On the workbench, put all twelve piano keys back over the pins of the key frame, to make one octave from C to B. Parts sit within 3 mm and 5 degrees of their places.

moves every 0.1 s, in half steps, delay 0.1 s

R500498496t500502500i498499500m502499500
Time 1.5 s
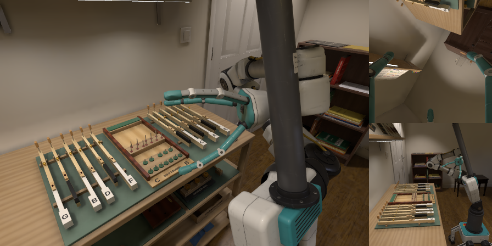C532 R496553333403514482518500402175t500404700i583548700m417548700e551562430

Rt500505500i495497501m505497501
Rt500523506i479488506m521488506
Rt500524506i479488506m521488506
Rt500524504i479488504m521488504
Rt500524502i479488502m521488502
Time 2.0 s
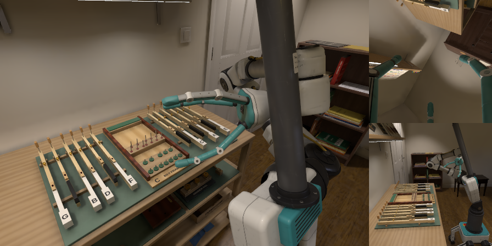C532 R496553333403514482518500402137t500425705i565538705m435538705e551562430

Rt500524501i480489501m520489501
Rt500524500i483491500m517491500
Rt500522498i489493498m511493498
Rt500517497i492495498m508495498
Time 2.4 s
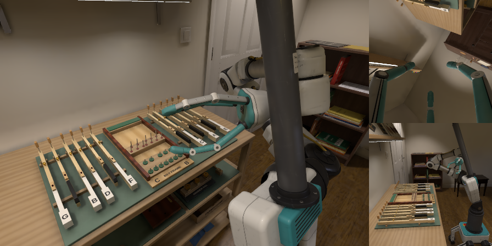C532 R496553333403514482518500402078t500456706i540524707m460524707e551562430

Rt500513496i493496497m507496497
Rt500510496i493496497m507496497
Rt500508496i493496497m507496497
Rt500505498i494496497m506496497
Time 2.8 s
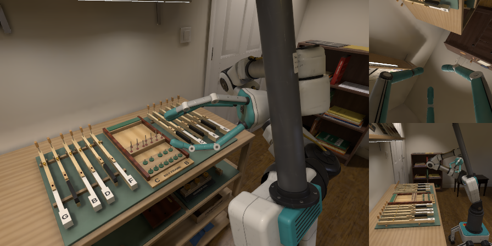C532 R496553333403514482518500402048t500477702i529517703m471517703e551562430

hold
hold
hold
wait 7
B500505506
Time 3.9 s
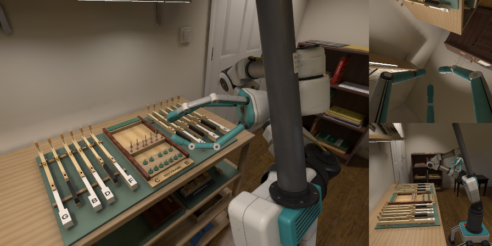C532 R496553333403514482518500402035t500482700i524513700m476513700e551562430

B500517521
B500532538
B500541549
B500542550
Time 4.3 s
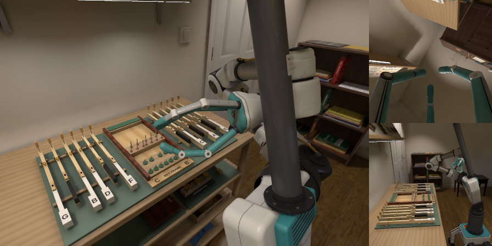C532 R484553319405514471529500404035t500482700i524513700m476513700e528563420

B501532540
B501516522
hold
hold
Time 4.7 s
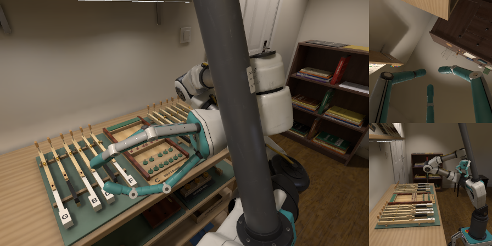C532 R472553303408515465536500407035t500482700i524513700m476513700e511563411

hold
hold
hold
hold
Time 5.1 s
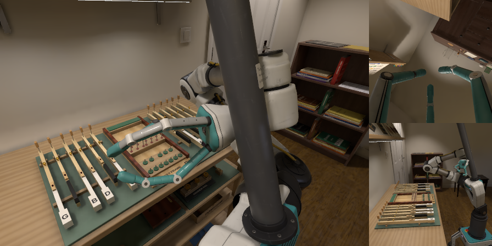C532 R476553307407514465535500406035t500482700i524513700m476513700e513563412

hold
hold
hold
hold
hold
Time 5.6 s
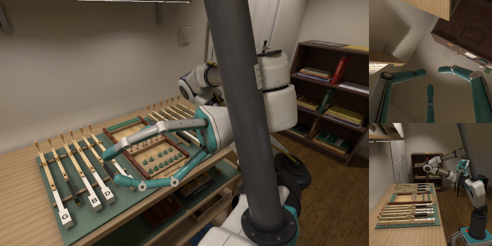C532 R475553306407514465535500406035t500482700i524513700m476513700e512562411

R498498499502500501500
R494498504506502500500
R488496510513504501500
R483496517516506502500
R478494524523506502500
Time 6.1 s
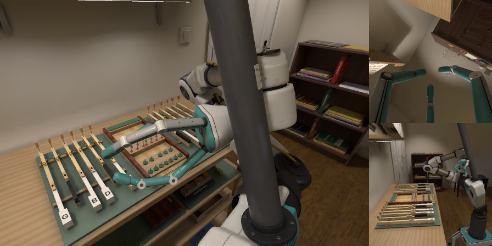C532 R474553308407515467534504406035t500482700i524513700m476513700e513562412

R473494531527508502500
R468494539532508501500
R463494546538510502500
R460494555542510501500
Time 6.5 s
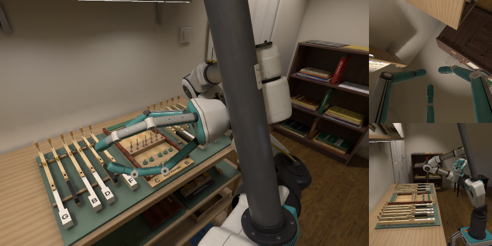C532 R470552313406518472530516406035t500482700i524513700m476513700e516563414

R456494565548510499500
R456496571551510496500
R454496581555510495500
R453498589559510492500
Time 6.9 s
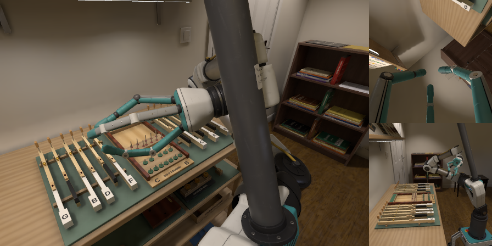C532 R463552323405524483526538411035t500482700i524513700m476513700e521564418

R452500597562508489500
R453504606563506485500
R456508616565504482500
R460510624566504478500
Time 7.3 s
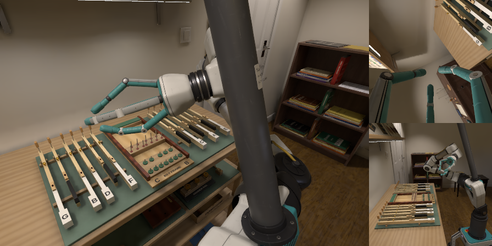C532 R456553340406533496525564427035t500482700i524513700m476513700e528566422

R466514630567502476500
R470518636568498472500
R477522641568496468500
R483526647565494465500
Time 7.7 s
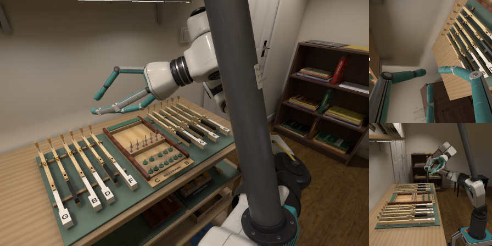C532 R449557364411544512536583458035t500482700i524513700m476513700e539569428

R490530650562492461500
R500532652561488459500
R508536653557484455500
R517540652554482454500e572522519
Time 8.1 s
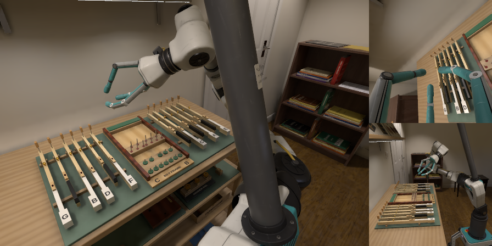C532 R448562386420554524552584485035t500482700i524513700m476513700e546571430

R524544650550480453500e571520516
R531546649546480453500e570520514
R538548643541478454500e564522511
R544548638537476454500e565522510
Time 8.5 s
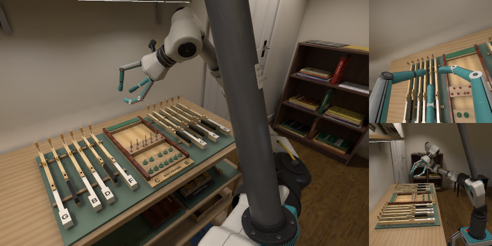C532 R452570412432565533572568514035t500482700i524513700m476513700e556574433

R551548631532474454500
R556548624528474455500
R559550614525474456500
R560550606522474459500
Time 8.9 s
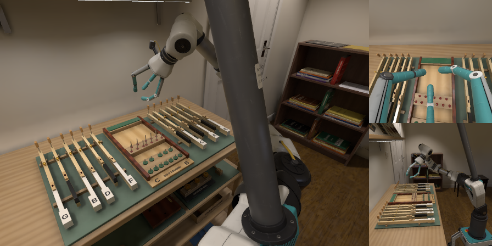C532 R460578434445574537583544535035t500482700i524513700m476513700e566577434

R561546598519474462500e553516501
R561544587513476464500
R560540578512478468500
R555538568509478471500
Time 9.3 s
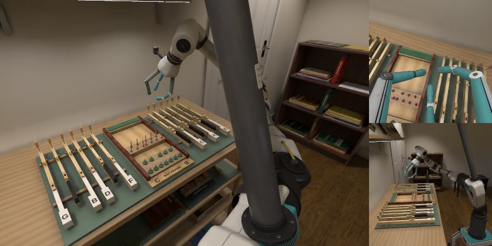C532 R470587451456581538584521551035t500482700i524513700m476513700e573579434

R552534560507480475500
R547528552506482479500
R540522541505486482500
R533518532503488486500
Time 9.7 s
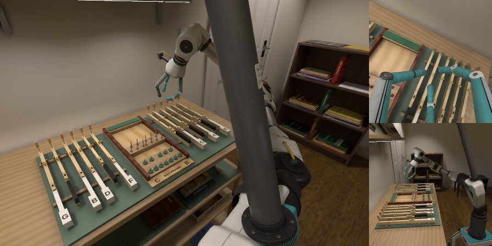C532 R479593462464585537579507561035t500482700i524513700m476513700e579582434

R526514523502492488500e516500497
R517508513501494492500
R509502505
hold
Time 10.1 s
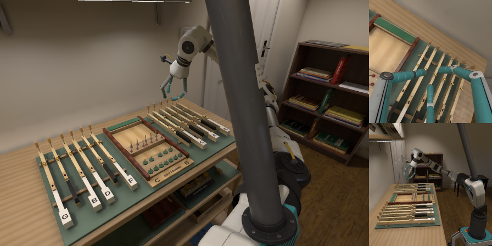C532 R484597466468587536576501565035t500482700i524513700m476513700e581582434

hold
hold
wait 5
R500516494
R501540492
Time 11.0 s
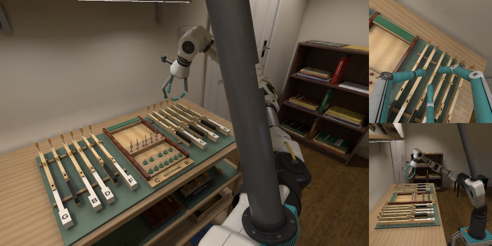C532 R485597467468588536576500566035t500482700i524513700m476513700e582582434

R504570489
R505588487
R506596485502502501500
R506594485
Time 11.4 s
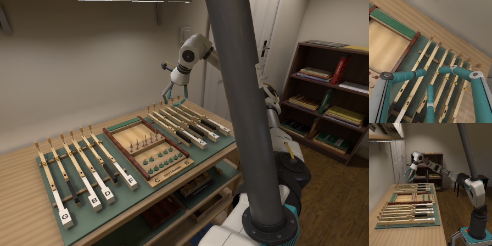C532 R485606466468588536576500566035t500482700i524513700m476513700e585586434

R505582487
R502564488
R501540492
hold
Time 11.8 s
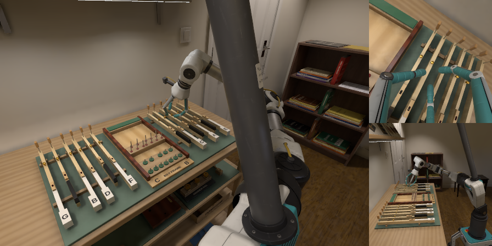C532 R486620464469587538576500565035t500482700i524513700m476513700e590591433

hold
R501500496
hold
hold
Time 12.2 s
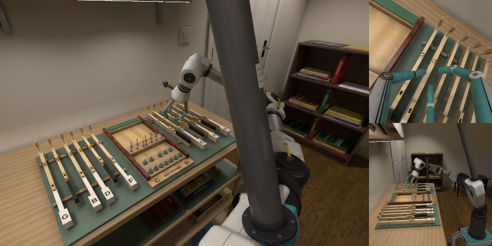C532 R486623464468587537576500565035t500482700i524513700m476513700e591592433

R501512498
R499528497
R499544497
R499550497
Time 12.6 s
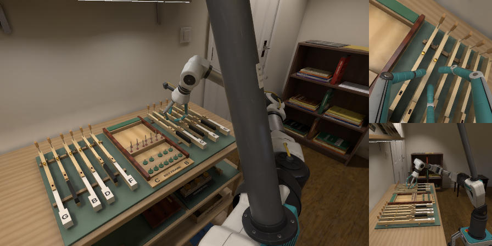C532 R486626464468587537576500565035t500482700i524513700m476513700e592594433

R501544496
R501532496
R501518496
hold
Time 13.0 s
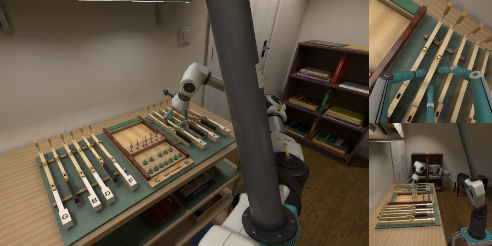C532 R486633464469587537576500565035t500482700i524513700m476513700e594595433

R499500497
hold
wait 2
Rt500511500i490494500m510494500
hold
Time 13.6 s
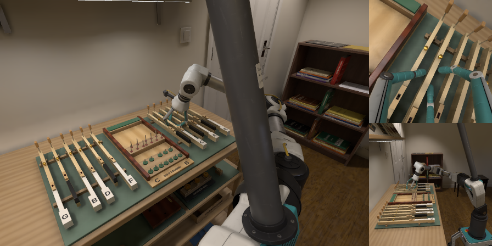C532 R486633464468587537576500565035t500482700i524513700m476513700e594596432

Rt500510500
Rt500513497i493495498m507495498
Rt500517495i491493497m509493497
Rt500520494i490490496m511489496
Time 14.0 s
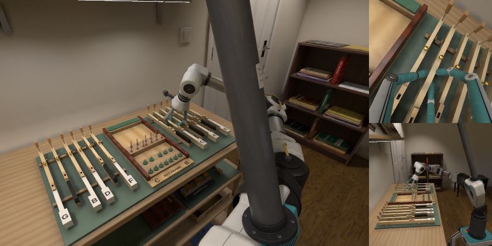C532 R486633464468587537576500565019t500490701i515511700m485512701e594596433

Rt500521492i490486495m511485495
Ri490483494m509481494
Rt500520492i491480493m507478493
hold
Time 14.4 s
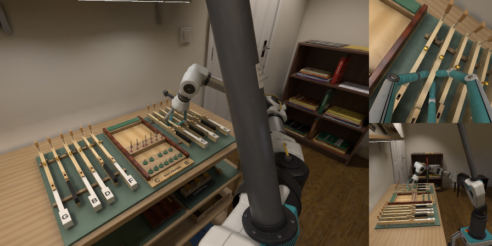C532 R486633464468587537576500565016t500491701i513510700m488511700e594596432

hold
hold
R501480498
R499464497
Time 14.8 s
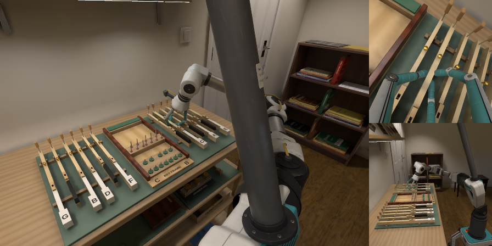C532 R486633464468587537576500565015t500488702i513508699m488509699e594596432

R499444497
R500436496
R501438496e489480502
R501446496
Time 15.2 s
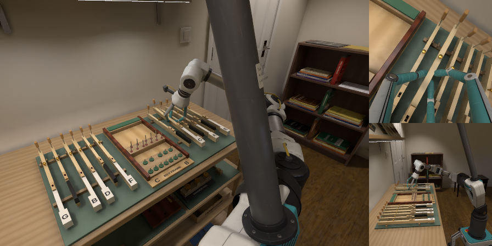C532 R486627464468587537576500565015t500488702i513508699m487508699e592594433

R501464496
hold
hold
hold
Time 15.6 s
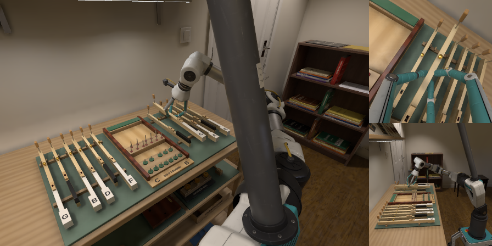C532 R486621464468587537576500565015t500488702i513508699m487508699e591591433

R500474496499500502500
R494454493499498504500
R478438479497498507500
R455436460495496509500
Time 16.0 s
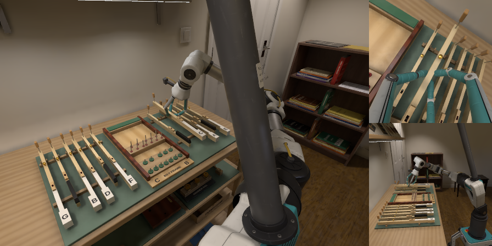C532 R486618464468587537576501565015t500488702i513508699m487508699e590591433

R432454438494496511500
R412472422494494511500
R401488411494494511500e426490510
R396496407496496509500
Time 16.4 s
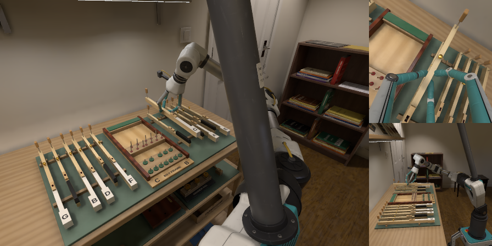C532 R474610454462586533574507567015t500488702i513508699m487508699e579588435

R395498405
R395500405499498504500
R393500404
R394500406
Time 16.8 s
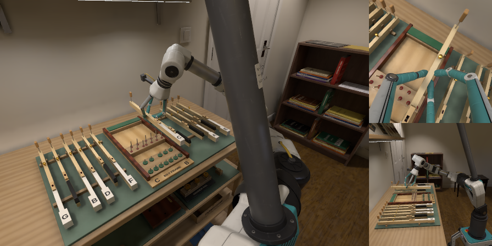C532 R457610439458585531573511568015t500488702i513508699m487508699e563585436

R403500412
R414500422
R433500438
R449500453
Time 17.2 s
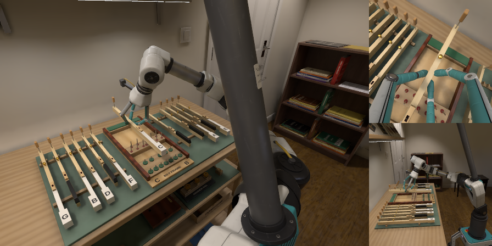C532 R444611428458585531573511568015t500488702i513508699m487508699e550583434

R471498470
R485498484
hold
hold
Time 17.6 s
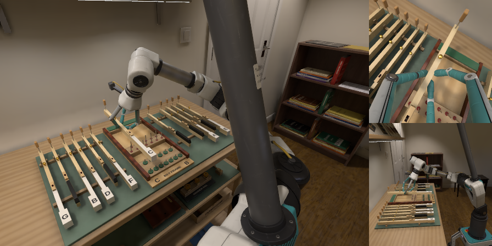C532 R437611422458585531573511568015t500488702i513508699m487508699e543582432

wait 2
R501502496
R500508494501500498500
R500518494
R500526494
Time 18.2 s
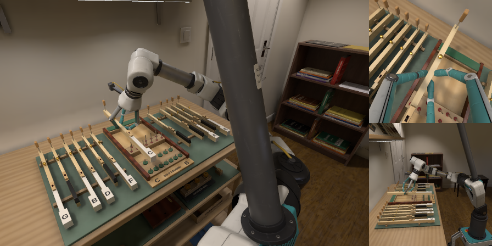C532 R437612422458585531572511568015t500488702i513508699m487508699e542583432

R500530496
R500528496
R498518495
hold
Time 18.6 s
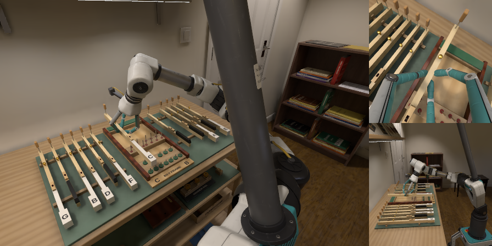C532 R437616421459586531573510568015t500488702i513508699m487508699e543585433

hold
hold
R501498498
hold
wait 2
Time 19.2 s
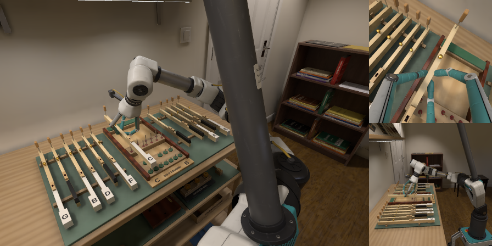C532 R437618421459586531573510568015t500488702i513508699m487508699e543586433

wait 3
R501502498
R501508498
R501512498
R501516498e506506502
R501518496
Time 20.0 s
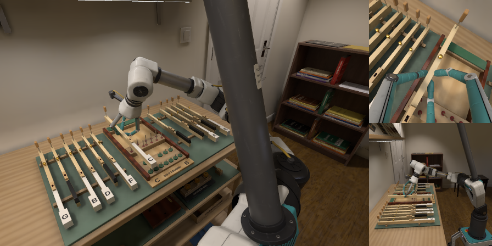C532 R437619421459586531573510568015t500488702i513508699m487508699e543586433

R501520496
R499522497
R499522497
R499516497
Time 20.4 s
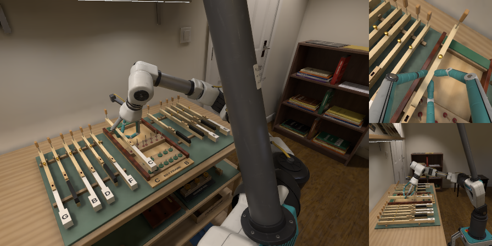C532 R437623421459586531573510568015t500488702i512508699m487508699e544587433

hold
hold
hold
hold
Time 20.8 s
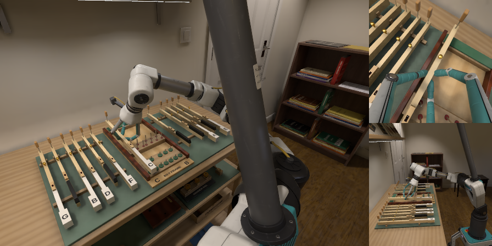C532 R437625421459586531573510568015t500488702i512508699m487508699e544588433

Rt500489500i509505500m491505500
Rt500491498i511506499m489506499
hold
Rt500495499i506505500m493505500
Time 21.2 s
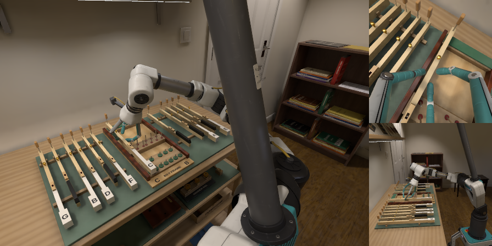C532 R437625421459586531573510568033t500479700i521512698m479512698e544588433

Rt500500501i500500501m499502501
Rt500502500i498499501m501501502
Rt500503500i497498501m505500503
Rm507499502
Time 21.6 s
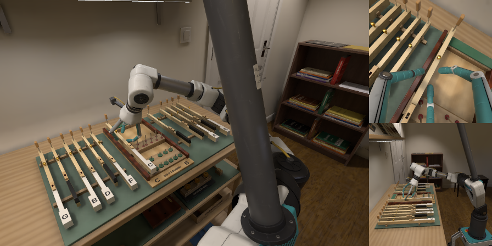C532 R436625421459586531573510568036t500479700i522513699m477513700e544588433

R501498498m504498500
Rt500502500m500499499
Rm497500499
Rm497500499
hold
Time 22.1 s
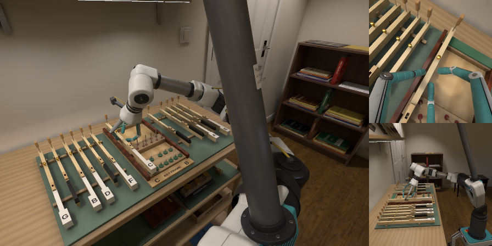C532 R437625421459586531573510568031t500481700i521512699m481512700e544588433

Rt500501499
R501494498
R504476500
R511456506
R532446527
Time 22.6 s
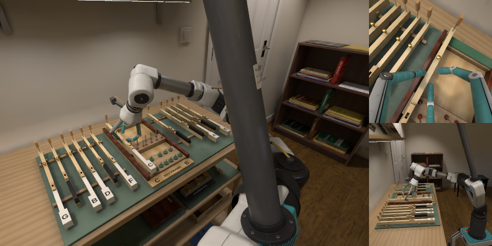C532 R437625422459586531573510568031t500483699i521512699m479512700e544588433

R554450548503502499500
R576466570
R587482580501502496500
R594492585501502496500
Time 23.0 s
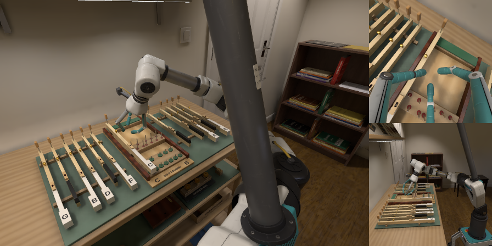C532 R444617428459585532573510568031t500483699i521512699m479512700e551586434

R595496587502502494500
R596496586502502494500
R596496586502502494500
R598498586504502495500
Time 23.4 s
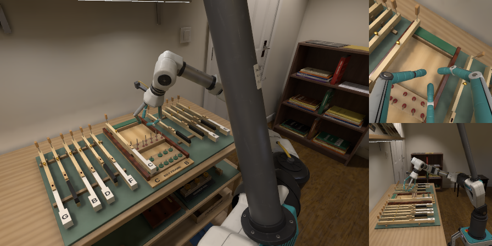C532 R459617442461586533574508567031t500483699i521512699m479512700e567588436

R598502586504502495500e593510490
R599504584
R599508584501504496500
R599512582502504494500
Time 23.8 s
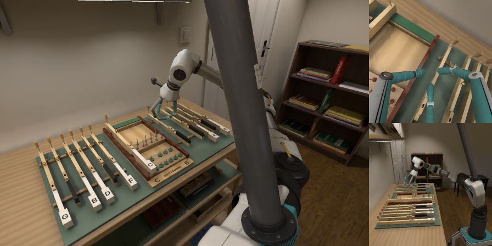C532 R476617458464587534574505567031t500483699i521512699m479512700e586590434

R599514582
R600514581504502495500
R600512581504502495500
R594512574
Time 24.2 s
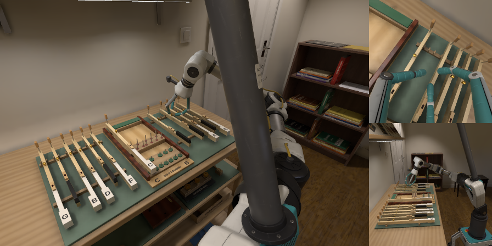C532 R490620471466587536576503565031t500483699i521512699m479512700e595592432

R585512569501502496500
R571510557
R556506545
R537504527
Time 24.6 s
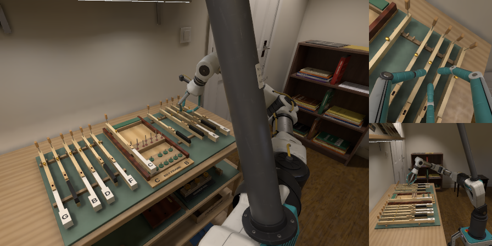C532 R504622482468587537576501565031t500483699i521512699m479512700e605594429

hold
hold
R501496498
hold
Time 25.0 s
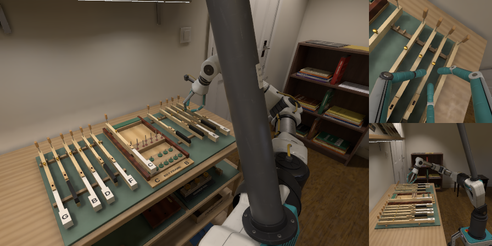C532 R509623486468587537576500565031t500483699i521512699m479512700e608594427

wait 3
R500494496
hold
hold
R499496497
hold
hold
R499512497
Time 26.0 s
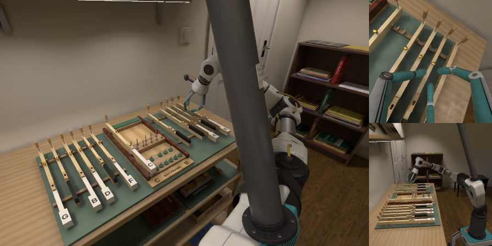C532 R509623486468587537576500565031t500483699i521512699m479512700e607594427

R499528497
R499544497
R499552497
R500546496
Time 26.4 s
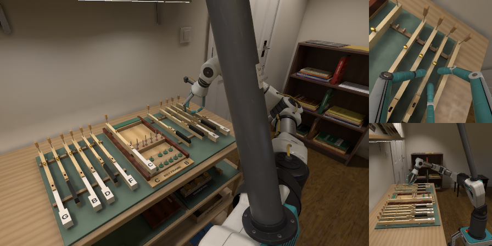C532 R508626486468587537576500565031t500483699i521512699m479512700e608595427

R501534496
hold
R499506497
hold
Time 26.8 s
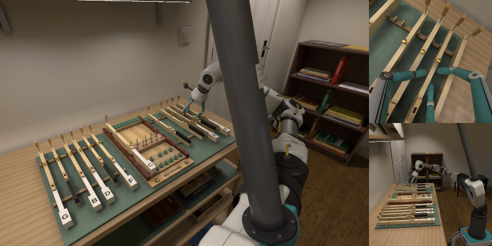C532 R509633486468587537576500565031t500483699i521512699m479512700e610596426

hold
hold
hold
Rt500511500i491494501m509495500
hold
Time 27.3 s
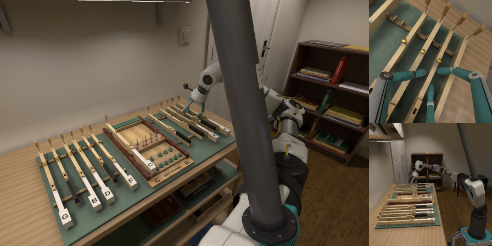C532 R508633486468587537576500565031t500483699i521512699m479512700e610597426

Rt500510499
Rt500513497i494496498m506495499
Rt500516496i492493497m508493498
Rt500517495i490490496m509490498
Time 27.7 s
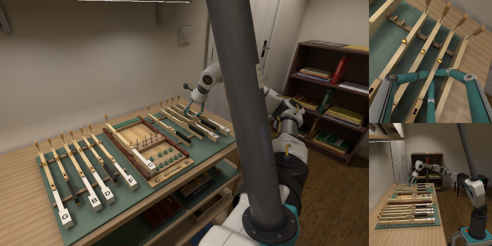C532 R508633486468587537576500565015t500492700i513510700m487510700e610597426

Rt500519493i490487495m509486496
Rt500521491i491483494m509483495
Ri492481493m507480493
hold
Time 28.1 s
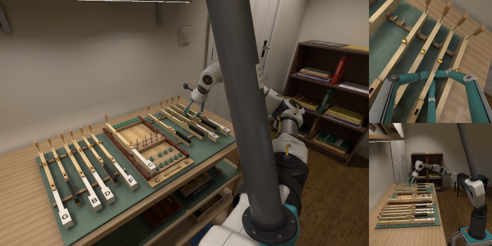C532 R508633486468587537576500565011t500492700i511509700m489509700e610597426

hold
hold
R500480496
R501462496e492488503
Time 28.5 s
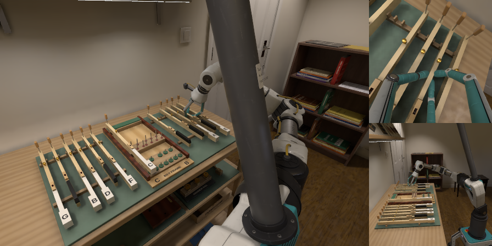C532 R508633486468587537576500565011t500491701i511508699m489508700e610597426

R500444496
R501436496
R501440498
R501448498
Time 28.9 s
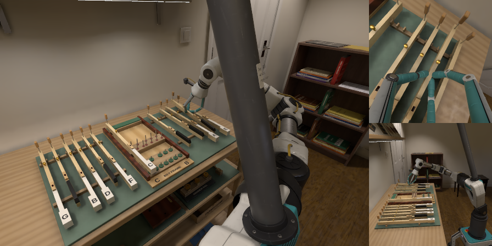C532 R508625486468587537576500565007t500490701i507506697m492507698e608594427

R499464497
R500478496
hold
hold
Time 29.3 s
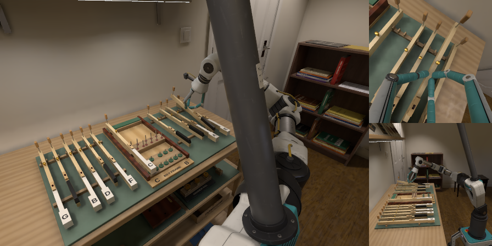C532 R508621486468587537576500565007t500490701i507506697m492507698e607593428

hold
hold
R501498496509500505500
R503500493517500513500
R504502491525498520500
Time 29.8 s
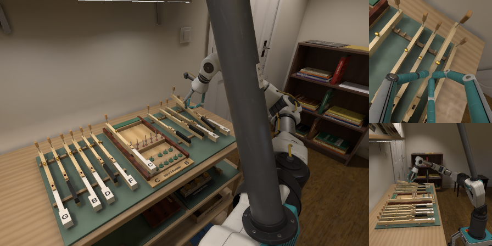C532 R508620486468587538576500565007t500490701i507506697m492507698e607593427

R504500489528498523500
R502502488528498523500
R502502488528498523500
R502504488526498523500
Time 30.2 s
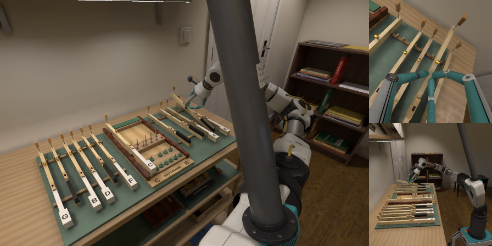C532 R508620486459577549576500565007t500490701i507506698m493507698e617595422

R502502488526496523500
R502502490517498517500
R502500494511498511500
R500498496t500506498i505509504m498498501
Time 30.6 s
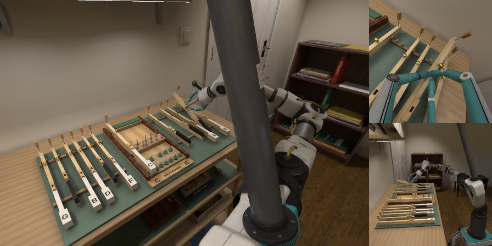C532 R508621485450564558575499566005t500493700i506498696m489508699e627595415

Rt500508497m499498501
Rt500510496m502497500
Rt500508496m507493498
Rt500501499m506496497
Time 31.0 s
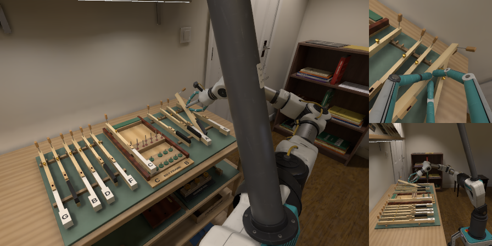C532 R508621485448562559575500566006t500500697i511506699m486507701e628595414

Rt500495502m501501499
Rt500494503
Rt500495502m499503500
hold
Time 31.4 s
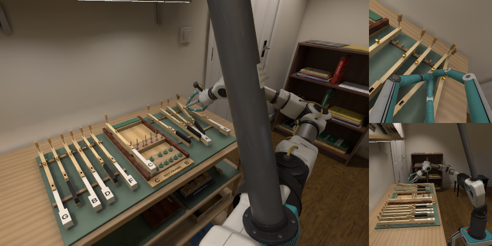C532 R508621485448562559575500566005t500498698i511506700m489505699e628595414

Rt500490501i510506500m490506500
Rt500487501
Rt500488501
hold
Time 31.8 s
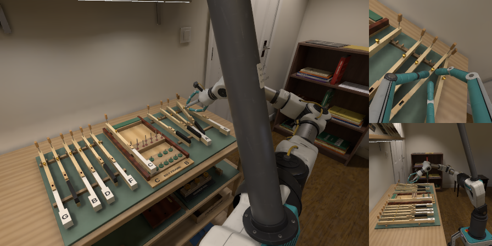C532 R508621485448562559575500566027t500486699i520512700m481511699e628595414

hold
hold
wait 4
R499496497497504497500
R497494497494508493500
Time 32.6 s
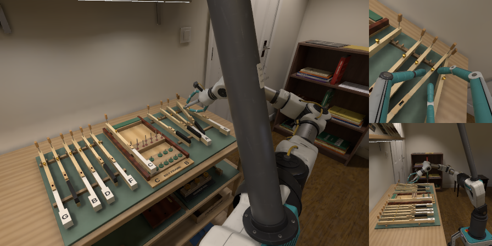C532 R508621485448562559575500566031t500482699i521512700m479512699e628595414

R493492495489514489500
R492492493488520487500
R490490492485524484500
R489490494483526483500
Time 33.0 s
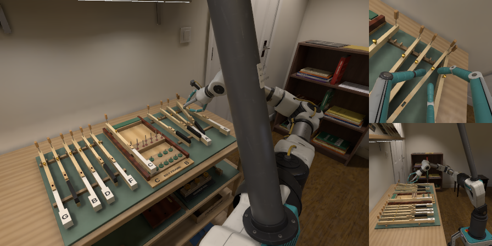C532 R508621485456568559580499560031t500482699i521512700m479512699e623595418

R488488493482528480500
R488490493480528480500
R488488491484526481500
R492490493485524484500
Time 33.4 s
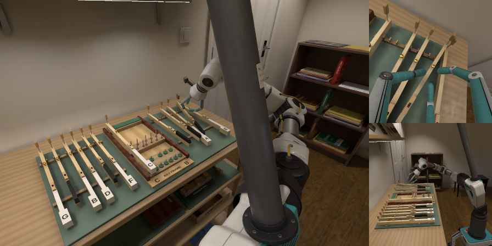C532 R507620484472578557588496548031t500482699i521512700m479512699e611595426

R494492493490518488500
R495492496491514490500e458488516
hold
hold
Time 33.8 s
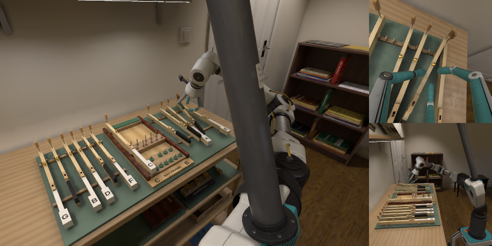C532 R507620484483583553591493540031t500482699i521512700m479512699e601593430

hold
hold
R501512498502500501500
R501528498
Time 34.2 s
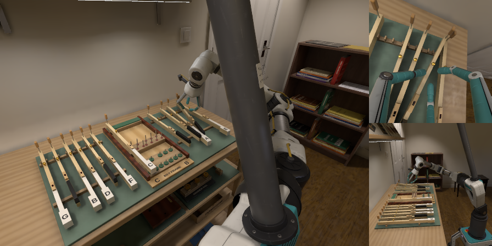C532 R507620484484583553592492539031t500482699i521512700m479512699e599592431

R502546501
R504552501
R503546503502500501500
R502534501
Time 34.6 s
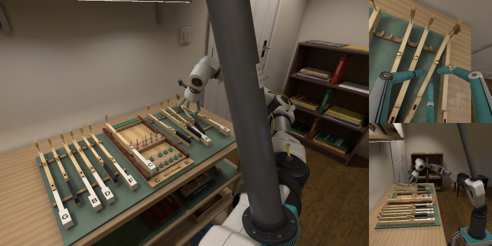C532 R507627484484583554592492539031t500482699i521512700m479512699e601594430

R500518500
R501508498
hold
hold
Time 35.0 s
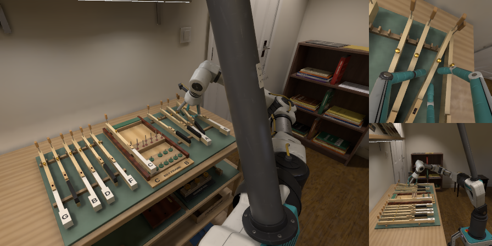C532 R507630485484583554592492539031t500482699i521512700m479512699e603595429

hold
Rt500512500i490494500m509495501
hold
Rt500511499m507496500
Rt500512497i494495499m505496499
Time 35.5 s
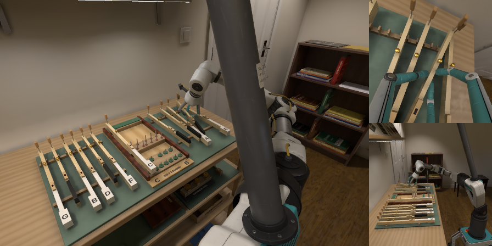C532 R507631485484583554592492539017t500490700i514509700m485509700e603595429

Rt500517495i493493498m506494498
Rt500519494i492489497m508491497
Rt500520492i492485496m509487495
Rt500521491i491481494m510483494
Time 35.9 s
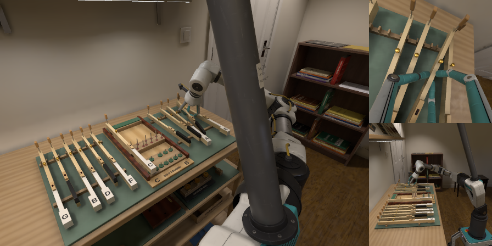C532 R507630485484583554592492539013t500493700i512511701m488511701e603595429

Ri492478493m510480493
hold
hold
hold
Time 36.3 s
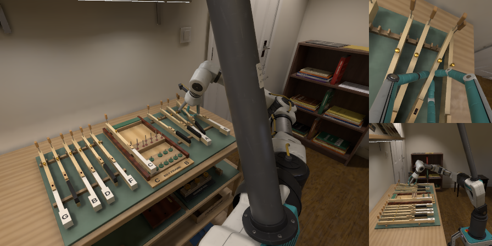C532 R507631485484583554592492539012t500491700i512508700m489509700e603595429

R500480496
R500462496
R500444496
R500436496
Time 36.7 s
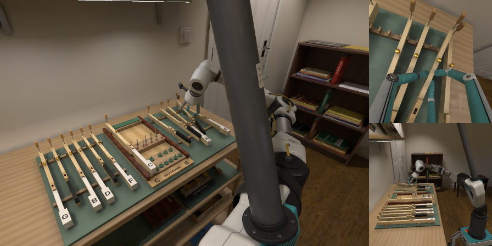C532 R507628485484583554592492539012t500491701i512507700m489508700e602594430

R499438497
R499446497
R501464498
hold
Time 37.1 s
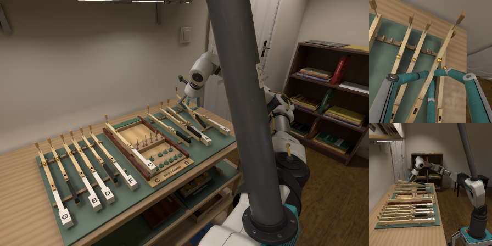C532 R507620485484583554592492539012t500491701i512507700m489508700e600593430

hold
hold
hold
R500484496
R500470496
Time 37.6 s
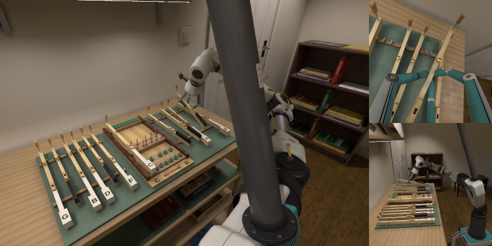C532 R507618485484583554592492539012t500491701i512507700m489508700e599592431

R500460496
R500456496
R498454495
R491454490
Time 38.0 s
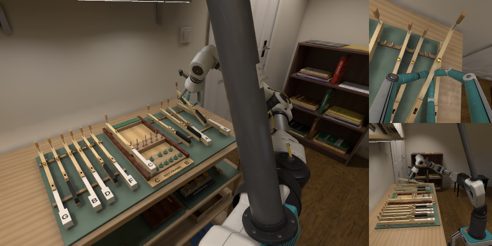C532 R507612484484583554592493539012t500491701i512507700m489508700e597590431

R473456475500498500500e474482507
R452460456499494502500
R432472436499490504500
R416482423498486506500
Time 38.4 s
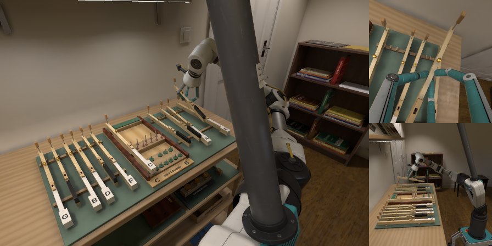C532 R504607482483583554592493540012t500491701i512507700m489508700e594588432

R410490417497484507500
R405494413497482507500
R403496412496480509500
R403498412496480509500
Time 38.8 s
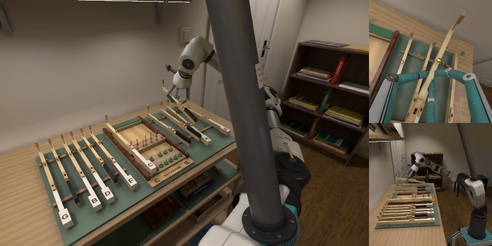C532 R489605469476583551588496547012t500491701i512507700m489508700e585587434

R403498412496480509500e441498508
R403498412496482509500e438498506
R403496412496482509500e438496504
R403498412496482509500
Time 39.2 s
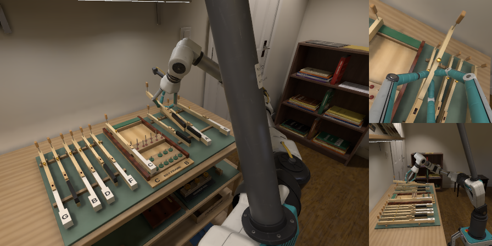C532 R473605456467582547583501556012t500491701i512507700m489508700e575586435

R403498412497484507500
R402498409498488506500
R401498411
R401498411
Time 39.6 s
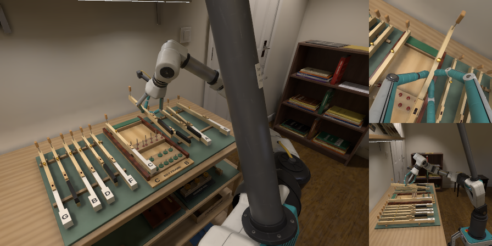C532 R457605442460581542577506563012t500491701i512507700m489508700e562584435

R411504419
R423512428
R445520447
R466526466
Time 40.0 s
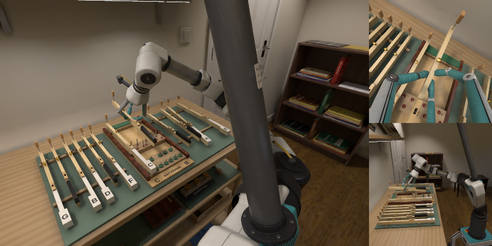C532 R442606429459581541577506564012t500491701i512507700m489508700e546582433

R483522483
R493512491
hold
hold
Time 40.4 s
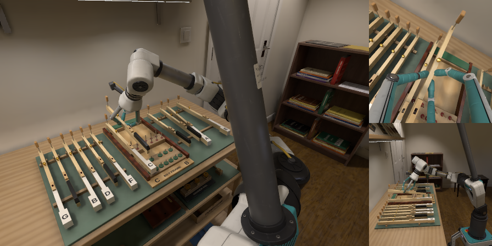C532 R438610425459581541577506564012t500491701i512507700m489508700e541583432

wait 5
R503498499
hold
hold
hold
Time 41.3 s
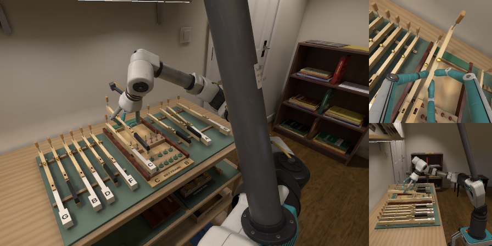C532 R438610425458581541577507564012t500491701i512507700m489508700e542584432

R500496496
hold
R500500496
R500506496
R501514496
R501524498
R499528497
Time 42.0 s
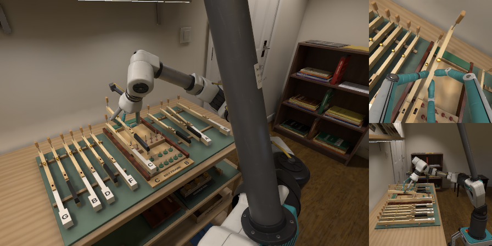C532 R438611425458581541577507564012t500491701i512507700m489508700e542584432

R498530495
R498524495
hold
hold
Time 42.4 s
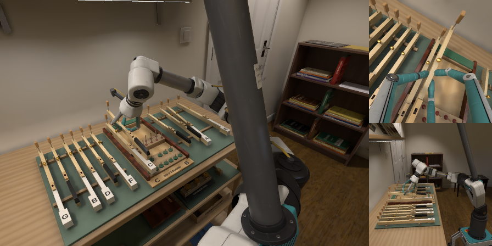C532 R438616425458581541577507564012t500491701i512507700m489508700e542587433

hold
hold
R500504496498502499500
R500510496
R499514497
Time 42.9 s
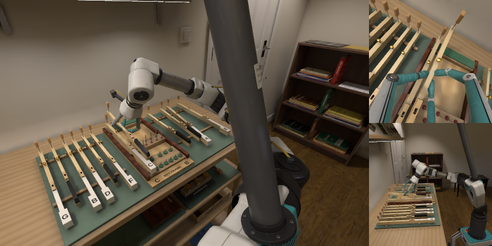C532 R438617425459581541577507564012t500491701i512507700m489508700e542587433

R498516499
R498516499
R499516497
R499514497
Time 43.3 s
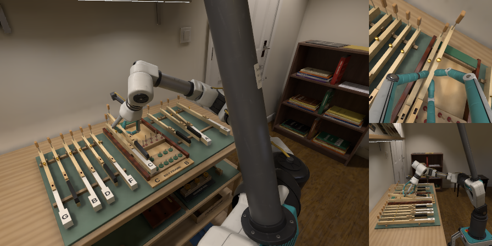C532 R438620425459582541577507563012t500491701i512507700m489508700e542589433

R501512498
R501510496
R501508496
hold
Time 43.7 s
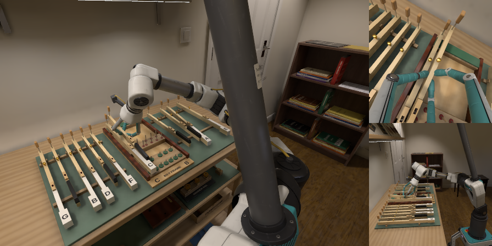C532 R437622425459581541577507563012t500491701i512507700m489508700e543590433

hold
hold
hold
Rt500491499i511507500m488507500
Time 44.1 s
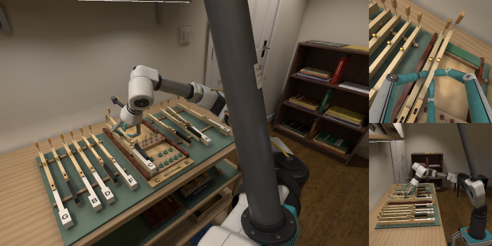C532 R437623425459581541577507563012t500491701i512507700m489508699e543590433

Rt500493497i510506499m490506499
Rt500493497i510507499m490506499
Rt500492500i506504500m494503500
Rt500496502i501500501m499500501
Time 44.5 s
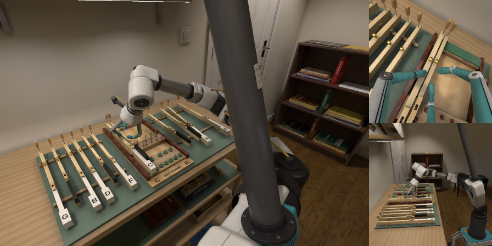C532 R438623425459582541577507563033t500483697i523513699m479514698e543590433

Rt500499502i498499501m500498502
Rt500502501i497498500m502496502
Ri498499500
Rt500501500m501499500
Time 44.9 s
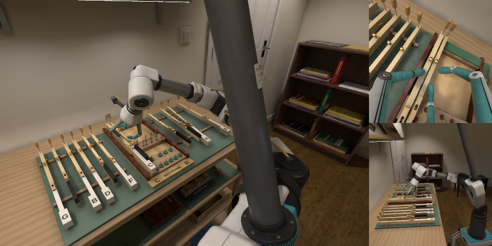C532 R438623425459582541577507563033t500481700i522513700m479511700e543590433

Rt500501500m499501499
Rm499501499
Rt500501500
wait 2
R496476494
R488456487
R466448466498500495500
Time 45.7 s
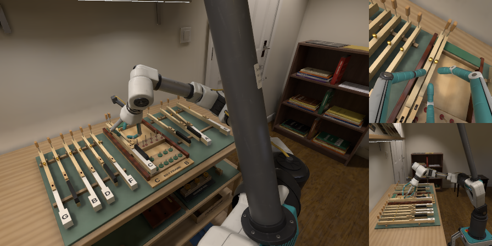C532 R437621424459582541577507563031t500482700i521512700m479512700e542589433

R444454445495498492500
R423470428494498487500
R410484417492498486500
R405498411493498485500
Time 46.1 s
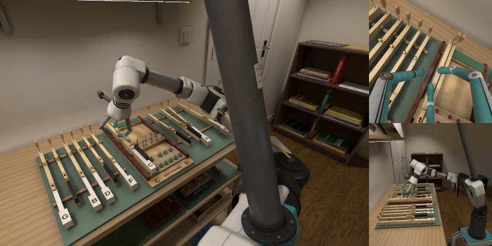C532 R427615415464585538577505564031t500482700i521512700m479512700e527584427

R405510413492498486500
R413522420492498486500
R422530430493498489500
R436532444495498492500
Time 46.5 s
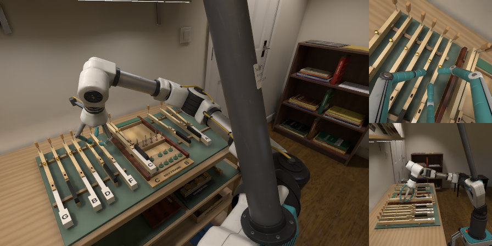C532 R414618403470589534577501564031t500482700i521512700m479512700e513582418

R451528456
R470518472
R485510484500500500500
hold
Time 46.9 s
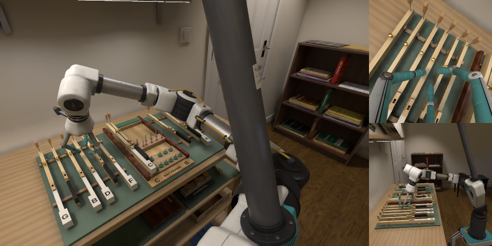C532 R407623397473591532576500565031t500482700i521512700m479512700e504583411

R500500496
hold
hold
R501512496504500501500
R502528494505500504500
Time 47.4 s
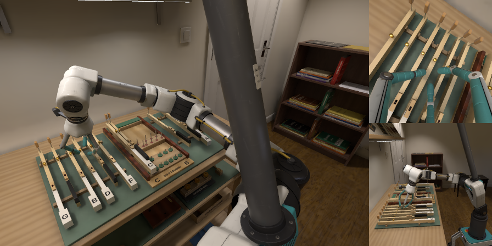C532 R407623396472591532576500565031t500482700i521512700m479512700e503583411

R502546494507500505500
R502552494
R501546496
R501534496502500501500
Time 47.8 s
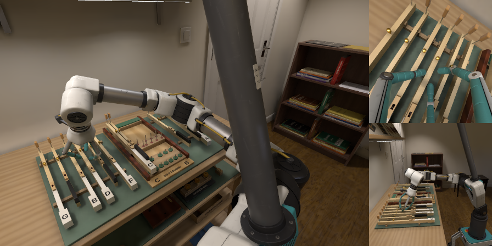C532 R407631396470589535576500565031t500482700i521512700m479512700e504587412

hold
hold
hold
hold
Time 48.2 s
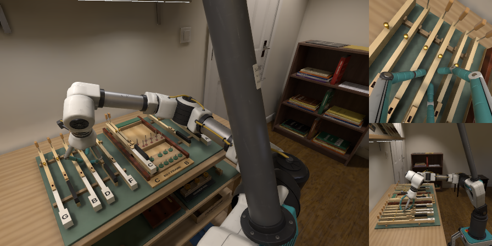C532 R407633396470589535576500565031t500482700i521512700m479512700e504588413

Rt500511500i494497500m506497500
hold
Rt500512500
R501498498t500514498i496496500m504495499
Rt500517496i495493499m506492498
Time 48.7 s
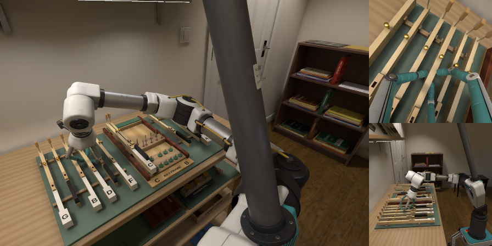C532 R407633396470589535576500565022t500489702i517512700m483512700e504588413

Rt500519493i493490498m507489497
Ri492488496m508485496
Rt500517493i492485495m508482494
Ri493484495m508479494
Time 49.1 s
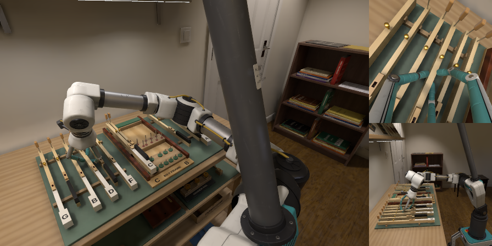C532 R407633396470589535576500565020t500491702i516512701m484512700e504588413

hold
hold
hold
R499482497
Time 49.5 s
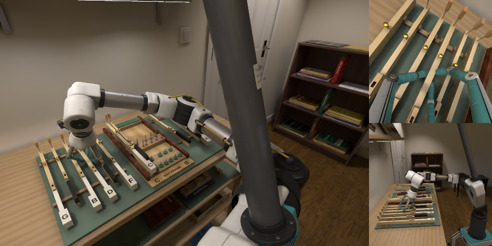C532 R407633396470589535576500565020t500488702i516509700m484510700e504588413

R499466497
R499446497
R501436496
R501438496
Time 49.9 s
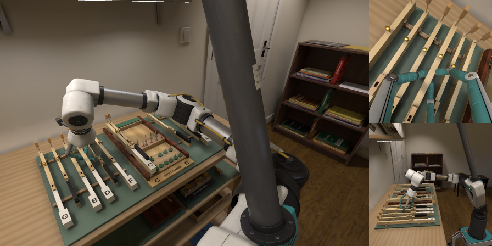C532 R407628396470589535576500565020t500487702i515509699m483508700e504585412

R501448496
R501466496
hold
R501490496
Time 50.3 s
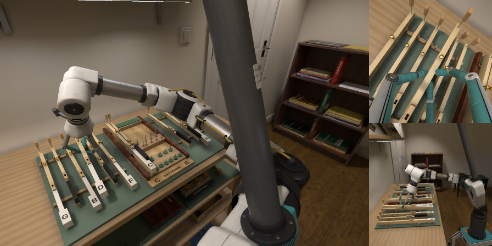C532 R407621396470589535576500565020t500487702i515509699m483508700e504582411

hold
hold
hold
R501478498501498503500
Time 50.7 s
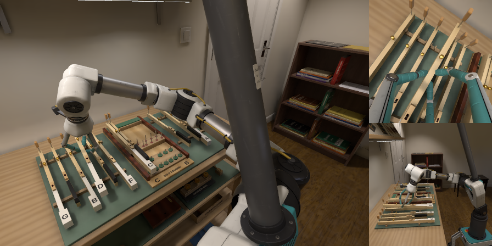C532 R407620396470589535576500565020t500487702i515509699m483508700e504581411

R504456500500496504500
R516432508499494508500
R533420521498494510500
R557430543498492512500
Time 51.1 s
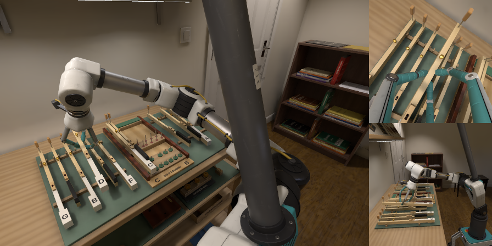C532 R408614396467588535575502566020t500487702i515509699m483508700e505579412

R579448562499492513500
R598472575498492510500
R604488582
R606498583
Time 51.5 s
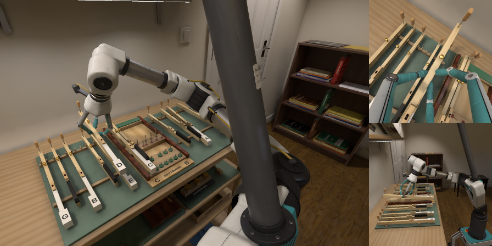C532 R419606407460586532572507569020t500487702i515509699m483508700e518578421

R604500580500500500500
R596504575
R585508564
R563516547
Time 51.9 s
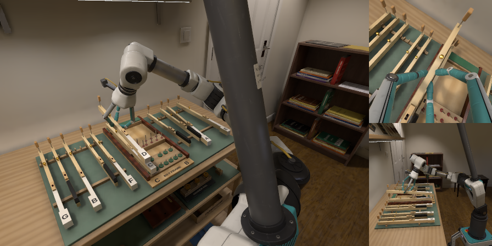C532 R435607420459585532571508570020t500487702i515509699m483508700e536582430

R544520532
R524516516
hold
hold
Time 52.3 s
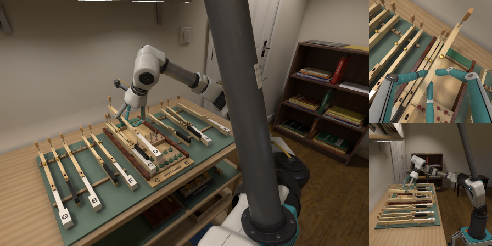C532 R443610425459585532571508570020t500487702i515509699m483508700e546585433

R501498498
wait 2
R501502498
R501510498
R501520498501500498500
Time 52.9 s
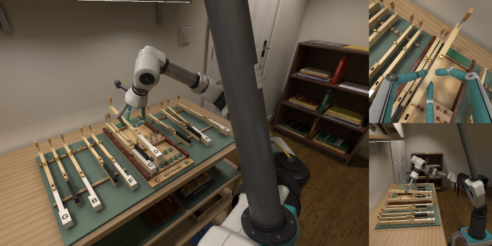C532 R443610426459586532571508570020t500487702i515509699m483508700e546585433

R499528497
R498530495
R498528495
R498518495
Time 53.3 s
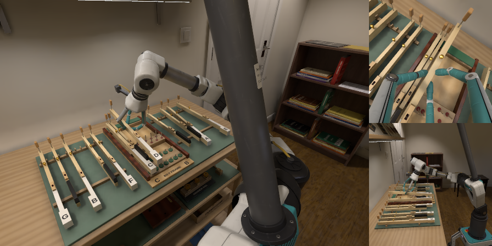C532 R442615426460586532571507570020t500487702i515509699m483508700e547587434

hold
hold
hold
R501502496
R501508496
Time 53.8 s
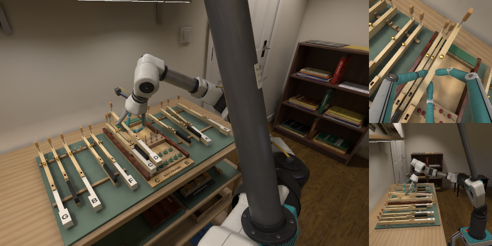C532 R442617425460586532571507570020t500487702i515509699m483508700e547589434

R501512496501498503500
R501514498
R499516497
R499516497500500500500
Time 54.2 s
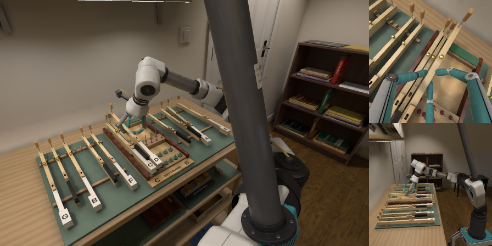C532 R442619425459585532571508570020t500487702i515509699m483508700e548590434

R499518497
R501516498
hold
hold
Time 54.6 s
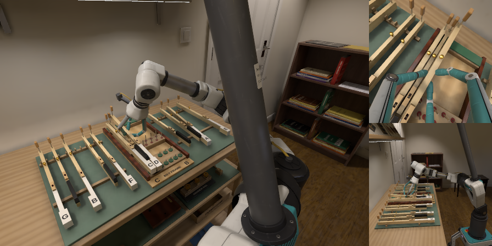C532 R442622426459585532571508570020t500487702i515509699m483508700e548591434

hold
hold
Rt500490499i510506500m493504500
Rt500492498i511507500m490506500
Rt500493497i511507499m488507500
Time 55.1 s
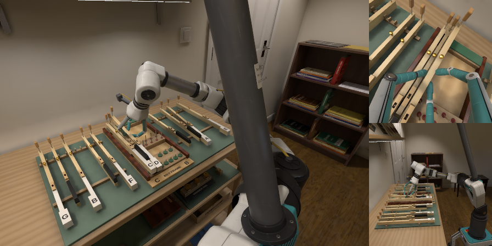C532 R442623426459585532571508570027t500483701i519511699m481509699e548592435

Rt500495499i504503500m496503500
Rt500500501i498498500m503499500
Rt500503501i496497501m506498500
Rt500504500i496497501
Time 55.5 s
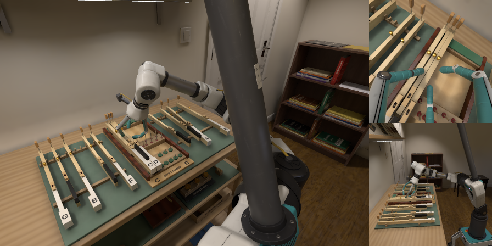C532 R442623426459585532571508570039t500478700i525514699m475513700e548592435

Rt500503499
hold
Ri499500500
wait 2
R509478505
R520462516
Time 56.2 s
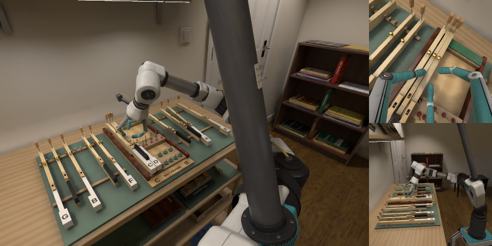C532 R442623426459585532571508570032t500482699i521512700m478512699e548592434

R545456539503502499500
R569466560505504498500
R587480580505506498500
R597490588506508496500
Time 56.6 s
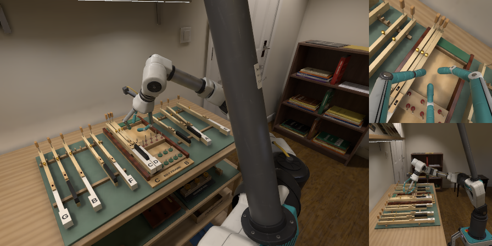C532 R449617432460585534572506569032t500482699i521512700m478512699e554590435

R602496592506508496500
R604502593506508496500
R597510588506506496500
R586520578506506496500
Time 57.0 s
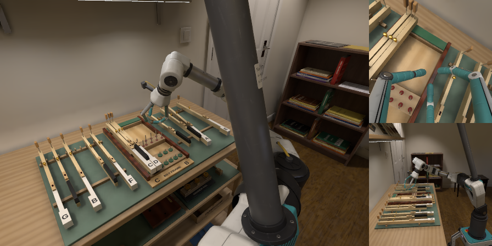C532 R466617448463585538575503567032t500482699i521512700m478512699e570591436

R569530560
R550534543
R531524525503502499500
hold
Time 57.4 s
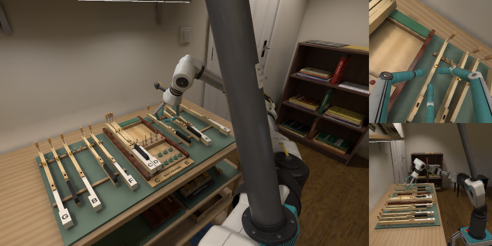C532 R477623459465584540576500565032t500482699i521512700m478512699e584595435

hold
hold
hold
R501512496
R500528496
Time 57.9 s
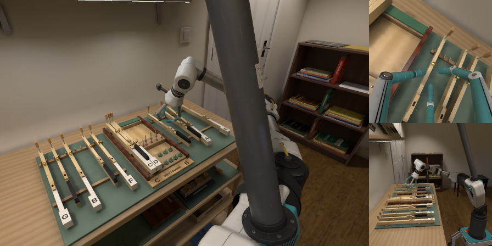C532 R478623459465584541576500565032t500482699i521512700m478512699e585595435

R501546496
R501552498
R501546498
R501532498
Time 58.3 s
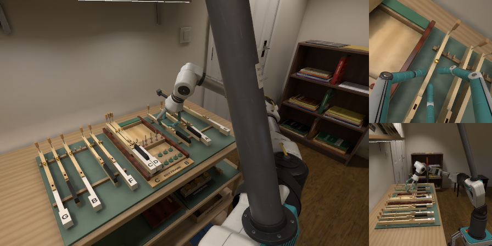C532 R478630459465584541576500565032t500482699i521512700m478512699e587597434

R500518496
hold
hold
hold
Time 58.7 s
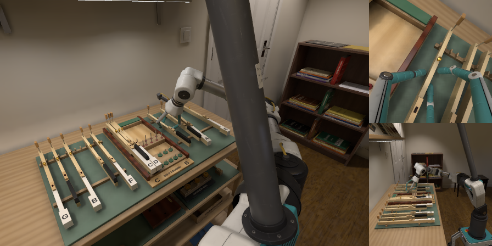C532 R478634459465584541576500565032t500482699i521512700m478512699e588599434

hold
Rt500512500i490494500m510495500
hold
Rt500511499
Rt500513497i495496499m506496499
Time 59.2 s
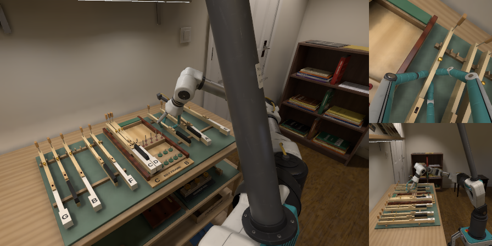C532 R478634459465584541576500565016t500490700i514509700m486509700e588599434

Rt500518495i494493498m507493499
Rt500519493i492490496m508489497
Rt500521491i491486495m509485496
Ri490483493m508481494
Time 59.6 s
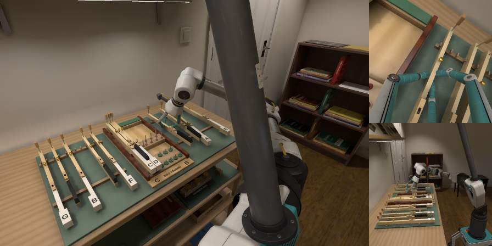C532 R478634459465584541576500565013t500493700i513510700m488511701e588599434

Ri490480493m508478493
hold
hold
R499480497
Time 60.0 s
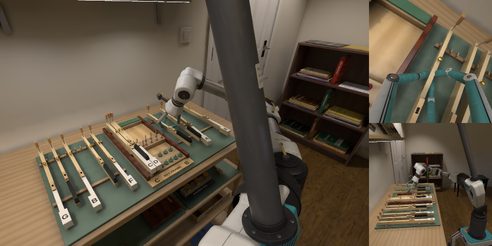C532 R478634459465584541576500565012t500491700i512508700m489508700e588599434

R499464497e497486501
R499444497
R501436496
R501438496
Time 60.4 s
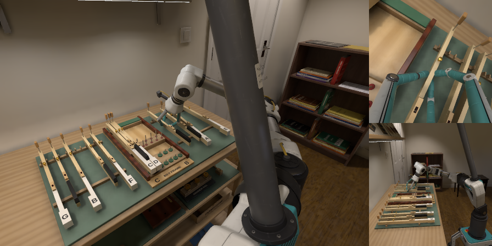C532 R478630459465584541576500565012t500491701i511508699m488507700e587597434

R501448496
R499464497
hold
R499490497
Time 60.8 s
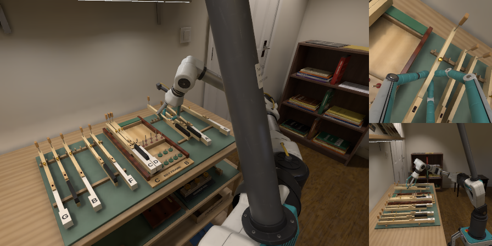C532 R478622459465584541576500565012t500490701i511508699m488507700e585594435

hold
hold
hold
R501478496501498503500
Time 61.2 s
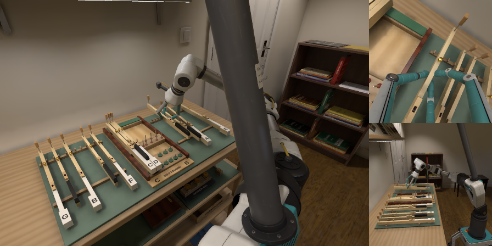C532 R478621459465584541576500565012t500490701i511508699m488507700e585594435

R498458495502498505500
R489438485503496508500
R473430470505496508500
R449444449507496509500
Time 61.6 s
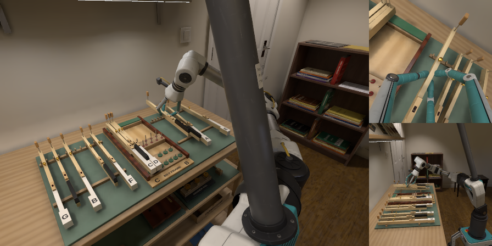C532 R476614458462582542575502566012t500490701i511508699m488507700e583592435

R430462431508496512500
R416480421507496509500
R410492417
R407498413e405486503
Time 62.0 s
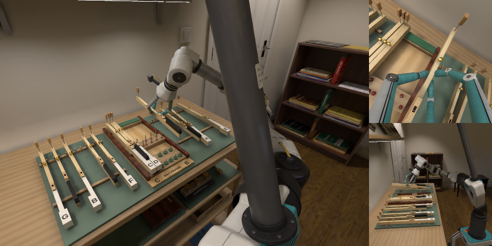C532 R466609448457579544574503568012t500490701i511508699m488507700e576590436

R407502413
R415502421
R426502431
R442502444
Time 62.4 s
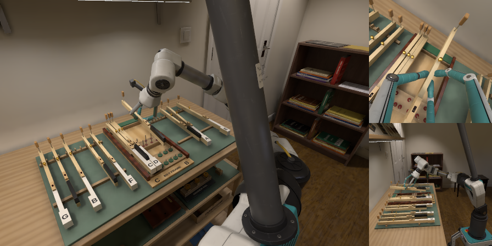C532 R451610436457579544574503568012t500490701i511508699m488507700e559587436

R456500458
R474498473499498502500
R487496484
hold
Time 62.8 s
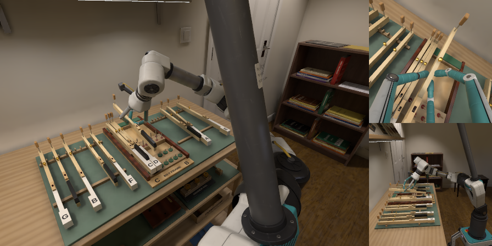C532 R444610429456579544573503568012t500490701i511508699m488507700e550586434

hold
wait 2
R499504497
R499510497
R499520497
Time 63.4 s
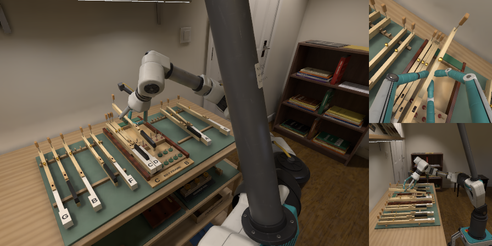C532 R444610429456578543573504568012t500490701i511508699m488507700e550586434

R500528496
R500530496
R500528496
R500518496
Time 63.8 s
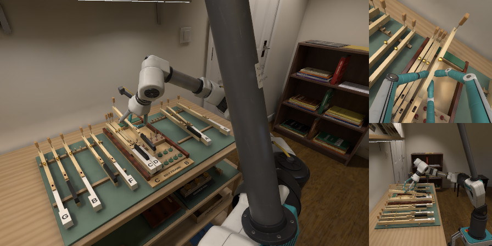C532 R444615429456578543573503568012t500490701i511508699m488507700e550589435

hold
hold
hold
hold
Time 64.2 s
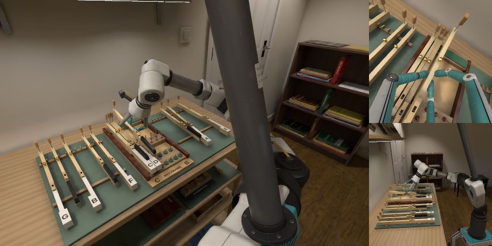C532 R444617429456578543573504568012t500490701i511508699m488507700e550590435

R499504497501500498500
R499510497
R498514499
R498516499
R498514499
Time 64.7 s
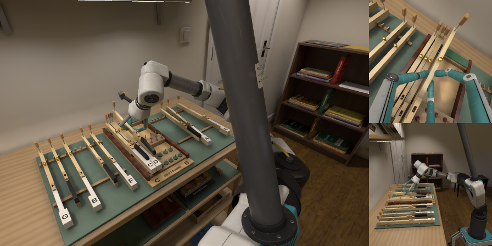C532 R443619429456579543573503568012t500490701i511508699m488507700e550591435

R498514499
R498512499
R501510498
R501508496
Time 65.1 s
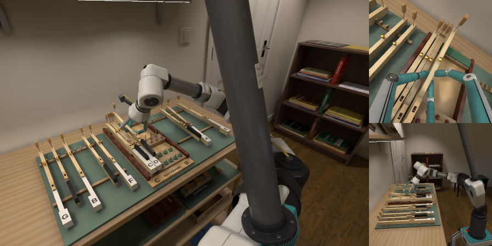C532 R443621429456579544573503568012t500490701i511508699m488507700e550592435

R501506496
hold
hold
hold
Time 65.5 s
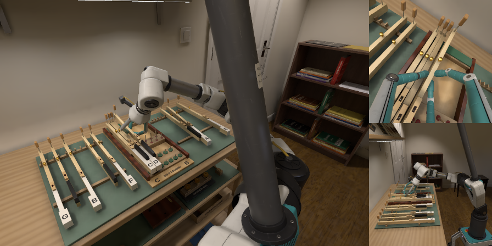C532 R443623429456579544573503568012t500490701i511508699m488507700e551592435

hold
Rt500491499i512507500m489507500
Rt500493497i510506499m490506499
Rt500493497i510506499m490506499
Rt500492500i506504500m494504500
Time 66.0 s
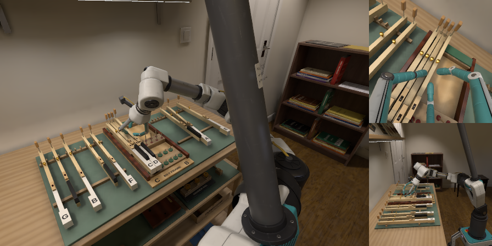C532 R443623429456579544573503568031t500483698i521513698m479512699e551592435

Rt500497502i501500501m499500501
Rt500500502m501499501
Rt500503501i498498501m503498500
hold
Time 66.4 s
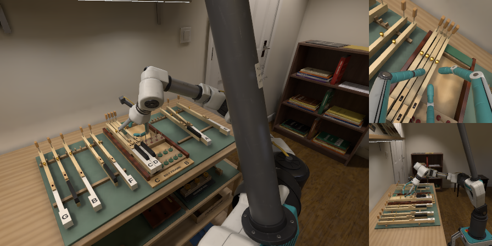C532 R443623429456579544573503568035t500481700i522513699m478513700e551592435

Rt500501500
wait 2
R507480503
R517462511
R542456531501502498500
R564464550
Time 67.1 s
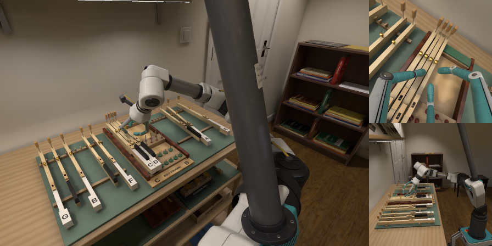C532 R444621430456579543573503568032t500482700i521513700m479512699e552592435

R585478569499502497500
R595488577497502497500
R600492581496502494500
R602496581496502494500
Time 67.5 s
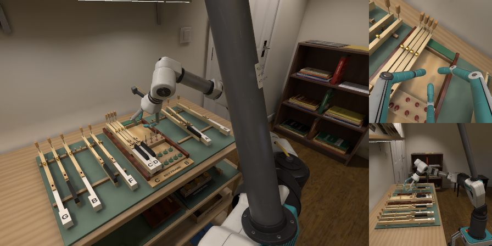C532 R458617441458580543574502568032t500482700i521513700m479512699e568592436

R602498581496502494500
R601500583496502494500
R601502583496502494500
R599504582496502494500e595506480
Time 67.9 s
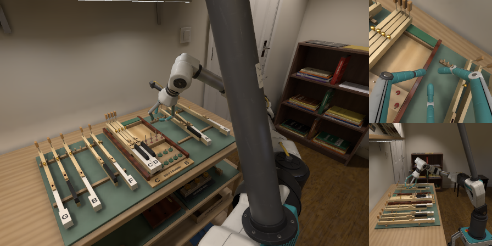C532 R472617453460582542574502567032t500482700i521513700m479512699e581593435

R601508583496502494500
R602510581496502494500
R599510582496502494500
R600510581496502494500
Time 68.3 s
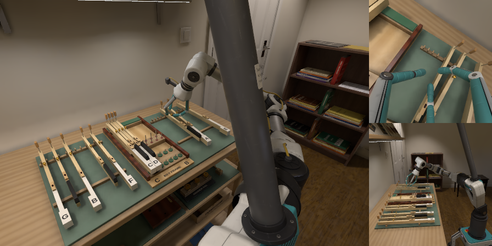C532 R488619467463584540575501566032t500482700i521513700m479512699e595594432

R599510582496502494500
R599510582496502494500
R594508578498502495500
R587508569498502495500
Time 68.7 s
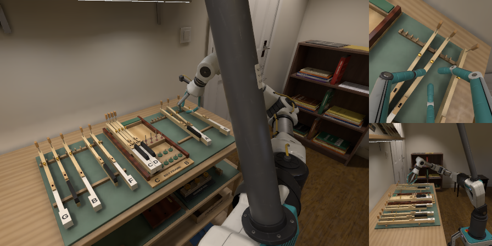C532 R504621480466586538576501566032t500482700i521513700m479512699e606595428

R572506557
R556504545
R535502526
hold
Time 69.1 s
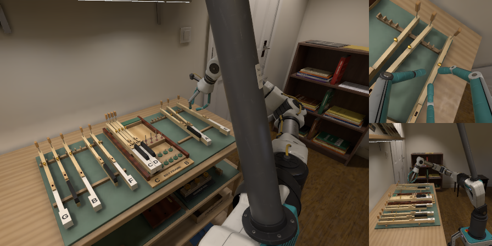C532 R516623491468587537576500565032t500482700i521513700m479512699e611596425

hold
hold
hold
R499510497
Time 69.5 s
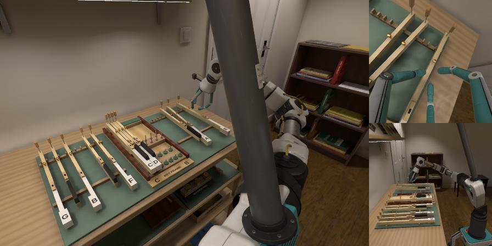C532 R519623492469587537576500565032t500482700i521513700m479512699e613596425

R498526499
R498542499
R500550500
R501544498
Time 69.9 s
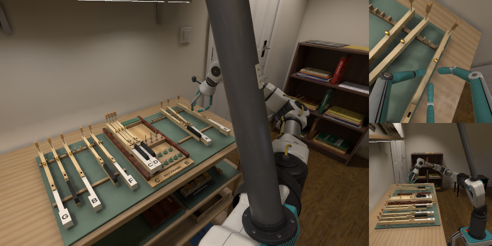C532 R519628493469587537576500565032t500482700i521513700m479512699e613596424

R501532498
R500518496
hold
hold
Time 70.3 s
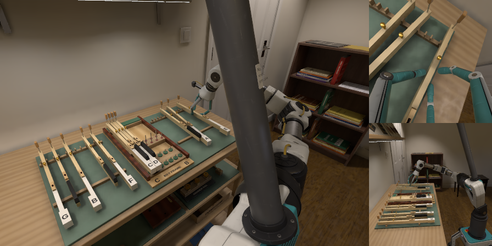C532 R519633493469587537576500565032t500482700i521513700m479512699e615597423

hold
hold
Rt500511500i492495500m508496500
hold
Rt500511500
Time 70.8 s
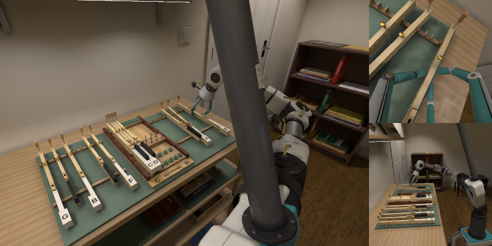C532 R519633493469587537576500565021t500488701i516510700m484511700e615597423

Rt500514498i495496499m505495500
Rt500517496i494493498m506492499
Rt500520493i492490497m507489498
Ri491487496m508485496
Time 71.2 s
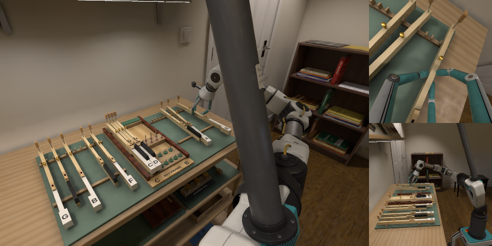C532 R518633492469587537576500565018t500490702i514511700m486511701e615597423

Ri490484495m508482494
Rt500518493i490482494m506480494
hold
hold
hold
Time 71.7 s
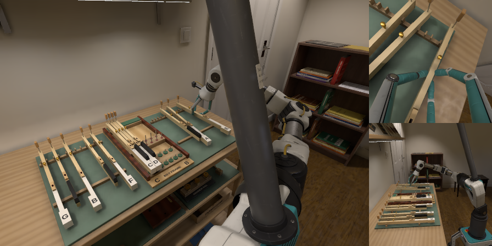C532 R519633493469587537576500565016t500488702i513508700m486509700e615597423

R499482497
R499464497
R499444497
R501434496e484486509
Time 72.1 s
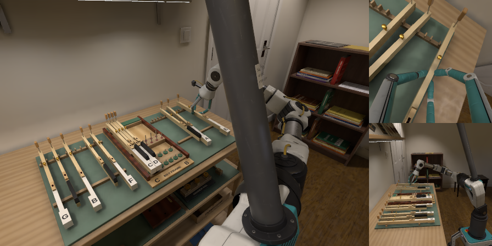C532 R518631493469587537576500565016t500487702i513507699m486508700e615597424

R501438496
R501446498
R499462497
hold
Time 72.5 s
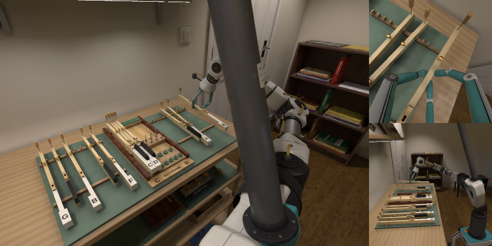C532 R519622493468587537576500565016t500487702i512508699m485506700e613595425

hold
hold
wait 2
R500476496499500502500
R497456492499498502500
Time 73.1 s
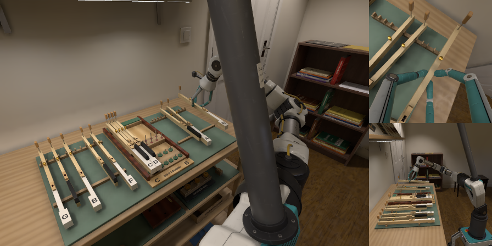C532 R518620493469587537576500565016t500487702i512508699m485506700e612595425

R484436481499496504500
R466428466499494504500
R440442445498494506500
R419460426500492506500
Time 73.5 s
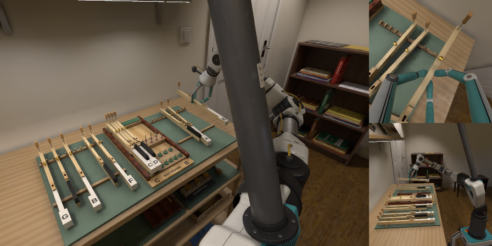C532 R516613491466587536575501566016t500487702i512508699m485506700e609593427

R406480415500492506500
R399492410499492508500
R400498409499492508500
R398500408497492507500e451498518
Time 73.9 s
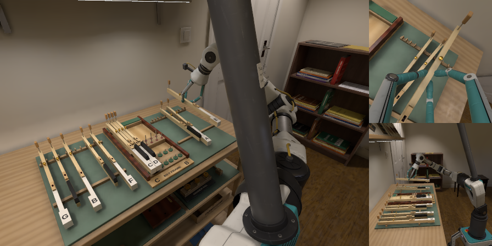C532 R500608477461586534572505569016t500487702i512508699m485506700e600593430

R398498408
R396498407
R397500405
R396500407
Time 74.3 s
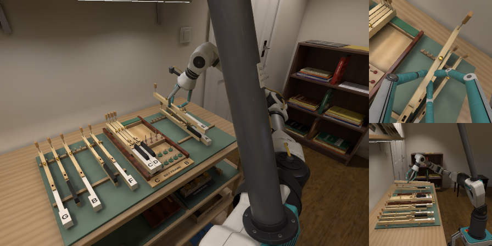C532 R486609465458585533570507571016t500487702i512508699m485506700e592592433

R397498405
R396498407
R394500406e398486509
R398500408
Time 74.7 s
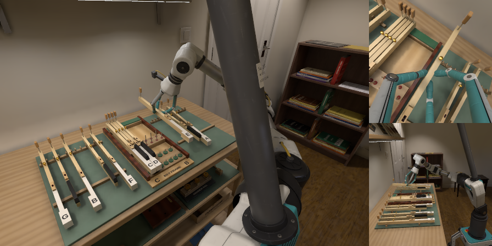C532 R469609450458585532570507571016t500487702i512508699m485506700e577590436

R406500415
R418498424
R435498439
R451498454
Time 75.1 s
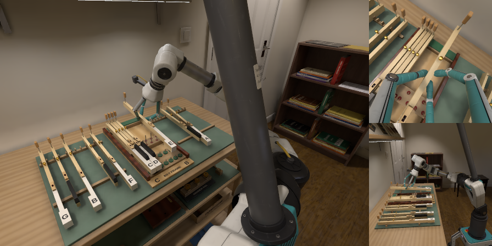C532 R452610436458585532570507571016t500487702i512508699m485506700e557587435

R470498472
hold
hold
hold
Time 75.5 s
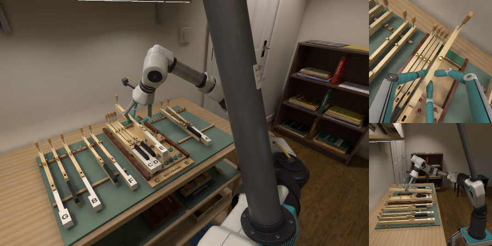C532 R447610431458585532570507571016t500487702i512508699m485506700e553586435

hold
R501504496
R501510496503500499500
R501520496
R501526498
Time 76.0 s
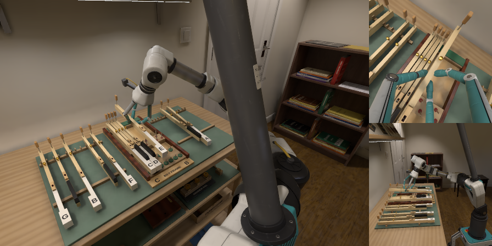C532 R447610431458585532570507571016t500487702i512508699m485506700e553587435

R500530496
R498528495
hold
R498508495
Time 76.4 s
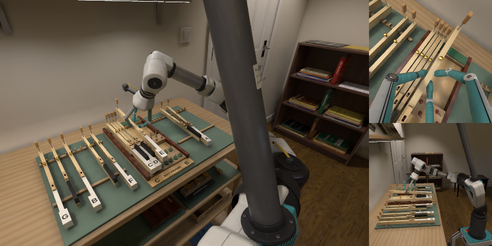C532 R447615431458585533570506572016t500487702i512508699m485506700e554589435

hold
hold
hold
R501504496
R501510496499498497500
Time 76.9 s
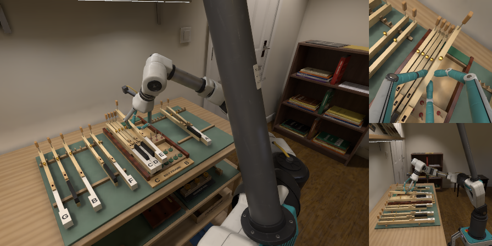C532 R447617431458585533570506571016t500487702i512508699m485506700e554589435

R501514498
R499516497
R499516497
R499516497
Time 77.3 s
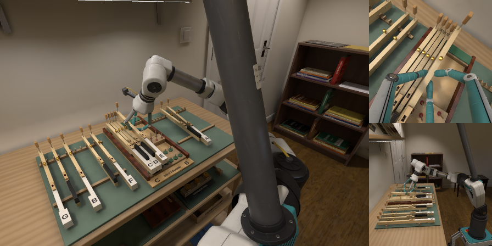C532 R447619431459585532569506572016t500487702i512508699m485506700e554590435

R499516497
R501516498
hold
R501504496
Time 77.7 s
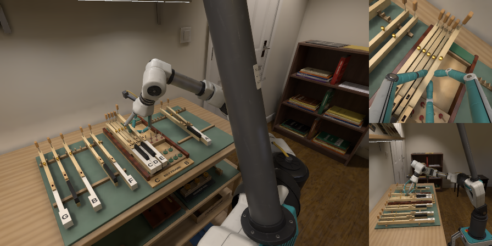C532 R447622431459585532569506572016t500487702i512508699m485506700e554592436

hold
hold
hold
Rt500489500i509505500m493504500
Rt500491499i511506500m488507500
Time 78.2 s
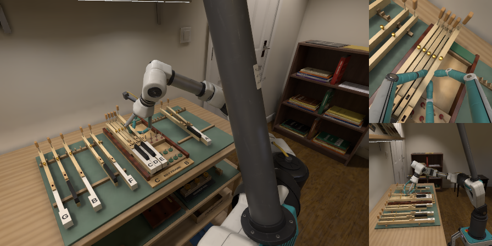C532 R447623431459585532569506572016t500487702i512508699m485506700e555592436

Rt500492498i510507499m488507500
R499498497502500501500t500495499i506504500m495504500
Rt500501500i501500501m502500500
Rt500504500i499498501m505499500
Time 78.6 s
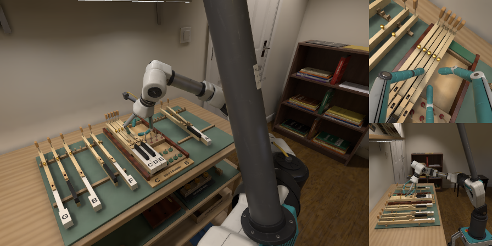C532 R447623431459585532569506572040t500477700i522514698m474513700e555592436

Rt500505499
Rt500503499
hold
hold
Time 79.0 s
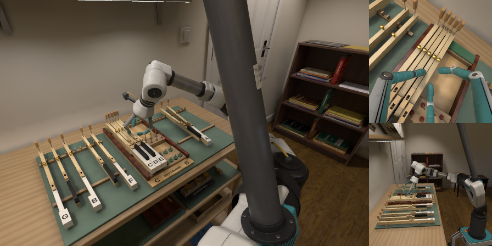C532 R447623431459585533569506572032t500482700i522513699m478512700e555592436

R495474492500502500500
R485454484
R459446461503504499500
R434456437505508498500
R410476417506510496500
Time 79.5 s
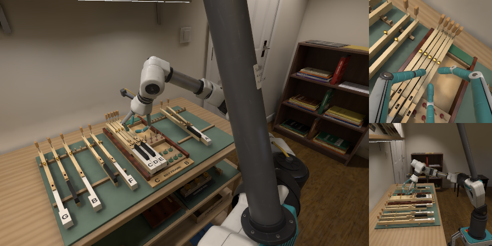C532 R444617428459585534570505571032t500482700i522513699m479512700e546588434

R399490406506510496500
R402508409505510498500
R415524421507510498500
R435538439
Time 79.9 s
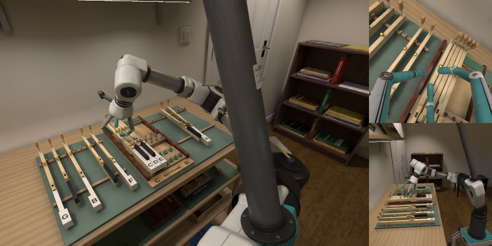C532 R430616416463585538574502568032t500482700i522513699m479512700e530584428

R456542458504506500500
R475532476
R490518488
hold
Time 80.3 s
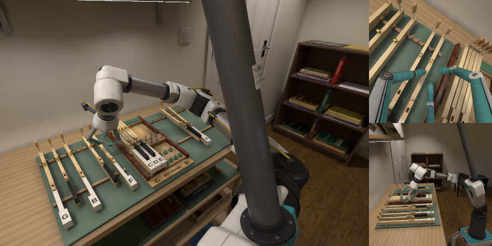C532 R422622409465584541576500565032t500482700i522513699m479512700e520585423

hold
hold
R499512497497500497500
R499526497495500496500
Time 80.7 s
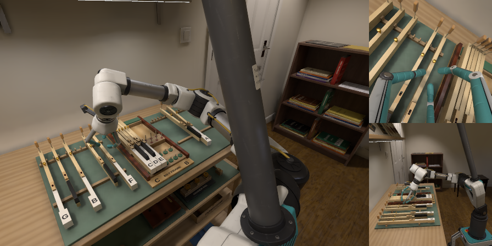C532 R421623408465584541576500565032t500482700i522513699m479512700e519586423

R498542499493500495500
R498550499495500496500
R501544498
R501532498
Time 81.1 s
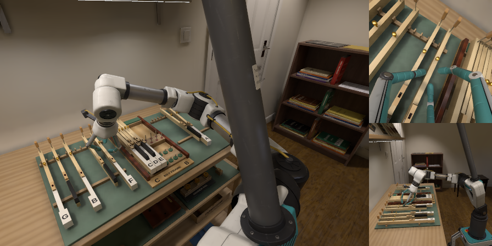C532 R421631408468586538576500565032t500482700i522513699m479512700e519590424

R501518496
hold
hold
hold
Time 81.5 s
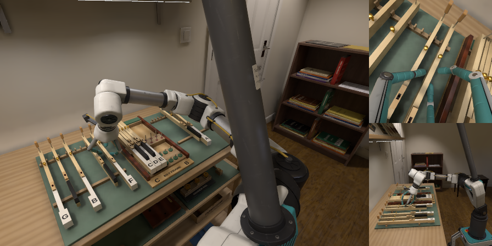C532 R421634408468586538576500565032t500482700i522513699m479512700e519591424

hold
Rt500513499i492495500m508496500
hold
Rt500513499
Rt500515497i494495500m506495499
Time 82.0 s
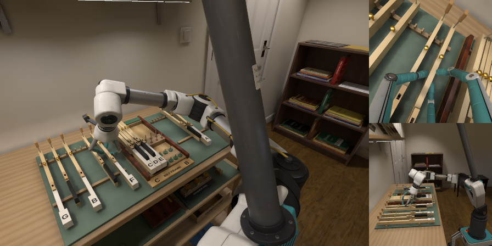C532 R421634408468586538576500565020t500490701i516511700m484511700e519591424

Rt500517495i492492499m507491498
Rt500520492i490489497m509487496
Rt500521491i490485495m510482494
Ri491482494m510479493
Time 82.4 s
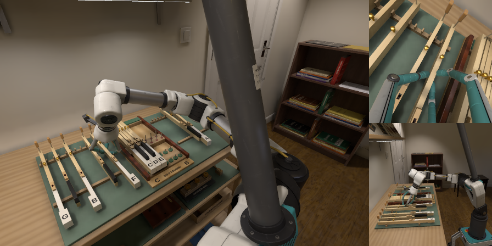C532 R421634408468586538576500565017t500492700i514512701m486512701e519591424

Rt500521491i493480494m510477493
hold
hold
R499480497
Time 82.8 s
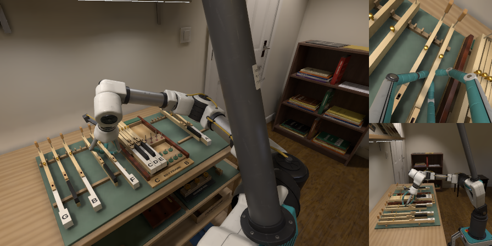C532 R421634408468587538576500565016t500490701i514509700m486509700e519591424

R499464497
R499444497
R501436496
R501438498
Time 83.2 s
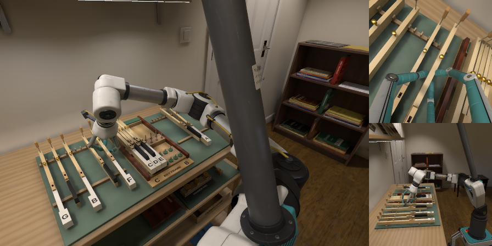C532 R421629408468587538576500565016t500489701i513508700m486508700e519589424

R501448496
R501464498
hold
hold
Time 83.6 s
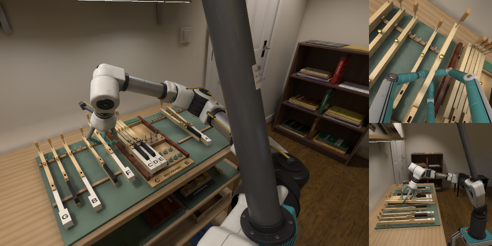C532 R421621408468586538576500565016t500489701i513508700m486508700e518585423

hold
hold
R501476496499498502500
R504456500500498504500
R516430508502498507500e527466508
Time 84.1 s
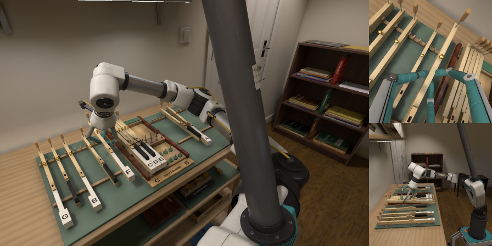C532 R421620408467586538576500565016t500489701i513508700m486508700e518584422

R535418522502498507500e550448515
R560430544502496507500e584460532
R585452564502496507500
R601476579
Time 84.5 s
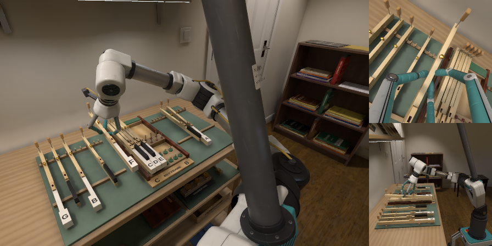C532 R425609412463585539575502566016t500489701i513508700m486508700e525577424

R606492583
R599500576
R588508567
R566516551
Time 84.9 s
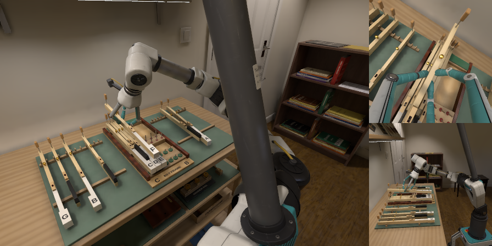C532 R443607426461584538574504567016t500489701i513508700m486508700e548580433

R546520532
R526516516
hold
hold
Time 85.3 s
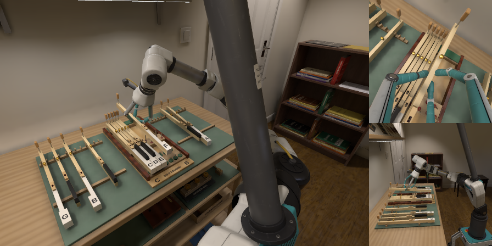C532 R450610432461584538574504567016t500489701i513508700m486508700e554582434

hold
hold
R499502497
R499510497
R499520497
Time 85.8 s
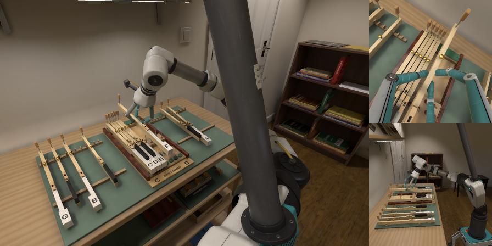C532 R450611432461584538574504567016t500489701i513508700m486508700e555583435

R501528496
R500530496
R498528495
R498518495
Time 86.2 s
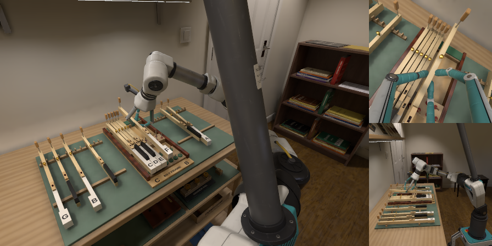C532 R450616432461584538574504567016t500489701i513508700m486508700e555585435

hold
hold
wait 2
R501502498
R501506498
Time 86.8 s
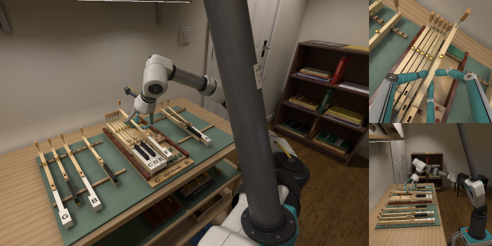C532 R450617432461584538574504567016t500489701i513508700m486508700e556586435

R501512498
R499514497
R500516496
R499516497
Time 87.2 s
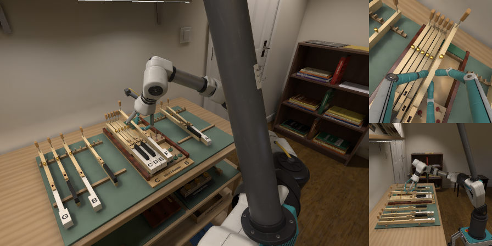C532 R450619432461584538574504567016t500489701i513508700m486508700e556587435

R501514498
R501512498
R501508498
hold
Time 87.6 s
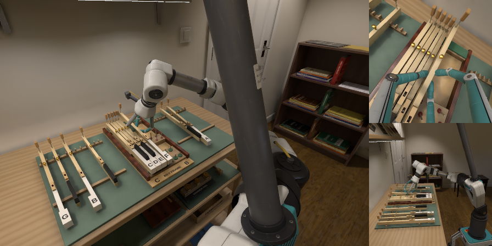C532 R450622432461584538574504567016t500489701i513508700m486508700e556588435

hold
R500498496
hold
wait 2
Rt500489500i507504500m493504500
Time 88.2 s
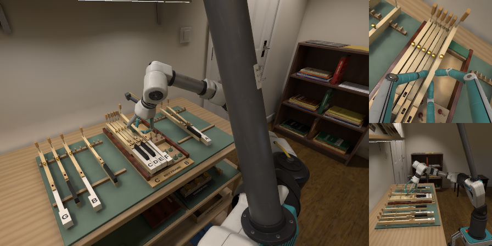C532 R450623432461584538574504567016t500489701i513508700m486508700e556588435

Rt500491499i512507500m488507500
Rt500492498
Rt500494499
Rt500499500i499499500m502499500
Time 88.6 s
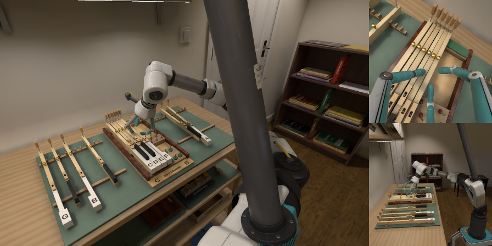C532 R450623432461584538574504567037t500480700i524514700m476514700e556588435

Rt500503501i496498500m504498500
Ri496497499m504498499
hold
Rm501499500
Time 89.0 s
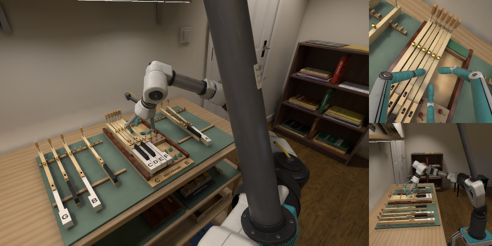C532 R450623432461584538574504567034t500481700i522513700m478513700e556588435

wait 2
R494476493
R482456485
R455448466498502499500
R427456445499502497500
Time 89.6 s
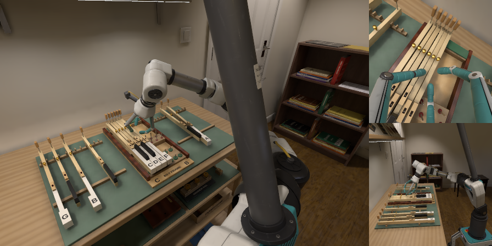C532 R448619431461584538574504567032t500482700i521512699m479512700e553586435

R404474427498502495500e382466468
R390484418498502493500
R385492414498502493500
R386498412498502493500
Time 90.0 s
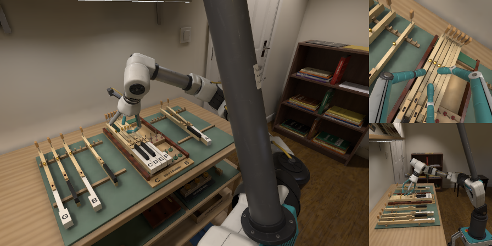C532 R436615422464585537575503566032t500482700i521512699m479512700e538582431

R394512419500502496500
R406524426500502496500
R429536443
R450540457
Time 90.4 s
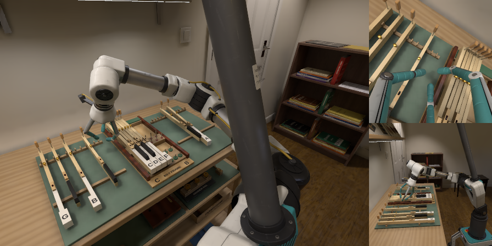C532 R417618408468587537576500565032t500482700i521512699m479512700e515579419

R472530477
R488516487
hold
R500498496500500500500
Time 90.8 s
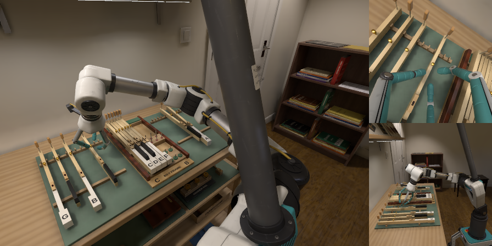C532 R412622404469587537576500565032t500482700i521512699m479512700e512580418

hold
hold
R501514498
R501528496
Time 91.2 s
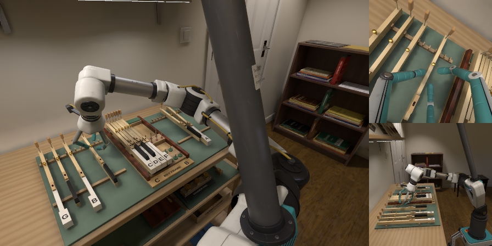C532 R412623404469587537576500565032t500482700i521512699m479512700e512581417

R501546496
R501552498
R501546498
R499536497
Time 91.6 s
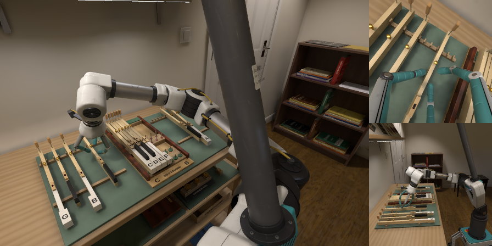C532 R412629404469587537576500565032t500482700i521512699m479512700e512584418

R500520496
hold
hold
hold
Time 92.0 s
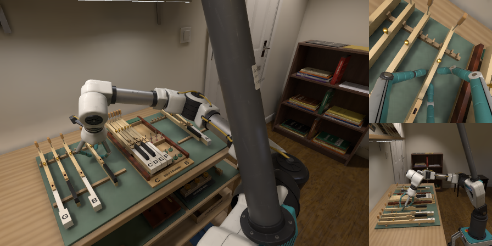C532 R412633404469587537576500565032t500482700i521512699m479512700e512586419

hold
Rt500513499i491495501m510494500
hold
Rt500511499
Rt500511498i494495499m506496499
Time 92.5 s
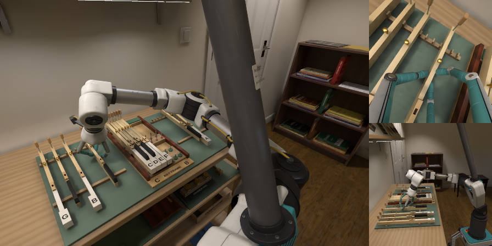C532 R412633404469587537576500565016t500490700i514510701m486509701e512586419

R501498498t500516495i492492497m507493497
Rt500520493i491489496m508490496
Rt500521491i490486494m508486495
Rt500521491i491484494m508483494
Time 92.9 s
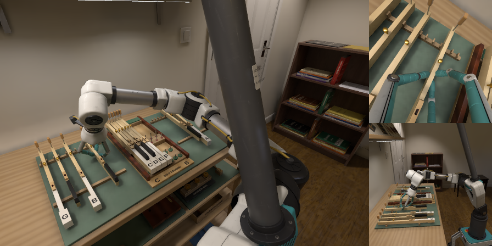C532 R412633404469587537576500565013t500492700i512510701m488510700e512586419

Ri492482493m508480493
hold
hold
hold
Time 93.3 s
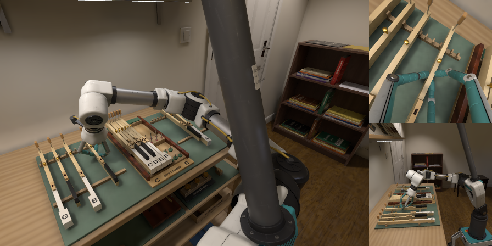C532 R412634404469587537576500565012t500491700i512508699m489509699e512586419

R501480498
R501464496
R501444496
R501438496
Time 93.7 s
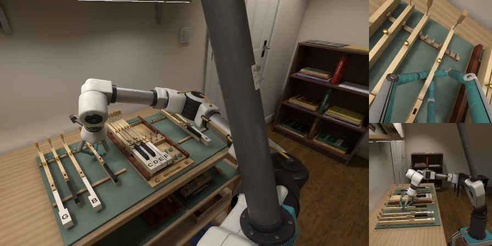C532 R412631404468587537576500565012t500491700i511508699m489508699e512584419

R499440497
R499448497
R501464498
hold
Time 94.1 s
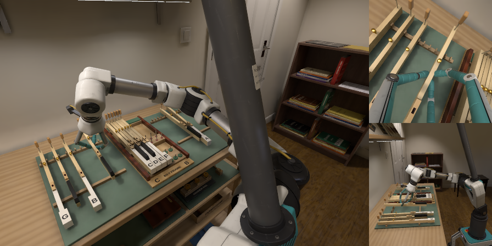C532 R412622404469587537576500565012t500491700i511508699m489508699e512580417

hold
hold
hold
R501476496501500503500
R504454500502498505500
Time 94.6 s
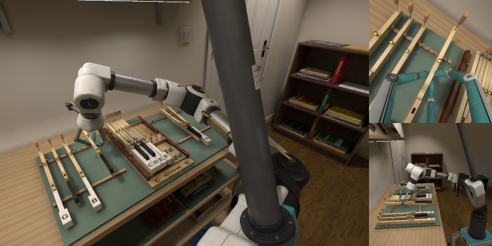C532 R412620404469587537576500565012t500491700i511508699m489508699e512579417

R518428509503498510500
R536418522502496511500
R564430546503496514500
R589452566503496514500
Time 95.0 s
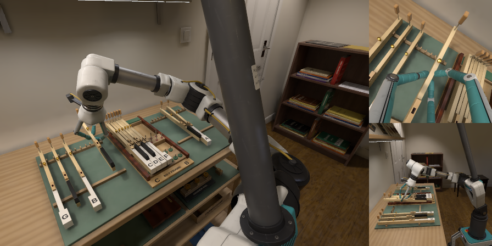C532 R414612406465586538576503565012t500491700i511508699m489508699e515576419

R604476580502498511500
R610490587
R612498589
R610500589
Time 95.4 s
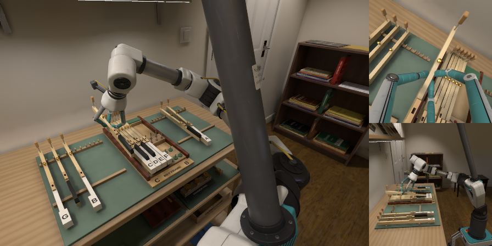C532 R429606418458582538574507567012t500491700i511508699m489508699e533577428

R603504579
R590508568
R568516551
R547520535
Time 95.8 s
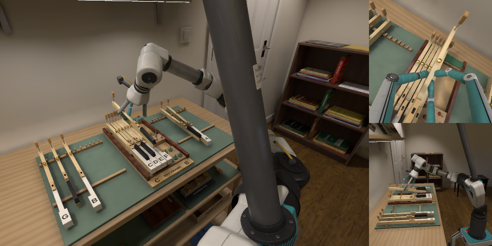C532 R445607431458582538574508567012t500491700i511508699m489508699e552581434

R525516518
R512508507
hold
hold
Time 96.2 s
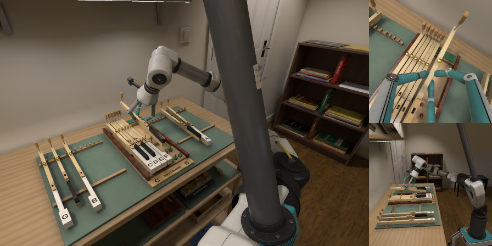C532 R451610436458582538574507567012t500491700i511508699m489508699e559584435

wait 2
R499502497
R499510497
R499520497
R499528497
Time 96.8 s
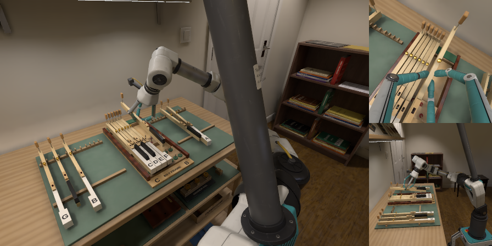C532 R451611436458583538574507567012t500491700i511508699m489508699e559584435

R500530496
R500528496
R500518496
hold
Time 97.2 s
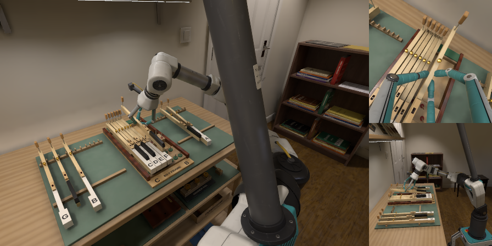C532 R451616436458582538574507567012t500491700i511508699m489508699e560587436

hold
hold
hold
R500502496
R500506496501498498500
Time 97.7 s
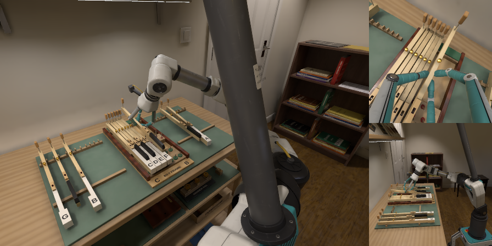C532 R451617436458583538574507567012t500491700i511508699m489508699e560588436

R499510497
R498512499
R498514499
R498516499
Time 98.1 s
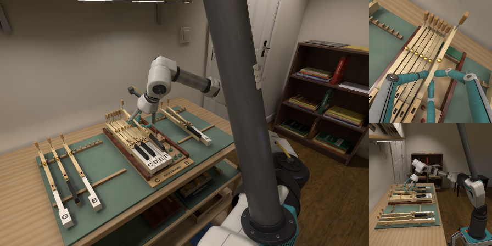C532 R451619436458583538574506567012t500491700i511508699m489508699e560588436

R499514497
R499514497
R501510496
R501508496
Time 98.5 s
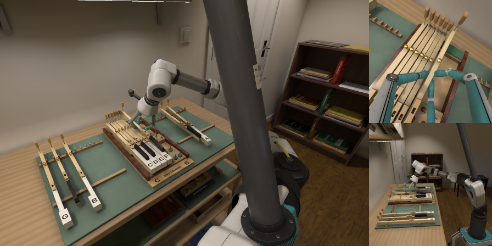C532 R450622436458583538574506567012t500491700i511508699m489508699e560589436

hold
hold
hold
hold
Rt500491499i512507500m488507500
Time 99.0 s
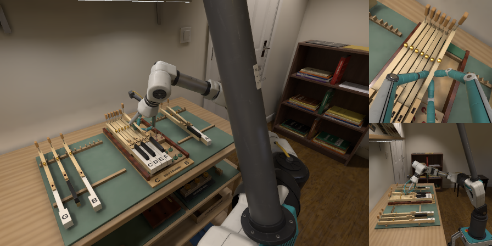C532 R451623436458583538574506567012t500491700i511508699m489508699e561590436

Rt500493497i510506499m490506499
Rt500493497i511506499m489506499
Rt500492500i505503500m495503500
Rt500496502i501500501m499500501
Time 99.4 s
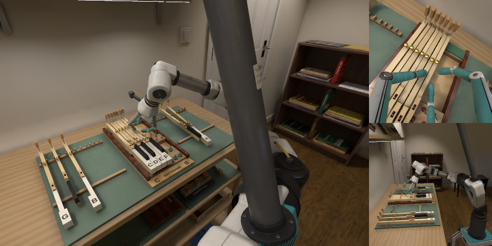C532 R451623436458583538574506567031t500484698i521513698m479513698e561590436

Rt500500502i499499502m501498502
Rt500503501i498498501m502498501
hold
hold
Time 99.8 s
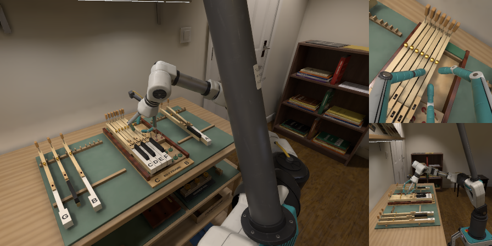C532 R451623436458583538574506567033t500482700i522513699m478512700e561590436

hold
R495476492
R485456484
R463448462
R440458439
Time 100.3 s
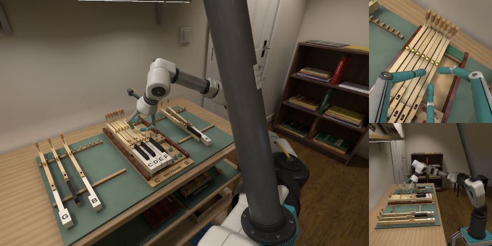C532 R448618434458583538574507567032t500482700i521512699m479512700e557588436

R417472419503502499500
R404486408e383472471
R399492404503502497500
R398496402
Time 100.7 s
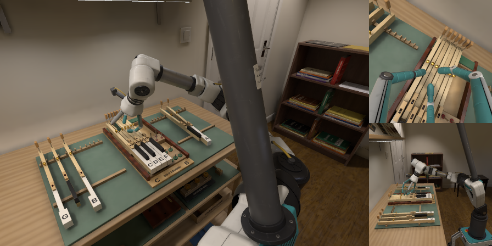C532 R435615422460583539574505567032t500482700i521512699m479512700e539583431

R398498402501502496500
R398502403
R398504403501502498500
R398510403
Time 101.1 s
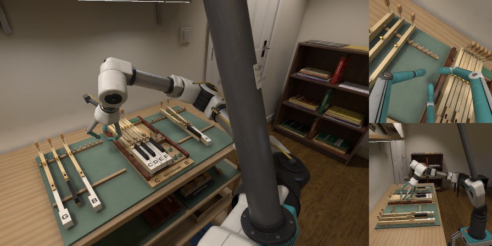C532 R420616408462584539575504566032t500482700i521512699m479512700e524580425

R397516405503500499500
R396518407501500498500
R396520407503502497500
R397522410
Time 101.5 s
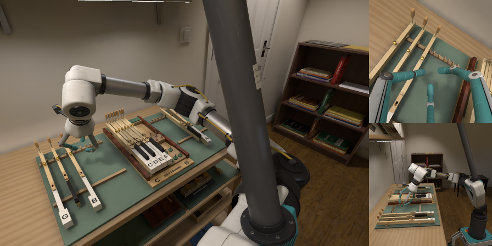C532 R402619392464584540576502565032t500482700i521512699m479512700e502578409

R402522414
R412518422501500498500
R429514434
R444512449
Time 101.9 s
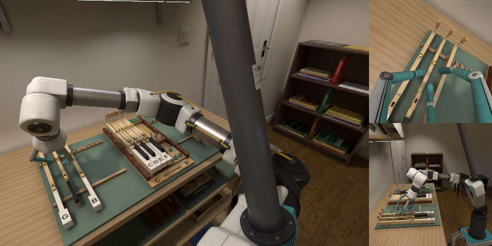C532 R389622381465584541576500565032t500482700i521512699m479512700e491578397

R465506468501500503500
R481502482
hold
hold
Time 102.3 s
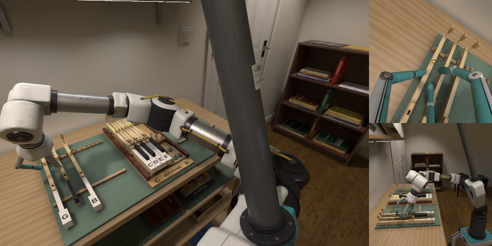C532 R383623376465584541576500565032t500482700i521512699m479512700e485578388

hold
hold
R501512496
R502528494
R502544494
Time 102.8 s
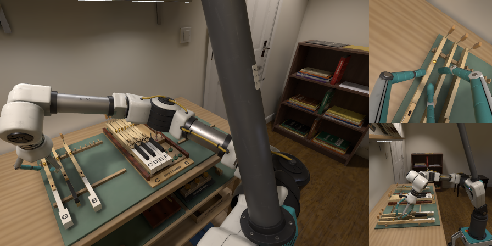C532 R383625375465584541576500565032t500482700i521512699m479512700e485579388

R501550496
R503544497
R501532496
R501518496
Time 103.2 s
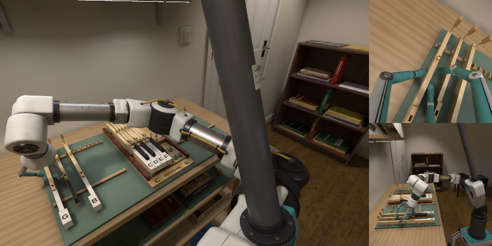C532 R383632375465584541576500565032t500482700i521512699m479512700e485582390

hold
R501502498
hold
hold
hold
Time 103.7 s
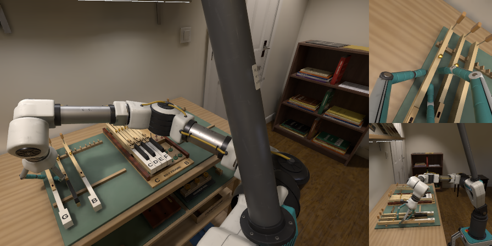C532 R383634375465584541576500565032t500482700i521512699m479512700e485583390

Rt500511500i492495500m508495500
hold
Rt500509500
Rt500511498i495496500m505496499
Rt500516496i493494499m507494498
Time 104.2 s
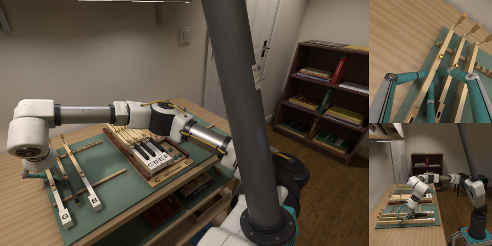C532 R383634375465584541576500565019t500488701i515510700m485510700e485583390

Rt500518494i492491498m508491497
Rt500520493i492488497m509488497
Rt500520492i492485495m508484496
Ri494483495m508481495
hold
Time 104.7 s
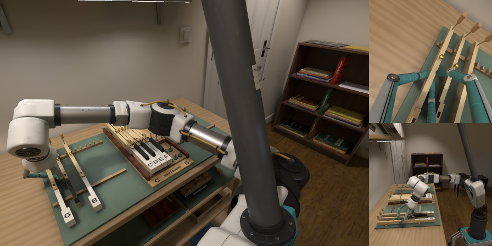C532 R383634375465584541576500565016t500491701i513511701m487511700e485583390

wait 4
R499500497
hold
hold
R499484497
R499466497
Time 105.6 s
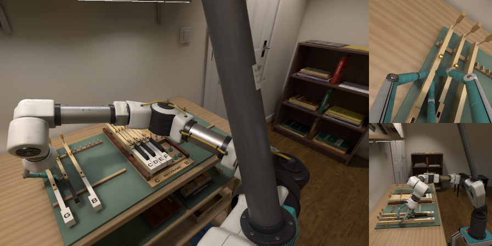C532 R383634375465584541576500565015t500490701i513509700m487510700e485583390

R501446496
R501436496
R501440496
R501448498
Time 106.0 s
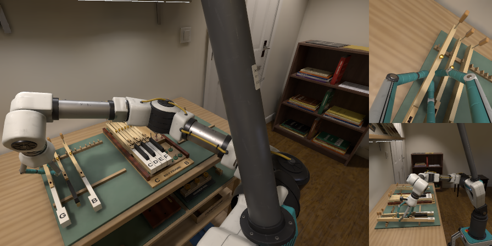C532 R383627375465584541576500565015t500489701i513509700m487509700e485580389

R501466498
hold
R501490496
hold
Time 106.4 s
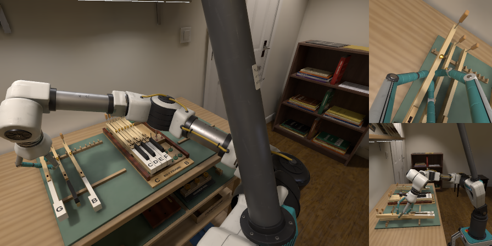C532 R383621375465584541576500565015t500489701i513509700m487509700e486576388

hold
hold
R501478498
R504456501
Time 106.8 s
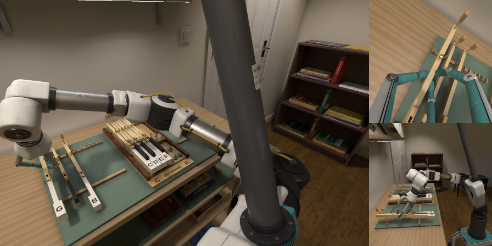C532 R383621375465584541576500565015t500489701i513509700m487509700e486576388

R515430510499498502500
R532418523
R560428546501498503500
R582448565501498503500
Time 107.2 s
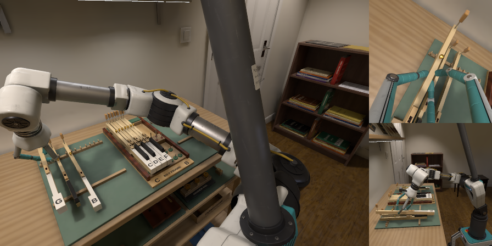C532 R385611378464584541576501565015t500489701i513509700m487509700e489570391

R601472579500498504500e580510605
R610488587
R612496589
R612496589501500503500
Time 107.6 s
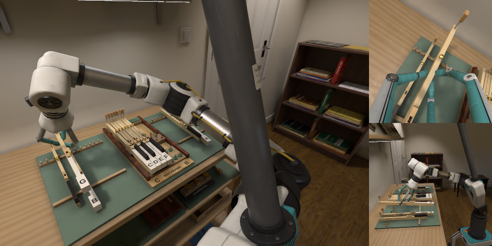C532 R400606390461583541575503566015t500489701i513509700m487509700e504572408

R612498589
R612500587500500500500
R610500587
R610500589
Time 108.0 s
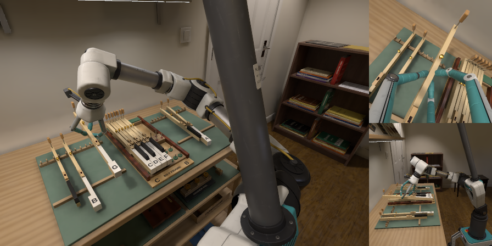C532 R418606405460582541575504567015t500489701i513509700m487509700e521575422

R610500589
R610500589
R610498589
R609498586
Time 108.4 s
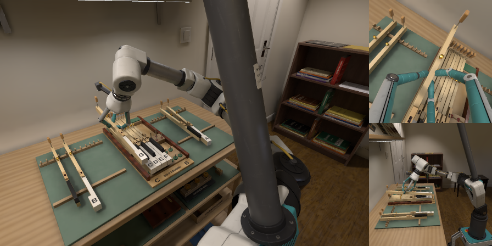C532 R433607418460582541575504567015t500489701i513509700m487509700e535578429

R601502579
R587506569
R566514551
R545520534
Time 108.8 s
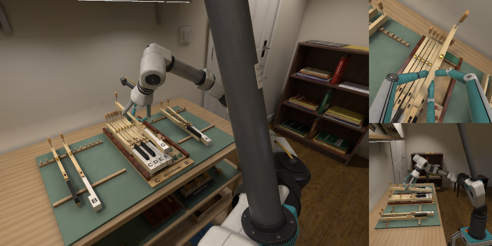C532 R450607432460582541575504566015t500489701i513509700m487509700e554581434

R525516518
hold
hold
hold
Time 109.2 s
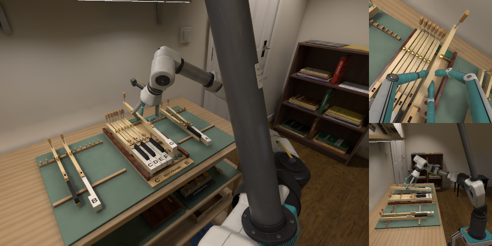C532 R455610436460582541575504566015t500489701i513509700m487509700e561584435

hold
R501504498
R501510498
R501520496
R500526496
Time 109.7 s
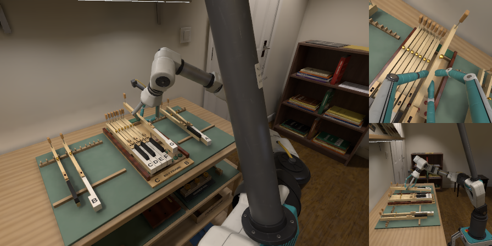C532 R455612437460582541575503566015t500489701i513509700m487509700e561585435

R498530495
R498528495
hold
R500508496
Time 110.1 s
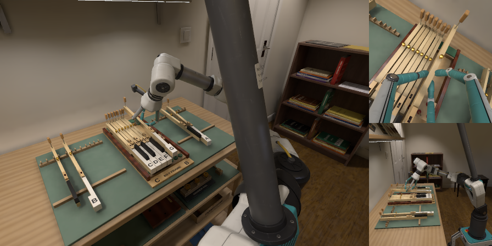C532 R455616436460582541575503566015t500489701i513509700m487509700e562587436

R501500498500498500500
R501498498
hold
hold
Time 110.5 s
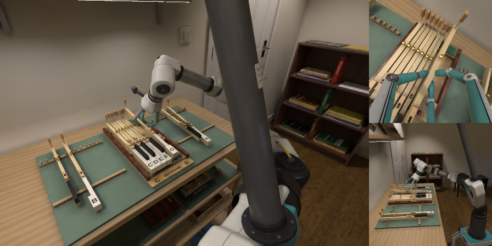C532 R455617436460582540574503567015t500489701i513509700m487509700e562588436

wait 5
R500500496500502500500
R500504496
R500510496
R499512497
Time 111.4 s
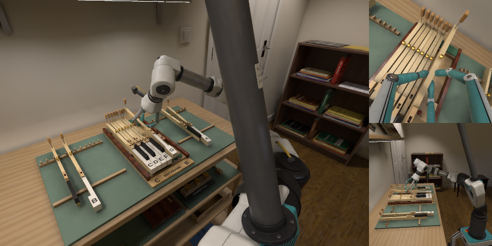C532 R455618436460582541575503566015t500489701i513509700m487509700e562588436

R501514498
R501514498
R501516496
R500516496
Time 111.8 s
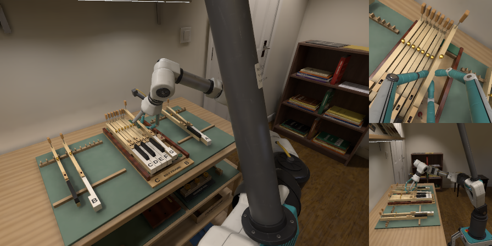C532 R455621436460582541575503566015t500489701i513509700m487509700e563589436

hold
R499504497
hold
hold
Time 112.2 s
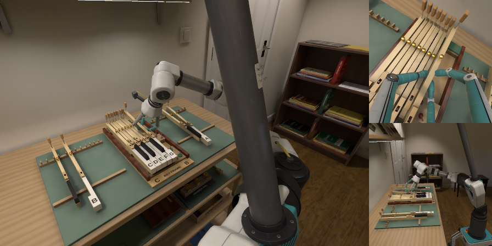C532 R455623436460582541575503566015t500489701i513509700m487509700e563590436

Rt500489499i507504500m493504500
Rt500493498i512507500m488507500
Rt500493497
Rt500493499i506504500m494504500
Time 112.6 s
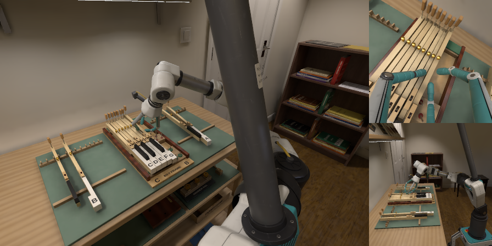C532 R455623436460582541575503566036t500482699i523515700m477515700e563590436

Rt500498501i499499500m501499500
Rt500501501i497497499m503497499
Rt500504501i497497500
hold
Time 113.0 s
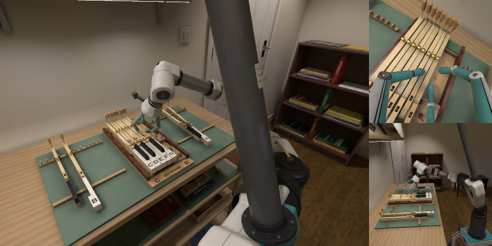C532 R455623436460582540575503566035t500480700i522513699m478513700e563590436

hold
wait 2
R495476492
R483456483
R454450463
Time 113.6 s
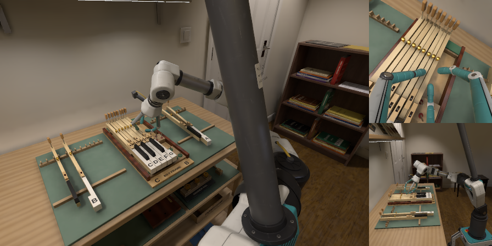C532 R455621436460582540575504566032t500482700i521512700m478513699e563590436

R428458443499500497500
R402474425497500497500
R391486416498502495500
R386494412498502495500
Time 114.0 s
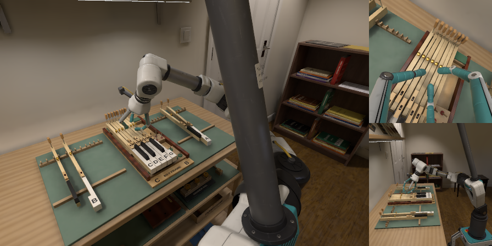C532 R443615428461583539575503566032t500482700i521512700m478513699e550585434

R385496409
R385498409499500497500
R385500409499500497500
R385506407498500495500
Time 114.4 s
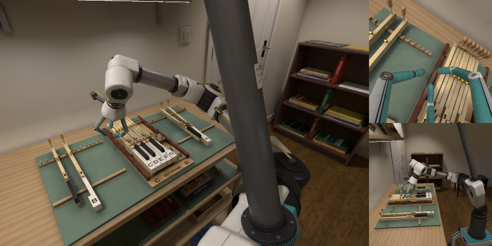C532 R425615414464585539575502566032t500482700i521512700m478513699e528582427

R385512407
R388518406497500497500
R392524408499502497500
R398526412499502497500
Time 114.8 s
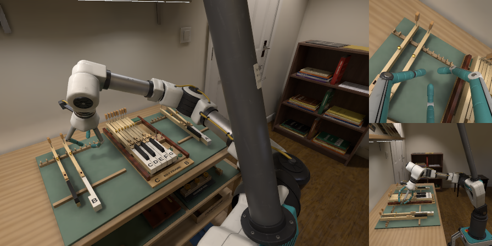C532 R407618399467587537576501565032t500482700i521512700m478513699e508579415

R409524418499500497500
R424520430
R441514446
R463510467
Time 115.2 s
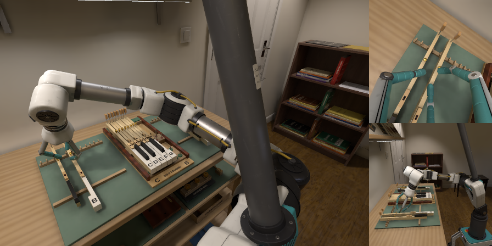C532 R392622386469588537576500565032t500482700i521512700m478513699e492579398

R481504482
hold
hold
hold
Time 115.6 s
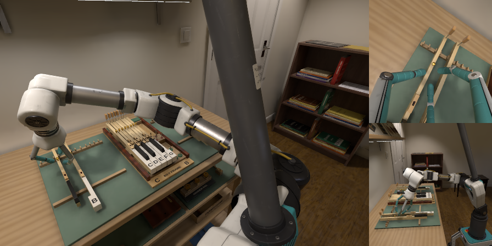C532 R389623384468587537576500565032t500482700i521512700m478513699e490579396

hold
R501512498
R501528498
R501544498
R501550498500502500500
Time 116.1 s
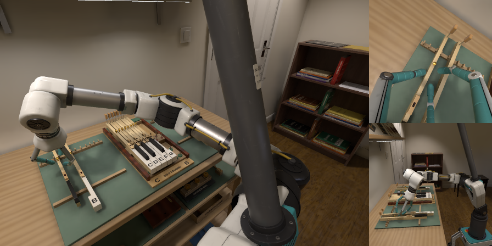C532 R389627384468587537576500565032t500482700i521512700m478513699e490581397

R501544496
R501532496
R501518496
hold
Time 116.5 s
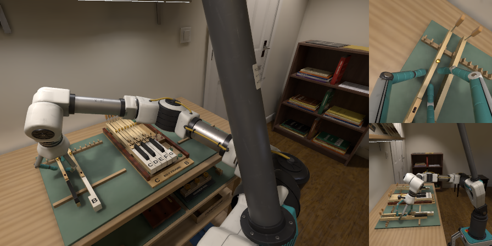C532 R389633384468587537576500564032t500482700i521512700m478513699e491585398

hold
R499500497
hold
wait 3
Rt500513499i490494500m510494500
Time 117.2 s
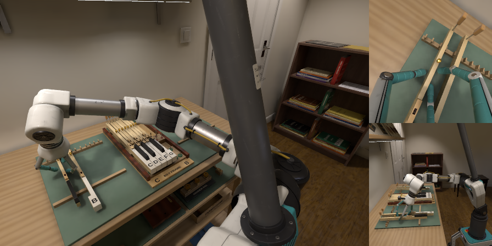C532 R389633384468587537576500564032t500482700i521512700m478513699e490585398

hold
Rt500511499
Rt500512497i495496498m506495499
Rt500517495i494493497m508493499
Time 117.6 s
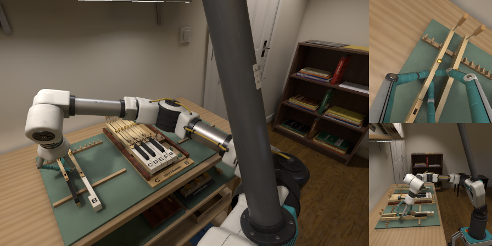C532 R389633384468587537576500565016t500490700i513509701m486510700e490585398

Rt500519494i492490496m510490498
Rt500521492i492487495m510486496
Rt500521491i491483494m509482494
Ri491481493m506480493
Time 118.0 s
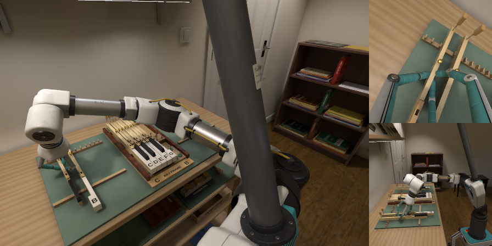C532 R389633384468587537576500565012t500493700i512510700m490510701e490585398

hold
hold
hold
R501480496
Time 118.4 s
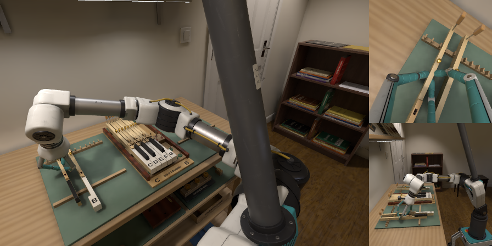C532 R389633384468587537576500565012t500491700i512508699m490509700e490585398

R501464496
R501444496
R501438496
R501440498
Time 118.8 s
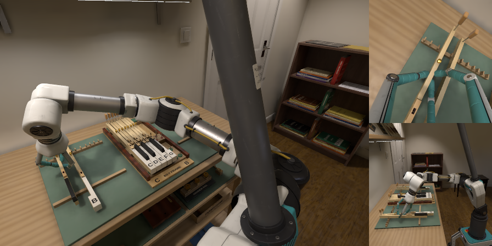C532 R389627384468587537576500565012t500491701i512508699m489508700e490581397

R501448496
R501464498
hold
hold
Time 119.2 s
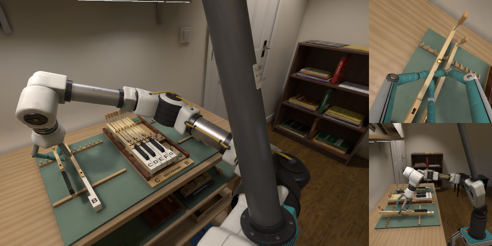C532 R389621384468587537576500565012t500491701i512508699m489508700e490578395

hold
hold
R501478496
R503458499501498503500
R513432505502498505500
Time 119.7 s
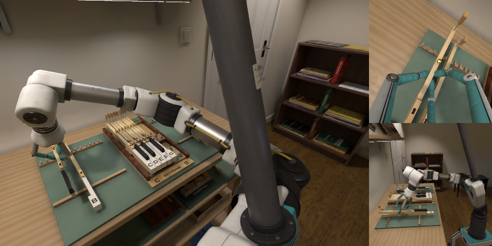C532 R389620384468587537576500564012t500491701i512508699m489508700e490577395

R530420518502498505500
R553428539502498507500
R576446559502498507500
R592470573503500508500
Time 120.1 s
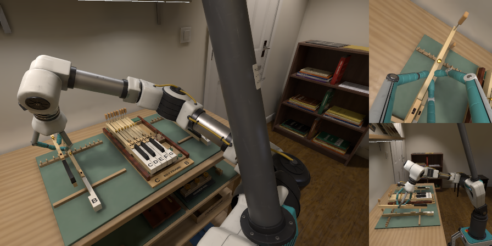C532 R392609387466586537576502565012t500491701i512508699m489508700e494572398

R600486581503500508500
R604494580502498507500
R606498583502498507500
R604500582
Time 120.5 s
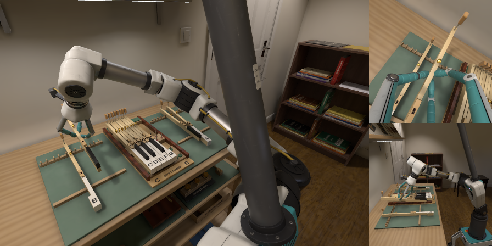C532 R409606401460583538575505566012t500491701i512508699m489508700e514574417

R604500582
R602500581
R602498581
R602498581
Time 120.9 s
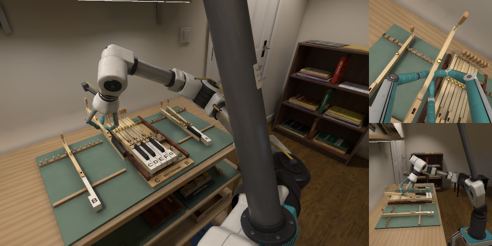C532 R423606413458582539574506567012t500491701i512508699m489508700e527577425

R604498582
R604500582
R602500581
R592502573
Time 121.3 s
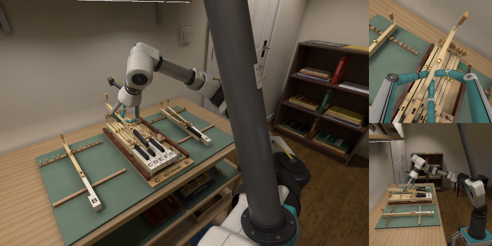C532 R440606427459582539574506567012t500491701i512508699m489508700e545580432

R581508563
R561514547
R542518531
R523514517
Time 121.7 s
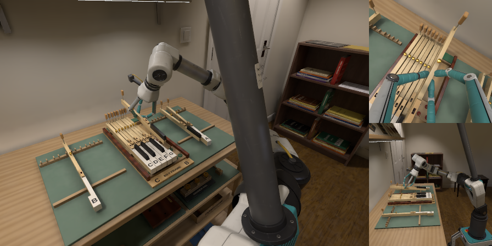C532 R453607438459583539574506567012t500491701i512508699m489508700e560584435

R511508506
hold
hold
hold
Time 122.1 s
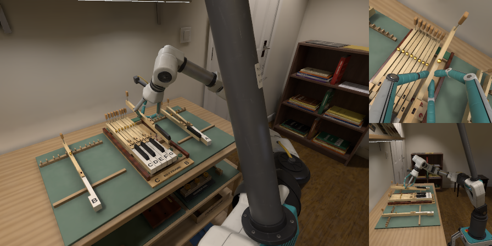C532 R456610441459583539574506566012t500491701i512508699m489508700e564585436

R499504497
R499510497
R499520497
R499526497
R500530496
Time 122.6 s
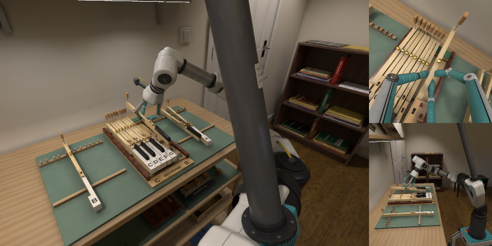C532 R456613441459583539575506566012t500491701i512508699m489508700e564587436

R498528495
R500518496
R500508496
hold
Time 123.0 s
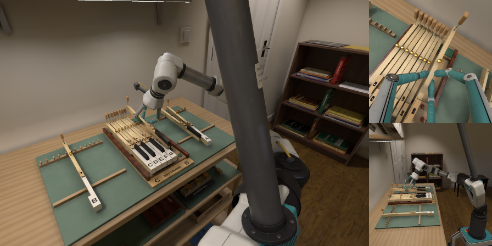C532 R456616441459583539575506566012t500491701i512508699m489508700e565588436

hold
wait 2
R499502497
R499508497498500499500
R499514497
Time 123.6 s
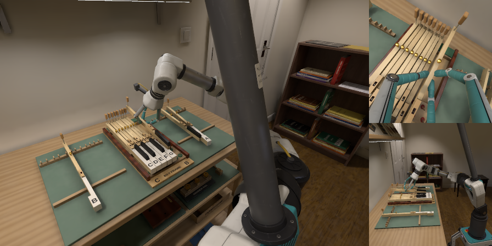C532 R456617441459583539574506566012t500491701i512508699m489508700e565589436

R498516499
R498516499
R498514499
R501514498
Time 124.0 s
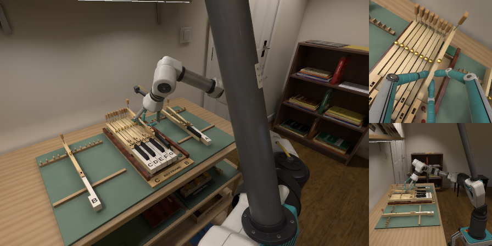C532 R455620441459583538574506566012t500491701i512508699m489508700e565590436

R501514498
R501512498
R501508496
hold
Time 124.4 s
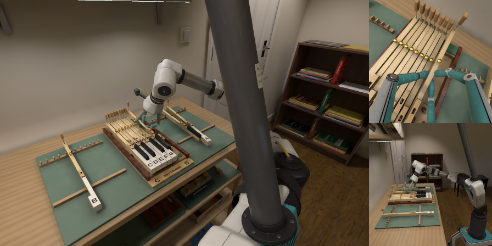C532 R455623441459583538574506566011t500491701i512508699m489508700e565591436

hold
hold
hold
Rt500491499i511507500m488507500
Rt500493497i510506499m490506499
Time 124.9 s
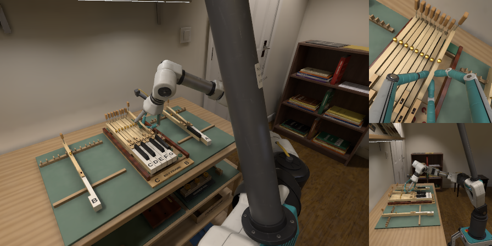C532 R455623441459583538575506566011t500491701i512508699m489508700e566592436

Rt500493497i510506499m489506499
Rt500492500i506503500m495503500
Rt500496502i501500501m499500501
Rt500500502i499499502m501498501
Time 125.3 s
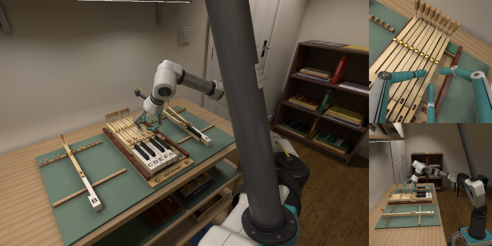C532 R456623441459583538575506566037t500480698i523514698m477515699e566592436

Ri498498501
Rt500502500
hold
hold
R507478503
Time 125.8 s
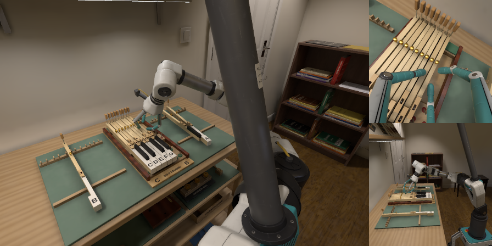C532 R456623441459583538575506566032t500482699i522513699m479513699e566592436

R519462512
R545456528503504499500
R570466546501506498500
R591480560501510496500
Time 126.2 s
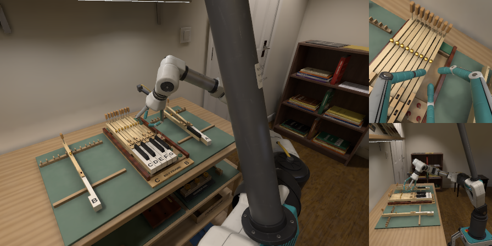C532 R459618444460583539575506566032t500482699i522512699m479513699e568590436

R602492571501512496500
R604502576502512494500
R603510578502512494500
R603514579502514494500
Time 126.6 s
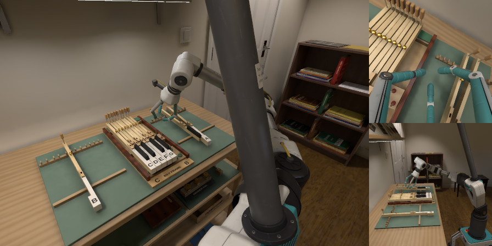C532 R475618455464584541579504561032t500482699i522512699m479513699e581591435

R601518579501514496500
R593518576501512496500
R585516569501510496500e571506478
R571514557501508496500
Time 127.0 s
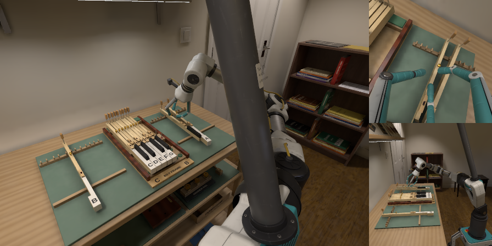C532 R491621469469584544583502556032t500482699i522512699m479513699e595593432

R557510543
R535506526
R518502513
hold
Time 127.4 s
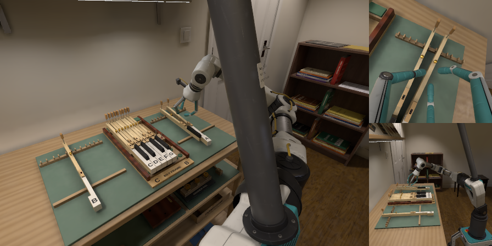C532 R500623476471584545585501553032t500482699i522512699m479513699e603594429

hold
hold
R501512498499502497500
R501526498495502496500
R499544497493502495500
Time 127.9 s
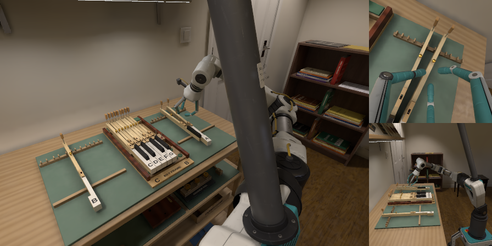C532 R500624476472585545585500553032t500482699i522512699m479513699e603594429

R498548499
R499544497
R501532498
hold
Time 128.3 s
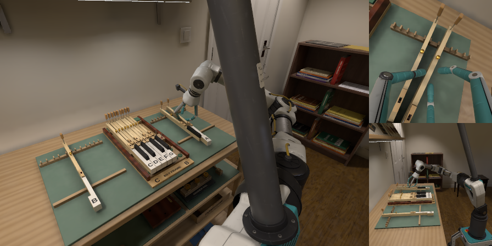C532 R500632476474586543585500552032t500482699i522512699m479513699e603596429

R501506498
hold
hold
hold
Rt500511500i492495500m508495500
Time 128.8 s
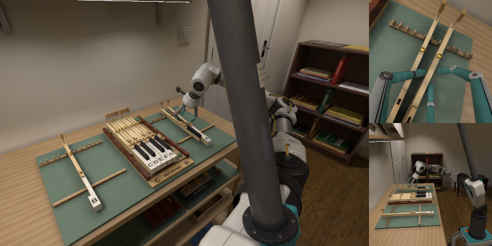C532 R500633476473586543585500552032t500482699i522512699m479513699e604596429

hold
Rt500511500
Rt500512499i495497500m505495499
Rt500514498i494495499m507492499
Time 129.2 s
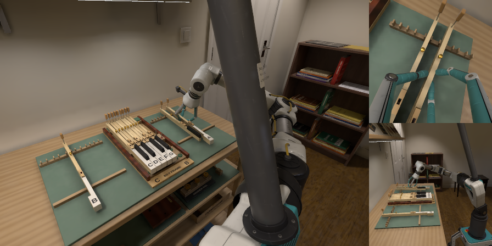C532 R500633476473586543585500552020t500489701i515510700m485511700e604596429

Rt500517495i492493498m508488497
Rt500518492i492490496m509484495
Rt500516493i492487495m509481494
Ri493485494m508479493
hold
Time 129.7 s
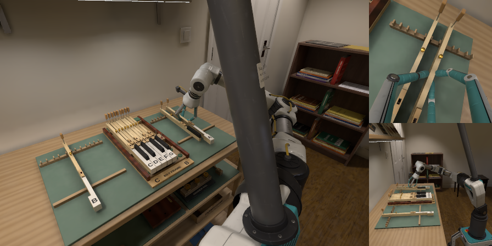C532 R500633476473586543585500552016t500490701i512510700m487511700e604596429

R500498496
hold
hold
R499482497
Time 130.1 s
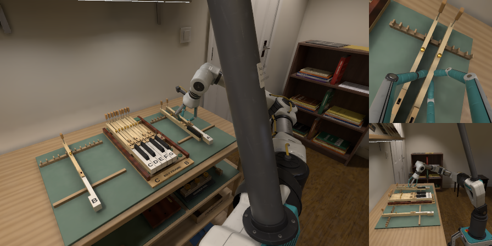C532 R500633476473586543585500553015t500488702i512507699m487508699e604596429

R499464497
R499444497500500500500
R501434496
R501438496
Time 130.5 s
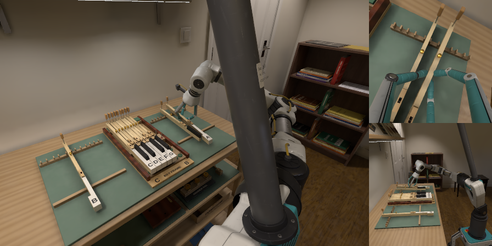C532 R500628476473586543585500553014t500487702i511507698m486507699e602595430

R500446496
R500464496
hold
hold
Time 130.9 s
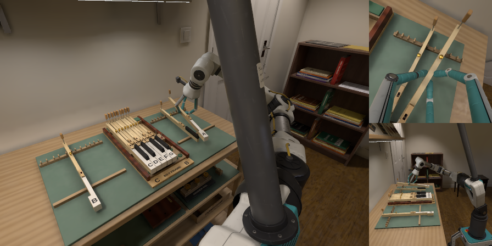C532 R500621476473586543585500553015t500487702i511507698m486506699e600593430

hold
hold
hold
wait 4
R499478497
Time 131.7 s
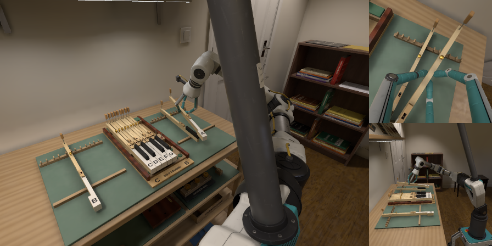C532 R500621476473586543585500553015t500487702i510507698m486506699e600593430

R499460497
R499444497
R500440496
R498440495
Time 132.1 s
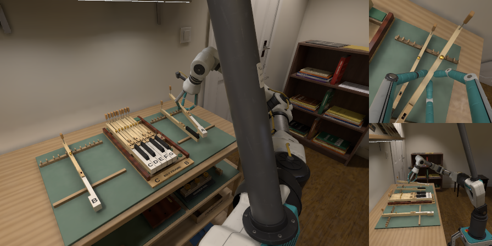C532 R500614476473586543585500553015t500487702i510507698m486506699e598591431

R492444488e481482506
R472452472500494500500e474480507
R449462453499486502500
R427474434498478506500
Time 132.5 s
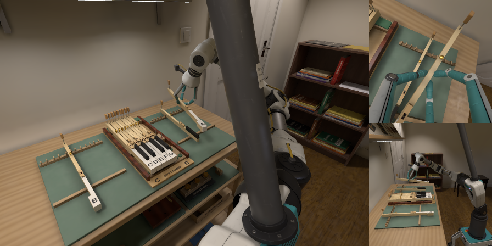C532 R498607474472586542584500554015t500487702i510507698m486506699e595589432

R411484419497474507500
R403492412497472507500
R399496406497470507500
R397498405497474507500
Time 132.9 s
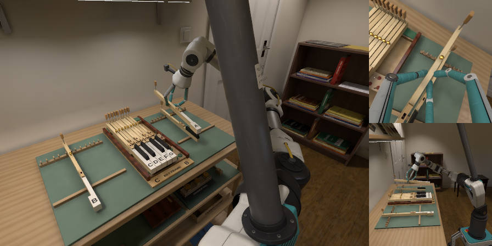C532 R484605462464586537576504565015t500487702i510507698m486506699e587587434

R397498405497480507500
R405504413498486506500
R418512424e434496505
R441522446
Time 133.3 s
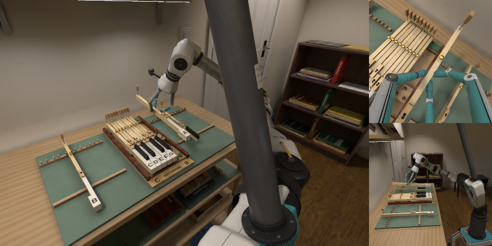C532 R466606446457585531568507573015t500487702i510507698m486506699e573587436

R462526464
R480522480
hold
hold
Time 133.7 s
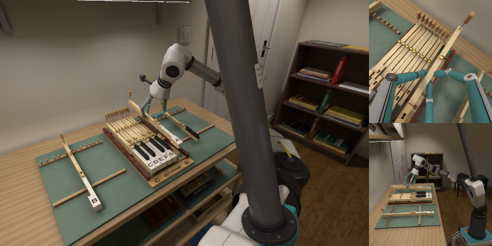C532 R461610442457585531568508573015t500487702i510507698m486506699e570587436

hold
hold
R503502499
R503510499
R503520497
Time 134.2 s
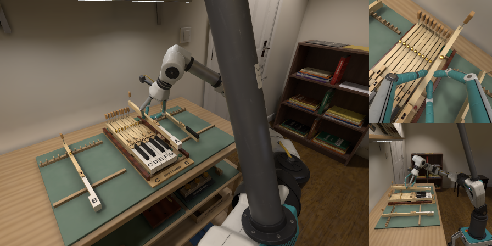C532 R461611442457585531567508573015t500487702i510507698m486506699e570588436

R501526496
R500528496
R498528495
R498520495
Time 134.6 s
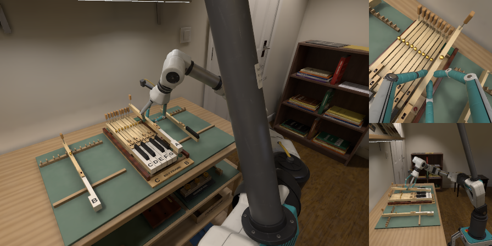C532 R461615442457585531567508573015t500487702i510507698m486506699e571590436

hold
hold
R500498496
hold
hold
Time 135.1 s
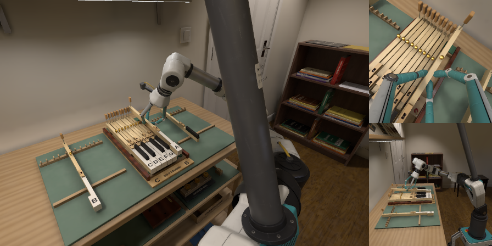C532 R460617441457585531567508573015t500487702i510507698m486506699e571591436

R500500496
R499506497
R499510497
R501514498
R501514498
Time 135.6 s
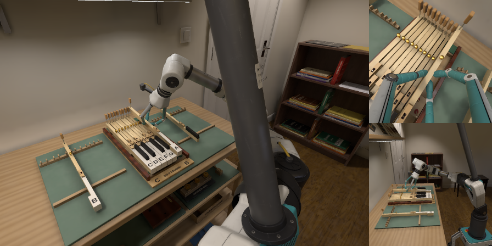C532 R460619441457585531567508573015t500487702i510507698m486506699e571591436

R501516498
R499516497
R499516497
hold
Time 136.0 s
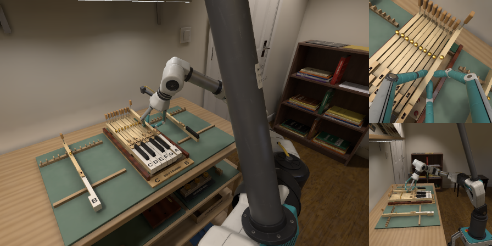C532 R460622442457585531568508573015t500487702i510507698m486506699e572593436

hold
R501500496
hold
hold
Rt500489500i510506500m491505500
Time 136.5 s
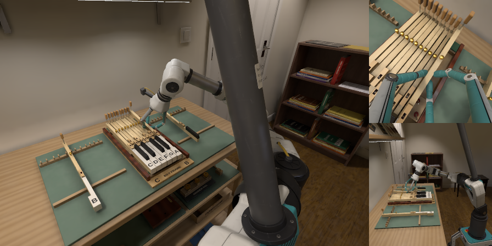C532 R460623442457585531568508573015t500487702i510507698m486505699e573593436

R499498497t500491498i510506499m489506499
Ri509506499
Rt500496499i507504500m494505500
Rt500501500i503501502m501502501
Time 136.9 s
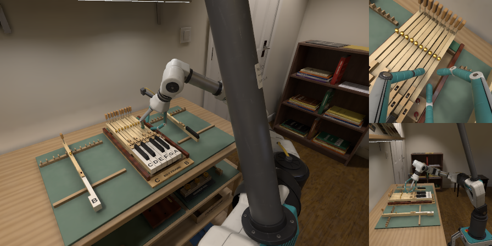C532 R460623442457585531567508573034t500478700i519513697m476511698e573593436

Rt500504500i501499503m503500501
Rm504499501
hold
Rt500501500i499499500
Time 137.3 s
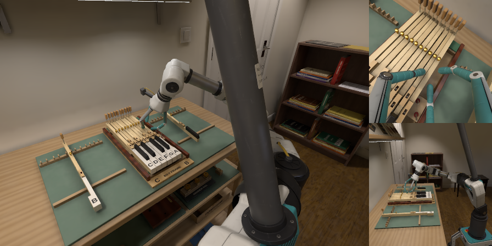C532 R460623442457585531567508573033t500481700i522513700m478512700e573593436

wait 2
R506478502
R515462512501502498500
R535456532503506499500
R557466554503510497500
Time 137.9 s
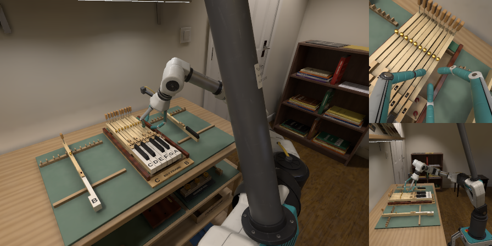C532 R461620443457585531568507573032t500482700i521512699m478512700e573592436

R574482571505514498500
R583496581506516496500
R589510581506518496500
R592516580506518496500e578510485
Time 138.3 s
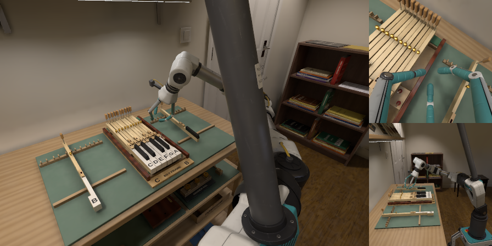C532 R473618454461585536573505568032t500482700i521512699m478512700e583592435

R588520572506516496500e573506483
R580520565506514496500
R566518553503512497500
R553514541503508497500
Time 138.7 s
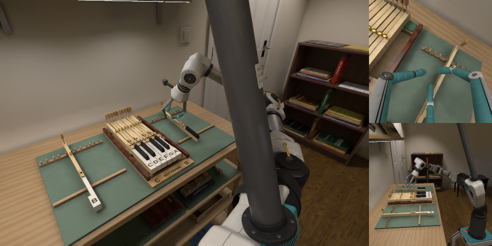C532 R485621466465584541578502562032t500482700i521512699m478512700e592593433

R533510525
hold
hold
hold
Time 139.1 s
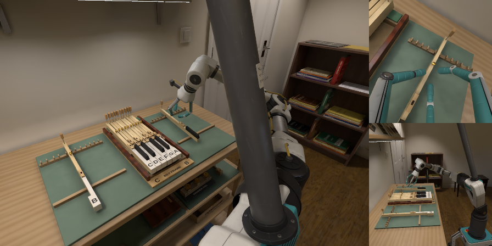C532 R492623471468584543580500560032t500482700i521512699m478512700e598594431

hold
R498510495500504500500
R496526494500506500500
R494544493500506500500
R496552494500506500500
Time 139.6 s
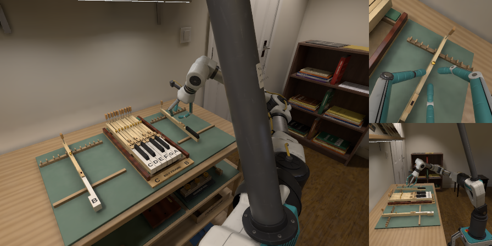C532 R492626471469584544581500558032t500482700i521512699m478512700e598595431

R498546495
R500534496
hold
R501508498
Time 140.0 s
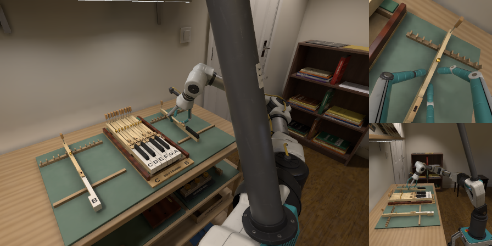C532 R492632471470584544583500556032t500482700i521512699m478512700e599596431

hold
hold
hold
Rt500513499i490494500m510495500
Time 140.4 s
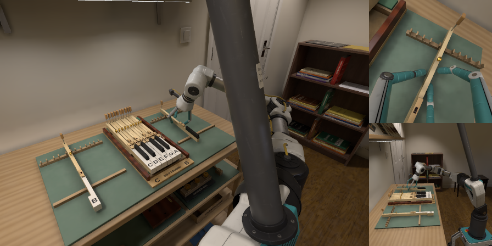C532 R492634471470584544583500556032t500482700i521512699m478512700e599597431

hold
Rt500510499
Rt500513497i494496499m506495499
Rt500517495i493493499m507492498
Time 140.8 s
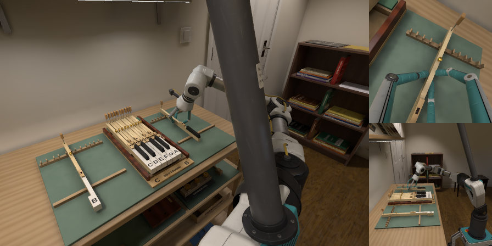C532 R492634471470584544583500556015t500491700i513510700m487510701e599597431

Rt500519493i492491497m509489496
Rt500521491i491487496m510484494
Ri491484494m510481493
Rt500521491i492481494m509479493
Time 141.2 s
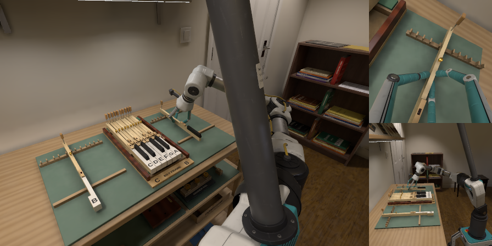C532 R492634471470584544583500556013t500493700i512510701m488510700e599597431

hold
hold
R500480496
R500462496
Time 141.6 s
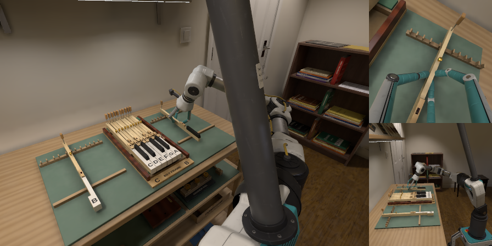C532 R492634471470584544583500556012t500491700i512508700m488509700e599597431

R500444496
R501436496
R501440498
R501448498
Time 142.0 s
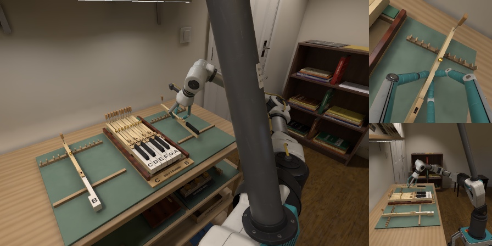C532 R492626471470584544583500556012t500491700i511508700m488508700e597595431

R500464496
hold
hold
R501494498
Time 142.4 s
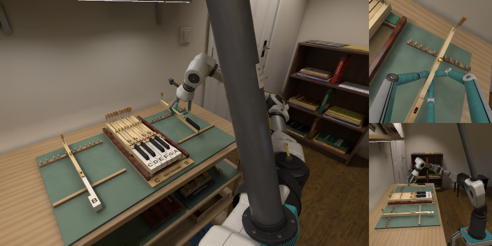C532 R492621471470584544583500556012t500491700i511508700m488508700e595594432

hold
hold
R500476496504496501500
R497456492505494504500
R484436479508488507500e498484499
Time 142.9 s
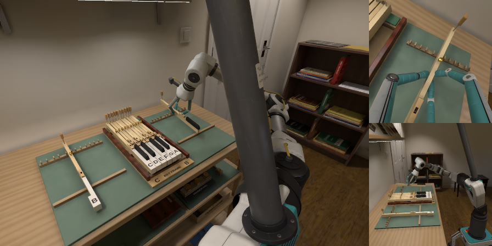C532 R491618471468584545582500557012t500491700i511508700m488508700e596593432

R465432461510486508500
R439446441511484511500
R418468422511484511500
R405486411
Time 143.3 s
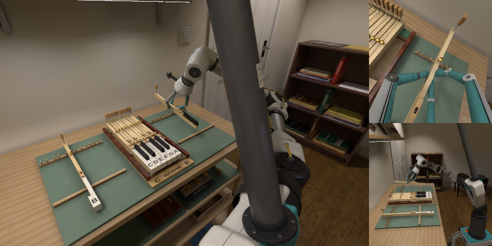C532 R483610464461579546577501564012t500491700i511508700m488508700e591590433

R402496409
R407500413e409486515
R416502423
R433500438
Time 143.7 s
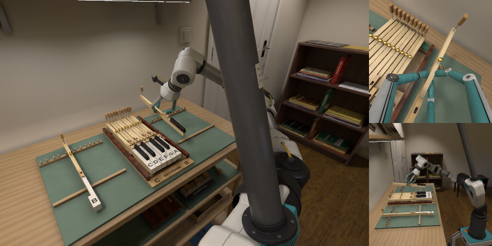C532 R470610452458578547575501566012t500491700i511508700m488508700e581589435

R452500452
R471500470
hold
hold
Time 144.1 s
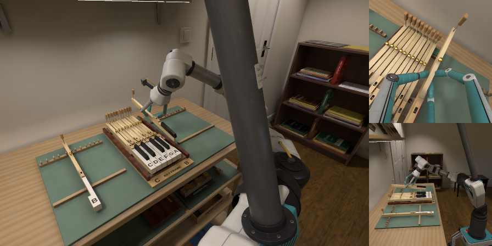C532 R462610445458578547575501566012t500491700i511508700m488508700e571587436

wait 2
R500502496
R500508496
R500520496
R500528496
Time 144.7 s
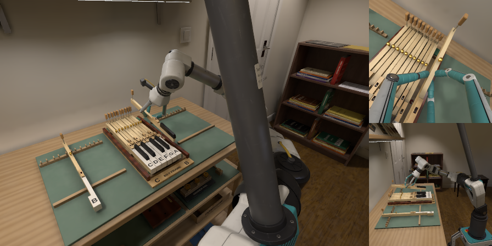C532 R461611444458578547575501566012t500491700i511508700m488508700e570588436

R500530496
R500526496
R500518496
hold
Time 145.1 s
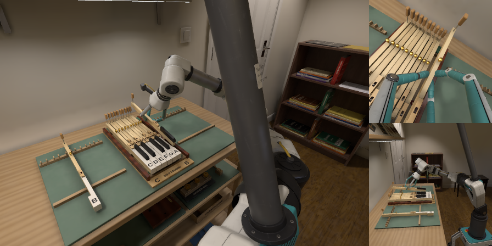C532 R461616444458578547575501566012t500491700i511508700m488508700e571590436

hold
hold
hold
R499502497501498498500
R499508497
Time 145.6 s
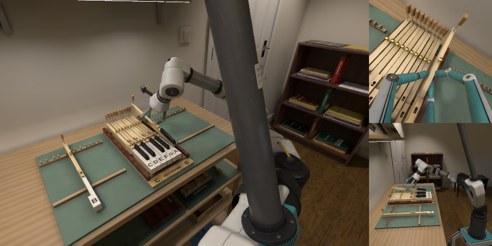C532 R461617444458578547575501566012t500491700i511508700m488508700e571590436

R498512499
R498514499
R498514499
R499516497
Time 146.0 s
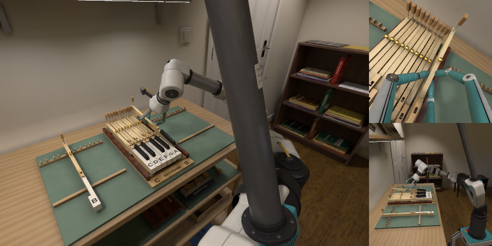C532 R461620445458578547575500567012t500491700i511508700m488508700e571591436

R501514498
R501510498
R501508498
R500506496
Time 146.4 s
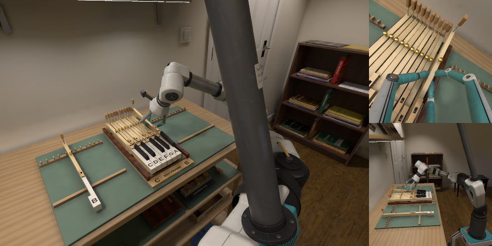C532 R461622445458578547575500567012t500491700i511508700m488508700e572592436

hold
hold
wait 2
Rt500491499i511507500m489507500
Rt500493497i510506499m490506499
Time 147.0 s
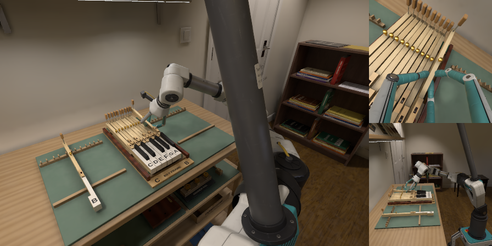C532 R461623445458578546575500567012t500491700i511508700m488508700e572593436

Rt500493497i510506499m490506499
Rt500492500i506503500m494503500
Rt500496502i501500501m499500501
Rt500500502i499498501m502499501
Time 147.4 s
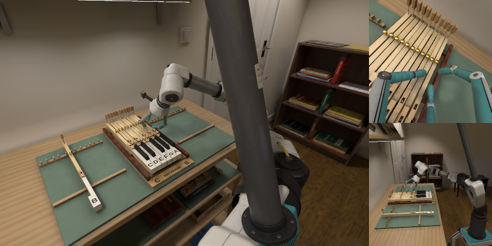C532 R461623444458578546575500567035t500482697i522514699m477514699e572593436

Rm503498500
hold
Rt500501500
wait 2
R495474492
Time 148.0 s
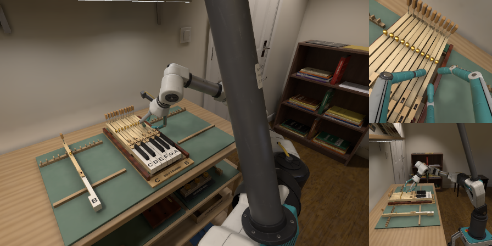C532 R461623444458578546575500567032t500482699i521512700m479512699e572593436

R485456484
R461448462
R435456439498500499500
R413472418497502497500
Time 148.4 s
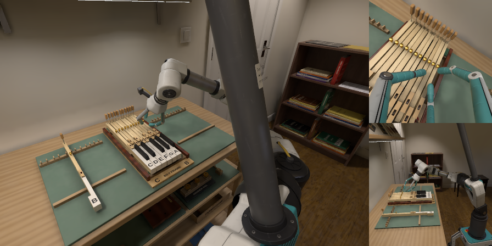C532 R456617440458578546575501567032t500482699i521512700m479512699e564590436

R401484407497502497500e372472483
R396492403497502497500
R394494402497502497500
R392496401497500497500
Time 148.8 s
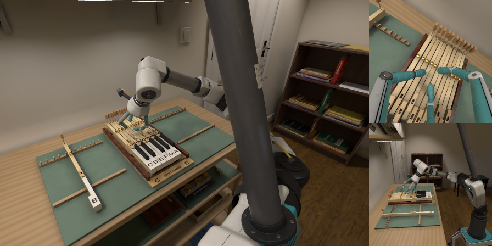C532 R442615428460580545575500566032t500482699i521512700m479512699e548586434

R393498399497500497500
R395500400497500497500
R395502400495502496500
R394510402
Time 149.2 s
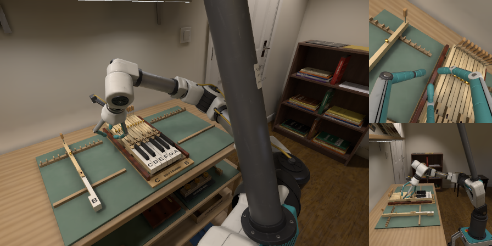C532 R423616410463582543576500565032t500482699i521512700m479512699e522582424

R394520406497502497500
R400526413497500497500
R410528421
R427526434498500499500
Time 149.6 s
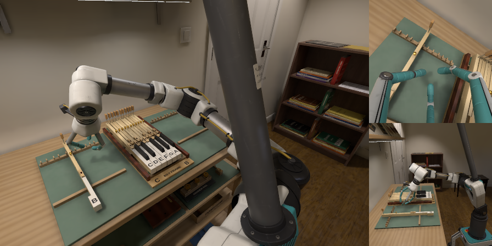C532 R407619396465584542576499565032t500482699i521512700m479512699e505581412

R444522449
R465514468
R484506481
hold
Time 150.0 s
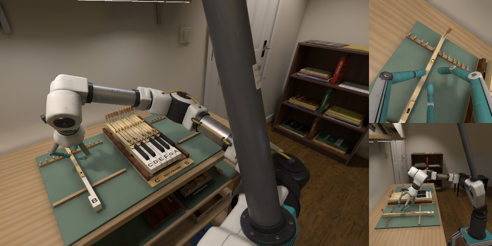C532 R400623390466584542576499564032t500482699i521512700m479512699e499581407

hold
hold
hold
R499512497
R500528500
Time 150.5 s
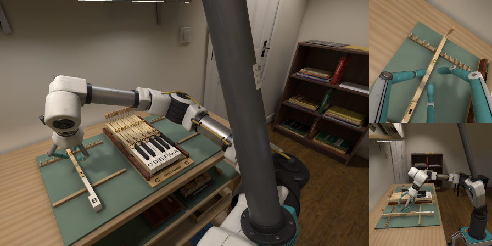C532 R400623389465584541576500565032t500482699i521512700m479512699e498582406

R500546500
R500552500
R499546497
R500536496
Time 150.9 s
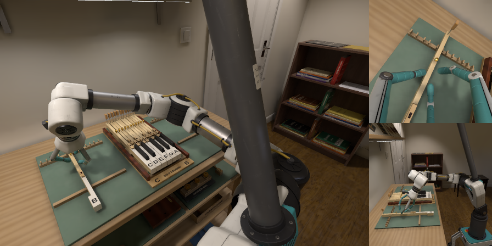C532 R400630390465584541576500565032t500482699i521512700m479512699e499586407

hold
hold
R501502498
hold
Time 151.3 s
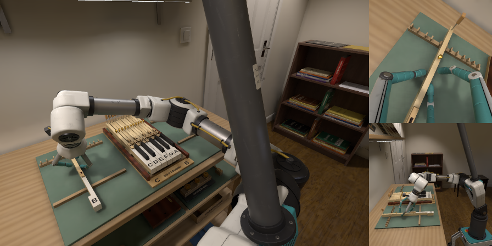C532 R399633390465584542576500565032t500482699i521512700m479512699e499587407

hold
hold
Rt500512500i492495500m508495500
hold
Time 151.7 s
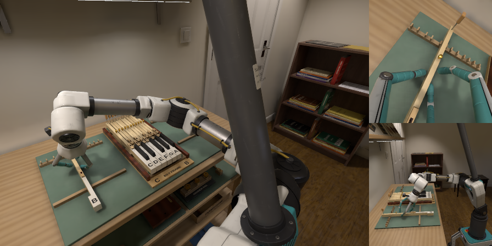C532 R400634390465584541576500565027t500486699i519511700m481511699e499587408

Rt500512499
Rt500516497i495496499m505496500
Rt500518495i494493498m507493499
Rt500521492i492489496m509489497
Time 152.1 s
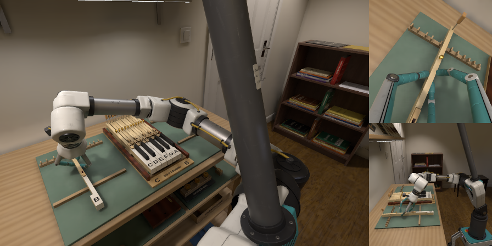C532 R399633390465584541576500565019t500492701i515512701m485512701e499587408

Ri491485494m509483495
Rt500520492i491482494m509480494
Rt500520491i490479493m508478493
hold
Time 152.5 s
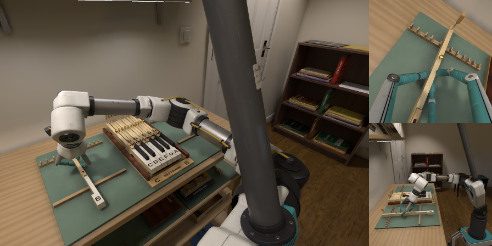C532 R400633390465584541576500565016t500492701i514511700m487512701e499587408

hold
hold
R499482497
R499464497
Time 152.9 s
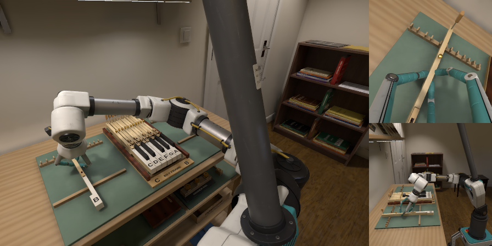C532 R400633390465584541576500565016t500490701i514508699m487509700e499587408

R501444496
R501436496
R501438496
R501448498
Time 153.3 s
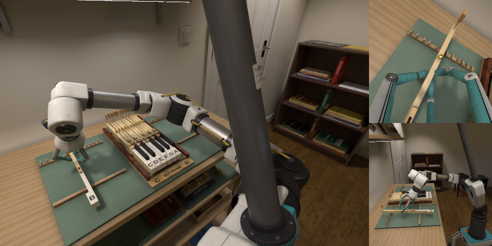C532 R400626390465584541576500565016t500489701i514508699m486508700e499584407

R501464498
hold
hold
hold
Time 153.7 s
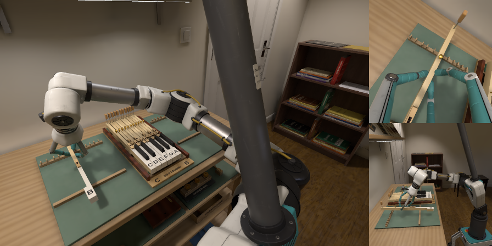C532 R400621390465584541576500565016t500489701i514508699m486508700e498580406

hold
R501476496499500502500
R504454500
R517428511499498504500
R535418526498498506500
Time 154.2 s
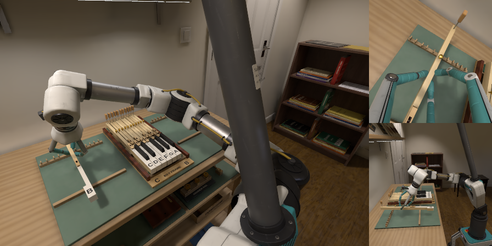C532 R400618390464584541576500565016t500489701i514508699m486508700e499579406

R563432549498498506500
R587452569499498508500
R605474585499498508500
R613490590
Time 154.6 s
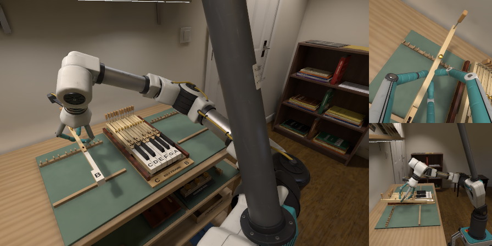C532 R407607396461583540575504566016t500489701i514508699m486508700e507575412

R615496591498498506500e623540581
R613500590e623538570
R613500590
R613500590
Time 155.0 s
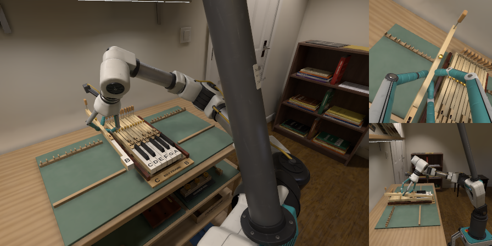C532 R425606411457582539574507567016t500489701i514508699m486508700e527580426

R613498590
R613500590
R613500592
R612500589
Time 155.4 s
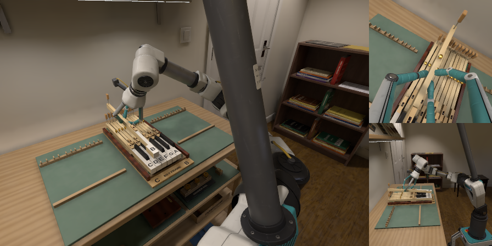C532 R443607426457581539574508567016t500489701i514508699m486508700e547584433

R602502581
R589506570
R567514553
R547520535
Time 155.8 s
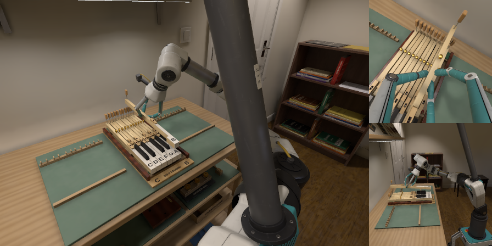C532 R459607440457582539574508567016t500489701i514508699m486508700e566588436

R527516519
hold
hold
hold
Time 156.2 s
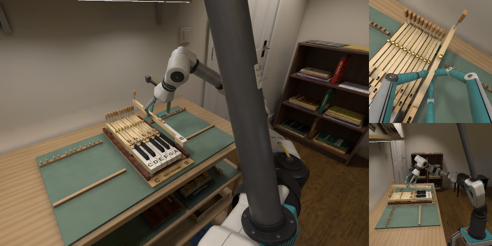C532 R466610446457582539574507567016t500489701i514508699m486508700e574590436

hold
R500502496502500501500
R500510496
R501520496
R501528496
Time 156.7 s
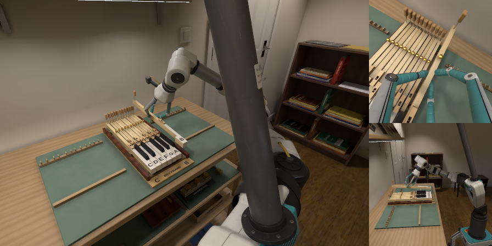C532 R466612445457581539574507567016t500489701i514508699m486508700e574591436

R499530497
R498528495
R498518495
hold
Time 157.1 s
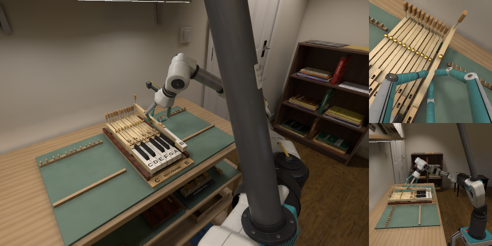C532 R465616445457581539574507567016t500489701i514508699m486508700e575593436

hold
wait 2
R499502497
R499506497
R499512497
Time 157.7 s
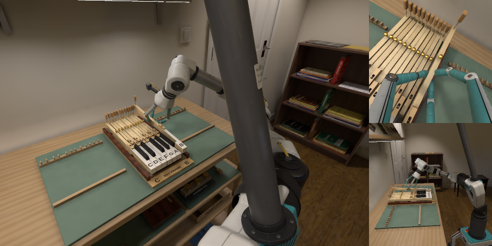C532 R465618445457581539574507567016t500489701i514508699m486508700e576593436

R499514497
R499514497
R501516498
R501516498
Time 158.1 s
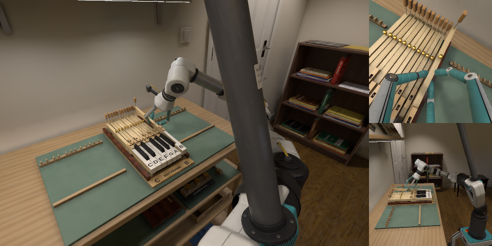C532 R465620445457581539574507567016t500489701i514508699m486508700e576595436

R501516498
hold
hold
hold
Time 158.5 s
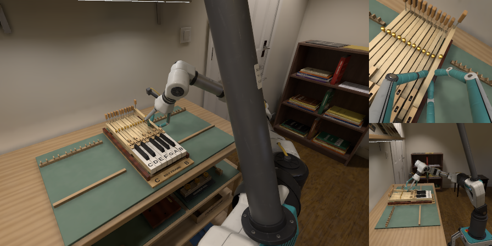C532 R465623445457581539574507567016t500489701i514508699m486508700e577596436

hold
Rt500490499i509505500m490505500
Rt500492498i511507500m489507500
Rt500493498i512507500m489507500
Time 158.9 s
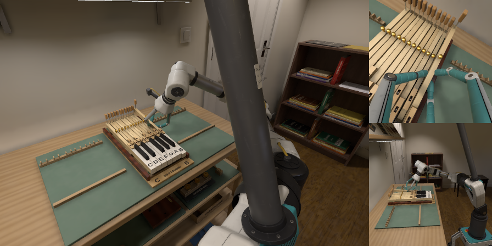C532 R465623445457581539574507567023t500485700i517509699m483509699e577596436

Rt500494500i506504500
Rt500499501i499499500m502499500
Rt500502501i496498501m504497500
hold
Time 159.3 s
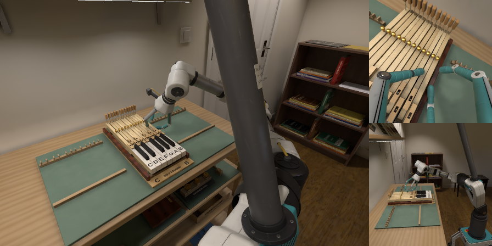C532 R465623445457581539574507567038t500479700i524514699m476514699e577596436

Rt500502500i498499500
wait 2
R500472496t500491500i502501500m498501500
R498442493t500486500i507504500m493504500
R497406486t500482500i511506500m488507500e477460500
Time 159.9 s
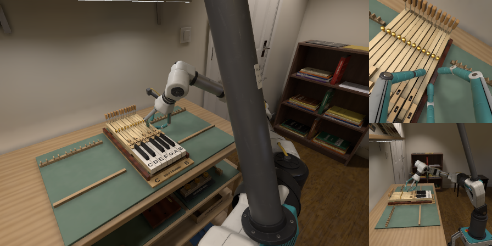C532 R465623445457581539574507567034t500479700i522513699m479512699e577595436

R494386472t500483500i514508500m486508500
R488380448t500484500i515508500m485508500
R483384427t500484500i515509500m485508500
R479396415t500488500i511507500m489507500e431438491
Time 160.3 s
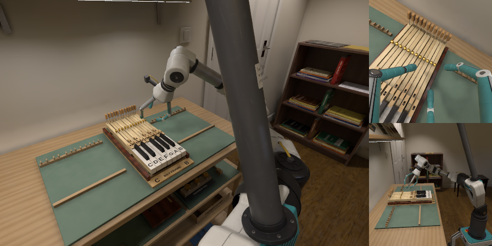C532 R464607442457581539574507567074t500456700i537522699m463522700e571588436

R478410412e446426486
R482428423e464424482
R487444439e483432483
R491462460m499500500e492452486
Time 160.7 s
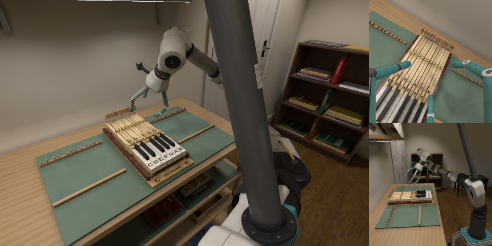C532 R461592429457581539574507567099t500444700i548528699m452528700e561576434

Re500478494
R497490490500500500500
hold
hold
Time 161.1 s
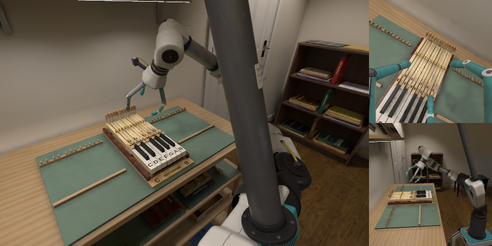C532 R460588425457581539574507566099t500444700i548528699m451528700e560570432

hold
hold
R501498496
hold
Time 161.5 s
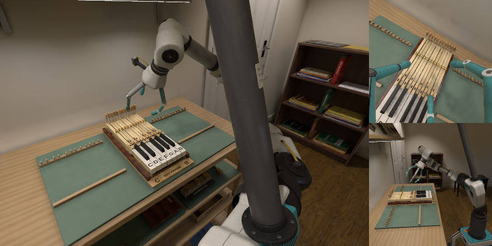C532 R460588425457581539574507566099t500444700i548528699m451528700e560570432

hold
hold
hold
hold
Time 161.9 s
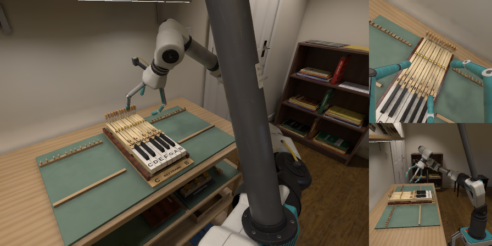C532 R460588425457581539574507566099t500444700i548528699m451528700e560570432

done
